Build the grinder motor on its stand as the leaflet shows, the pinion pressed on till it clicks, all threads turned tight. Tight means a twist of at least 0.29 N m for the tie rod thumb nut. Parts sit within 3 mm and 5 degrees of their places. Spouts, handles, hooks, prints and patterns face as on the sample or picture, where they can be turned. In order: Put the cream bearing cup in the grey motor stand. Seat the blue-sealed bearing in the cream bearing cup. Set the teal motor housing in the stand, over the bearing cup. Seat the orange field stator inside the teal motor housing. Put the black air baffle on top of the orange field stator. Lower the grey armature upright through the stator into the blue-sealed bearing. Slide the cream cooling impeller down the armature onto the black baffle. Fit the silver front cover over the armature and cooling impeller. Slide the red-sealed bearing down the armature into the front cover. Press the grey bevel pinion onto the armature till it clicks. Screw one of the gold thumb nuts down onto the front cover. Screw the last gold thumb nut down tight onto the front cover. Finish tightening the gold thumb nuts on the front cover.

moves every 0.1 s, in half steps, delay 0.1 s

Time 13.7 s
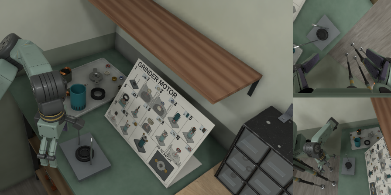C543 R461681384503600502486502401120e414650454

hold
R499496513501496493500
R501488533503490484500
R501480557505484473500
R502476574506478463500
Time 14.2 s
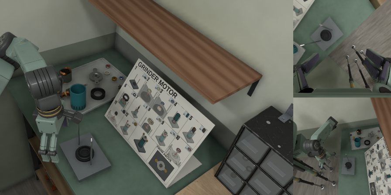C543 R461680388511599504491505401120e410650456

R502472582505472461500
R502470585504466466500
R502474574501466474500e436518515
R499480558499468483500e455512508
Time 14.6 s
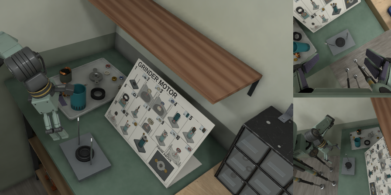C543 R462673406535593512515507401120e391655462

R500486540497476492500
R500492527498484496500
R500496516500490497500
hold
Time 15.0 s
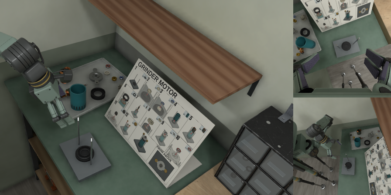C543 R462671414539591516531504405120e384656464

hold
hold
B505500500
B517499500
B533498500
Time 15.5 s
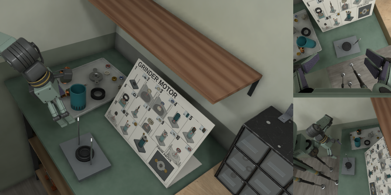C543 R462671415539591517532504405120e384656464

B547497500
B553497499
B552497499
B544497500
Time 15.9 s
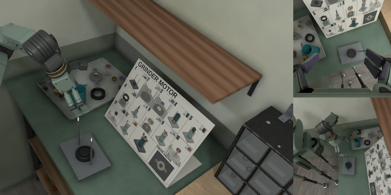C543 R473671429539591517532504405120e394656478

B530498500
B513499500
hold
hold
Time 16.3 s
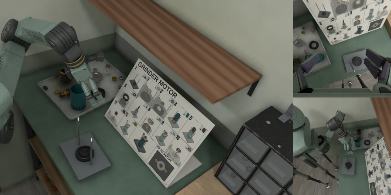C543 R482671440539591516532504405120e403656489

hold
hold
hold
hold
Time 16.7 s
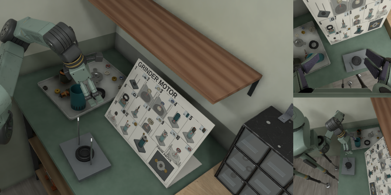C543 R481671439539591517532504405120e403656489

R500492524498486499500
R500484551494470498500
R498474575493462496500
R498470587493462496500
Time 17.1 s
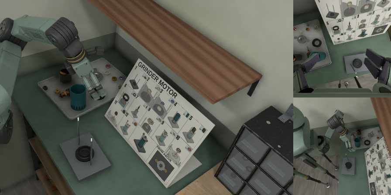C543 R481669447537591519545501410120e400656488

R498472581494464495500
R500478564495468496500
R500484543497476497500e493494496
R500490527498486499500
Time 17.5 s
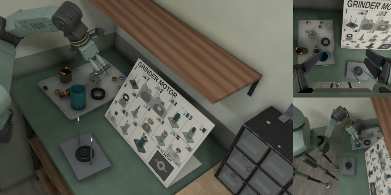C543 R481663462534591524566495425120e393654487

R499496513500492497500
hold
R500500500
hold
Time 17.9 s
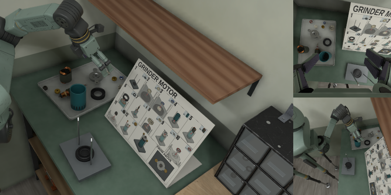C543 R480662465534590525569494428120e393654487

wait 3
R503518518502502504460e489504501
R505538539503502505460e471502496
R511558560506502505460e468516503
R510568573506504505460
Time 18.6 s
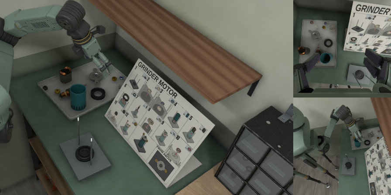C543 R481666469532591526569496427115e390654487

R511574579506504505460
R511576581507504504460
R511574579507502501460
R509574580507502501461
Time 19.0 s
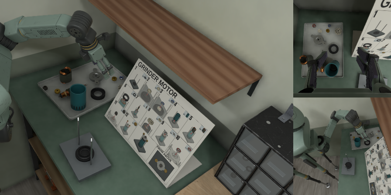C543 R484682485530591529567502426080e386663490

R508572582506502502500
R508572585505502504500
R510568586506502505500
R508566587508500507500
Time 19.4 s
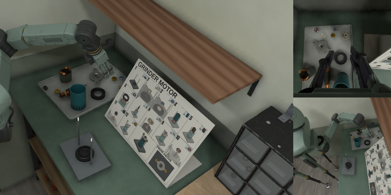C543 R486698503528590532566507425043e384672492

R506564590506500508500
R503560591501502508500
R500556588483502517500e543524511
R498554587463504526500e579516513
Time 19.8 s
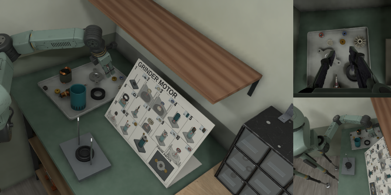C543 R487712522523591534564512424041e386678494

R498546572458504530500e596508510
R496536555465502525500
R498522538475502516500
R500514524486502509500
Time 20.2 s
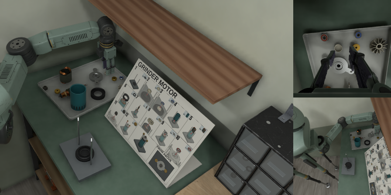C543 R486722538504600507561503421041e404681496

R501506511495500506500
hold
R499498502500500500500
hold
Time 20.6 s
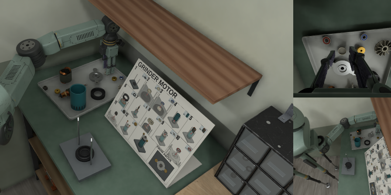C543 R486724542499600500560500420041e411681495

hold
hold
hold
R500512500
R501524498
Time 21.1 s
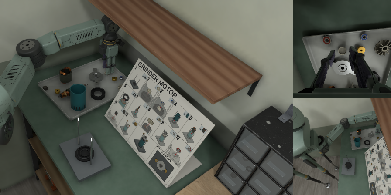C543 R486724542500600500560500420041e411681495

R500524500
R500516500501500498500
hold
hold
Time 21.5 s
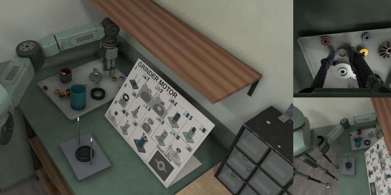C543 R486728542500600500560500420041e410683496

hold
R500500500500500500483
hold
hold
hold
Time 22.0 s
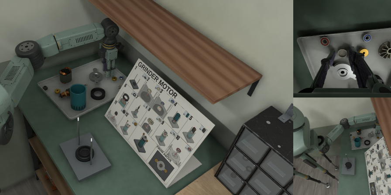C543 R486728542500600500560500420038e409684496

hold
hold
hold
R501500498500500500496
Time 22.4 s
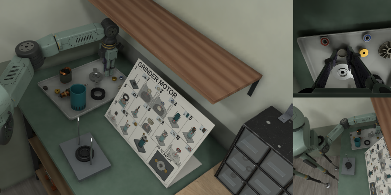C543 R486728542500600500560500420027e409684496

hold
hold
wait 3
R500480494
R500458482503500497500
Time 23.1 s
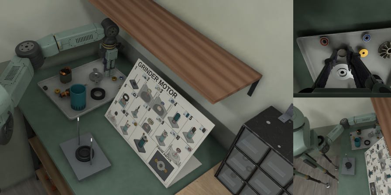C543 R486728542500600500560500420027e409684496

R501454456515500489500
R501462432526502483500
R502466413531502477500
R502466403534502474500
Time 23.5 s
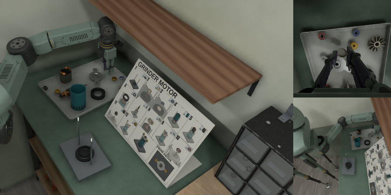C543 R486720533507599511560505420027e399680496

R499470398530502475500e429502490
R498476397521502479500
R496482398506500484500
R496484395495498488500
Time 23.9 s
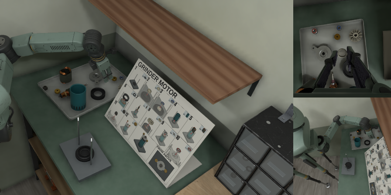C543 R486713511524591533560512421027e383680494

R495486397489498491500
R497488394489500491500
R503488396488502492500
R512488396488504492500
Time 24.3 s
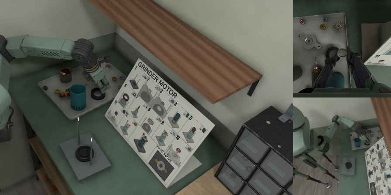C543 R485710489532590529562503422027e381679493

R522486399492514501500
R532484400496528507500
R539482401498538511500e583478506
R543484402498540511500
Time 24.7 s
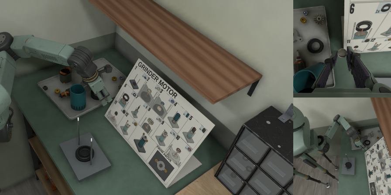C543 R489707467535591521553499415027e390675494

R531488405495532512500
R511494400494522513500
R486502397493504517500
R465510400489486522500
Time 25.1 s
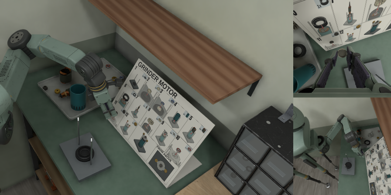C543 R495704446530595511532501405027e408669493

R452514407486476525500
R442516412486474525500e544472483
R442522420487474523500e539480483
R446528428489476522500e534484485
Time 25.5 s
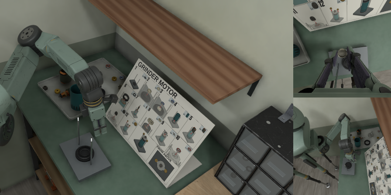C543 R486707425513599506544500410027e419661489

R461536450491484516500e524496491
R478542470495492509500e515506498
R489538488e509512502
R495528496
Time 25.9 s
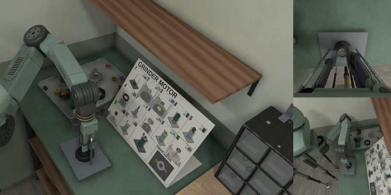C543 R477714414500600501555501417027e425659487

R498516499
hold
hold
hold
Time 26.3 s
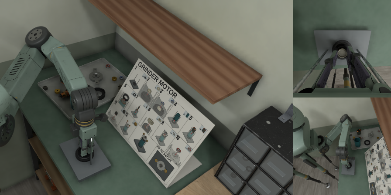C543 R477718413500600501555501417027e426661487

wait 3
R502502501
R502506501
R500508500
R500510500
R500510500501498498500
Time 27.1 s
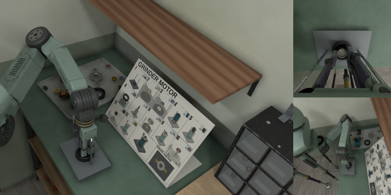C543 R477720413500600501555501417027e426661488

R500508500
R500508500
R500510500
R500508500
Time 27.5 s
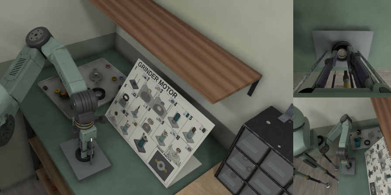C543 R477722413501600501556501417027e426661488

R500500500
hold
hold
hold
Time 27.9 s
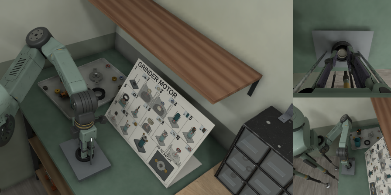C543 R477722413501600501556501417027e426661488

hold
hold
R500500500500500500510
R500500500500500500506
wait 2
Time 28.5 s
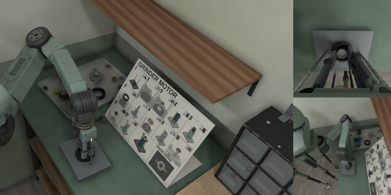C543 R477722413501600501556501417033e426661488

hold
R500496500
R500490500500500500488
R501490498497500500500
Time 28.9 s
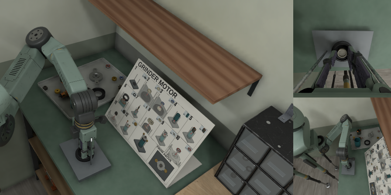C543 R477721413501600501556501417032e426661488

R501496498
R500506500499500502500
R498514499
R498518499
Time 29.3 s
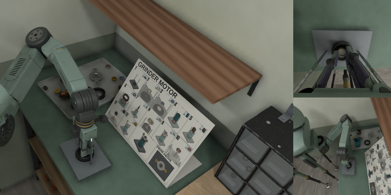C543 R477721413500600500556500417021e426661488

R500520500
R500528500
R500534500
R500536500
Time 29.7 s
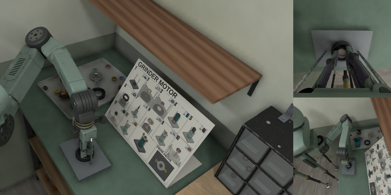C543 R477721413501600500556500417021e426661488

hold
R500536500499500502497
R500536500499500502509
hold
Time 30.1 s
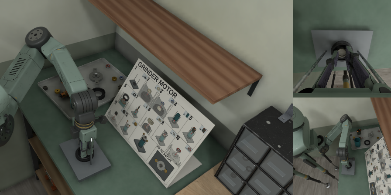C543 R477721413501600500556500417021e426661488

hold
R503494503
R509450505501502496500
R525414517516504479500e494476495
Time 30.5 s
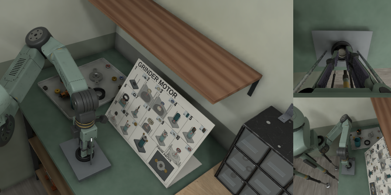C543 R478720413500600500556500417020e426661488

R539402532530506460515e497476492
R544416552537506452500e474472496
R540428573537506452500e448476502
R524452591526504467500e429508517
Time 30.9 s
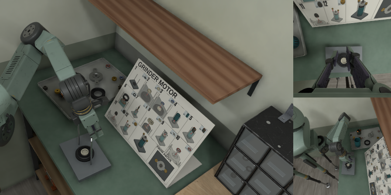C543 R485701422529594520553502415028e423656486

R507478604515502486500e420538528
R497500612507498498500e418554529
R490512611502496504500
R487520606499496507500
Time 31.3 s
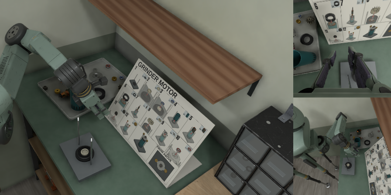C543 R487697444538588528552505415035e406662491

R488522607499498507500e416520501
R494524609500498506500e425510495
R503524606500496506500
R515530607500498506500
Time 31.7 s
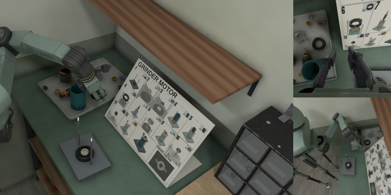C543 R485702468533590528554507416035e390669492

R525530602502500504500
R537530597503502503500
R547530592503502503500
R550532592502502504500
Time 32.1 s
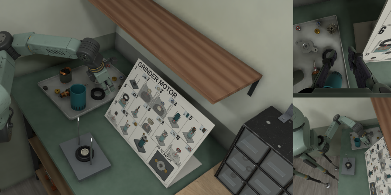C543 R491708490529591528553509416035e388675494

R543532594499502504500
R535534597491502511500
R529534597483502520500e568516507
R525532599476500524500
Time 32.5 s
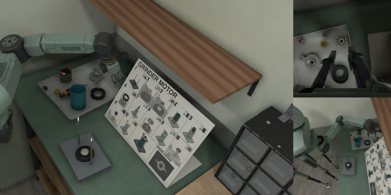C543 R499715511523595523551508415035e395678495

R520530592473500527500
R515526580476502524500
R511520560481502518500
R508512539489500512500
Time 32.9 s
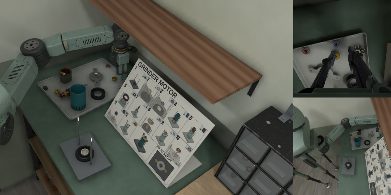C543 R503722530505600504549501413035e415680495

R506506524493500508500
R505502510
hold
hold
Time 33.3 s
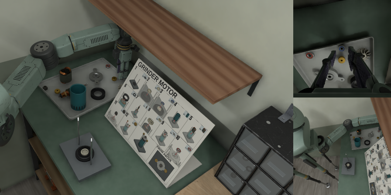C543 R503723534500600499549499413035e425680493

hold
hold
hold
hold
R503514500
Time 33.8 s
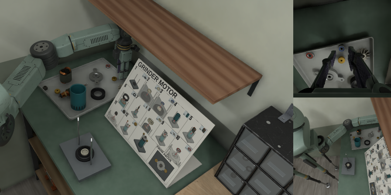C543 R503723534500600500549500413035e425679493

R504526501502500501500
R504528501
R503522500
hold
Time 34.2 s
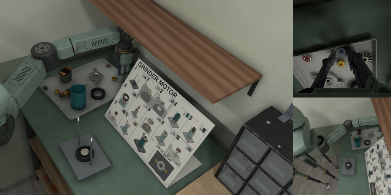C543 R504728534500600500549500413035e425681493

hold
hold
R500500500500500500482
hold
hold
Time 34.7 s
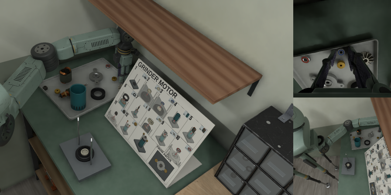C543 R504729534500600500549500413034e425682493

hold
hold
hold
R500500500500500500495
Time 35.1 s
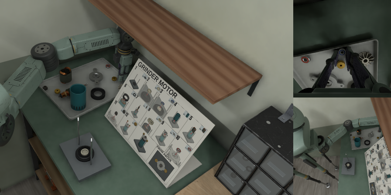C543 R504729534500600500549500413021e425682493

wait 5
R495478493
R492460482503502497500
R483460461511502488500
R475472441517502480500
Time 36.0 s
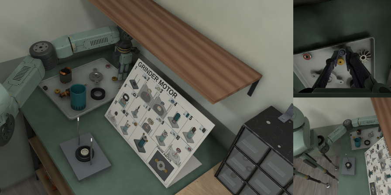C543 R503724533501600501549501413021e423680493

R470476425520502475500
R466476414522502472500e387512504
R464474405524504470500
R465472403522504472500
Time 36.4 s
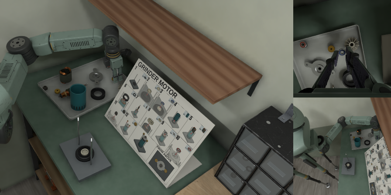C543 R497718518518597517548507413021e399680496

R470468404517500480500
R471468403509498492500
R474466402502496501500
R478466401499494504500
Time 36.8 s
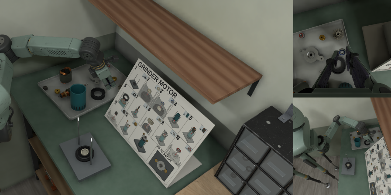C543 R490712497532590530549512414021e384678494

R491468401499496504500
R505470398497498503500
R519474400493500499500
R530478399487504494500
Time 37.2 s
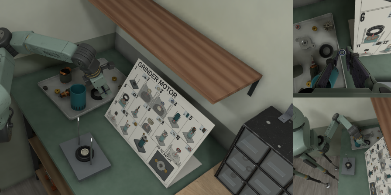C543 R488705476529590531551513415021e389669492

R538482403483506493500e562494502
R543486402483506493500e570498503
R538492400483506493500
R520498398484506494500
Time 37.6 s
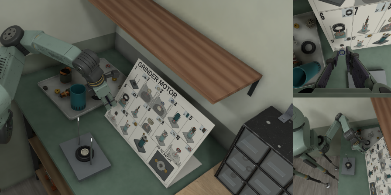C543 R495701454534592521549501413021e403666493

R495504397485502505500
R470514404487496521500
R450520411486492531500
R433526419485492535500
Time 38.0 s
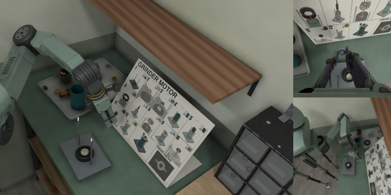C543 R495702433531595511548494413021e415661490

R429530432487492533500e536494489
R431534439488492535500
R447540451490494526500
R470544471494498513500
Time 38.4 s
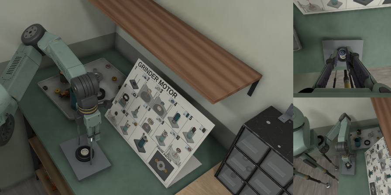C543 R480708417506600503555499416021e424658487

R482542487
R493532496499500502500
R498520499
hold
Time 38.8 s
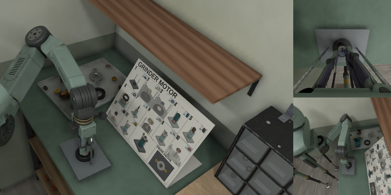C543 R476716413500600500556500417021e426660487

hold
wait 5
R500502500
R500506500
R500510500
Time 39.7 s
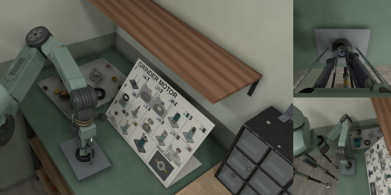C543 R476718412500600500556500417021e426660487

R500510500
R500510500
R500510500
R500510500
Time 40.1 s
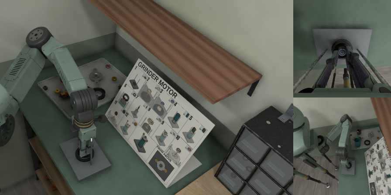C543 R476720412499600500556501417021e426661488

R500508500
R500508500
R500500500
hold
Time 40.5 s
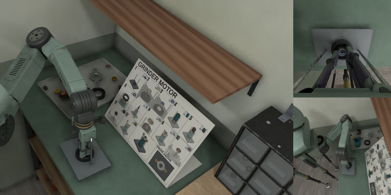C543 R476721412500600500556500417021e426661488

hold
hold
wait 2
R502500501500500500510
R502500501500500500506
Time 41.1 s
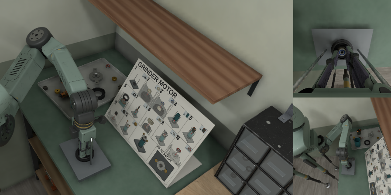C543 R476721412500600500556501417021e426661488

hold
hold
hold
R500496500
R500490500
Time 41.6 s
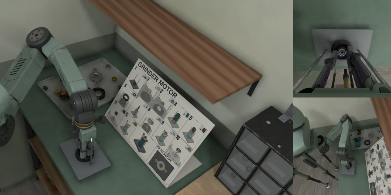C543 R476721413500600500556501417027e426661488

R502490501
R505496504498500499500
R505500504
hold
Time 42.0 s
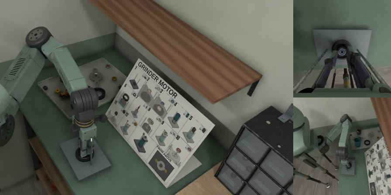C543 R477719413500600500556500417027e426661488

hold
R500500500501500498486
hold
R500500500500500500500
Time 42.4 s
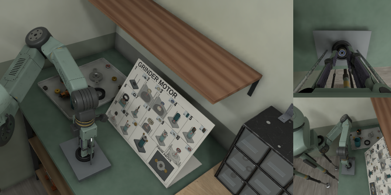C543 R477719413500600500556500417026e426661488

hold
hold
hold
R500502500
R500508500
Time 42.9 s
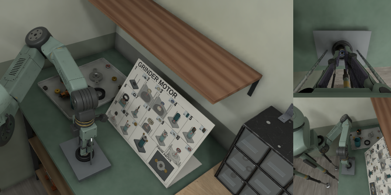C543 R477719413500600500556500417013e426661488

R500514500
R500516500
R500524500
R500528500
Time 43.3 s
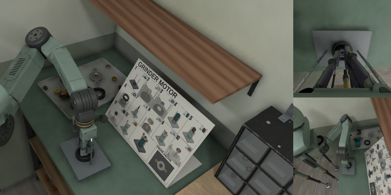C543 R477721413501600500556500417013e426662488

R500526500
R500532500
R499536502
hold
hold
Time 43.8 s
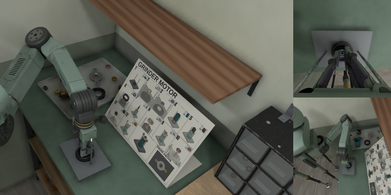C543 R477721413501600500556499417013e426662488

R503496503
R508456507501502498500
R527422518508506485500e488472492
R543412530517510475540e487466491
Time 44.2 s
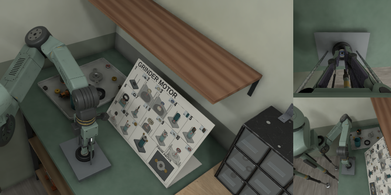C543 R479715414503600501555500416013e425660487

R554420539521512470540
R556424552522514469540
R543440570522516469540
R528458586521514470540
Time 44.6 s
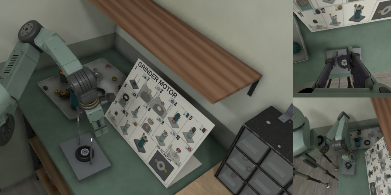C543 R489698424525596514546501411029e421654486

R514476603514508481540
R503490606508500494539e435542523
R495502605507496501500e440540519
R490508603506496502500e443538514
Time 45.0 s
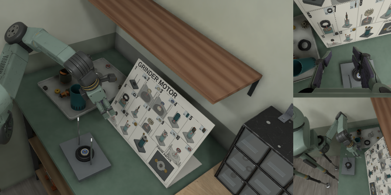C543 R492694445536591521543504410065e406660491

R485512602506496502500
R483516595
R488514577503498503500
R489510557503498503500
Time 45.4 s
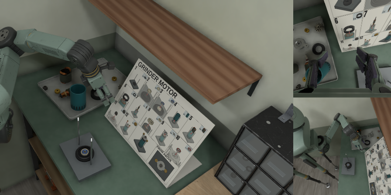C543 R489697467534591525545508411081e394669493

R494506534
R496504523503498500500
hold
hold
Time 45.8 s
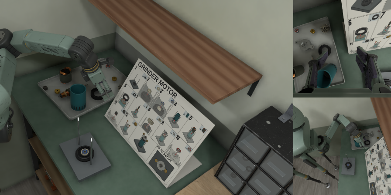C543 R487698474533591527545510411081e389671493

hold
hold
B499500500
B491502500
R500500500 B477504500
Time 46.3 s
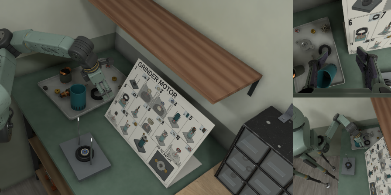C543 R487698474533591527546510411081e389671493

B462506500
B452508500
B448509500
B451508500
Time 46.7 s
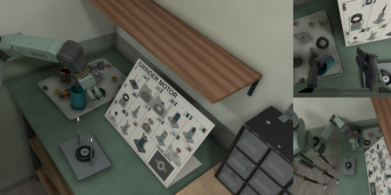C543 R478698463533591527545510411081e380671483

B461507500
B476504500
hold
hold
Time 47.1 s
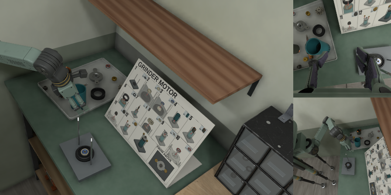C543 R465697450533590527546510412081e367671470

hold
hold
hold
hold
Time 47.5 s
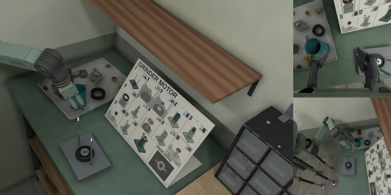C543 R466698451533591527546510411081e368671470

R496504520502502501500
R489506543505504504500
R483510565508506507500
R478512579508508507500
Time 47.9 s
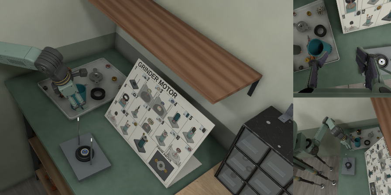C543 R465699455532591528544512411081e366672470

R477510581500512503500
R477508578493514496500
R481508564487514491500
R487506548484512488500
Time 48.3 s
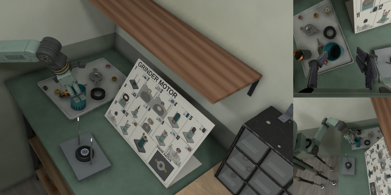C543 R460701472533591525536512408081e357679469

R494502532487508491500
R496502520491504495500
R499502510495502496500
R500500503
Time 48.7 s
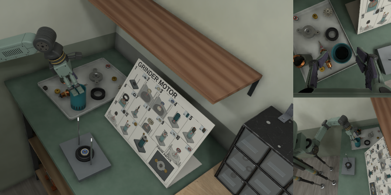C543 R458702480540591513530501405081e353687469

hold
hold
hold
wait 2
R501516498
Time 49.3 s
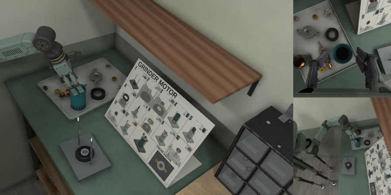C543 R458702480541590513530500405081e353687469

R501532498
R500538500500500503500
R500536500
R500528500
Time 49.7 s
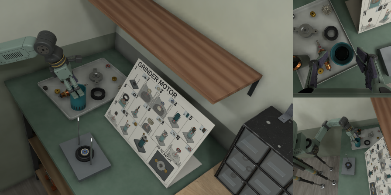C543 R458707480540591513530500405081e352690469

R500522500
hold
hold
hold
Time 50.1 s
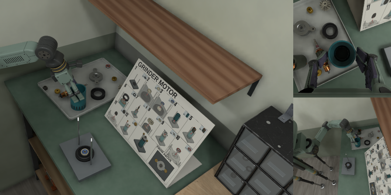C543 R458712480540591513530500405081e351692469

R500500500500500500481
hold
hold
hold
hold
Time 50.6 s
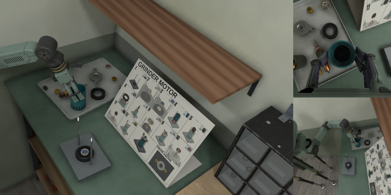C543 R458712480540591513530500405071e351692469

hold
hold
R498500499500500500494
hold
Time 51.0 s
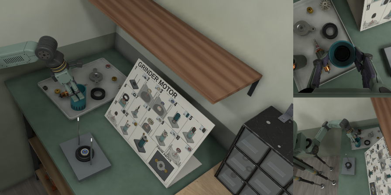C543 R458711480540591513530500405067e351692469

R500500500
hold
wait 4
R505478494
R515456486503506503500e523470507
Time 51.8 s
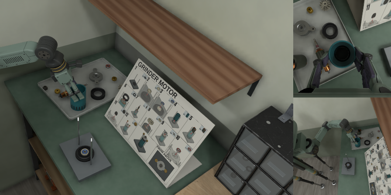C543 R458711480540591513530500405067e351692469

R536446465519520512500e550444512
R555450444532534518500e574426512
R566454431538540520500e587418507
R566458425535540518500e587428502
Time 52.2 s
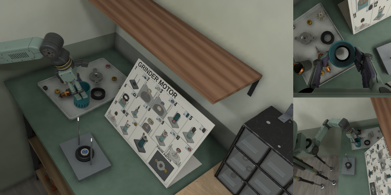C543 R465702473535592519516514402067e361681471

R563464419523538510500
R555468413509536505500
R548470406502538504500
R542470404500540503500
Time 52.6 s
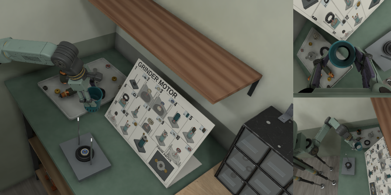C543 R479694455533591526486532406067e379669470

R538470400499544504500
R529474398496548507500
R515488398489548506500
R495506405481546507500e539536505
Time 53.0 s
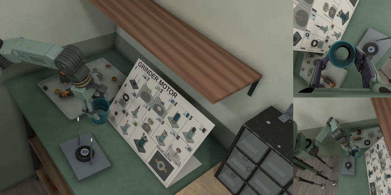C543 R487687434536592514456530416067e392664468

R470528425468544506500
R450546448458542508500
R451550468462534507500
R462548480472524505500
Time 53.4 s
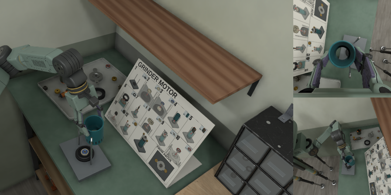C543 R481692417531593483429511431067e395678471

R478538489486512504500
R490526496
R497514500
hold
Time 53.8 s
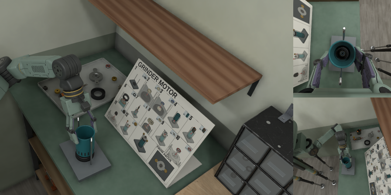C543 R476700414526591468421501439067e392690473

hold
hold
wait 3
R500500500499500502500
hold
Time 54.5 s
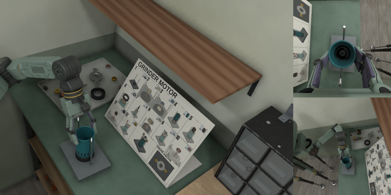C543 R476701414526591468421501438067e392690473

R500510500
R498520499
R498520499
R499514502
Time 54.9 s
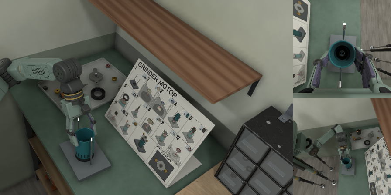C543 R476704414526591468421500438067e392691473

R500514503
R500516500
R500512500499498502500
hold
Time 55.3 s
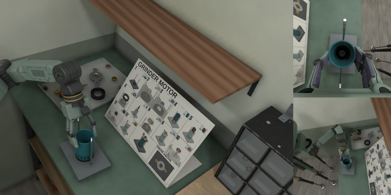C543 R476705414526591467421500438067e391693473

hold
R500506500499500502510
R500498500499500502509
R500474500
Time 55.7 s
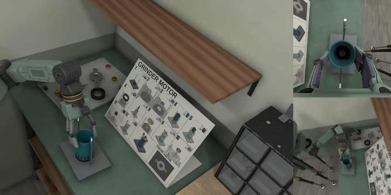C543 R476706414526591467422500438069e391693473

R496450505503500500500
R478454537521500497496
R459470571542500494500e442434499
R446484591556500494500e415422494
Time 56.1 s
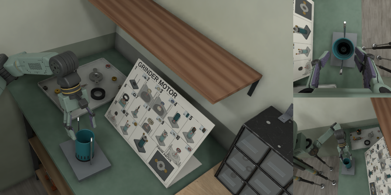C543 R473698420527593477422508438072e390687473

R444490597562500493500e397416484
R447496600561502495500e395430477
R447500600552504498500e408462478
R448502601537506503500e423500485
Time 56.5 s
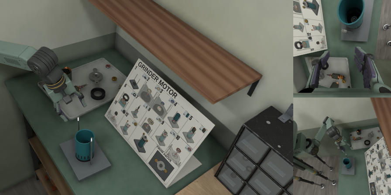C543 R461696440532593518422537449072e369671470

R451506601522506509500e425502482
R454510604514506512500e425492476
R457510601512508511500e439500478
R461512599511508509500
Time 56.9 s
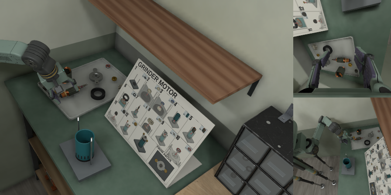C543 R451697463528591531417539459072e352670466

R463514603509506511500
R467516604509506511500
R474518602506506508500
R481522603495508512500
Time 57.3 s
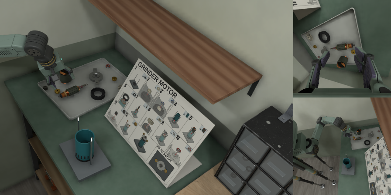C543 R443700485523591536413535467072e344674463

R485524604481510518500
R489524600470510525500
R492526597463510526500e580482525
R494522580467510522500e579472519
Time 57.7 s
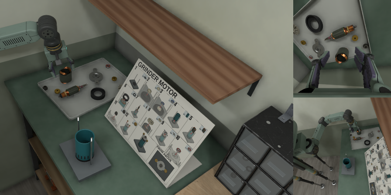C543 R439705507511598519406517469072e349675466

R497514561475508516500e569478513
R498508541484504512500e559484509
R503506524491502508500e537490503
R504502511e520490502
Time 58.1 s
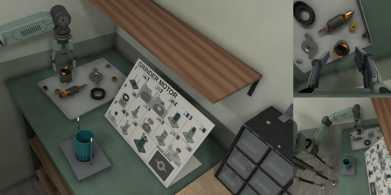C543 R438709519500600501404501472072e365671469

hold
R501500498500500500500
hold
hold
R500500500
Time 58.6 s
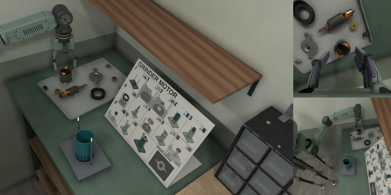C543 R439709520500600500404500473072e367670469

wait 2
R500514500500498500500
R500526497
R500528497500498500500
R498520499
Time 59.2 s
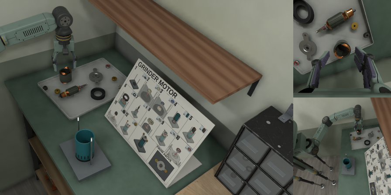C543 R438711520500600500404500472072e366671470

R500510500500498500500
hold
hold
R501500498500500500478
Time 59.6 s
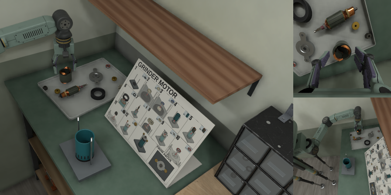C543 R438714520500600500404500471072e366672470

hold
R500500500
hold
hold
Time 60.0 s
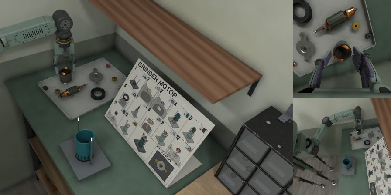C543 R438714520500600500404500471059e366672470

hold
hold
hold
R500500500500500500490
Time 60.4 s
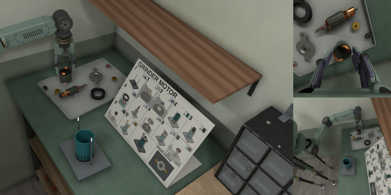C543 R438714520500600500404500471058e366672470

hold
hold
hold
hold
R504476495501500498500
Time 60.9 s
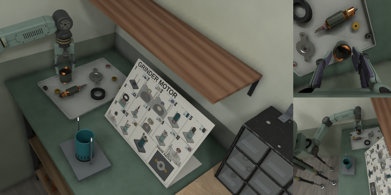C543 R438714520500600500404500471058e366672470

R513452488503498497500
R536434471512490489500
R558430455519482482500
R569432446521478476500
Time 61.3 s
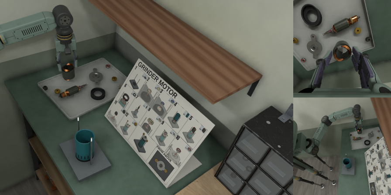C543 R444705516505600506406507466058e366668469

R570434445522476474500
R571438443522476474500
R571438440521478476500
R568442435513478479500e519472493
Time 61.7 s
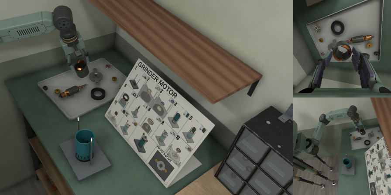C543 R459691503520595525417530453058e363662466

R566446431506478481500e539494505
R562450427496478483500e549496505
R559456421489478485500e549484498
R556458416488476484500
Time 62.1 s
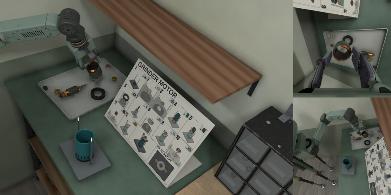C543 R473681488527591530430541441058e371658466

R554464409488476484500
R548470406486478485500e552500501
R542474404484480488500e555508504
R538480403482480487500
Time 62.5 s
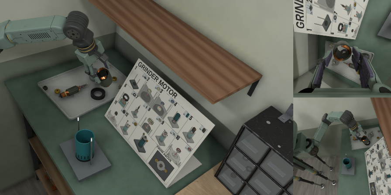C543 R485674468532591526446540426058e382654465

R533482396482478487500
R517488393483476493500
R500496394480476501500
R482504393477474514500
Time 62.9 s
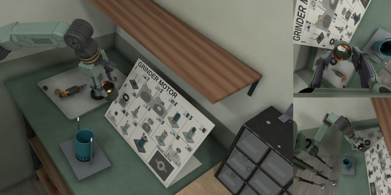C543 R490671446533592519462532413058e391651463

R467510399476472527500
R456514402477470533500
R452516407477470533500e534486482
R455518423479476527500e537514498
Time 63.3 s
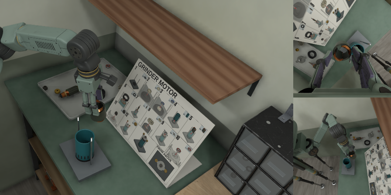C543 R483674424512599508478510403058e399645458

R467522444486484519500e530526508
R482522469494492510500
R492518485
R497510497
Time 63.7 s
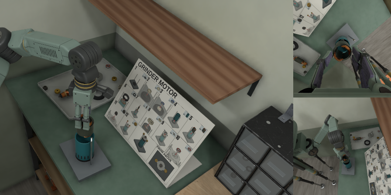C543 R477679413500600500488500401058e405648458

hold
hold
hold
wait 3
R500506500
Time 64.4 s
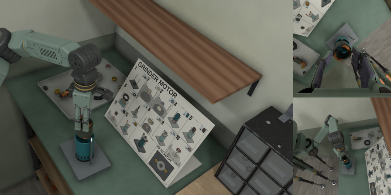C543 R477680413500600500488500401058e404649458

R498516499
R498520499
R500516500
R500516500
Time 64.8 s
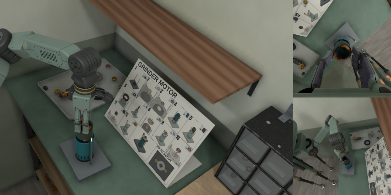C543 R477684413500600500488500401058e404650459

R500526500
R500542500
R500556500
R500562500
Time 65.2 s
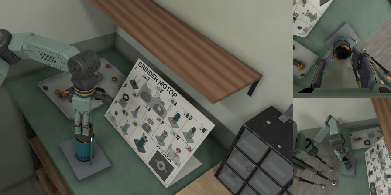C543 R477686413501600500488500401058e404651460

R500558500
R499550502
R499544502
R500540500
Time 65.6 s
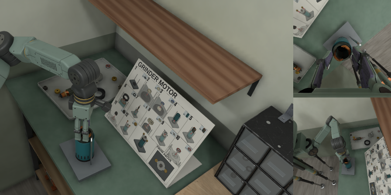C543 R477694413501600500488500401058e403654462

R500538500
hold
hold
hold
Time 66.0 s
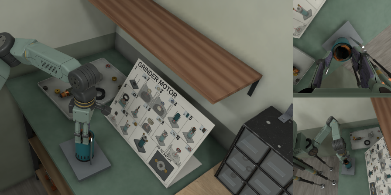C543 R477697413501600500488500401058e403656462

R500512500499500502510
R500500500500500500505
R500488500
R498474499500500500474
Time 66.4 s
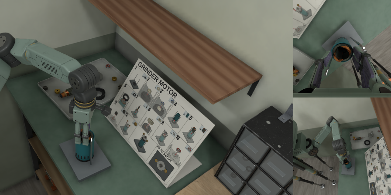C543 R477697413501600500488500401063e403656462

R498482499
R500496500500500503500
R500508500
R500514500
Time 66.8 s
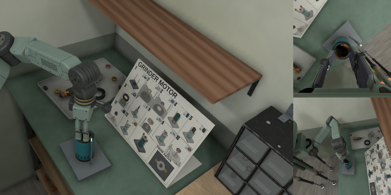C543 R477694413500600500488500401040e403654462

R500516500
R500520503
R500528503
R500534503
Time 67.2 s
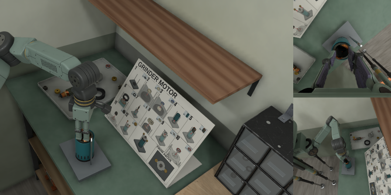C543 R477695413500600500488500401036e404654462

R500536500
R500536500
hold
hold
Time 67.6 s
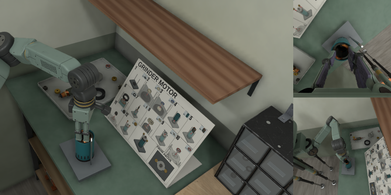C543 R477696413501600500488500401037e404655462

R499496504
R498458511501500498540
R495428536509498484540
R491422559516496469540e437482505
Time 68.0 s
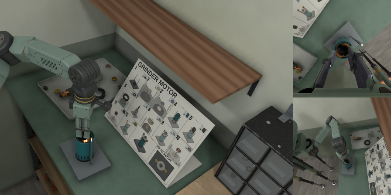C543 R477691415502600501488501401039e403653461

R491432577520496465540
R496444587522496463500
R504470592518492471500
R510500594511488478500
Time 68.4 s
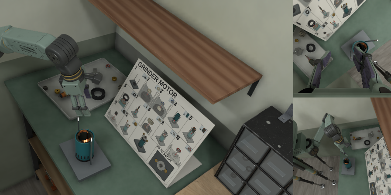C543 R475677432527595516494518402071e387651463

R521534591506486487500
R525558583502484491500
R525566578502484494500
R520566577502486494500
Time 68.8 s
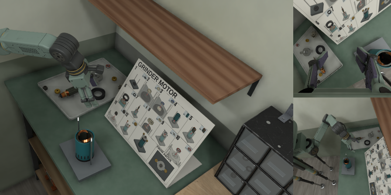C543 R480685451533592523506522403081e379658467

R512564580501488496500e490544515
R505562585500488500500e488542514
R498560584500488500500e485538511
R494558583500490500500
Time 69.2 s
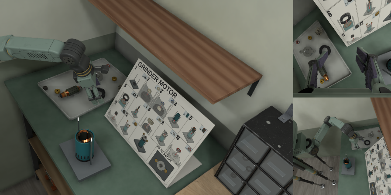C543 R482699468532591526515522404081e377667470

R492560581491492498500
R490560581484492497500
R488560580481494494500
R489556573480494493500
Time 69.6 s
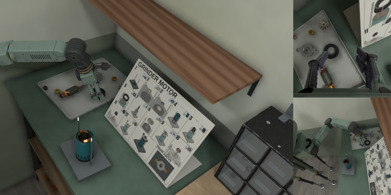C543 R480711486532592521522514403081e373676472

R488548562481494494500
R492534546487496497500
R495522530493498496500
R498514517
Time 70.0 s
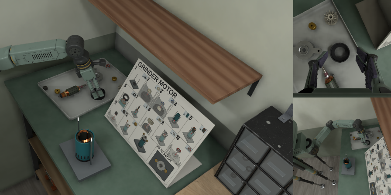C543 R478721498535593510525501403081e371686473

hold
R500500503500500500500
R500500500
hold
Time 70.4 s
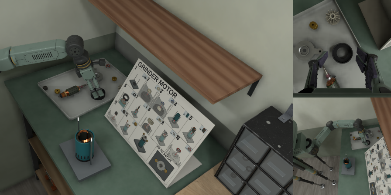C543 R478722500536593510525500403081e370687473

hold
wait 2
R500514500
R501528498
R501530498500498500500
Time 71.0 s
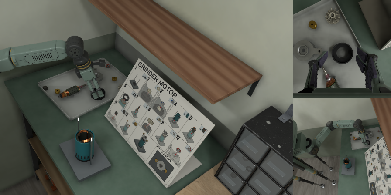C543 R478724500536593510525500403081e370688473

R501520498
R498510499
hold
hold
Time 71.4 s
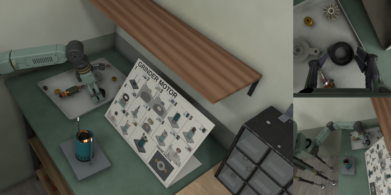C543 R478728500536593510526500404081e370690473

R500500500500500500481
hold
hold
hold
hold
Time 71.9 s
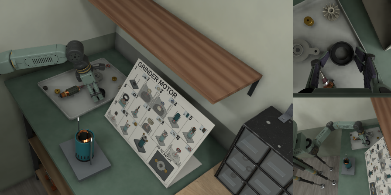C543 R478728500536593510526500404071e370690473

hold
hold
hold
R501478493
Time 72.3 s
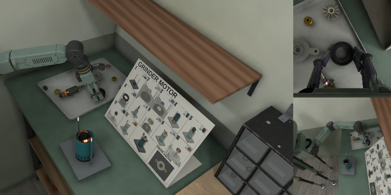C543 R478728500536593510526500404067e369690473

R503456481502502501500
R507446453510504504500
R511450424517508505500
R511452409522510506500
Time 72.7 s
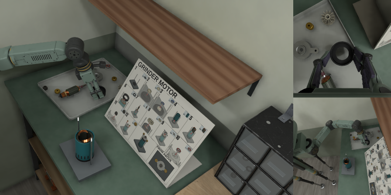C543 R479719493535593514524505403067e370685473

R512452404520510507500e518450495
R514452408519510506500e529452494
R514450408514512505500e534454492
R514444408510516504500
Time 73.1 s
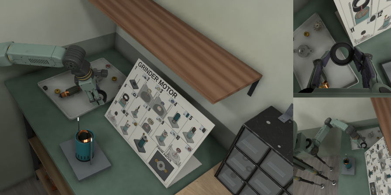C543 R481708472533591526516521404067e373675471

R514444411505518504500
R510444410499518502500
R503448409494518498500
R497450407493516496500
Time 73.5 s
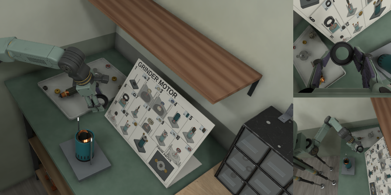C543 R484696452535591524503524403067e380665469

R495454405490516496500
R494456401487516497500
R490462403487516497500
R482474402483522501500
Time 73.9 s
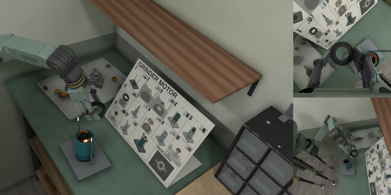C543 R482686432540591513493517402067e384661468

R474492408476526506500e526524507
R472518435478524507500
R474538463482520505500
R483540483489512504500
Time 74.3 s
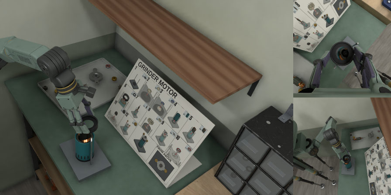C543 R477687415537593494475503403067e388664469

R494528495
R498514499
hold
hold
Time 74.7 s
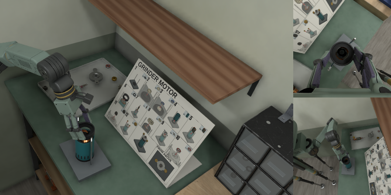C543 R475692413536593489472500404067e387670470

hold
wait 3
R502510501
R502522501
R500522500
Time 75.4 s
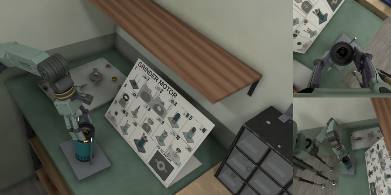C543 R475693413536593490472500404067e387670471

R499518502
R500516500
R500516500
R500512500
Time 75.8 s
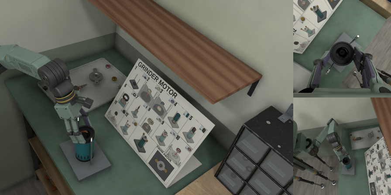C543 R475697414537592490472500404067e386672471

hold
hold
R500506500502500501510
R502498501502500501508
R500476503
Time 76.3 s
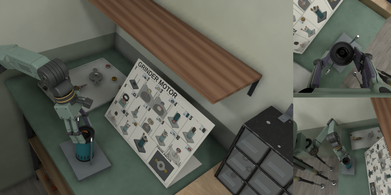C543 R475697414537592489472500404067e386673471

R496448507500496500460
R489430525507478498460
R482424548517460496460
R473446570518450497460e453438477
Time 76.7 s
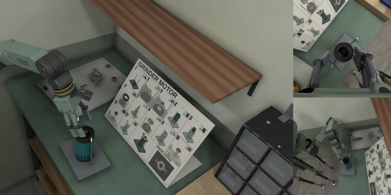C543 R474688416538593494479502402064e384666469

R467474583515448498464e445464484
R471498576510456498500
R476508561504466498500
R484512539503478500500
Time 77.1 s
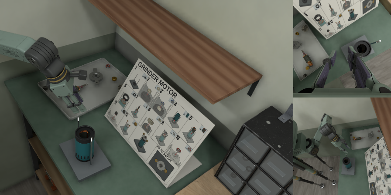C543 R468680432537591518515513402029e374657466

R490510526503486500500
R495504512503492500500
hold
R500500500500500500500
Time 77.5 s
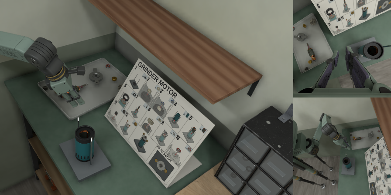C543 R466682438535591523526514405020e369656465

hold
B502500500
B510497500
B523492500
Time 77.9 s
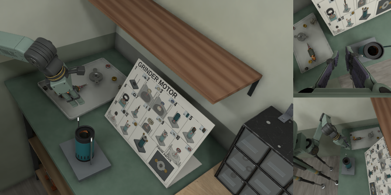C543 R466682438535591523526514405020e370656465

B537488500
B546485500
B546485500
B538488500
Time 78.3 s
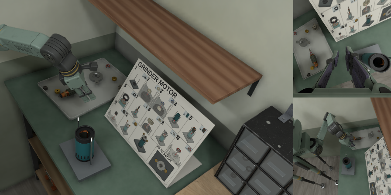C543 R477682447535591523526514405020e381656474

B522493500
hold
hold
hold
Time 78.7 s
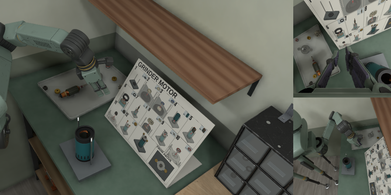C543 R487682455535591523526514405020e390656482

hold
hold
hold
R490508520498490499500
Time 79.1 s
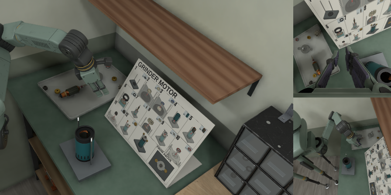C543 R486682454535591523526514405020e390656481

R480520547498480499500
R470530570497472497500
R465536582497468497500
R463542590496468499500
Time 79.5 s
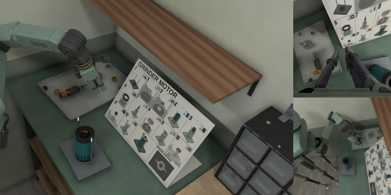C543 R482686463533590527538513409020e384659481

R463544590496470499500
R462548589494470500500
R463552585488472505500
R465558579478476516500e493532508
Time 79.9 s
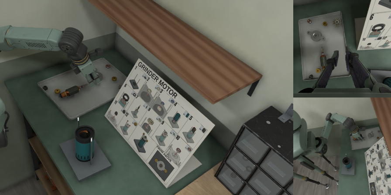C543 R474695483527592530559509420020e373666481

R465566579468478525500
R466568572461482532500e532504512
R467566567455484535500e549486511
R474552554462486531500e553480509
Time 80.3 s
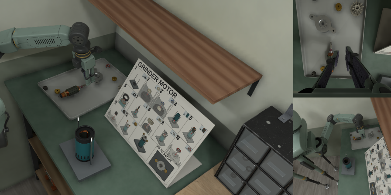C543 R467709499508599511570502429020e375671483

R483538541472490523500e547484507
R486524528481494515500e536490505
R493514517489496509500
R496506507
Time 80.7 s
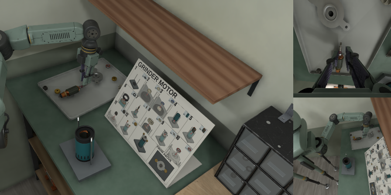C543 R462718509489599487576499435020e385668485

R499502502500500503500
hold
hold
hold
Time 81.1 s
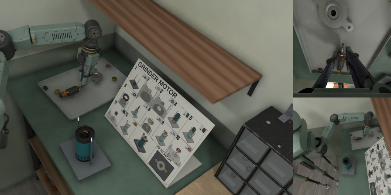C543 R462719510487598485576500435020e386668485

hold
hold
R501514498
R500528497
R498534499498502499500
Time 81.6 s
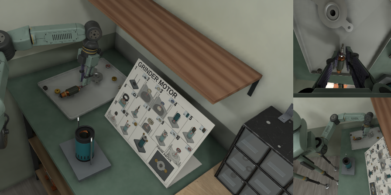C543 R462721510487598485576500435020e386669485

R500530500
R500526500
R500518500
R500508500
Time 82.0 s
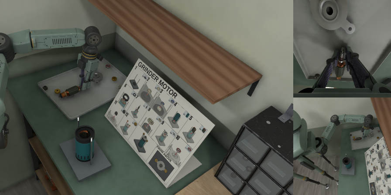C543 R462727509487598485575499434020e385672486

hold
R500500500
R500500500500500500480
hold
hold
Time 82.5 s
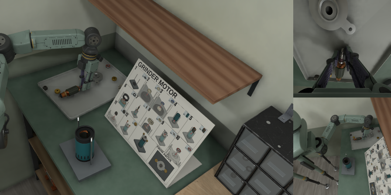C543 R462728509487598485576499434018e385673486

hold
hold
hold
hold
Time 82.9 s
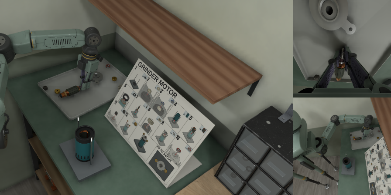C543 R462728509487598485576499435012e385673486

hold
hold
hold
R502478494
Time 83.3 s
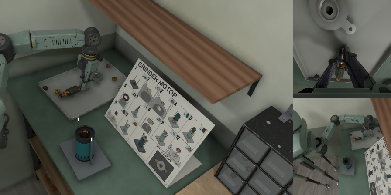C543 R462728509487598485576499435011e385672486

R508454488503500497500
R519436466508500491500
R531430447515500483500
R536430438517500480500
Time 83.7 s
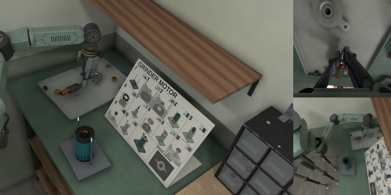C543 R464720506491599488576499435011e384668485

R538428435517500478500
R541430438517500478500
R543426439517500478500
R543426442517500478500e504486495
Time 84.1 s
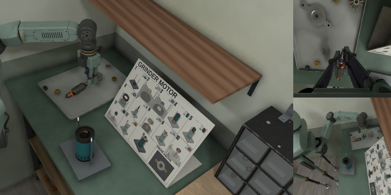C543 R472705493508600503575496434011e379660480

R545424446520500477500e513498503
R545426452523498477500e518490500
R547424453523498477500e527492503
R544426459524500479500e528486501
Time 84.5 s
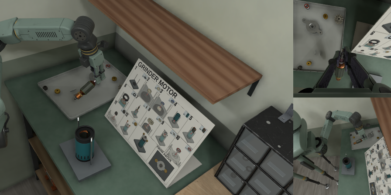C543 R482689481524595518575493434011e381657479

R543430463523500480500e533482499
R535440469519500482500e534494503
R525454477515498486500e527496503
R516472488509498492500e515488498
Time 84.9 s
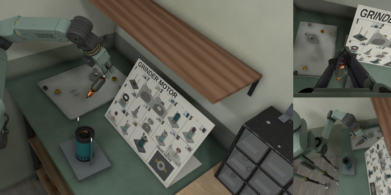C543 R491674473538586534574493433011e388654480

R511482491505500497500
R505490494
R501496498
hold
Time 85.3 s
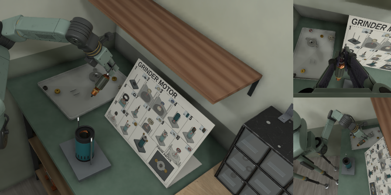C543 R493670470542582539574494433011e390652479

hold
B499501500
B493504500
B482511500
B470519500
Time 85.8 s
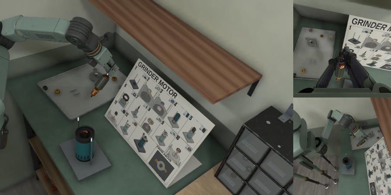C543 R493670470541583538574494433011e389652479

B460526500
B454531500
B451533500
B451532500
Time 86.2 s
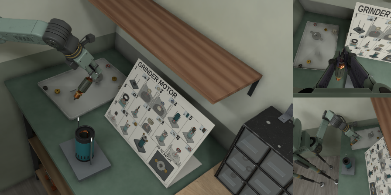C543 R475670463541582538574494433011e372652471

B455530501
B461526501
B471519500
B483511500
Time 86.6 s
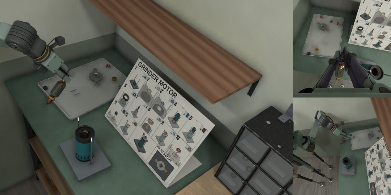C543 R453669454542582539574493434011e350652462

hold
hold
hold
hold
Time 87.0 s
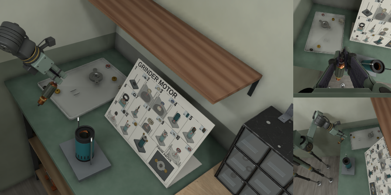C543 R448670452541582538574493434011e345652460

hold
hold
hold
R514482493504500496500
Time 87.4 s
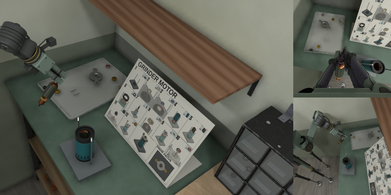C543 R449670452541582538574494434011e345652460

R532462485509500490500e533496502
R548444479513500485500e553496504
R559436472517500481500e555484495
R563430468520500478500e565486493
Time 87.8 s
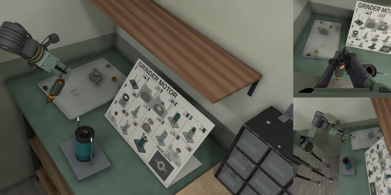C543 R456661449548575544574492433011e352651461

R566430462521502476500e567488490
R566444449523502475500e575494491
R558464434523500475500e569488486
R542498419523500475500e563500489
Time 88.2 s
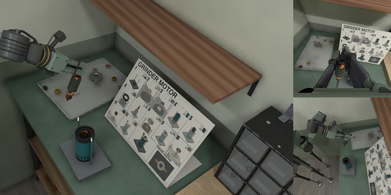C543 R470648439561558555572490431011e366648458

R525526415523502475500e558510492
R512546420521502476500e549506490
R507550423520502478500
R502542440516502482500
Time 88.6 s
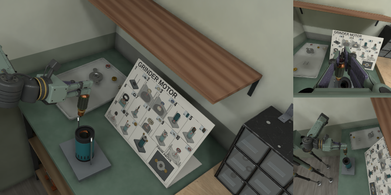C543 R475655422570535562569488429011e379648456

R499532456512500487500
R498522472508500491500e529498488
R500514482505500494500e525510496
R499508492e516510500
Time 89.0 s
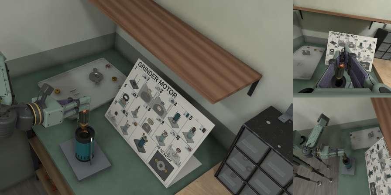C543 R475661413573522565568488428011e386646452

R500502497
hold
hold
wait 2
R500498500501500499500
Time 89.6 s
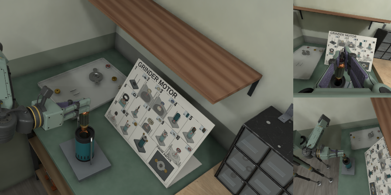C543 R475662412573522565568488428011e388647452

hold
hold
R499518499
R499538499
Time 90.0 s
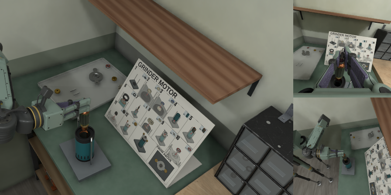C543 R476662412573521565568488428011e388647452

R500548500
R500548500
R499548499
R499546499
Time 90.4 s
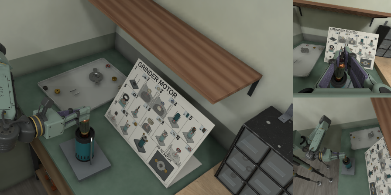C543 R475672412573521565568487428011e390650453

R500536500
R500526500
hold
hold
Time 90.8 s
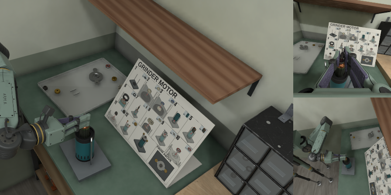C543 R475680412573521565568488428011e392652453

hold
R500500500
hold
R500504500
R500508500
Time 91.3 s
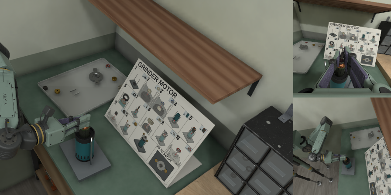C543 R476680412573521565568488428011e392652453

R500510500
R499510499
R499508499
R500508500
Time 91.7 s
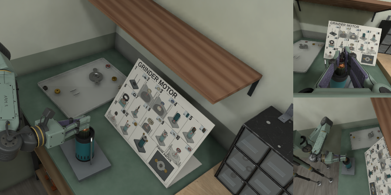C543 R475682412573521565568488428011e393653453

R500510500
R500510500
R500510500
R499508499
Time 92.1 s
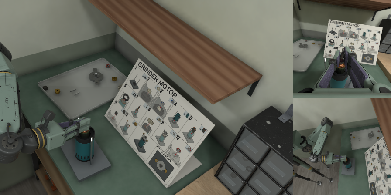C543 R476684412573521565568488428011e394654453

R499508499
R500510500
R500510500
R500508500
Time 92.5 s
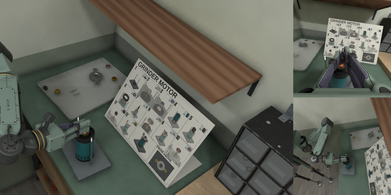C543 R476687412573521565568488428011e395655453

R499508499
R499510499
R500510500
R500510500
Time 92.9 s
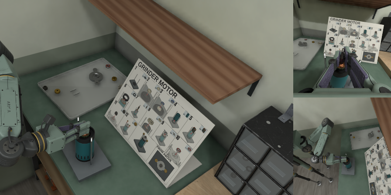C543 R475689412573521565568488428011e396656453

R500510500
R500510500
R499508501
R499508501
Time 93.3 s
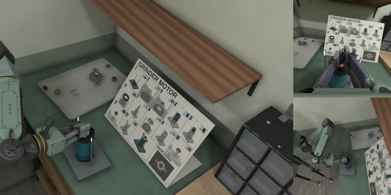C543 R476691412573521565568488427011e396657453

R500510500
R499510499
R499510499
R500514500
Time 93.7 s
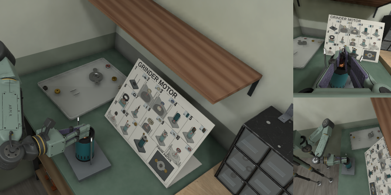C543 R475693412573520565568487428011e397657453

R501500501
hold
hold
hold
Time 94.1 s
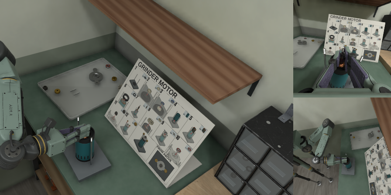C543 R476693412573521565568488428011e397657453

hold
hold
R500506500
R503514500499500501500
R504520501
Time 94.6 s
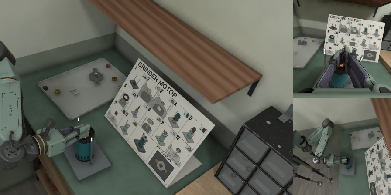C543 R475693412573520565568487428011e397658453

R506526502
hold
hold
hold
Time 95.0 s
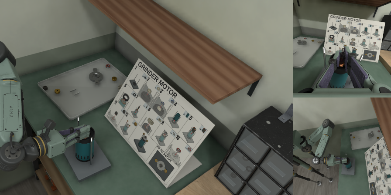C543 R476693412573520565568488428011e398658453

R501512501499500501510
R500498500
R500476500
R500450500
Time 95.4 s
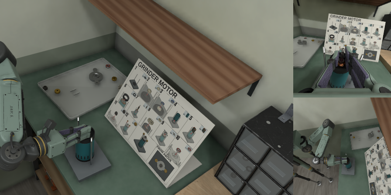C543 R476693412573521565568488428021e398658453

R498434511
R497434527494498500500
R494464558486496501500
R490498587476492500540
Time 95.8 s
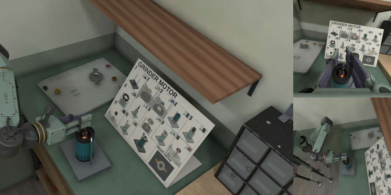C543 R475680416572523565569486429021e391655455

R488518601470490500540
R487520603469490502540
R487522596472492502537e420554533
R489526597470490500500e426552526
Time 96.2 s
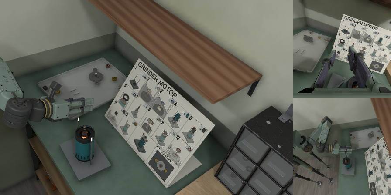C543 R473683437567538563574472438041e373665465

R492530600470490500500
R492534594472490502500
R492538594469488505500
R494542591466486505500
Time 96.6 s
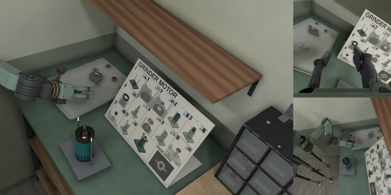C543 R471690458562553558578461452066e359677469

R496544590465484506500
R496548592462482509500
R497548585465480509500
R498546578468482509500
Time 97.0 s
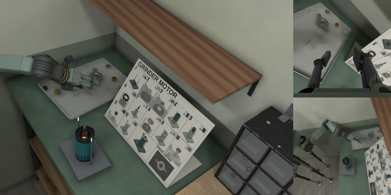C543 R470700478552571548585455474066e355686471

R497540564472486507500
R497528546480490504500
R500518530487492502500
R501512517493494502500
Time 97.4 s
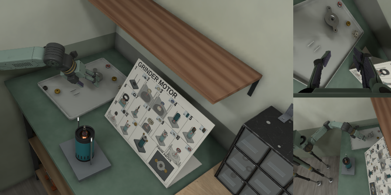C543 R469708491544581539589456491065e358690471

R499506510
R499502504500500500500
hold
hold
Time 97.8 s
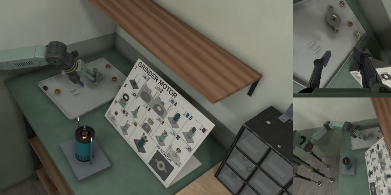C543 R469709493543582537590456493066e358690471

B501500500
B506496500
B517488500
R503502500 B530480500
B540474500
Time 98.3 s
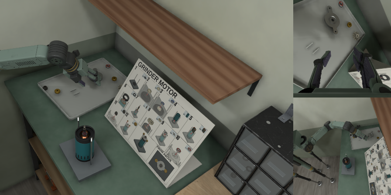C543 R472708494543582538589456493065e362690472

B546470500
B549467500
B550467499
B545470499
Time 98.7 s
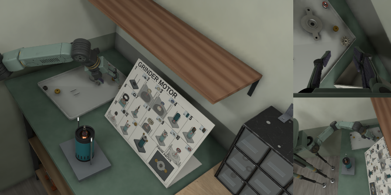C543 R494708503543582538590456493065e383690481

B539474500
B530480500
B518488500
hold
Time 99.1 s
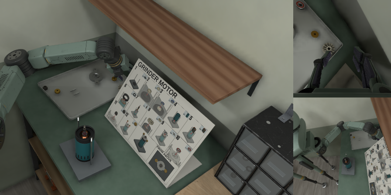C543 R514709511543582537590457493065e402690489

hold
hold
hold
hold
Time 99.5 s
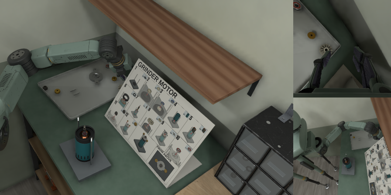C543 R514708511543582537590456493065e404690490

hold
R497506500492492506500
R495514503480484514500
R492522506470476519500
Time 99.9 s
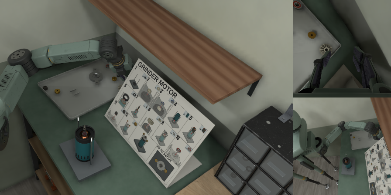C543 R514709511541584537590458496065e405690490

R489528509465468522500
R484534512464460519500
R480538517470452513500
R480536517473450516500
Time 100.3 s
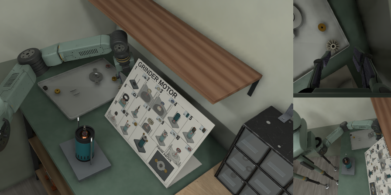C543 R512715513521595521593473526065e415687489

R487530512473456519500e540478490
R492520506477464517500e536464489
R493512505484474512500e522468490
R495508503488482508500
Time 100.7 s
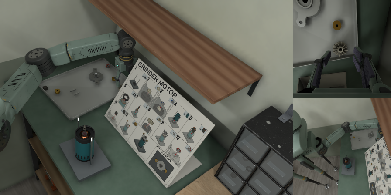C543 R509722516505600506581492558065e422684487

R497504503493490505500
R499504502497494503500
hold
hold
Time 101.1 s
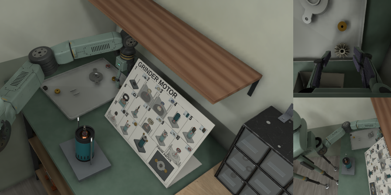C543 R508723517500600500575500566065e425682486

hold
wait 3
R500512500498504499500
R500524500498508499500
R500526500500508500500
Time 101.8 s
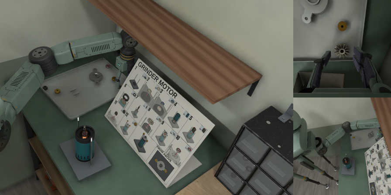C543 R508724517500600500576500565065e425682486

R501518498500506500500
R501508498
hold
R500502500500500500481
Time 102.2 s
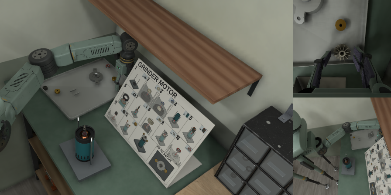C543 R508728516500600500578500562066e425685487

hold
hold
hold
hold
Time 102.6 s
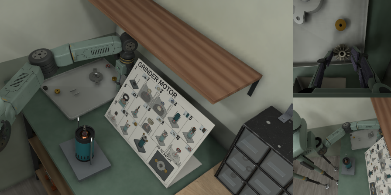C543 R508728516500600500578500562050e425685487

hold
hold
hold
R494476495501500498500
R488454484505502497500
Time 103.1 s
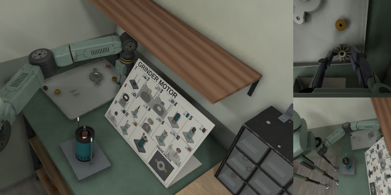C543 R508728516500600500578500562050e425685487

R474452466515506489500
R460464449523512480500
R451468435528514474500
R444464424531516471500
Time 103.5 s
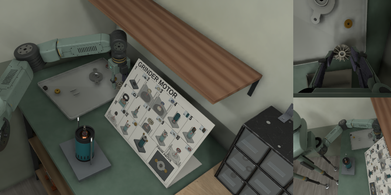C543 R502719508512598513581483556050e411682489

R444458416528518474500
R445456411522518482500e417500491
R452454412514520493500
R459450410507520501500
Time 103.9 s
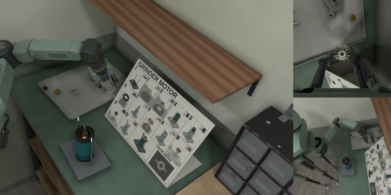C543 R490709490531591530582459540050e388681488

R467448410503518505500
R471448405500518506500
R477452405499518504500e502448489
R482452402500516503500e502432483
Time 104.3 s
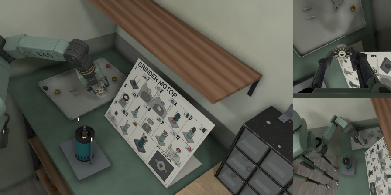C543 R483698470532590528588460527050e384675486

R489452397496516507500e522432484
R495452397488518516500e552442490
R501454397480518525500e576446490
R503454396475518537500e594444484
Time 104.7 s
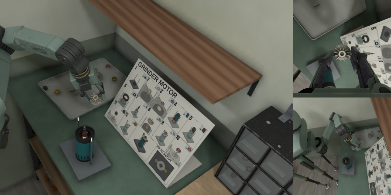C543 R480688449528594520593468517050e389661483

R503460409475516537500e592454480
R504466423479514532500
R502476446484510524500
R502482464490508515500
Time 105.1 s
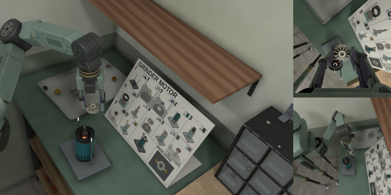C543 R481680431505600504599494509050e407651479

R502490480493504508500
hold
hold
hold
hold
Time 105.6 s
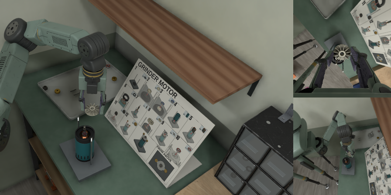C543 R481679427500600500600500507050e412649478

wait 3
R494504479
R486508458
R483508447
R484508446499500502500e515488492
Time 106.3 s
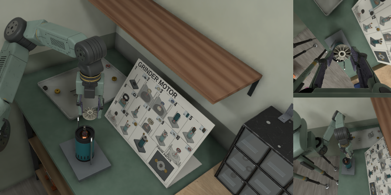C543 R479680421500600500600500507050e413647477

R487510454
R491510468
R493510483
R497514492
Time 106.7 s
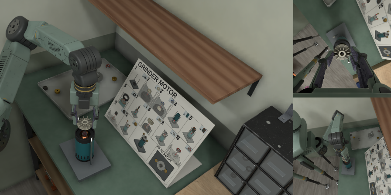C543 R477682413500600500600500507050e415645475

R498518496
R501522498
R500522500
R500518500
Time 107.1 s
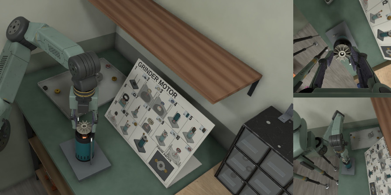C543 R477686412500600499600500507050e416645475

R500510500
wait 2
R500506500500500500510
R500500500500500500506
R500492500
R500484500500500500490
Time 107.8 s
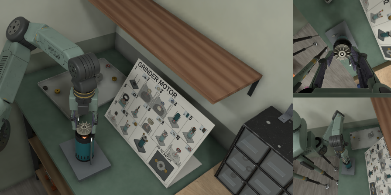C543 R477687412500600500600500507050e415646475

R499484502500500500490
R500490503500500500490
R502502504
R502514501e505510504
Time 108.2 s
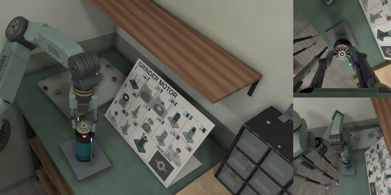C543 R476685412500600499600500507050e415645475

R500518500
R502520501
R500526503
R500530503
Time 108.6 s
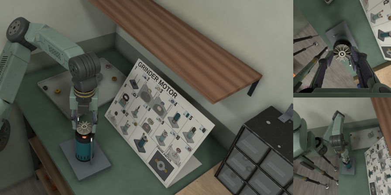C543 R477687412500600499600500507049e416646476

R500538503
R500544503
R500552503
R500552503
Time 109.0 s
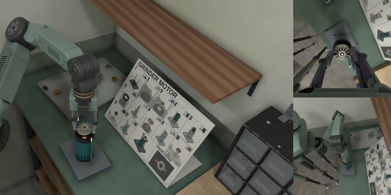C543 R477688412501600500600499507049e415647476

R499546502
R499544502
hold
hold
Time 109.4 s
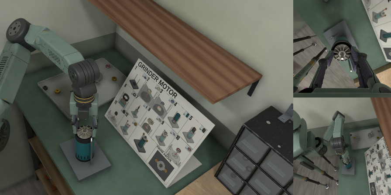C543 R477693412501600499600499507049e415648477

hold
R499516502
R500504500499500502510e503506503
R500502500500500500506
hold
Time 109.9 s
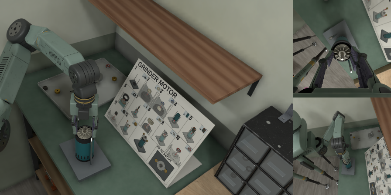C543 R477693413500600499600500507049e415649477

R498500499500500500500
R500498500
R500490500
R500482500
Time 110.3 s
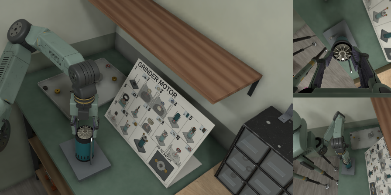C543 R477693412501600499600500507055e415649477

hold
R500498503502500501500
hold
R500502500500500500463
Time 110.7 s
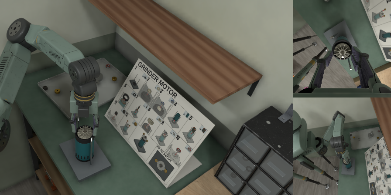C543 R477691413500600499600500507055e415648477

R500502500500500500500
R500500500
hold
hold
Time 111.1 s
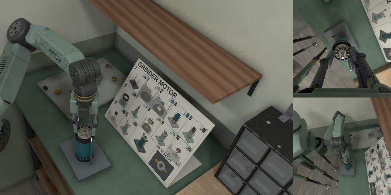C543 R477691413500600500600500507041e415648477

hold
hold
hold
R500506500
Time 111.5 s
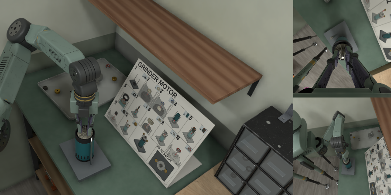C543 R477691413500600500600500507018e415648477

R500512500
R499516502
R499524502
R499530502
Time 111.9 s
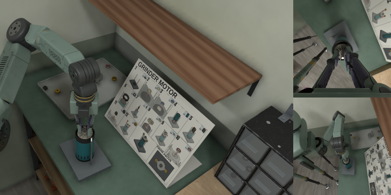C543 R477691413500600500600500507018e415648477

R500538503
R500540503
hold
hold
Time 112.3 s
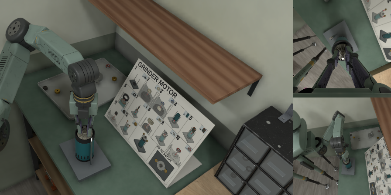C543 R477692413501600500600499507018e415648477

R500494500e504502501
R502454504500500500540e500490494
R509420524502500491540e485482492
R513410546507498483540e471480493
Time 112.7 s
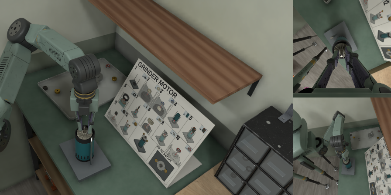C543 R477686414502600500600498507020e415647476

R521422564513498477540e463488499
R526428576517496472540e460496502
R524434582516496469540
R517440590516498469534
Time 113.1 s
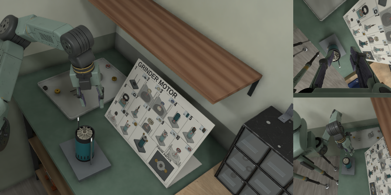C543 R482669428520598509598479508052e408645476

R505454595517498475500
R491470598516496482500
R474488599514496493500e450534514
R459506597511494502500e438522504
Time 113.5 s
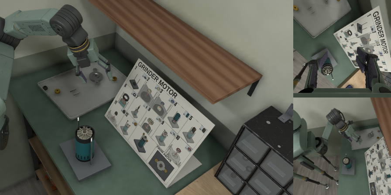C543 R482660448535591520593463507081e396649478

R452524594512494508500e422512495
R448536590512494508500e422516492
R453546584512494508500e421514487
R458556581509494508500e431518487
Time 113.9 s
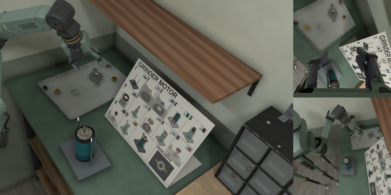C543 R471666468530591529594467508081e381654479

R465566579506496505500
R475574571503496503500
R484582566502496504500
R492584560502498504500
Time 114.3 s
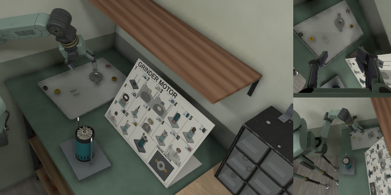C543 R465681485525591533595470510081e369662478

R500584567503498503500
R507578570500496503500
R512574574493496508500
R515568577485498511500
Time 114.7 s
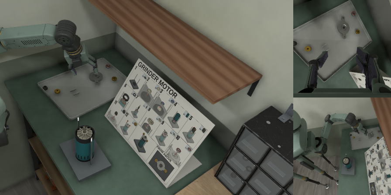C543 R465698500522592533596473512081e366672480

R519566581480498514500e550530525
R521562582474496517500e567526527
R523558579471496517500
R523554579473498516500
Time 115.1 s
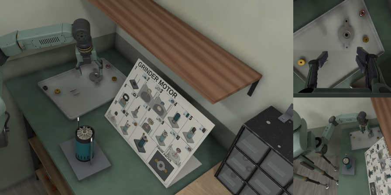C543 R469713517510598517598487517081e376678485

R520542565478498513500
R517530547485498511500e564494509
R512518532491498508500e541488502
R510510519495498503500e527484500
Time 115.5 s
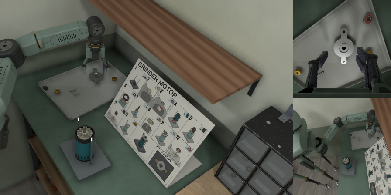C543 R472721530500600501598499520081e392679488

R505504510
hold
hold
hold
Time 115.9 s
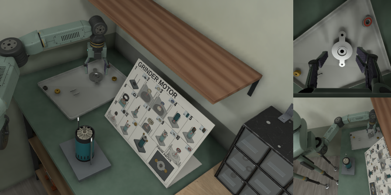C543 R473722532500600499598500520081e396677488

hold
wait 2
R500518500
R500534500
R500534500500502500500
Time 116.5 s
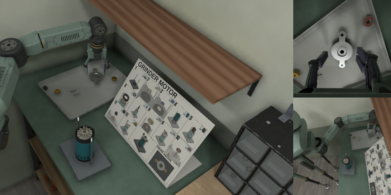C543 R473725532500600500598500520081e395678488

R500524500
R501514498
hold
hold
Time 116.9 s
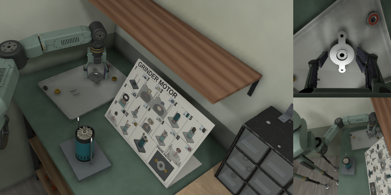C543 R473729532500600500598500519081e395681489

R500500500501500498481
hold
hold
hold
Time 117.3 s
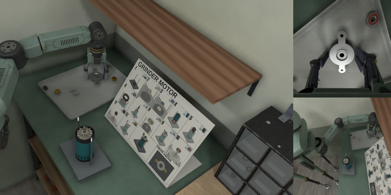C543 R473729532500600500598500519074e394681489

hold
hold
hold
R500500500500500500495
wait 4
R497476495
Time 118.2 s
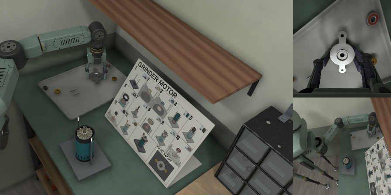C543 R473729532500600500598500519067e394681489

R489452485503506500500
R475436465514526499500
R464434444525546498500
R458436433530556500500
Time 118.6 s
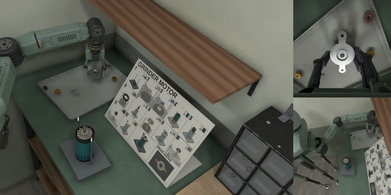C543 R471721528501600505599498511067e389676488

R459440432530558500500
R459440429530560500500e414482467
R460438425530560500500e417488464
R461438423526560504500e430490465
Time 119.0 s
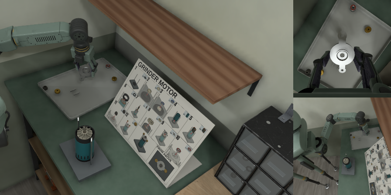C543 R462708513509596527595500469067e370670481

R465440421520560510500
R469440417517562515500
R473440412513564519500
R479442409511562521500
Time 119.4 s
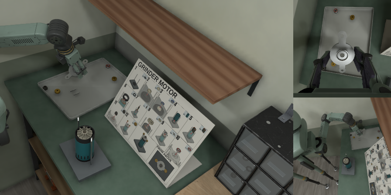C543 R454694496518591537572513432067e357667474

R483446408511562521500e486468480
R493454406508562518500e490460478
R502458401507564519500
R519470400507564519500
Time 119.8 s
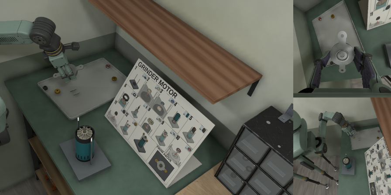C543 R451683476523591536531528409066e354660469

R533482399504566520500
R545492404498564520500
R551498406493562523500
R555502407487562526500
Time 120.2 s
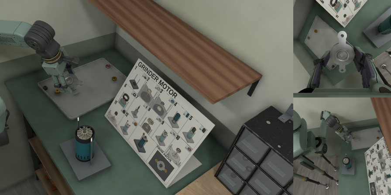C543 R456678455524593528482533407066e365655473

R557502411485560526500e621482526
R556504416483558528500e633496527
R553506422485554526500e633498516
R547506432486546522500e611496504
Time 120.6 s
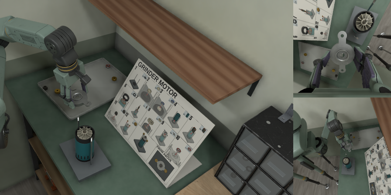C543 R468679436513599510438516423066e391650478

R535504448490536515500
R522502466494524510500
R512500481495512506500
R505500491497506503500
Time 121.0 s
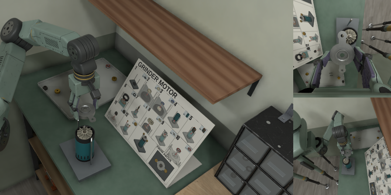C543 R476680424501600501418501443067e410649478

hold
hold
hold
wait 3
R502504480
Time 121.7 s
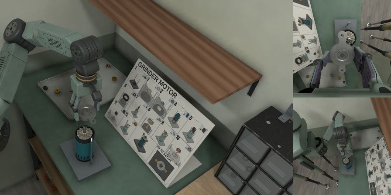C543 R477680423500600499416500445067e412649478

R502510459
R503512454
R501512463498498499500
R500516476
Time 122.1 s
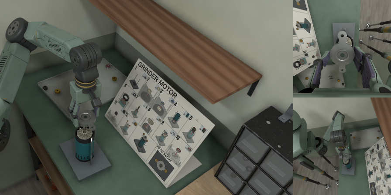C543 R477682417500600500416500445067e415647476

R501518487
R501520496
R501518498
R500510500
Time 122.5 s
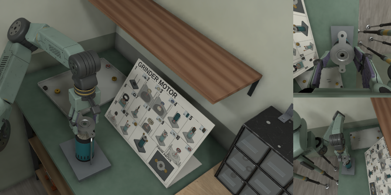C543 R477685413500600499417500444067e416647476

hold
hold
R500500500
R500504500
R500510500
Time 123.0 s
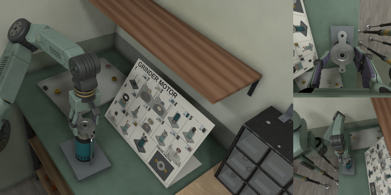C543 R477687413500600499417500444067e416648477

R500510500
R500510500
R499510502
R499510502
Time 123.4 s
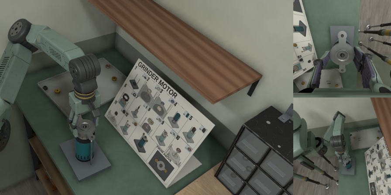C543 R477689413500600499417500444067e416648477

R500510500
R500510500
R500510500
R500510500
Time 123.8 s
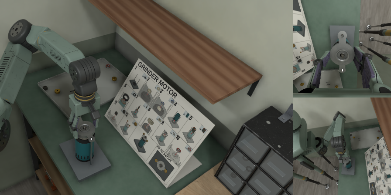C543 R477691413500600499417500444067e416649478

R500510500
R500510500
R500510500
R500510500
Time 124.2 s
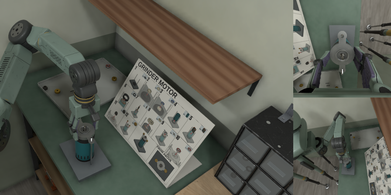C543 R477693413500600499417500444067e416650478

hold
R500500500
hold
hold
hold
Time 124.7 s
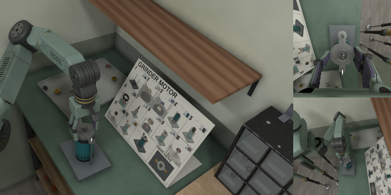C543 R477694413500600499417500444067e416650478

hold
hold
R500500500500500500510
R500500500500500500509
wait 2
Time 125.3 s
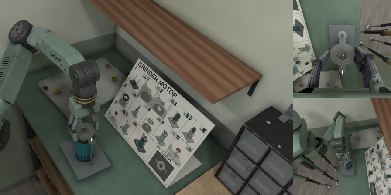C543 R477694413500600499417500444074e416650478

R498490499
R500466500
R492448512503498497464
R474446536506492490500
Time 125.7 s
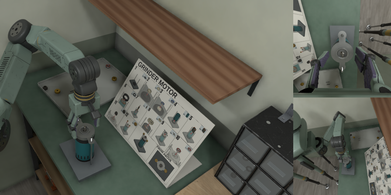C543 R477689413501600499417500444075e416649477

R456458562509486481500
R444474581513480474500
R440486589515476471500
R441490592515474471500e364548503
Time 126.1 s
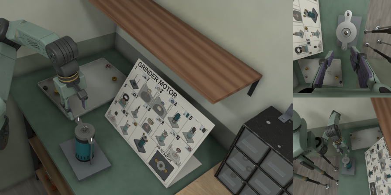C543 R467681427516598508426517436044e398651480

R445494598515474471500e352544484
R457502600515474474500e355534465
R468510605511472478500e379536462
R484522606505470488500e428534476
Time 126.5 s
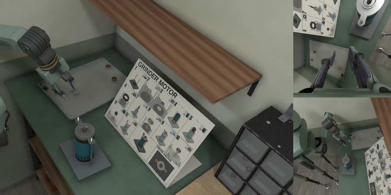C543 R456680449534591523446539426040e368661477

R502532603498468499500
R519540602497466503500
R526544600497466503500
R530546596496468502500
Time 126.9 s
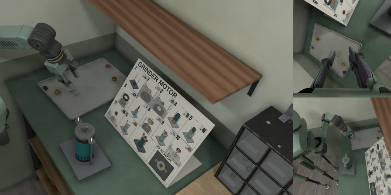C543 R457687471529591529465539415040e358666474

R533548599498468499500
R532548597501470493500
R529546597504472490500
R530546599505474488500
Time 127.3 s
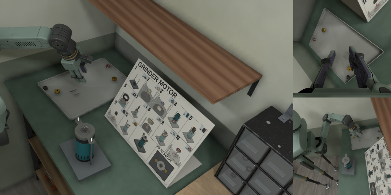C543 R463697492524591534487538408040e362668477

R532546600506474487500
R532544600506474487500e525534520
R533542599501474490500
R536542598486472498500
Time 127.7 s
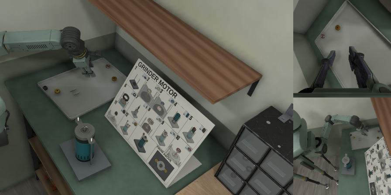C543 R469707514525588541508541409040e366674480

R536542596473474506500
R537542597466474508500
R537538591466474508500
R537536586469476508500
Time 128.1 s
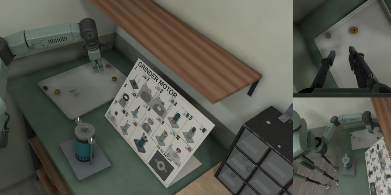C543 R476715535514596526526522406040e382677486

R533532577472478507500
R528526565476482506500
R526522552482486505500
R519516538488488505500
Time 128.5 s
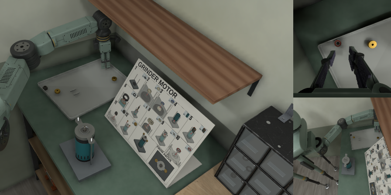C543 R481722551507600507539504408040e408679489

R517510523493492502500
R511502509
R506500502
R503500500502500501500
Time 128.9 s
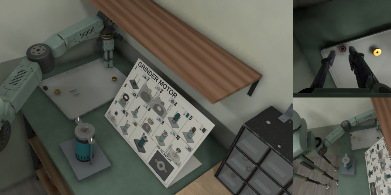C543 R484724556505600502543500410040e423679486

hold
hold
hold
hold
R501512498
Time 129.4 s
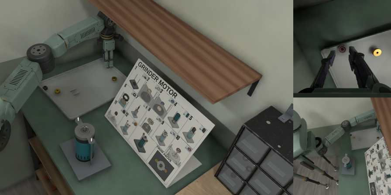C543 R484724556505600502543500410040e424679486

R503522500
R502524501
R501518498
hold
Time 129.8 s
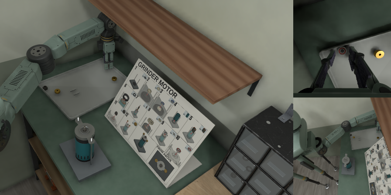C543 R484727556505600502544500410040e423681486

hold
R500500500
R500500500498500499482
hold
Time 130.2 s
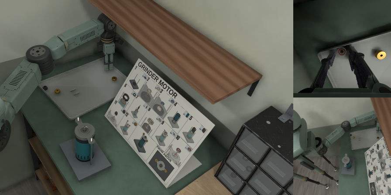C543 R484729555505600502543500410040e422681487

R500500500500500500500
hold
hold
hold
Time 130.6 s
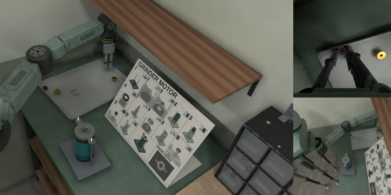C543 R484729555505600502544500410026e422681487

hold
R500500500500500500495
hold
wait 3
R497478492
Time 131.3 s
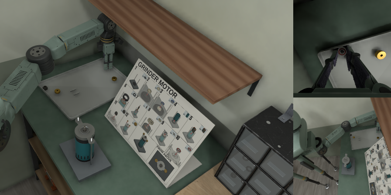C543 R484729555505600502544500410025e422681487

R493456481504500498500
R486456464510500495500
R480472450512500495500
R477478445514500493500
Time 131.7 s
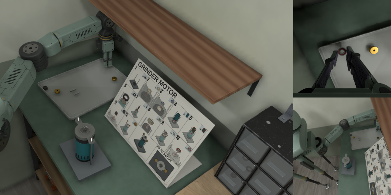C543 R483722551506600506544503410025e413678488

R473476431516500490500e388498497
R466472417521500489500e383502490
R464468407523500489500
R464466402525500487500
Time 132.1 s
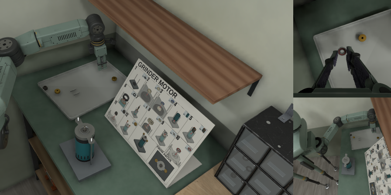C543 R477717537512597520544513411025e389678488

R468464400521500489500
R470462401514500491500
R473460401505502494500
R475458398498502496500
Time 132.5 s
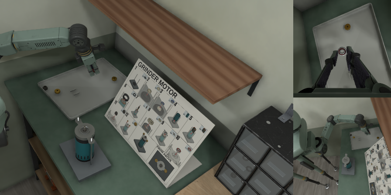C543 R470709516520591536546524414025e370674482

R479456399497502497500
R484454400495502496500
R485452399
R487452400495500496500e498474490
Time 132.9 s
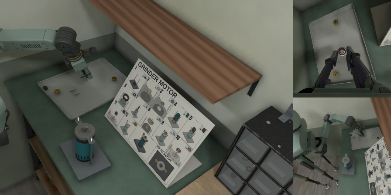C543 R465700494524590536545522413025e363669478

R488450399495500496500e504474493
R491452399494500498500e509464492
R496456398494500498500
R503462396494500498500
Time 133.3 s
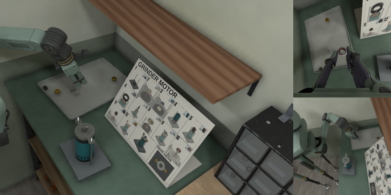C543 R462689472527590534546519413025e363662476

R510468392492502501500
R516474388489502504500
R518480388484502510500
R521484388477502517500e595456504
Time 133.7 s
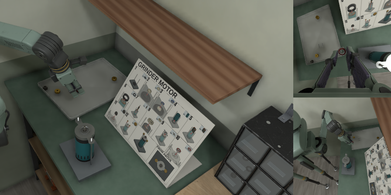C543 R464683450527592530545515412025e371651474

R524488391474502520500e616478517
R526490392473502522500e627490516
R524490404476502519500e615500511
R518494422482502514500e597508508
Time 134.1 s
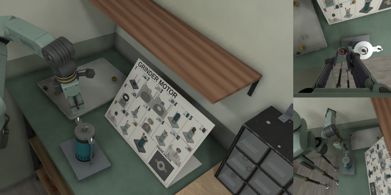C543 R468680426513598513543506410025e394644475

R512496447486502509500e568508504
R509498465490502505500e546508503
R505500483495500503500e524508503
hold
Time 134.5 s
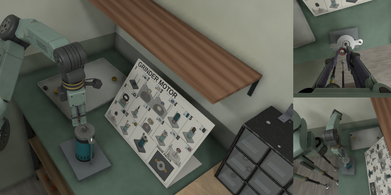C543 R471679413506600503541500409025e410645476

hold
hold
hold
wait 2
R511508496
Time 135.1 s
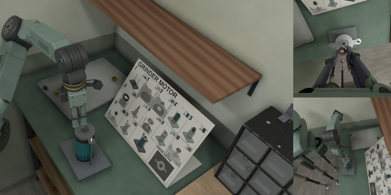C543 R471679413505600502542500409025e411645476

R521516494
R520518496
R513518498
R504520498
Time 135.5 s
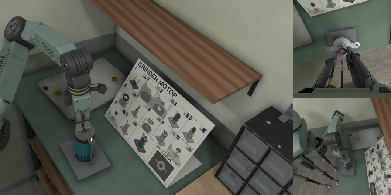C543 R475682412505600502542500409025e414645475

R501520498
R500522500
R500522500
R500514500
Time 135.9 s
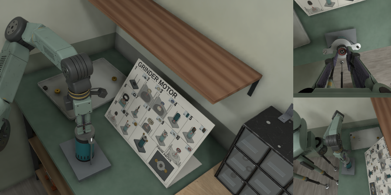C543 R475687412505600502542500409025e414646476

hold
hold
R500504500500500500510
R500500500500500500506
R500490500
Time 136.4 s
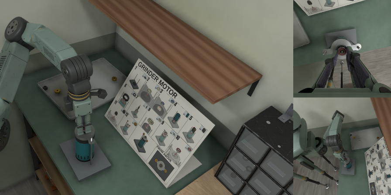C543 R475687412505600502542500409027e414646476

R500480500
R500486500
hold
R504502501499500504500
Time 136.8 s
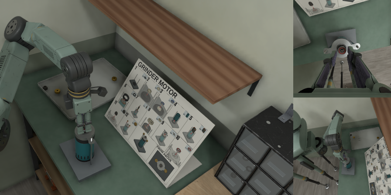C543 R475685412505600502542500409031e414646476

R509502505496500507500
R509502505496500507500
R506500502498500506500
R502500501
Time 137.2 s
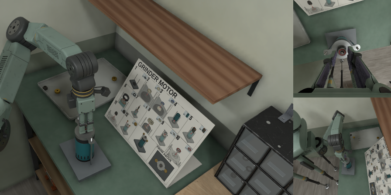C543 R477685412501600500542500409031e415646476

R502500501
hold
R500500500500500500484
hold
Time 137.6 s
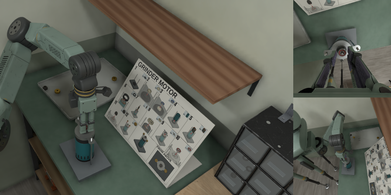C543 R477685413500600500542500409031e416646476

hold
hold
hold
hold
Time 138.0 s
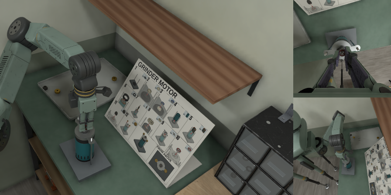C543 R477685412500600500542500409015e416646476

R500502500
R500508500
R499516502
R500518503
R500526503
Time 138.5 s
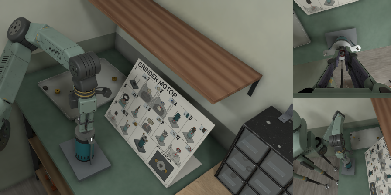C543 R477686412500600500542500409015e416646476

R502534501
R502542501e505520510
R500546503
R500546503
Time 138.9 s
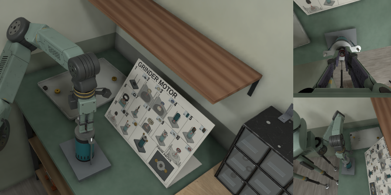C543 R477687412501600500542500409015e416647476

hold
R500538500
hold
hold
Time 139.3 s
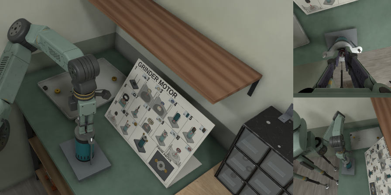C543 R477689413501600500542500409015e416648477

R497496503
R492460512501500498520
R476446540507494483500
R453460568516488469500e399518521
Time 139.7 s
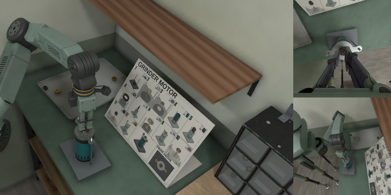C543 R476683415502600501542500409016e415647476

R443480586520484462500e377540525
R442488590520482462500e374554519
R442496584520482475500e371540501
R437506583518482486500e358518471
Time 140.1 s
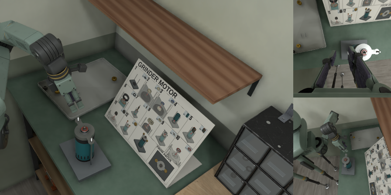C543 R464679433528595517553499415035e390655481

R429518581514482499500e363512459
R425526573512482508500e382512455
R423532566509484511500e383504437
R419532562508486512500e385506425
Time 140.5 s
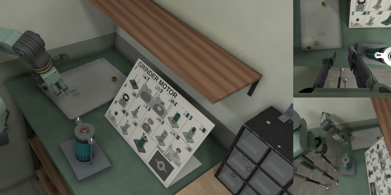C543 R448683449525592530563507423035e362659473

R414528558504490514500e397512423
R411530555501494514500e406518420
R413530551500496516500e415508409
R411530552500496516500e428508410
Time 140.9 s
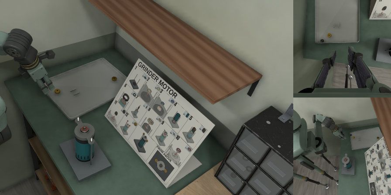C543 R430690462515593533567515427035e339662457

R417534558501496517500e446508423
R428540564500496516500e462506440
R446548573498496514500e483508474
R465556579497492513500
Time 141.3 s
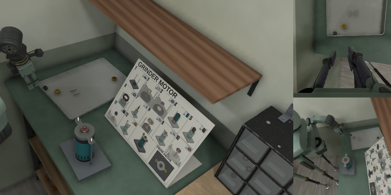C543 R413698475503595532567522429035e326664440

R491564580488484505500
R512564577476478497500
R530564575471474493500
R540560567471474493500
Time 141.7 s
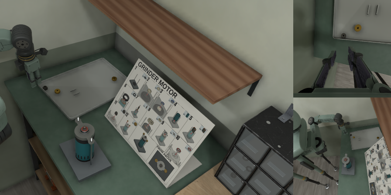C543 R411712492498598519575514435035e329667446

R539548553477478496500
R537536540483482495500
R527522527490488496500
R518514516494494498500
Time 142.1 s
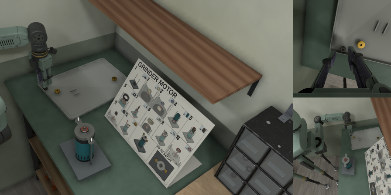C543 R418721502500600502584501446035e338670459

hold
R504502501500498500500
hold
hold
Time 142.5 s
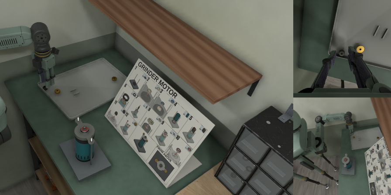C543 R420722504500600500585500448035e340671462

R500500500
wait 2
R500516500
R501532498
R500532500
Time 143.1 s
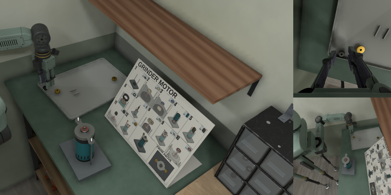C543 R420725504500600500585500448035e340671462

R500522500
R500512500
hold
hold
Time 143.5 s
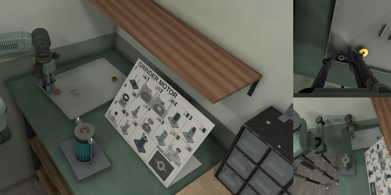C543 R420729504500600500585500448035e340674463

R500500500500500500478
hold
hold
hold
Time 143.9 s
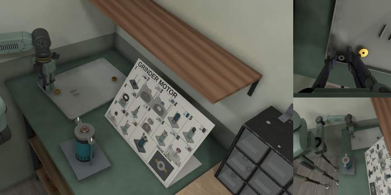C543 R420729504500600500585500448024e340674463

hold
hold
hold
R500500500500500500490
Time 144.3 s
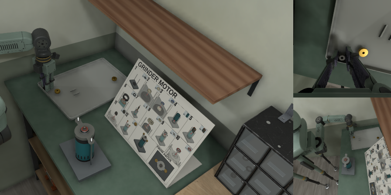C543 R420729504500600500585500448021e340674463

hold
hold
hold
hold
R505476494501500498500
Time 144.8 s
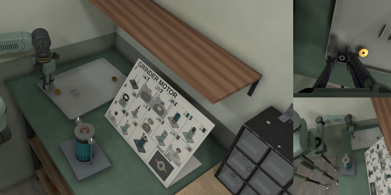C543 R420729504500600500585500448020e340674463

R512450484505500497500
R527438463519500493500e492474482
R543438442533498489500
R554438430540498488500
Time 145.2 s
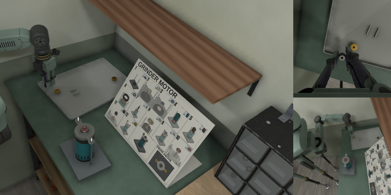C543 R424719498504599510585502448020e339670461

R556438427540500485500
R559444427532500485500
R562448427522500484500
R569452425509502484500e535472520
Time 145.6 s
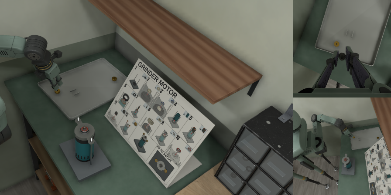C543 R437706482513592537586508450020e338661455

R572458425496504483500e550502549
R573462426488504484500e557502556
R575466424488504484500e564486546
R574470422488502487500e578486550
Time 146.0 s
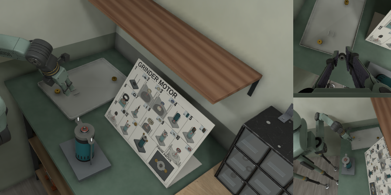C543 R452697466525590535586496449020e348657463

R573474417488498489500e597494559
R568474414488496489500e607492554
R561472413489496491500e610488541
R551464409486496498500e621484532
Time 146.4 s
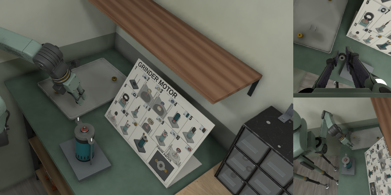C543 R467691448532591528586485451020e368654474

R542458407481498510500e624472516
R534454407476504524500e623456497
R525450408473508537500e637464490
R518456422475508537500e620476485
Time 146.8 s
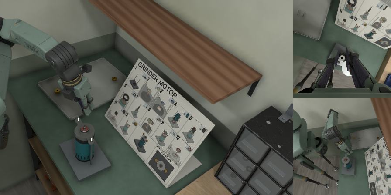C543 R475681427521597514587488452020e394647477

R513468442482506529500e584482481
R507476461487504521500e556490485
R504484474492502512500e539502495
R502494489496500505500
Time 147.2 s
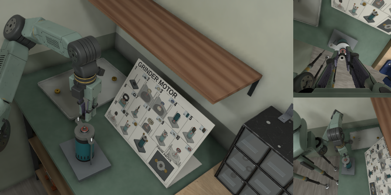C543 R478675416501600502586500450020e414643474

hold
R500500500
hold
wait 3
R500516500
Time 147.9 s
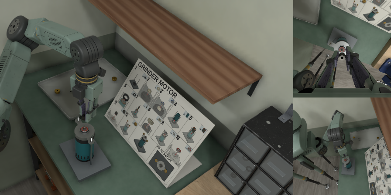C543 R478674415500600501587500450020e417643474

R498532499499500502500
R498536499
R500530500
R500524500
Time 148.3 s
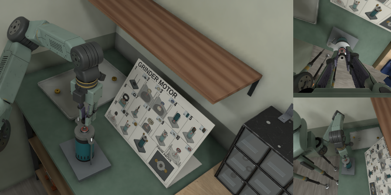C543 R478679415499600500587500450020e416645475

R500516500
R500508500
hold
hold
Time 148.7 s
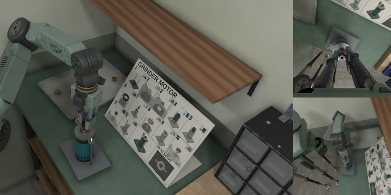C543 R478683415500600500587500450020e416647476

R500500500
R500504500
R500508500
R500510500
R500510500
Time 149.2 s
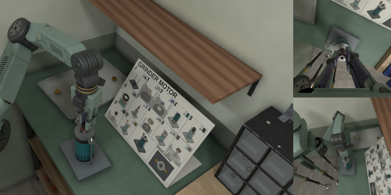C543 R478684415500600500587500450020e416647476

R500510500
R501510498
R501510498
R500508500
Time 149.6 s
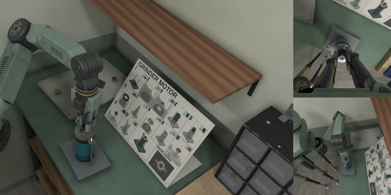C543 R478687415500600500587500450020e416648476

R500508500
R500510500
hold
R500500500
hold
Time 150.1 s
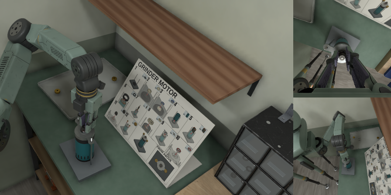C543 R478688415500600500587500450020e416648477

hold
hold
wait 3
R500500503498500499510
R500500503498502499509
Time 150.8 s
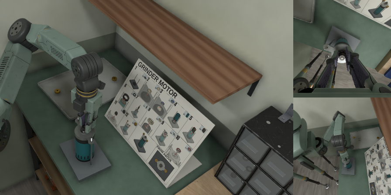C543 R478688415499600500587501450020e416648476

hold
R500500500500500500500
R500498500
R505482507
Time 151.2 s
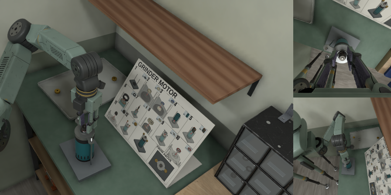C543 R478688415500600500586500449030e416648477

R511468518501500496508
R533486545506498481500
R551514572512496468500
R555528589514496459500e454546528
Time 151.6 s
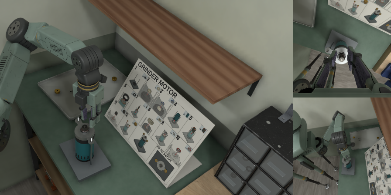C543 R481684420506600502586496450034e414648477

R550530592514498459500
R539532598515498465500
R522532599516498476500
R502530603516498488500
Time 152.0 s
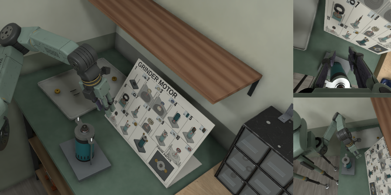C543 R492690440532594512584478451038e402659483

R487530606515498498500
R478530603514498505500
R478532603515498508500
R484534603513498506500e465530504
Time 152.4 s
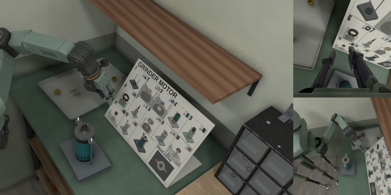C543 R490697462535591522584480449038e390666485

R494538601509500505500
R505542600506500505500
R515544598505500504500
R520542598503500503500
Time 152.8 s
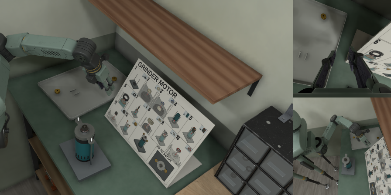C543 R489705484531591528585487449038e385673486

R519540599502500504500
R516538600491502513500
R516536600480502523500
R516534597473500527500
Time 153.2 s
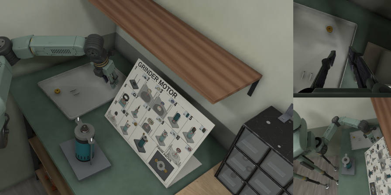C543 R492713505526593526585491448038e389677488

R514532593471500527500
R510526576476500524500
R508520558481500518500
R507512538489500512500
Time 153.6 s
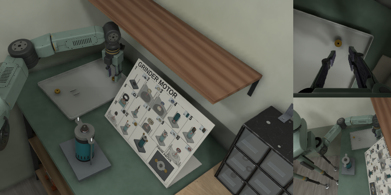C543 R495720525507600506586497449038e408678488

R504506522493500508500
R504502511
hold
hold
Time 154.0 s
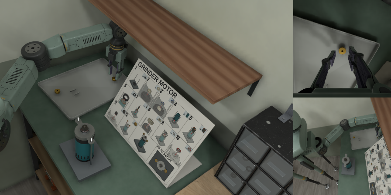C543 R496722531500600499586499449038e419678487

hold
hold
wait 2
R500512500
R501526498
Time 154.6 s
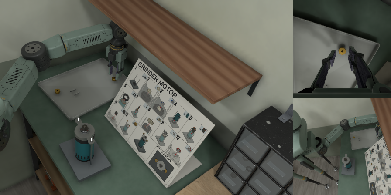C543 R496722531500600499586499449038e418678487

R501528498502500501500
R500520500
R500510500
hold
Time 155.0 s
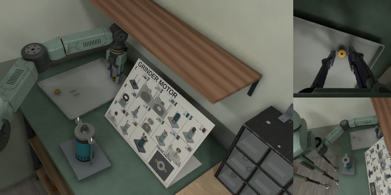C543 R496727531500600500586500449038e418680488

hold
R500500500500500500482
hold
hold
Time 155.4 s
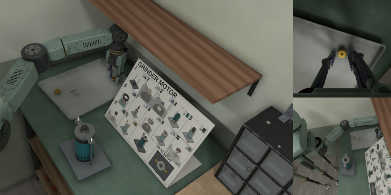C543 R496728531500600500586500449036e418680488

hold
hold
hold
hold
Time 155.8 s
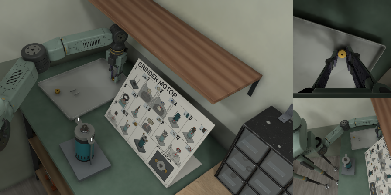C543 R496728531500600500586500449024e418680488

R500500500500500500496
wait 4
R498478490
R497458479503500497500
R494454455512500489500e442486505
R490466430520500480500e410496509
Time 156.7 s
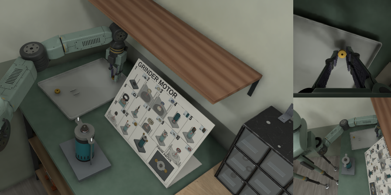C543 R496723528501600501586500449023e416678488

R486470413525500477500e398496504
R485468405525500474500
R487466400527500473500
R487464400527500473500
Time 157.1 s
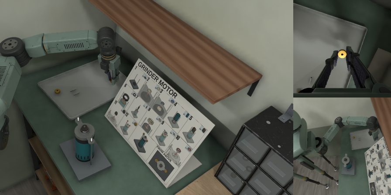C543 R493716511517597520586496449023e395677488

R485458402516502482500
R484454403502502491500
R484450406495502496500
R484448409493500496500
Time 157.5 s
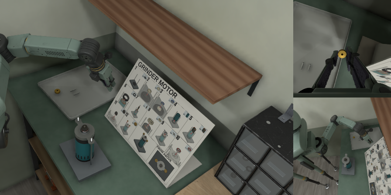C543 R490707490530590532584490447023e384672486

R487446409493500496500
R490446406491502498500e517474496
R492448403490502496500
R497450401488500495500
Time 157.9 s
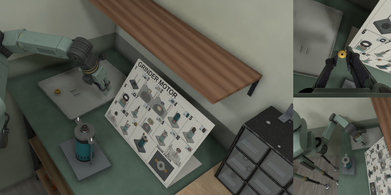C543 R487696470533590528584485447023e385666484

R498456402487498494500
R499460398487498494500
R501464397486498495500
R499466392486500498500
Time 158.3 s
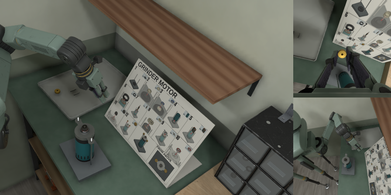C543 R486686449537590521583477450023e390658482

R496470393485502511500e561454482
R495474394485504526500e599462481
R493474393485504538500e619464474
R494476398486504541500e614466464
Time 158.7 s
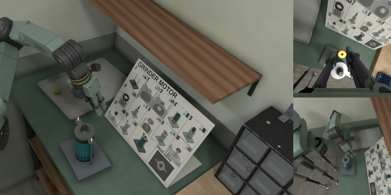C543 R485680426530595511585479451023e404649479

R493478408488504535500e607482466
R494484428489504528500e583492472
R497490452491502519500e551492478
R498494469495502512500
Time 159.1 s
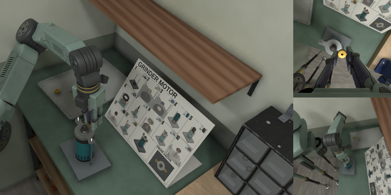C543 R483675407505600503587497450023e426644472

R499496483
R500500494499500502500
R500500500
hold
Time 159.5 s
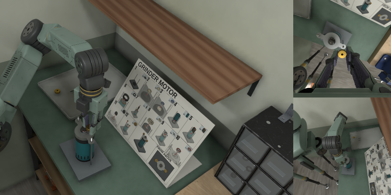C543 R483675402500600500586500449023e430643469

hold
hold
hold
R503516500
R504532498
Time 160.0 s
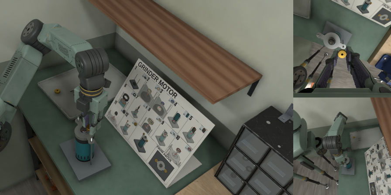C543 R483675402500600500586500449023e430643469

R504536498
R503530500
R503522500
R503516500
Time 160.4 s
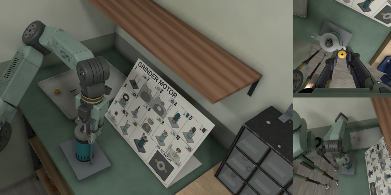C543 R484682402499600500586501449023e430645471

R500508500
hold
R500500500
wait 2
R500504500
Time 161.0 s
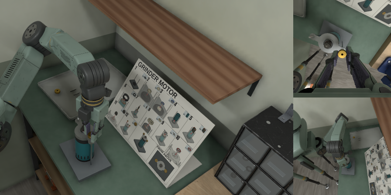C543 R484684402500600500586500450023e430646471

R500508500
R500510500
R500508500
R500508500
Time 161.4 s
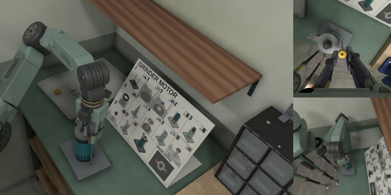C543 R484685402500600500586500449023e430646471

R500510500
R500510500e505510504
R500508500
R500508500
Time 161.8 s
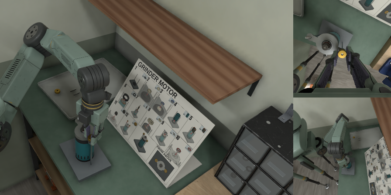C543 R484687402500600500586500450023e431647472

R500508500
R500500500
hold
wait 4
R500500500500508500500
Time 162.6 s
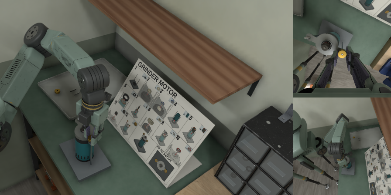C543 R484688402500600500586500450023e431648472

R500500500500546500500
R500502500500586500500
R501502498500604500500
R501502498500608500500e533542505
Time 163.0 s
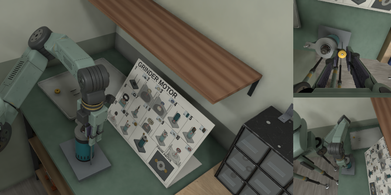C543 R484688402500600500565500424023e435653473

R501502498500610500500e509512502
R501502498500610500500e499500502
R501502498500608500500e503506503
R501502498499612502500e506510502
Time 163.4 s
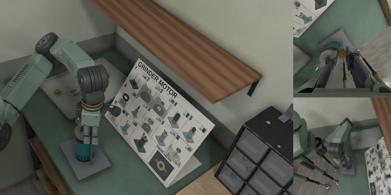C543 R484688402500600501490501400023e439657474

R501502498499610502500e502504501
R501502498500608500500e494494500
R501502498500610500500e494494500
R500502497500612500500e502504501
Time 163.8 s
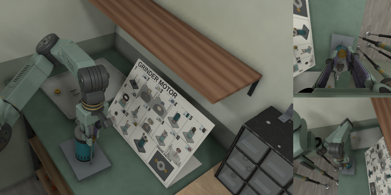C543 R484688402500600500421500439023e439658474

R500502497499612502500e507510501
R500502497499610502500e502504501
R498502499500608500500e494494500
R498502499500612500500e494494500
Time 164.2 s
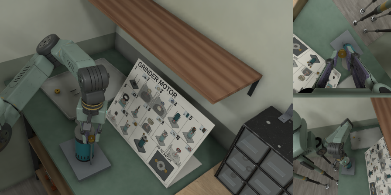C543 R484688402500600500401500516023e440659474

R498502499499610502500e503504500
R498502499499610502500e508510499
R498502499500610500500e503504500
R498502499500612500500e496494499
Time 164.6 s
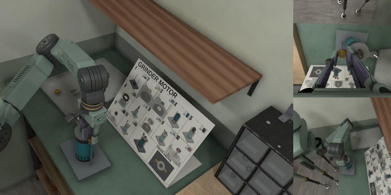C543 R484688402500600500444500583023e440659474

R500502500500610500500e496494499
R500502500500612500500e503502500
R500502500500610500500e507510501
R500502500502600501510e518522500
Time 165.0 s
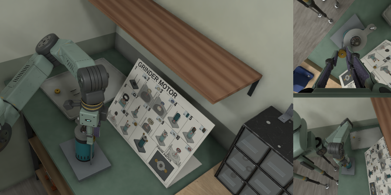C543 R484688402500600500524500597023e439659474

R500502500502564501507
R500502500500522500500
hold
R500500500500492500500
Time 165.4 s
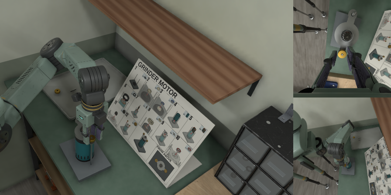C543 R484688402500600500567500575031e442662474

R501500498500454500500
R500500500500414500500
R500498500500394500500e447434493
R500500500500390500500e450438490
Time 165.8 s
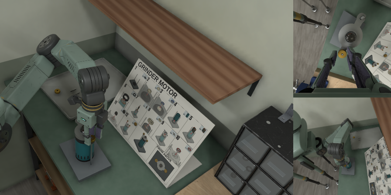C543 R484688402500600500540500592030e439657474

R500500500500392500500e477474496
R500500500498390499500e494498500
R500500500498390499500e499502502
R500500500500390500500e498498499
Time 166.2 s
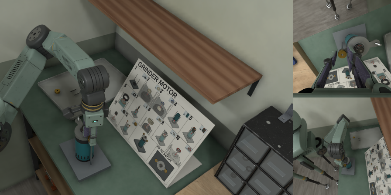C543 R484688402500600500460500591030e432650473

R500500500500392500500e503502500
R500500500500390500500e500500500
R500500500500388500500e502502501
R500500500500390500500e500500500
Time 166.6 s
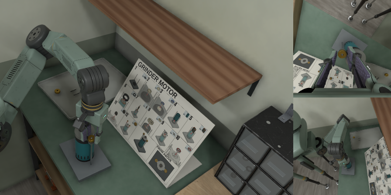C543 R484688402500600500406500533030e432650473

R500500500500392500500e500500500
R500500500500390500500e498498499
R502500501500392500500e503504500
R502500501500390500500e500500500
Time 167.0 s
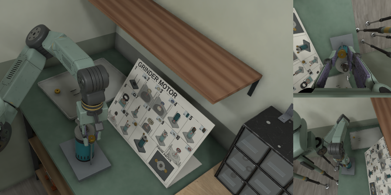C543 R484688402500600500412500453030e432649473

R500500500500390500500e496494499
R500500500500392500500e497496500
R499500502500390500500e502504501
R499500502500390500500e502504501
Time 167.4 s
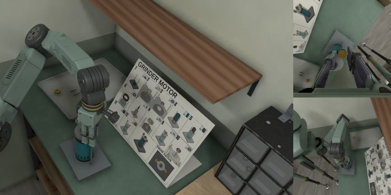C543 R484688402500600500473500404030e432649473

R498500499500390500500e504504501
R498500499500390500500e501498498
R500500500500390500500e497494497
R500500500500390500500e497496497
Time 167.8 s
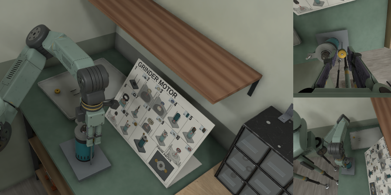C543 R484688402500600500552500415030e432649473

R500500500500388500500e503504500
R500500500500392500500e495492496
R500500500500388500500e488484495
R500500500500396500500e477470490
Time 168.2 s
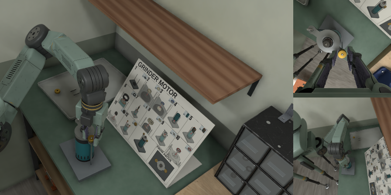C543 R484688402500600500598500480030e431649472

R500500500500436500500
hold
R500500500500496500500
hold
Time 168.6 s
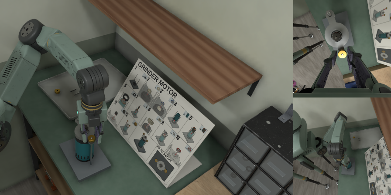C543 R484688402500600500596500529030e428644471

hold
R500500500500502500489
hold
hold
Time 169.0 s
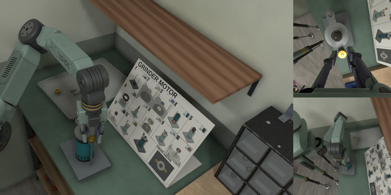C543 R484688402500600500596500529030e428644471

hold
hold
hold
R500500500500506500500
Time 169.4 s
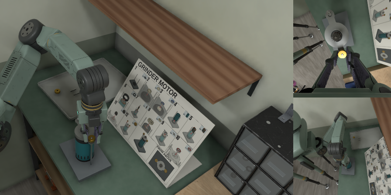C543 R484688402500600500596500529023e428644471

R500500500500544500500
R500500500500586500500e544554517
R500500500500604500500
R500500500500610500500
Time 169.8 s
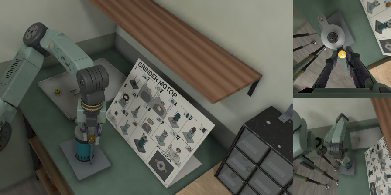C543 R484688402500600500600500498023e432649473

R500500500500608500500e533542505
R500500500500610500500e514520502
R500500500500610500500e506508500
R500500500500608500500e497498500
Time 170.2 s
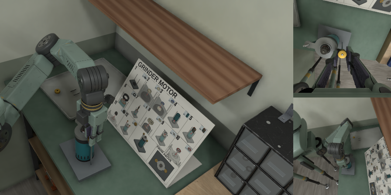C543 R484688402500600500566500425023e439659474

R500500500500610500500e498496499
R500500500500610500500e498496499
R500500500500608500500e501500498
R500500500500610500500e504504498
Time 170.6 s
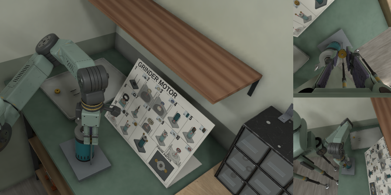C543 R484688402500600500491500400023e439659474

R500500500500608500500e501500498
R500500500500610500500e498496499
R500500500500610500500e498496499
R500500500500610500500e501500498
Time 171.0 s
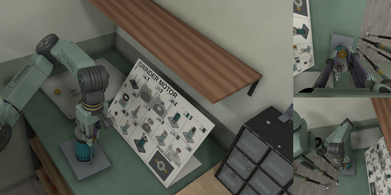C543 R484688402500600500422500437023e439659474

R500500500500608500500e504504498
R500500500500610500500e501498498
R500500500500610500500e498496499
R500500500501610498500e498496499
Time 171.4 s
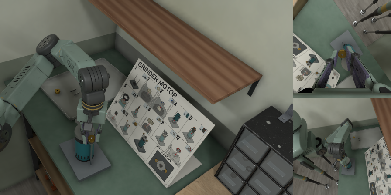C543 R484688402500600499401500514023e439659474

R500500500500608500500e500500500
R500500500500610500500e503502500
R500500500500610500500e506506500
R500500500500610500500e503502500
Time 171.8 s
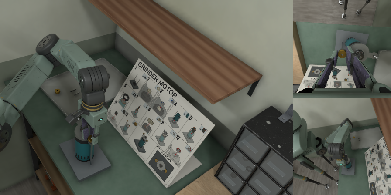C543 R484688402500600500442500582023e439659474

R500500500500610500500e494494500
R500500500500610500500e494494500
R500500500500608500500e507510501
R500500500500604500510
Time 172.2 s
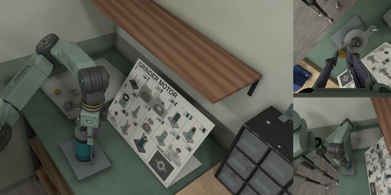C543 R484689402500600500519500598023e439658474

R500500500500566500507
hold
hold
R498500499500492500500
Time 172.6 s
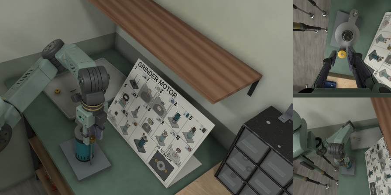C543 R484689402500600500564500577034e443664474

R500502500500454500500
R500500500500414500500e456446499
R500500500500394500500
R500498500500392500500
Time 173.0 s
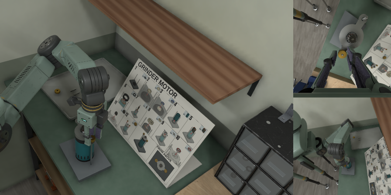C543 R484689402500600500535500594031e439658474

R502500501498390499500e468462493
R502500501498388499500e490490499
R500500500500390500500e502502501
R500500500500392500500e504506501
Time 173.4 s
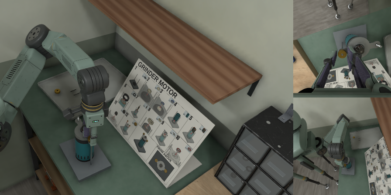C543 R484689402500600500456500590031e432650473

R500500500500390500500e500500500
R500500500500388500500e496496499
R500500500500388500500e497498500
R500500500500392500500e503506503
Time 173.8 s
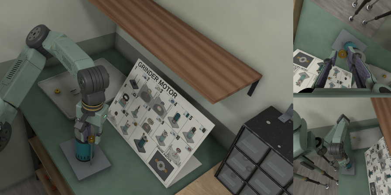C543 R484689402500600500404500529031e432649473

R500500500500390500500e502504501
R500500500500390500500e496494499
R500500500500388500500e497496500
R499500502500390500500e500500500
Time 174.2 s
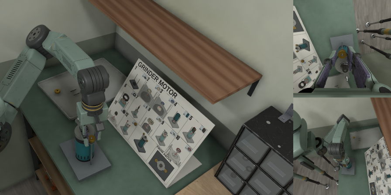C543 R484689402500600500413500450031e432649473

R499500502500392500500e502504501
R500498500500390500500e504506501
R500500500500392500500e503502500
R500500500500388500500e497494497
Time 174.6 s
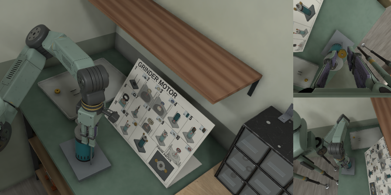C543 R484689402500600500476500403031e432650473

R500500500500390500500e498498499
R500500500500390500500e501500498
R500500500500390500500e501500498
R500500500500390500500e504504501
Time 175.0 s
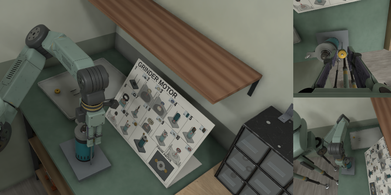C543 R484689402500600500556500417031e432650473

R498500499500390500500e503504500
R500500500500392500500e491486495
R500500500500390500500e475466489
R500500500500398500500e481474491
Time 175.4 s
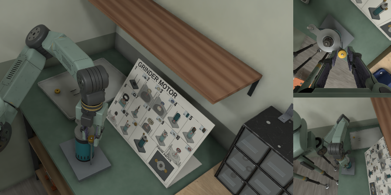C543 R484689402500600500599500484031e431649473

R500500500500434500500
hold
hold
hold
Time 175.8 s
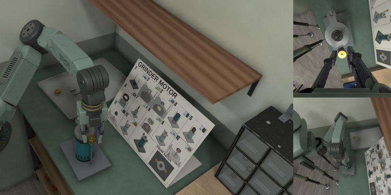C543 R484689402500600500594500533031e428644471

R500500500500500500489
hold
hold
hold
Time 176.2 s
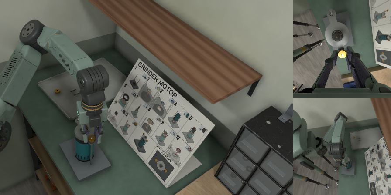C543 R484689402500600500594500533024e428644471

hold
hold
R500500500500524500496e516520506
R500500500500568500500
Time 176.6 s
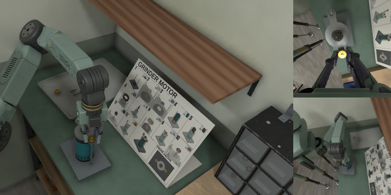C543 R484689402500600500595500531023e428644471

R500500500500600500500e549562517
R500500500500610500500
R500500500500610500500e534544506
R500500500500612500500e517522502
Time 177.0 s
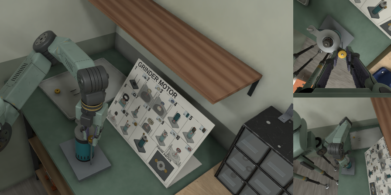C543 R484689402500600500592500461023e437656474

R500500500500610500500e509514502
R500500500500610500500e502504501
R500500500500608500500e496494499
R500500500500610500500e496494499
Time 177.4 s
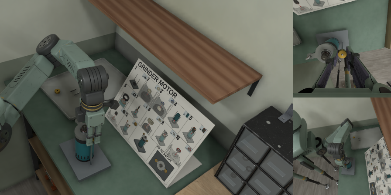C543 R484689402500600500534500406023e439659474

R500500500500612500500e500500500
R501502498500612500500e506506500
R501502498500612500500e501500498
R501502498500612500500e498496499
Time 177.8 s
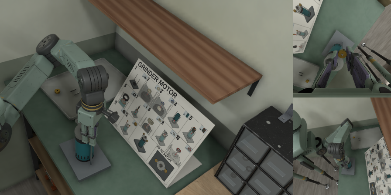C543 R484689402500600500455500411023e439659474

R501502498500610500500e498496499
R500502500500610500500e501500498
R500502500500608500500e504504498
R501502498500612500500e503502500
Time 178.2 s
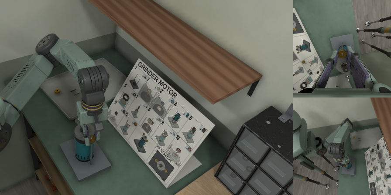C543 R484689402500600500404500472023e439659474

R500502497500610500500e498496499
R498502499500612500500e496494499
R498502499500612500500e501500498
R498502499500610500500e507508501
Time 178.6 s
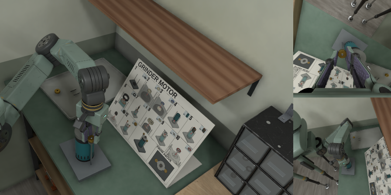C543 R484689402500600500415500552023e439658474

R498502499500610500500e503502500
R498502499500610500500e497498500
R498502499500610500500e496496499
R498502499500608500500e500500500
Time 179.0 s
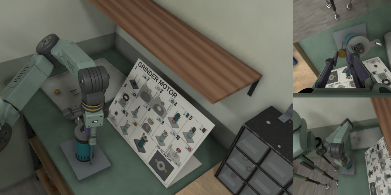C543 R484689402500600500479500598023e439659474

R498502499500610500500e507510501
R500502500500610500500e514520502
R500502500500586500510e507510501
R500502500500542500507
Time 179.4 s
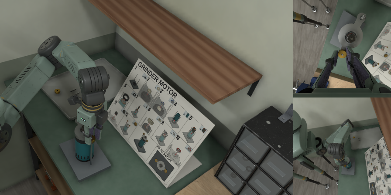C543 R484689402500600500556500583023e441661474

hold
hold
R500500500500476500500
R500500500500432500500
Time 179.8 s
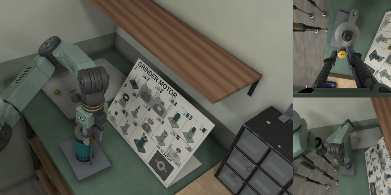C543 R484689402500600500563500578030e441661474

R500498500500400500500e450438493
R500498500500390500500e454444492
R500500500500392500500e474468493
R500500500500392500500e493492499
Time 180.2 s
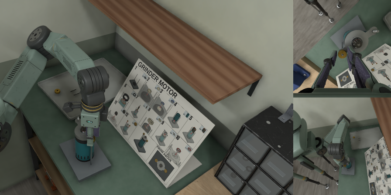C543 R484689402500600500496500600030e433651473

R500500500500390500500e500504503
R500500500500388500500e503506503
R502500501500390500500e497498500
R502500501500390500500e499502502
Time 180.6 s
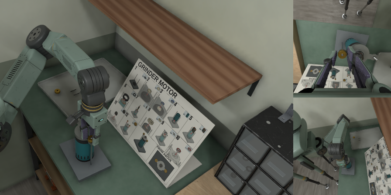C543 R484689402500600500425500566030e432650473

R500500500500388500500e499500502
R500500500501390498500e502502501
R500500500501390498500e502502501
R500500500500390500500e502504501
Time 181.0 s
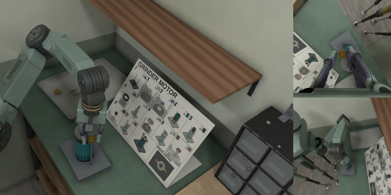C543 R484689402500600500401500490030e432650473

R500500500500390500500e497498500
R500500500500388500500e500500500
R499500502500388500500e497498500
R499500502500390500500e497498500
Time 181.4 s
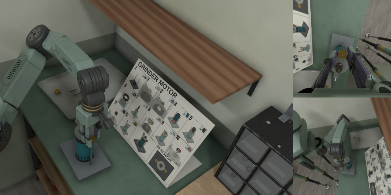C543 R484689402500600500440500420030e432650473

R500500500500390500500e497498500
R500500500500390500500e504504501
R500500500500388500500e502502501
R500500500500390500500e503504500
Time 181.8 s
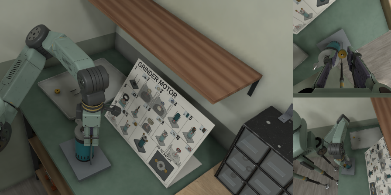C543 R484689402500600500518500402030e432650473

R498500499500390500500e500500500
R498500499500392500500e498496499
R500500500500390500500e498496499
R500500500500392500500e497496497
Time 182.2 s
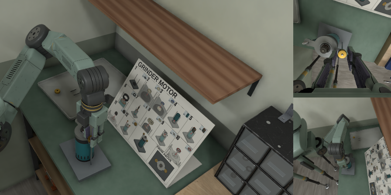C543 R484689402500600500584500446030e432649473

R500500500500390500500e490486496
R500500500500390500500e474464487
R500500500500414500500
R500500500500458500500
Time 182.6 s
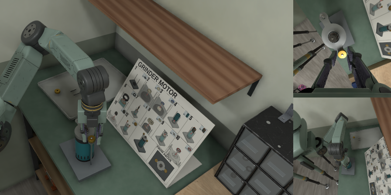C543 R484689402500600500597500523030e429646472

R500500500500490500500
hold
hold
R500500500500500500489
hold
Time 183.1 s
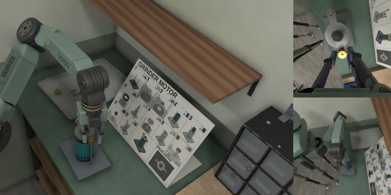C543 R484689402500600500595500532030e426642470

hold
hold
hold
hold
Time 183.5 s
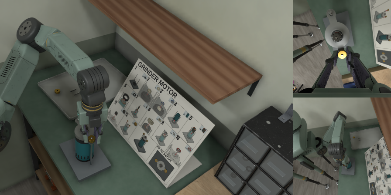C543 R484689402500600500595500533024e426642470

R500498500500526500500
R500498500500568500500e534544516
R500498500500600500500
R500498500500608500500
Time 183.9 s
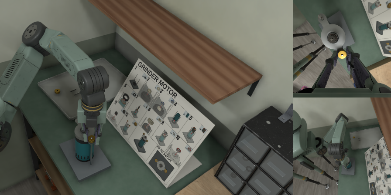C543 R484689402500600500600500500023e430646472

R500498500500608500500
R500500500500608500500e532542507
R500500500499608502500e511516502
R500500500499610502500e504506501
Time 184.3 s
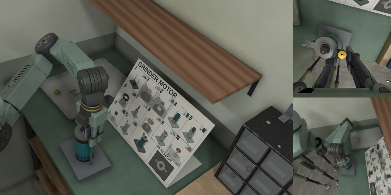C543 R484689402500600501569500428023e439658474

R500500500500610500500e504508501
R500500500500610500500e500502500
R500500500500612500500e496494499
R500500500500612500500e494494500
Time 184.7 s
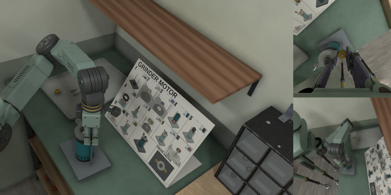C543 R484689402500600500495500400023e439659474

R500500500500610500500e500500500
R500500500500612500500e506506500
R500500500500610500500e506506500
R500500500500608500500e501500498
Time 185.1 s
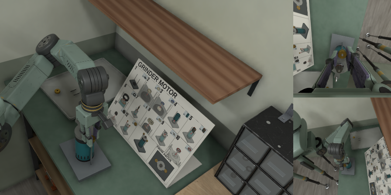C543 R484689402500600500423500436023e439659474

R500500500500610500500e496494499
R500500500500608500500e497494497
R500500500500610500500e503502500
R500500500500608500500e504502498
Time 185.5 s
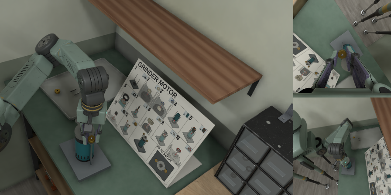C543 R484689402500600500401500512023e439659474

R500500500500610500500e501498498
R500500500500608500500e503500497
R500500500500610500500e498496499
R500500500500610500500e501500498
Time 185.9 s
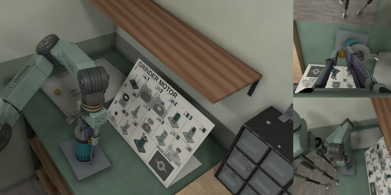C543 R484689402500600499440500580023e439659475

R500500500500612500500e501500498
R500500500500610500500e501498498
R500500500500610500500e501500498
R500500500500608500500e508510499
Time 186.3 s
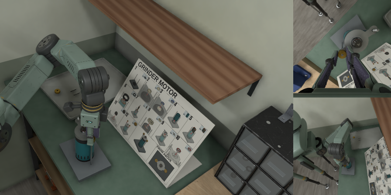C543 R484689402500600500518500598023e439659474

R500500500500586500500
R500500500500542500500
hold
hold
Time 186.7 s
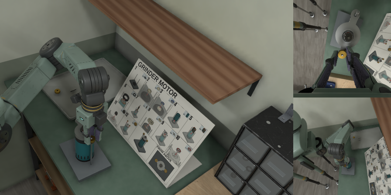C543 R484689402500600500562500578023e442662474

R500502500500500500510
R500500500500500500509
R500480506
R501456517500498497510
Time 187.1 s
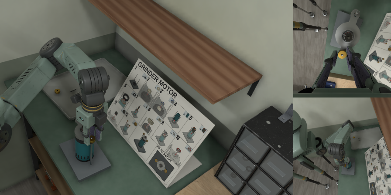C543 R484689402499600500563500578031e442662474

R503450542500480482500e449478516
R503456569501460466500
R500460585500452457500
R494462591501448456500e364486530
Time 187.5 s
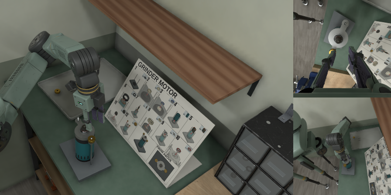C543 R484679413516599501546491589037e432659478

R476472591503448463500e355486522
R455482588503450473500e366500513
R437494580500450484500e364496497
R422504573500450494500e367494487
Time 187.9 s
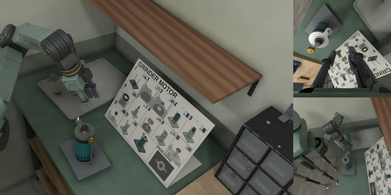C543 R478674433538592513506483598037e403659483

R412508566500450497500e367492473
R409508567500450497500e367496463
R411506565502456504500e387496459
R409504567504460511500e392486444
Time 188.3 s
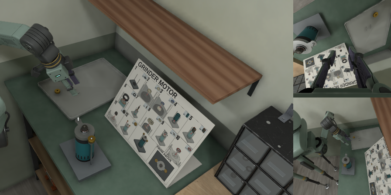C543 R459675447533591527469484594037e374658478

R408500565505462515500e404480437
R408498565505464518500e410472426
R414506571504466520500e429482438
R422522573504466520500e449492452
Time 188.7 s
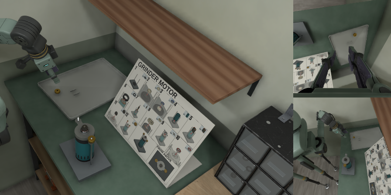C543 R439675462515592536447477581037e352654465

R442546574501466514500e464496463
R462564573496464510500e477502480
R480578568487460502500e491502492
R494590564478456494500e499508504
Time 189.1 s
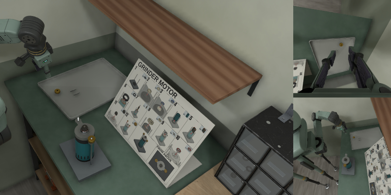C543 R428686477496593535430473566037e343654457

R507592559475456489500e507520519
R516594554475456489500
R521594548475458489500
R523592544478458489500
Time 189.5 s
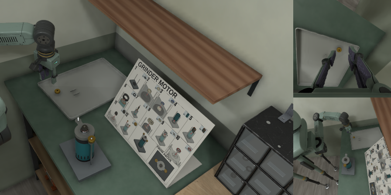C543 R429706490494599515410488542037e344658460

R519578538482464490500
R517556529485474492500
R514538518491484495500
R509524511495492496500
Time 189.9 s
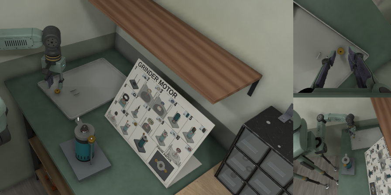C543 R432721497499600501402498520037e348666467

R503510505498496499500
R502502501
hold
hold
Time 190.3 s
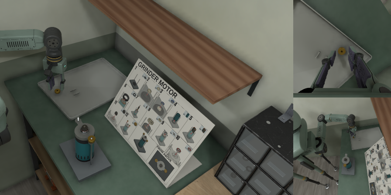C543 R433723498499600500402500518037e348668468

hold
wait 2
R500512500
R500524500
R502526501500498497500
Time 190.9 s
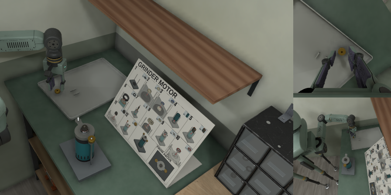C543 R433724498499600500402499518037e348669468

R502518501
R500508500500500500500
hold
hold
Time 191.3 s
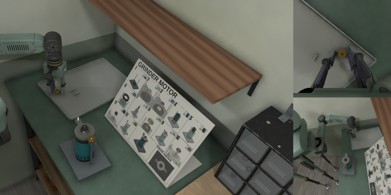C543 R433728498500600500402500517037e348671469

R500500500500500500482
hold
hold
hold
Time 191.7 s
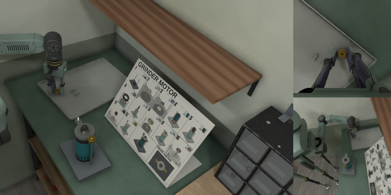C543 R433728498500600500402500517026e348671469

hold
hold
hold
hold
R507476498501498498500
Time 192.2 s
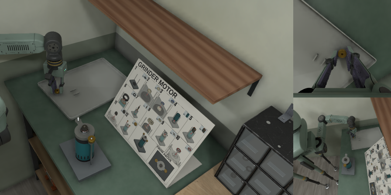C543 R433728498500600500402500517023e348671469

R519452493503492497500
R547442483506472487500
R573446474513452477500
R587448470515442471500
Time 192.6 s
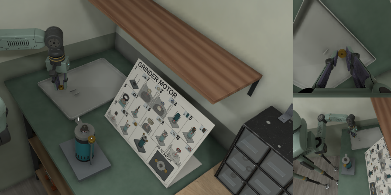C543 R440718496507600504400506503023e349667468

R592448469515438471500e528478511
R589448469515438471500e535484518
R589448466514438469500e547488525
R580446461504440471500e559498533
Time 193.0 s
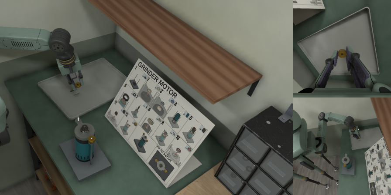C543 R460707489521595523412529462023e356661470

R577446456490438472500e566496534
R569448449483436474500e570492530
R561450439481436473500e571492525
R549454426480438474500e571498522
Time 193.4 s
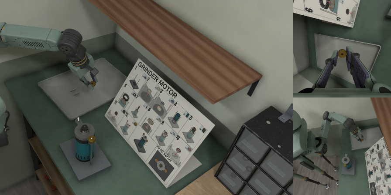C543 R475695478528592528445539426023e370659477

R537460415476438479500e563480510
R518468407475438483500e553476504
R500474404475438483500e541478499
R484476403474436487500e531472492
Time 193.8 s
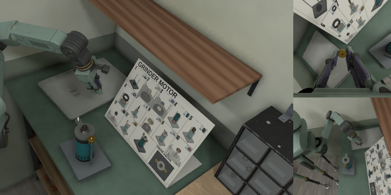C543 R482687459529592526491529405023e383655480

R475478411473438495500e534474492
R468480416472438505500e536464486
R465482421471438515500e542464486
R464482429470440519500e539470486
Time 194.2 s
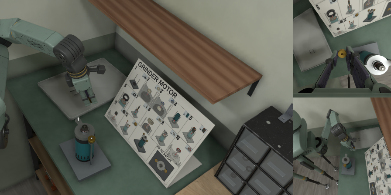C543 R476683440520596520536511407023e390649478

R465482431471442517500e535482491
R469484441475452516500e530492497
R476488455481462513500e517492496
R484492470486474509500e508496497
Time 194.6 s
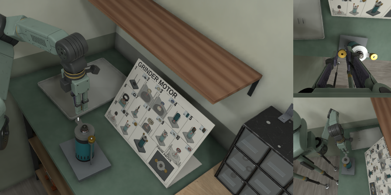C543 R469679427504600506568502427023e397645476

R489496482492484506500e507502501
Re506504502
hold
R500500500
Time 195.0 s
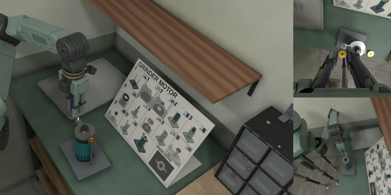C543 R467678423500600501575501434023e399644476

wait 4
R507512501
R514524502498500499500
R511526502
R507520501
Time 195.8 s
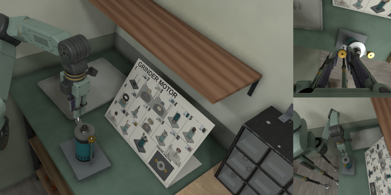C543 R468681424500600501575501434023e400645476

hold
hold
R500500500
hold
hold
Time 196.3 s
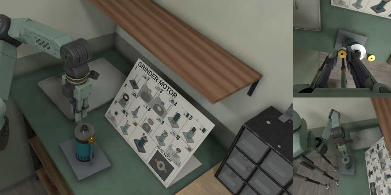C543 R469684424500600500575500434023e400646477

R500504500
R500508500
R500510500
R500508500
R500508500
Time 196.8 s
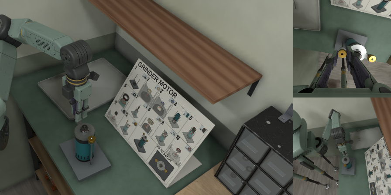C543 R469685424500600500575500434023e400646477

R500510500
R500510500
R500510500
R500508500
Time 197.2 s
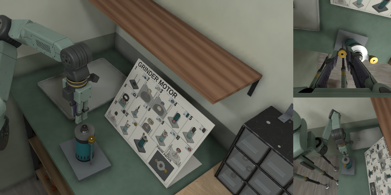C543 R469687424500600500575500434023e400647477

R500508500
hold
R500500500
hold
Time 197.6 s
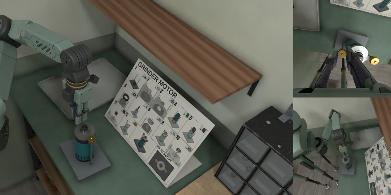C543 R469688424500600500575500434023e400647477

hold
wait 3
R500500500500544500500
R500502500500590500500
R500502500500608500500
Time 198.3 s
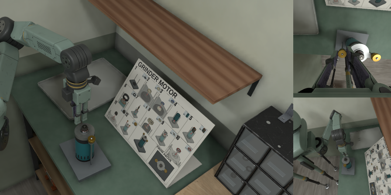C543 R469688424500600501558500419023e401649479

R500502500500606500500e535544518
R502502501500608500500e513518506
R502502501500610500500e500502500
R500502500500608500500e502504501
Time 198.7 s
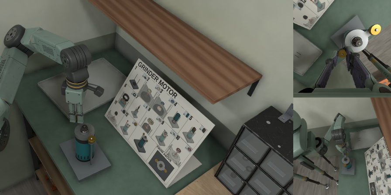C543 R469688424501600500482500402023e409659483

R501502498500608500500e500500500
R501502498500610500500e497494497
R501502498500610500500e503502500
R501502498500610500500e504504501
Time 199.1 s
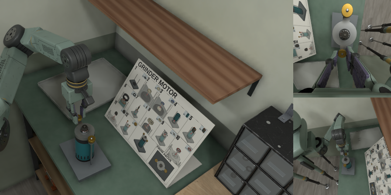C543 R469688424501600500417501444023e408658483

R501502498500610500500e500496497
R501502498500610500500e501498498
R501502498500608500500e504504501
R500502497500610500500e501498498
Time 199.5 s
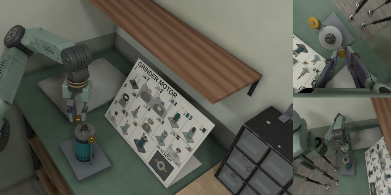C543 R470688424500600500402500522023e409659483

R500502497500610500500e503500500
R500502497500608500500e501498498
R500502497500610500500e497494497
R500502497500608500500e503502500
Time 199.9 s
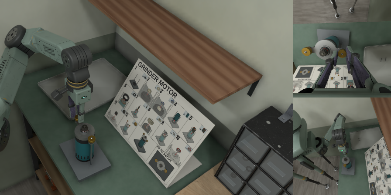C543 R470688424500600500449500586023e409659483

R498502499500608500500e510512504
R498502499500610500500e509508502
R498502499502600501510e519518506
R498502499500564500507
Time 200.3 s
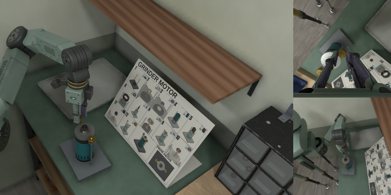C543 R470688424500600500526500597024e410660483

R501502498500524500500
R500500500
R500500500500492500500
R500500500500454500500e471468490
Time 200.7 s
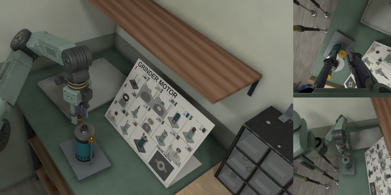C543 R470688423500600500544500590031e413663484

R500500500500414500500
R500498500500392500500e442430473
R502500501500388500500e455446476
R500500503500392500500e474470485
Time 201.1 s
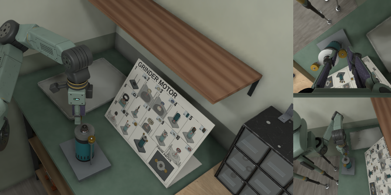C543 R470688424500600500482500598031e405653480

R500500500498390499500e487490494
R500500500500392500500e499502502
R500500500500388500500e497500500
R500500500500390500500e496496499
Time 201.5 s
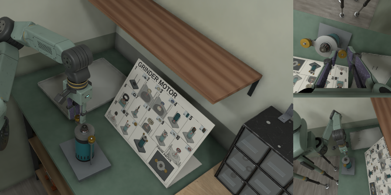C543 R470688424500600500416500555031e401649478

R499500502501390498500e497500500
R499500502500388500500e503506503
R500500500500388500500e503506503
R500500500500390500500e498498499
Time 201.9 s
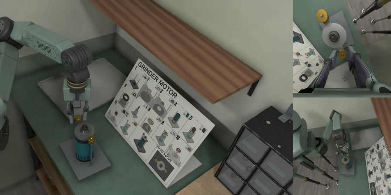C543 R470688424500600500403500476031e401649479

R500500500500388500500e498498499
R500500500500390500500e502502501
R500500500500390500500e505506504
R500500500500388500500e497496497
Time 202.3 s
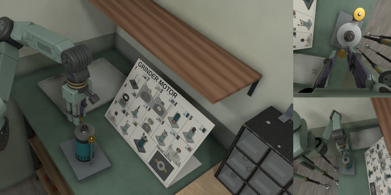C543 R470688424500600500451500413031e401649478

R498500499500390500500e495492496
R497500500500390500500e498498499
R500500500500390500500e503504503
R500500500500392500500e501500498
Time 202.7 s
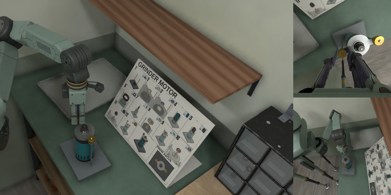C543 R469688424500600500531500405031e400649478

R500500500500390500500e500496497
R500500500500390500500e500498500
R500500500500388500500e504502501
R500500500500388500500e504504501
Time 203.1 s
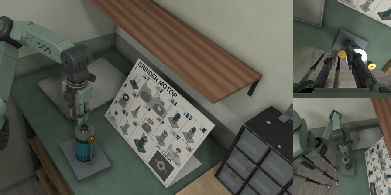C543 R469688424500600500590500457031e400648478

R500500500500388500500e491488492
R500500500500390500500e485478487
R498500499500398500500
R500500500500438500500e480470480
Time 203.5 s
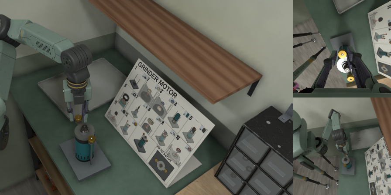C543 R469688424500600500593500537031e399646477

R500500500500474500500
hold
hold
R500500500500502500489
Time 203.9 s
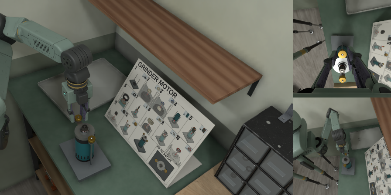C543 R469688424500600500584500554031e396642474

hold
hold
hold
hold
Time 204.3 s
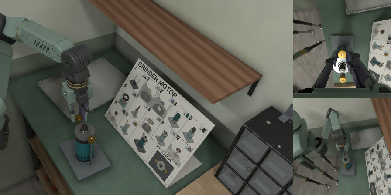C543 R470688424500600500584500554024e396642474

R498500499500500500495
R498500499500508500500
R498500499500544500500
R498500499500586500500e542556534
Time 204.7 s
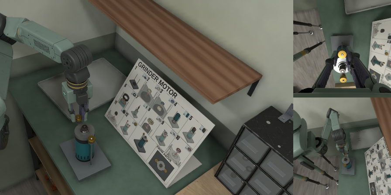C543 R469688424500600500588500548023e396643475

R500500500500606500500
R500500500500610500500e559572533
R500500500500610500500e541550520
R500500500499610502500e519524509
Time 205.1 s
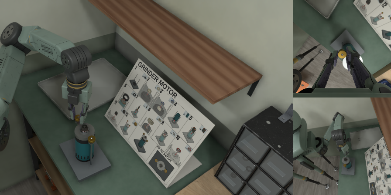C543 R469688424500600500596500474023e406656482

R500500500500608500500e502504501
R500500500500608500500e496496499
R500500500500610500500e503502500
R500500500500610500500e504504501
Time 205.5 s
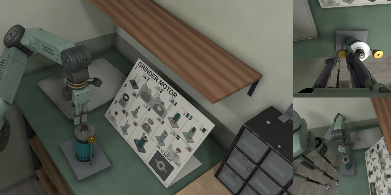C543 R469688424500600500548500412023e408658483

R500500500500610500500e498498499
R500500500500610500500e498498499
R500500500500608500500e503502500
R501500498500610500500e501498498
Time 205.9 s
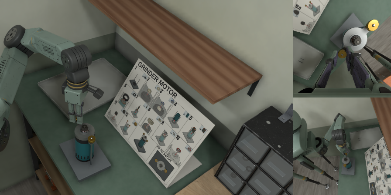C543 R470688424500600500469500405023e408659483

R501500498500608500500e498496499
R501500498500610500500e503500500
R501500498500610500500e500498500
R501500498500610500500e497494497
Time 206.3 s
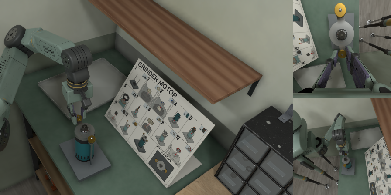C543 R470689424500600500409500458023e409659483

R501500498500606500500e502502501
R501500498500610500500e504504501
R501500498500612500500e500498500
R500500497500610500500e500498500
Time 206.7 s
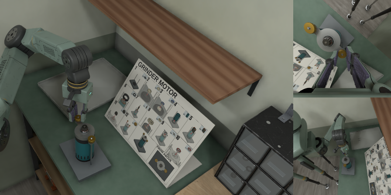C543 R470689424500600500407500536023e409659483

R500500497500610500500e502502501
R498500499500612500500e499502502
R498500499500612500500e502504501
R498500499500610500500e500500500
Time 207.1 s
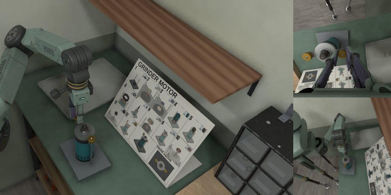C543 R470689424500600500463500593023e409659483

R498500499500610500500e512514505
R498500499500602500510e523524507
R500500500499564502507e517518505
hold
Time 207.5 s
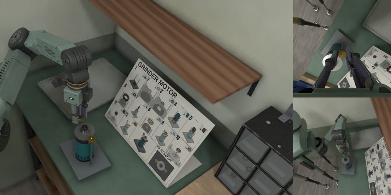C543 R469689424500600500536500593027e411662484

R500500500500504500500
R500500500500492500500
R500500500500454500500
R500500500500414500500e451442480
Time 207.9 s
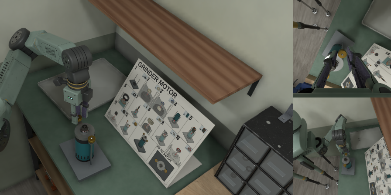C543 R470689424500600500534500594030e412662484

R498500499500394500500
R500500500500390500500e456446474
R502500501500388500500e481478488
R502500501500390500500e497500500
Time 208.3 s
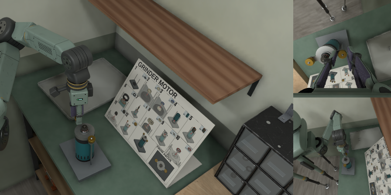C543 R470689424499600500458500591030e402650479

R500500500500390500500e496498499
R500500500501390498500e496496499
R500500500501388498500e499502502
R500500500500390500500e497500500
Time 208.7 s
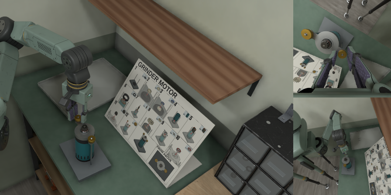C543 R470689424500600500405500532030e401649478

R500500500500390500500e496496499
R500498500500390500500e499500502
R500500500500390500500e502506504
R500500500500390500500e503506503
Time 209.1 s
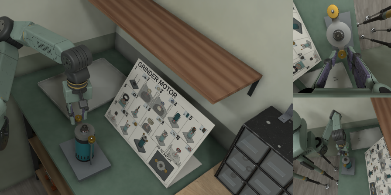C543 R470689424500600500412500452030e401649478

R500500500500390500500e496498499
R499500502500392500500e496498499
R499500502500392500500e502502501
R500500500500388500500e505506504
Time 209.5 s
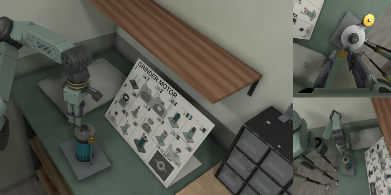C543 R469689424500600500475500403030e401649478

R500500500500390500500e498498499
R500500500500388500500e495494496
R500500500500392500500e500500500
R500500500500390500500e506504502
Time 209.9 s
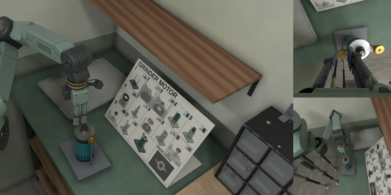C543 R469689424500600500553500415030e400649478

R498500499500388500500e501498498
R498500499500390500500e495494496
R500500500500388500500e500498497
R500500500500390500500e492486491
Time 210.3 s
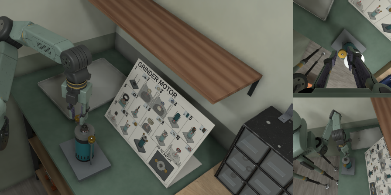C543 R469689424500600500598500482030e400649478

R500500500500392500500e483476485
R500500500500398500500e476464476
R500500500500434500500
R500500500500474500500
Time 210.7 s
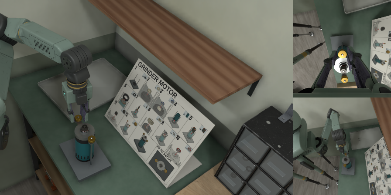C543 R469689424500600500584500554030e397644475

hold
hold
R500500500500502500489
hold
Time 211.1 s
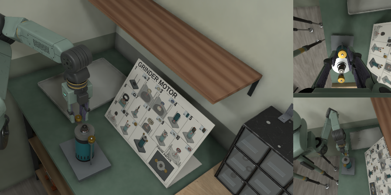C543 R469689424500600500581500558030e396642474

hold
hold
hold
hold
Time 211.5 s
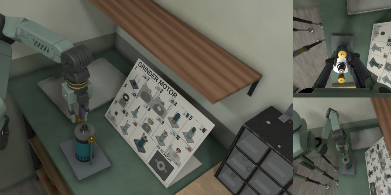C543 R469689424500600500582500558024e396642474

R500500500500506500500
R500500500500544500500e524530521
R500500500500586500500
R500500500500606500500e553570539
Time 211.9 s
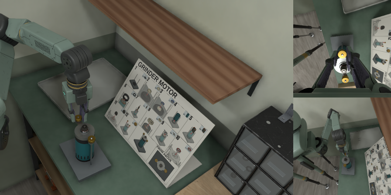C543 R469689424500600500593500538023e398645476

R500500500500610500500
R500500500500612500500e538548520
R500500500500610500500e519524509
R500500500500610500500e504506501
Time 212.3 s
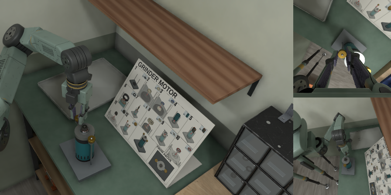C543 R469689424500600500591500459023e408658482

R500500500500612500500e496496499
R500500500500610500500e502502501
R500500500500610500500e504504501
R500500500500612500500e498498499
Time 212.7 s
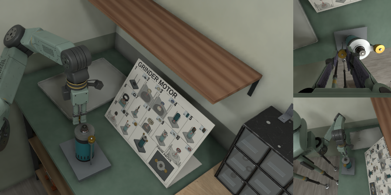C543 R469689424500600500533500405023e408659483

R500500500500612500500e501500498
R500500500500610500500e503502500
R501500498500608500500e501498498
R501500498500610500500e497494497
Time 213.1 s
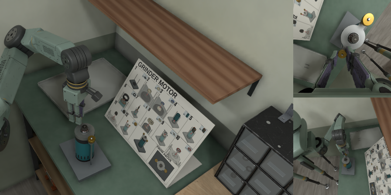C543 R470689424500600500452500412023e409659483

R501500498500610500500e501498498
R501500498500612500500e501498498
R501500498500612500500e498496499
R501500498500612500500e504502501
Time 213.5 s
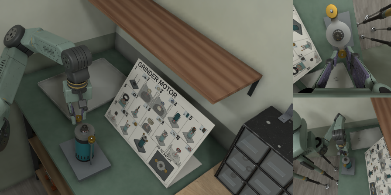C543 R470689424500600500403500475023e408659483

R500500497500608500500e504504501
R500500497500608500500e504504501
R500500497500610500500e504504501
R498500499500610500500e500498500
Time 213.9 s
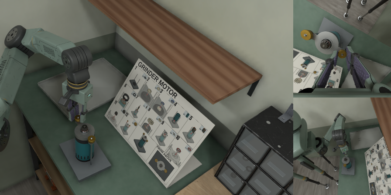C543 R470689424500600500415500553023e409659483

R498500499500610500500e496494499
R498500499500610500500e500500500
R498500499500610500500e503502500
R498500499500610500500e513514503
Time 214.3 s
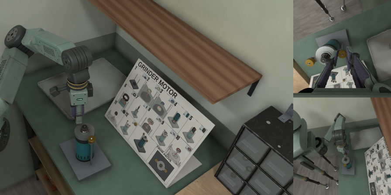C543 R470689424500600500481500598023e409659483

R498500499500602500510e520524507
R498500499500564500507
R500500500500524500500e503506503
hold
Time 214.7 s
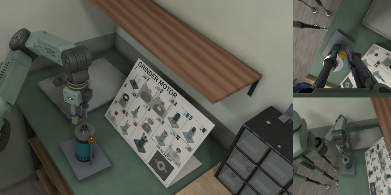C543 R469689423500600500539500592031e412663484

R500500500500492500500
R500500500500454500500
R500500500500412500500
R500500500500394500500e443430471
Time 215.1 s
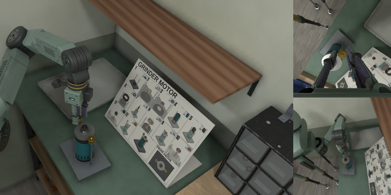C543 R470689424500600500517500599031e410660483

R500500500500392500500e456444474
R500500500500392500500e482480490
R500500500498392499500e491492495
R502500501498392499500e494496498
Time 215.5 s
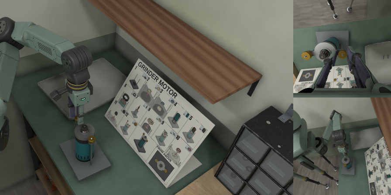C543 R470689424500600500440500580031e402650479

R500500500500390500500e500500500
R500500500500392500500e505508504
R502500501500390500500e500500500
R500500500500388500500e497496497
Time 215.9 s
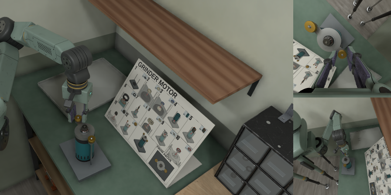C543 R470689424500600500401500511031e401649479

R500500500500390500500e500500500
R500500500500390500500e503506503
R499500502500390500500e503506503
R499500502500392500500e498498499
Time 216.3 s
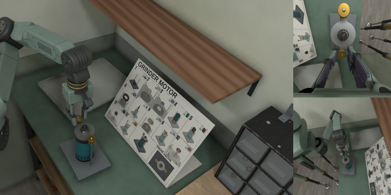C543 R470689424500600500425500434031e401649479

R500500500500392500500e498496499
R500500500500390500500e502502501
R500500500500390500500e497496497
R500500500500392500500e495494496
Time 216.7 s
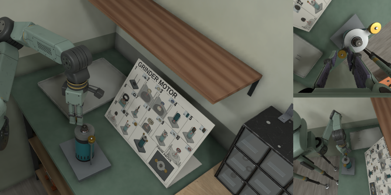C543 R470689424500600500497500400031e401649479

R498500499500392500500e500500500
R498500499500390500500e506506502
R500500500500390500500e501500498
R500500500500388500500e498494496
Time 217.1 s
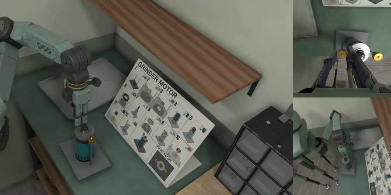C543 R469689424500600500570500429031e401649479

R500500500500390500500e501498498
R500500500500388500500e504502501
R500500500500390500500e492488493
R500500500500392500500e485478487
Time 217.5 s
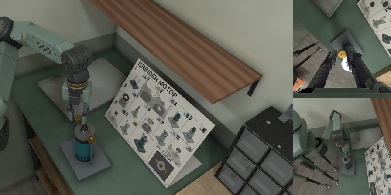C543 R469689424500600500600500504031e401649478

R498500499500400500500e476466476
R500500500500436500500
R500500500500476500500
hold
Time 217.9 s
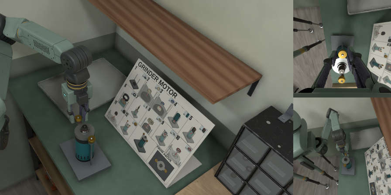C543 R469689424500600500581500558031e396643474

hold
R500500500500502500489
hold
hold
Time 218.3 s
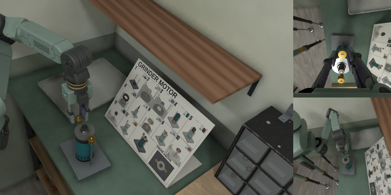C543 R469689424500600500581500559029e396642474

hold
hold
hold
R500500500500508500495
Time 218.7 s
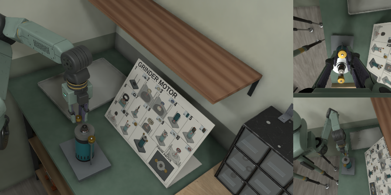C543 R470689424500600500581500558023e396642474

R500500500500546500500
R500500500500586500500e542556537
R500500500500604500500
R500500500500608500500e557572535
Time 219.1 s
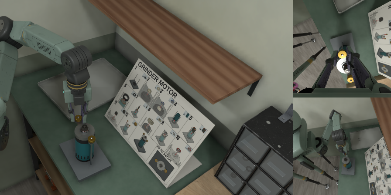C543 R469689424500600500598500519023e400648478

R500500500500610500500e540552522
R500500500500610500500e517522507
R500500500500612500500e503504500
R500500500500612500500e497496497
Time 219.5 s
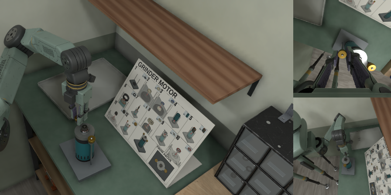C543 R469689424500600500581500442023e409659483

R500500500500610500500e503502500
R500500500500610500500e503502500
R500500500500610500500e498498499
R501500498500612500500e501498498
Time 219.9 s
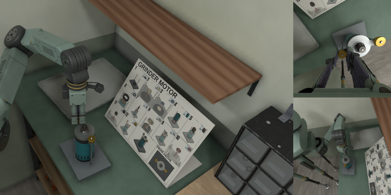C543 R469689424501600500512500401023e408659483

R501500498502608501500e504500501
R501500498500610500500e501498498
R501500498500610500500e497494497
R501500498500610500500e501498498
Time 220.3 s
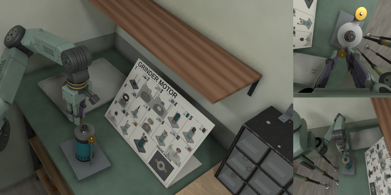C543 R470689424500600500436500424023e409659483

R501500498500610500500e503500500
R501500498500610500500e498496499
R500500497500608500500e506502500
R500500497500610500500e504504501
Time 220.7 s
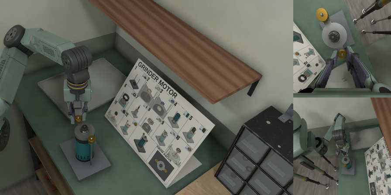C543 R470689424500600500400500495023e408659483

R500500497500610500500e498496499
R500500497500610500500e500498500
R498500499500608500500e503502500
R498500499500610500500e500500500
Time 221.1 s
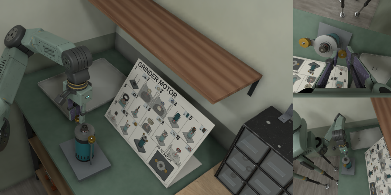C543 R470689424500600500428500569023e409659483

R498500499500610500500e497496497
R498500499500612500500e500500500
R498500499500610500500e514516505
R498500499500604500510e513512503
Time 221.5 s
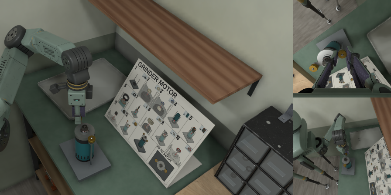C543 R470689424500600500502500600023e409659483

R498500499500564500507e503502500
R500500500500522500500
hold
R500500500500492500500
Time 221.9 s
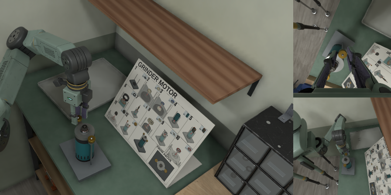C543 R470689424500600500540500592030e410661483

R500500500500454500500
R500500500500412500500e452442479
R500500500500392500500
R500500500500392500500e466458481
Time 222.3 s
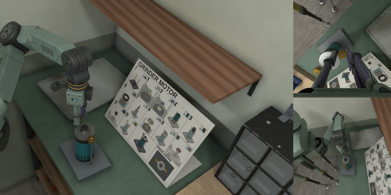C543 R470689424500600500498500600030e405655481

R500500500500390500500e488488492
R500500500498388499500e500504500
R500498500500388500500e502506504
R500498500500390500500e498498499
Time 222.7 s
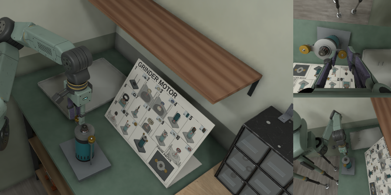C543 R470689424500600500425500566030e401650479

R502500501500392500500e497498500
R502500501500388500500e500504503
R500500500500388500500e505508504
R500502500500388500500e496498499
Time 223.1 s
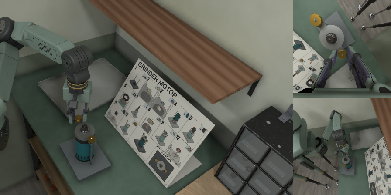C543 R470689424500600500400500491030e401650479

R500500500500390500500e494494498
R499500502500390500500e500500500
R499500502500392500500e498500499
R500500500500388500500e497496497
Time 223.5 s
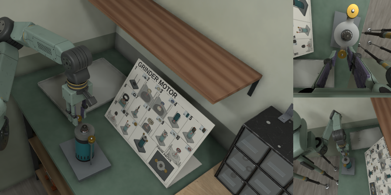C543 R470689424500600500439500421030e401649479

R500500500500390500500e500500500
R500500500500392500500e503504503
R500500500500390500500e506504502
R498500499500388500500e501498498
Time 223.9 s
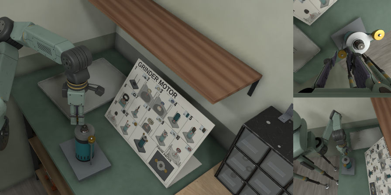C543 R470689424500600500515500401030e401649479

R498500499500390500500e498498499
R500500500500390500500e503502500
R500500500500390500500e506506502
R500500500500388500500e500496497
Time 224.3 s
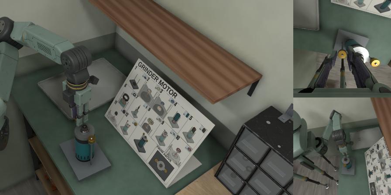C543 R469689424500600500583500444030e401649479

R500500500500390500500e498494496
R500500500500388500500e497492495
R500500500500392500500e477468480
R500500500500396500500e471456472
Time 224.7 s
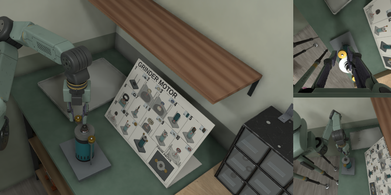C543 R470689424500600500597500522030e400649478

R498500499500434500500
hold
hold
hold
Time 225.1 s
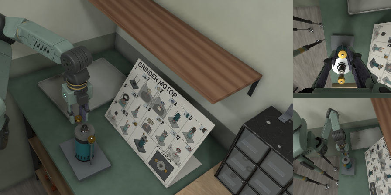C543 R469690424500600500581500558030e396642474

R500498500500500500470
hold
hold
hold
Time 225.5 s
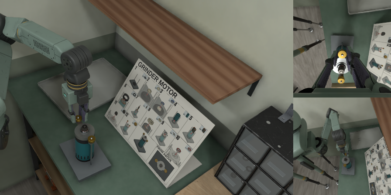C543 R470689424500600500581500558024e396642474

hold
hold
hold
hold
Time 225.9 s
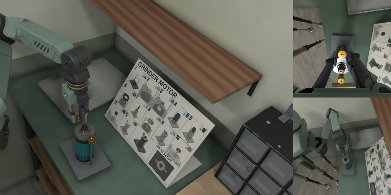C543 R470689424500600500581500558023e396642474

R500500500500508500500e508510507
R500500500500546500500e526536522
R500500500500586500500
R500500500500606500500e553570539
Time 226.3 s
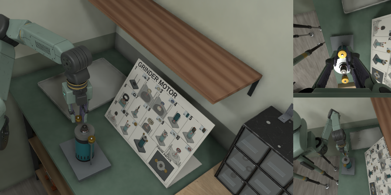C543 R469689424500600500592500539023e398646476

R500500500500610500500
R500500500500608500500e535544518
R500500500500610500500e512514505
R500500500500610500500e502504501
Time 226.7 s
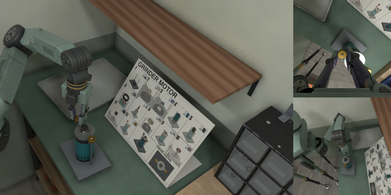C543 R469689424500600500591500459023e408658483

R500500500500608500500e500500500
R500500500500608500500e494494498
R500500500500610500500e502502501
R500502500500608500500e506504500
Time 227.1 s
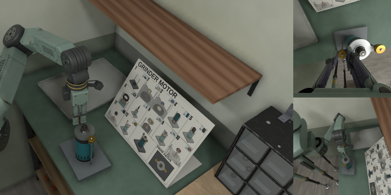C543 R469689424500600500534500406023e408658483

R500502500500612500500e506504500
R501502498500610500500e503502500
R501502498500608500500e500500500
R501502498500608500500e497494497
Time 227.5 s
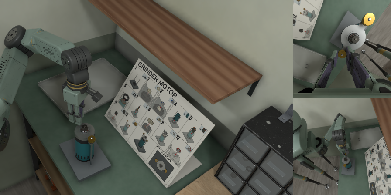C543 R469689424500600500454500411023e409660483

R501502498500606500500e500498500
R501502498500586500500e503502500
R501502498500564500500e498498499
R501502498500554500500e497494497
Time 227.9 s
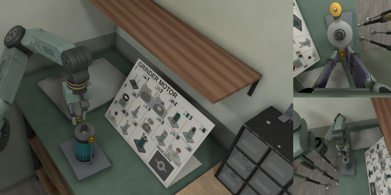C543 R470689424500600500408500461023e409659483

R501500498500552500500
R501500498500550500500e503500500
R500500497500550500500e500498500
R500500497500550500500e504504501
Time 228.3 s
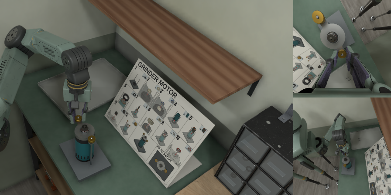C543 R470689424500600500400500499023e409660483

R500500497500552500500e500500500
R500500497500552500500e498496499
R500500497500550500500e494492498
R500500497500550500500e503502500
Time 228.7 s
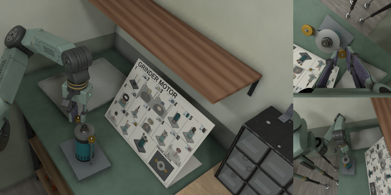C543 R470689424500600500407500536023e409659483

R500500497500550500500e504502501
R500500497500552500500e500498500
R500500497500552500500e494492498
R500500497500550500500e497494497
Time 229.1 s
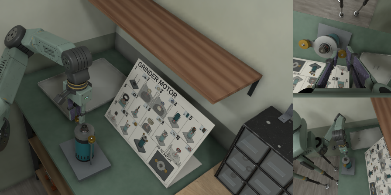C543 R470689424500600500427500568023e409659483

R498500499500552500500e506506502
R498500499500552500500e503502500
R498500499500548500500e501500498
R500500497500538500500
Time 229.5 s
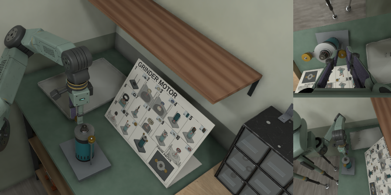C543 R470689424500600500457500590023e409659483

R498500499500526500500
R500500500500498500500
hold
hold
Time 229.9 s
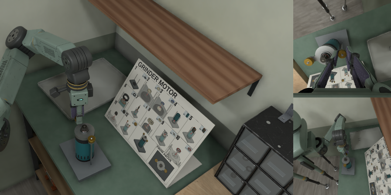C543 R470690424500600500466500594023e409660483

hold
hold
R500500500500520500500e488486495
R500500500500540500500e494492498
R500500500500550500500e504504501
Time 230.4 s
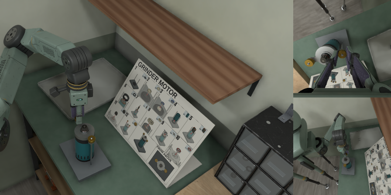C543 R470690424500600500474500597023e408659483

R500500500500550500500e500500500
R500500500500538500500
R500500500500526500500e504504501
R500500500500522500500
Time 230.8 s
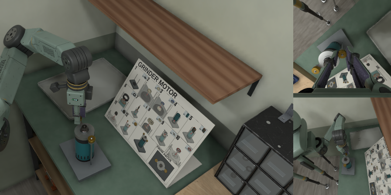C543 R470690424500600499503501600023e408659483

R500500500500496500500
hold
hold
hold
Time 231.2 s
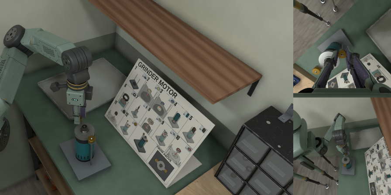C543 R470690424500600500504500600023e408659483

hold
R500500500500498500510
hold
hold
hold
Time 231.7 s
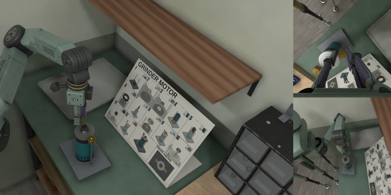C543 R470690424500600499503501600033e408659483

R500492500
R500470500
R503454497500492500500
R506460490500472500500
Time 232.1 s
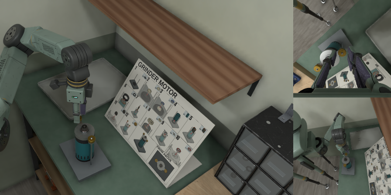C543 R470685424500600499502501600033e408658482

R509478487500452500500
R508490488500440500500
R508496491500436500500e489472485
R506498490500434500500e504488493
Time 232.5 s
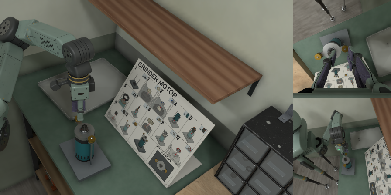C543 R471681421500600500466500594033e406648478

R506500490500434500500e511496496
R506500490500434500500e516502500
R506500490500434500500e514500499
R507500492500434500500e513498498
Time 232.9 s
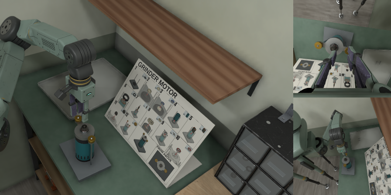C543 R473681419500600500425500566033e408647477

R506498490500432500500e516502500
R506498490500432500500e515500498
R508500491500434500500e513500498
R506500490500434500500e517502499
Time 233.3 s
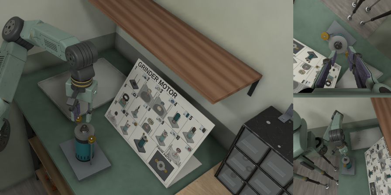C543 R474680417500600500402500522033e411646476

R506500490500432500500e515500498
R506500490500434500500e513500498
R506500490500432500500e517504499
R506500490500432500500e508494494
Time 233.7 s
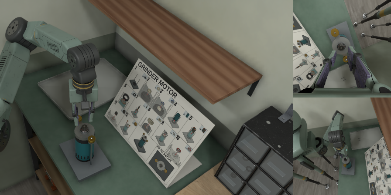C543 R476680415500600500404500472033e414646476

R507500492500432500500e505492494
R505500491500432500500e510494495
R506500490500432500500e514500496
R506500490500434500500e518504497
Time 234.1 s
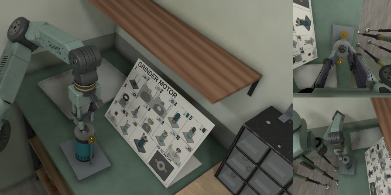C543 R477680413499600500429500429033e417645475

R506500490500432500500e515502498
R508500491500434500500e514500496
R508500491501434498500e518504497
R506500490501432498500e517504499
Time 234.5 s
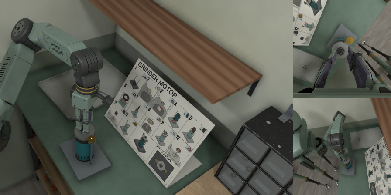C543 R479680410499600500472500404033e420646474

R506500490500432500500e515502498
R506500490500432500500e517504499
R506500490500434500500e515504498
R506502490500432500500e513502498
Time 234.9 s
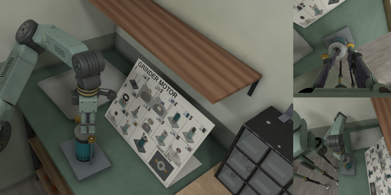C543 R480680408500600500522500402033e424646474

R506502490500432500500e505494494
R506500490500434500500e505494494
R506500490500432500500e514502496
R508502491500434500500e515504498
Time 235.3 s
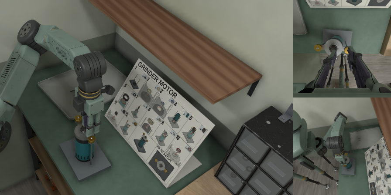C543 R481681406500600500567500425033e426646472

R508504491500434500500e514504499
R505502491500434500500e517508499
R505504491500440500500e510502498
R505506491500452500500e502494494
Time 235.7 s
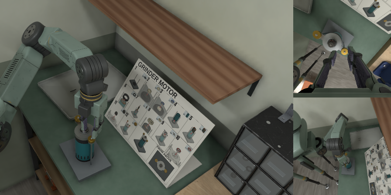C543 R483681404500600500594500466033e429647472

R505510491500466500500e510502498
R504522493e520524507
R504532495500496500500e518528510
R503532497e509520508
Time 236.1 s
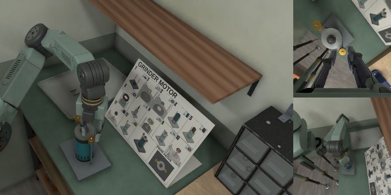C543 R484685402500600500599500486033e432648472

R501522498
hold
R499504502
hold
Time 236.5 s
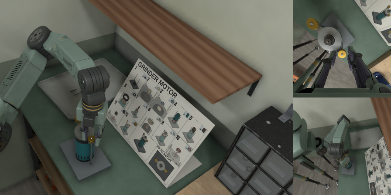C543 R484689402500600500599500486033e433651473

R500500500
R500500500500500500467
hold
R500500500
hold
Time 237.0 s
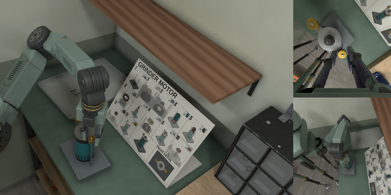C543 R484689402500600500599500486027e433651473

hold
hold
hold
hold
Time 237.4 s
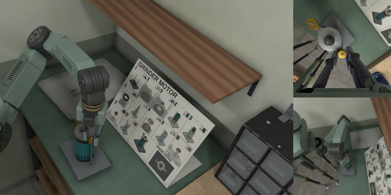C543 R484689402500600500599500486023e433651473

R500500500500514500500
R500500500500552500500
R500500500500590500500e543554509
R500500500500606500500e534542506
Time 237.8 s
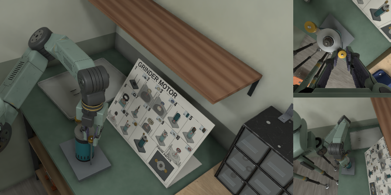C543 R484689402500600500595500470023e435653474

R500500500500610500500e509510502
R502500501500606500500e497498500
R502500501500608500500e502504501
R502500501500610500500e503504500
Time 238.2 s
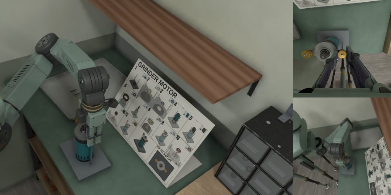C543 R484689402500600500546500411023e439658474

R502500501500600500500e500500500
R502500501499572502500e497498500
R502500501499550502500
R502500501500538500500e507510501
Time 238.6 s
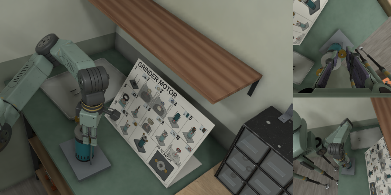C543 R484689402500600500478500402023e439658474

R502500501500536500500e500498500
R502500501500536500500e494494500
R502500501500536500500
R502500501500536500500e508510499
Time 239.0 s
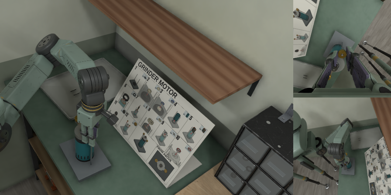C543 R484689402500600500453500412023e439659474

R502500501500536500500e500500500
R502500501500538500500e493490499
R502500501500536500500
R502500501500536500500e496494499
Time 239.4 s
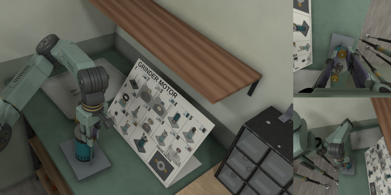C543 R484689402500600500431500428023e439659474

R502500501500538500500e491488498
R502500501500536500500
R502500501500536500500
R502500501500538500500e500500500
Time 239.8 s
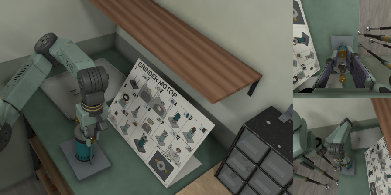C543 R484689402500600500415500448023e438658474

R500500500500498500500e500500500
Re503504500
hold
hold
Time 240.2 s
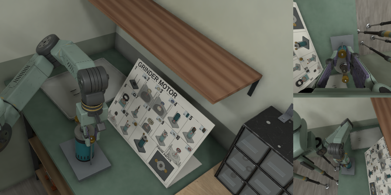C543 R484689402500600500411500454023e439659474

hold
R500500500500520500500e500500500
R500500500500540500500e494494500
R500500500500550500500
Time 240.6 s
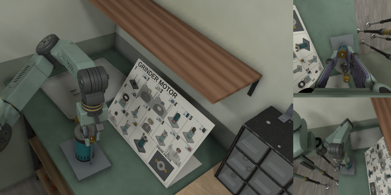C543 R484689402500600500407500462023e439659474

R500500500500550500500e503504500
R500500500500538500500e496494499
R500500500500524500500e493490499
R500500500500520500500
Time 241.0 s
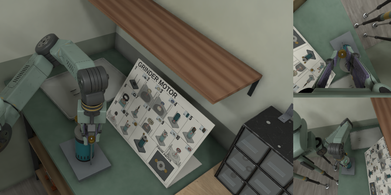C543 R484689402501600500400500491023e439659474

R500500500500520500500
R500500500500520500500
R500500500500518500500
R500500500500518500500e500500500
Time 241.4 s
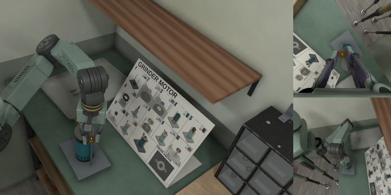C543 R484689402501600500400501504023e439659474

R500500500500520500500e494492500
R500500500500520500500e493490499
R500500500500518500500e494492498
R500500500500518500500
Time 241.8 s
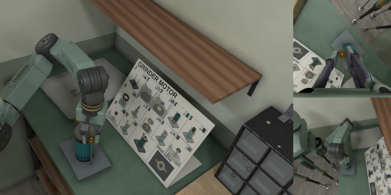C543 R484689402500600500401500516023e439658474

R500500500500518500500
R500500500500512500500
R500500500500506500500
hold
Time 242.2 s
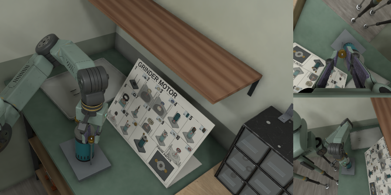C543 R484689402500600500403500525023e439659474

hold
R500500500500500500510
R500496500500498500509
R500476500
R495456506500498500500
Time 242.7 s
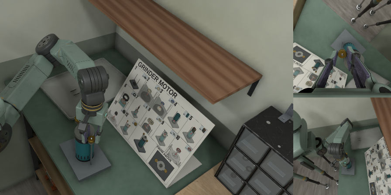C543 R484689402500600500403500524030e439659474

R478456534500490500500
R459472565500482500500e430496529
R448488580500476500500e393490534
R448498577502474501500e390492528
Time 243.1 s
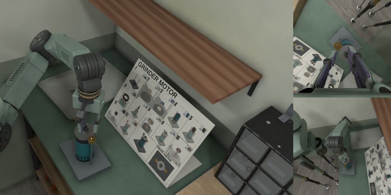C543 R480681409501600500402501517032e431656477

R458508559502480501500e418506521
R471516541500488503500e436504513
R484528524e449494503
R495532509502498501500e472498502
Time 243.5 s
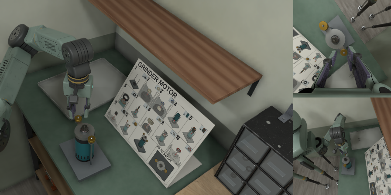C543 R470682423500600500400500503032e411656481

R499530502e490508505
R500524500
R500514500
hold
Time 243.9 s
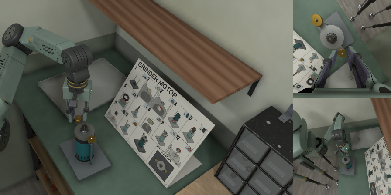C543 R470688424500600500400500502032e408657482

hold
hold
R500500500498500499468
hold
R500500500500500500500
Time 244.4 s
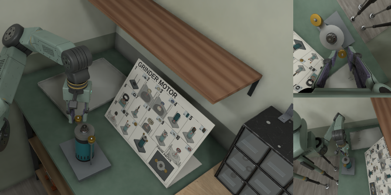C543 R470689424500600500400500502030e407658482

hold
hold
hold
hold
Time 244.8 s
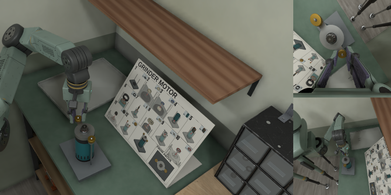C543 R470689424500600500400500502023e407658482

hold
R500498500500506500500
R500498500500518500500
R500498500500528500500
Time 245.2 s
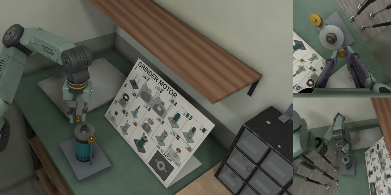C543 R470689424500600500400500504023e408658482

R500500500500500500500
hold
hold
hold
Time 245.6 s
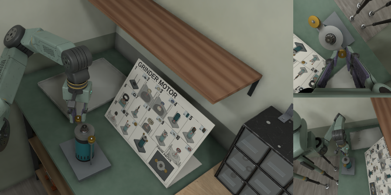C543 R470689424500600500400500508023e408659483

hold
R500500500500496500511
hold
hold
hold
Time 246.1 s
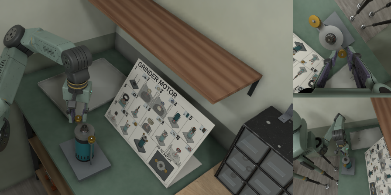C543 R470689424500600500400500506034e408659483

hold
R500486500
R500464500500500500506
R501444514504500493500
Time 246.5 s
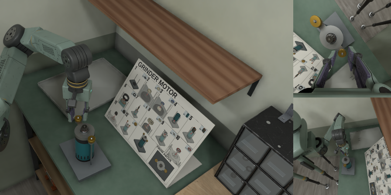C543 R470687424500600500400500506034e408658482

R505434534509500481500
R505436542513500474500e457484494
R504448538514500475500e444474488
R502464528512500481500e451476486
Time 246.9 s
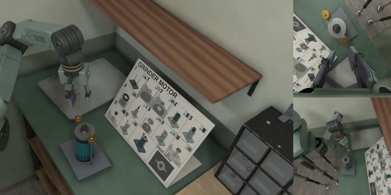C543 R470674430514599506401514506040e403654481

R501474520509500487500
R502486510505500491500
R502496504
hold
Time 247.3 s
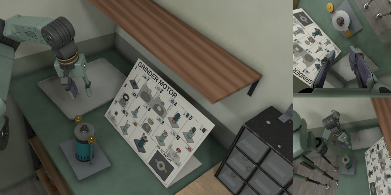C543 R471669434523597512403522507040e396651479

hold
hold
hold
hold
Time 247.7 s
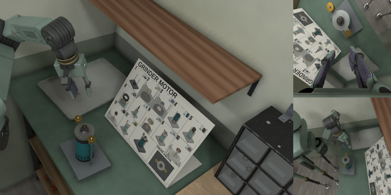C543 R471669434523597512403522507040e396652479

hold
hold
hold
hold
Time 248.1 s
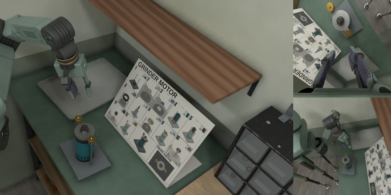C543 R471669434523597512403522507040e396652479

done
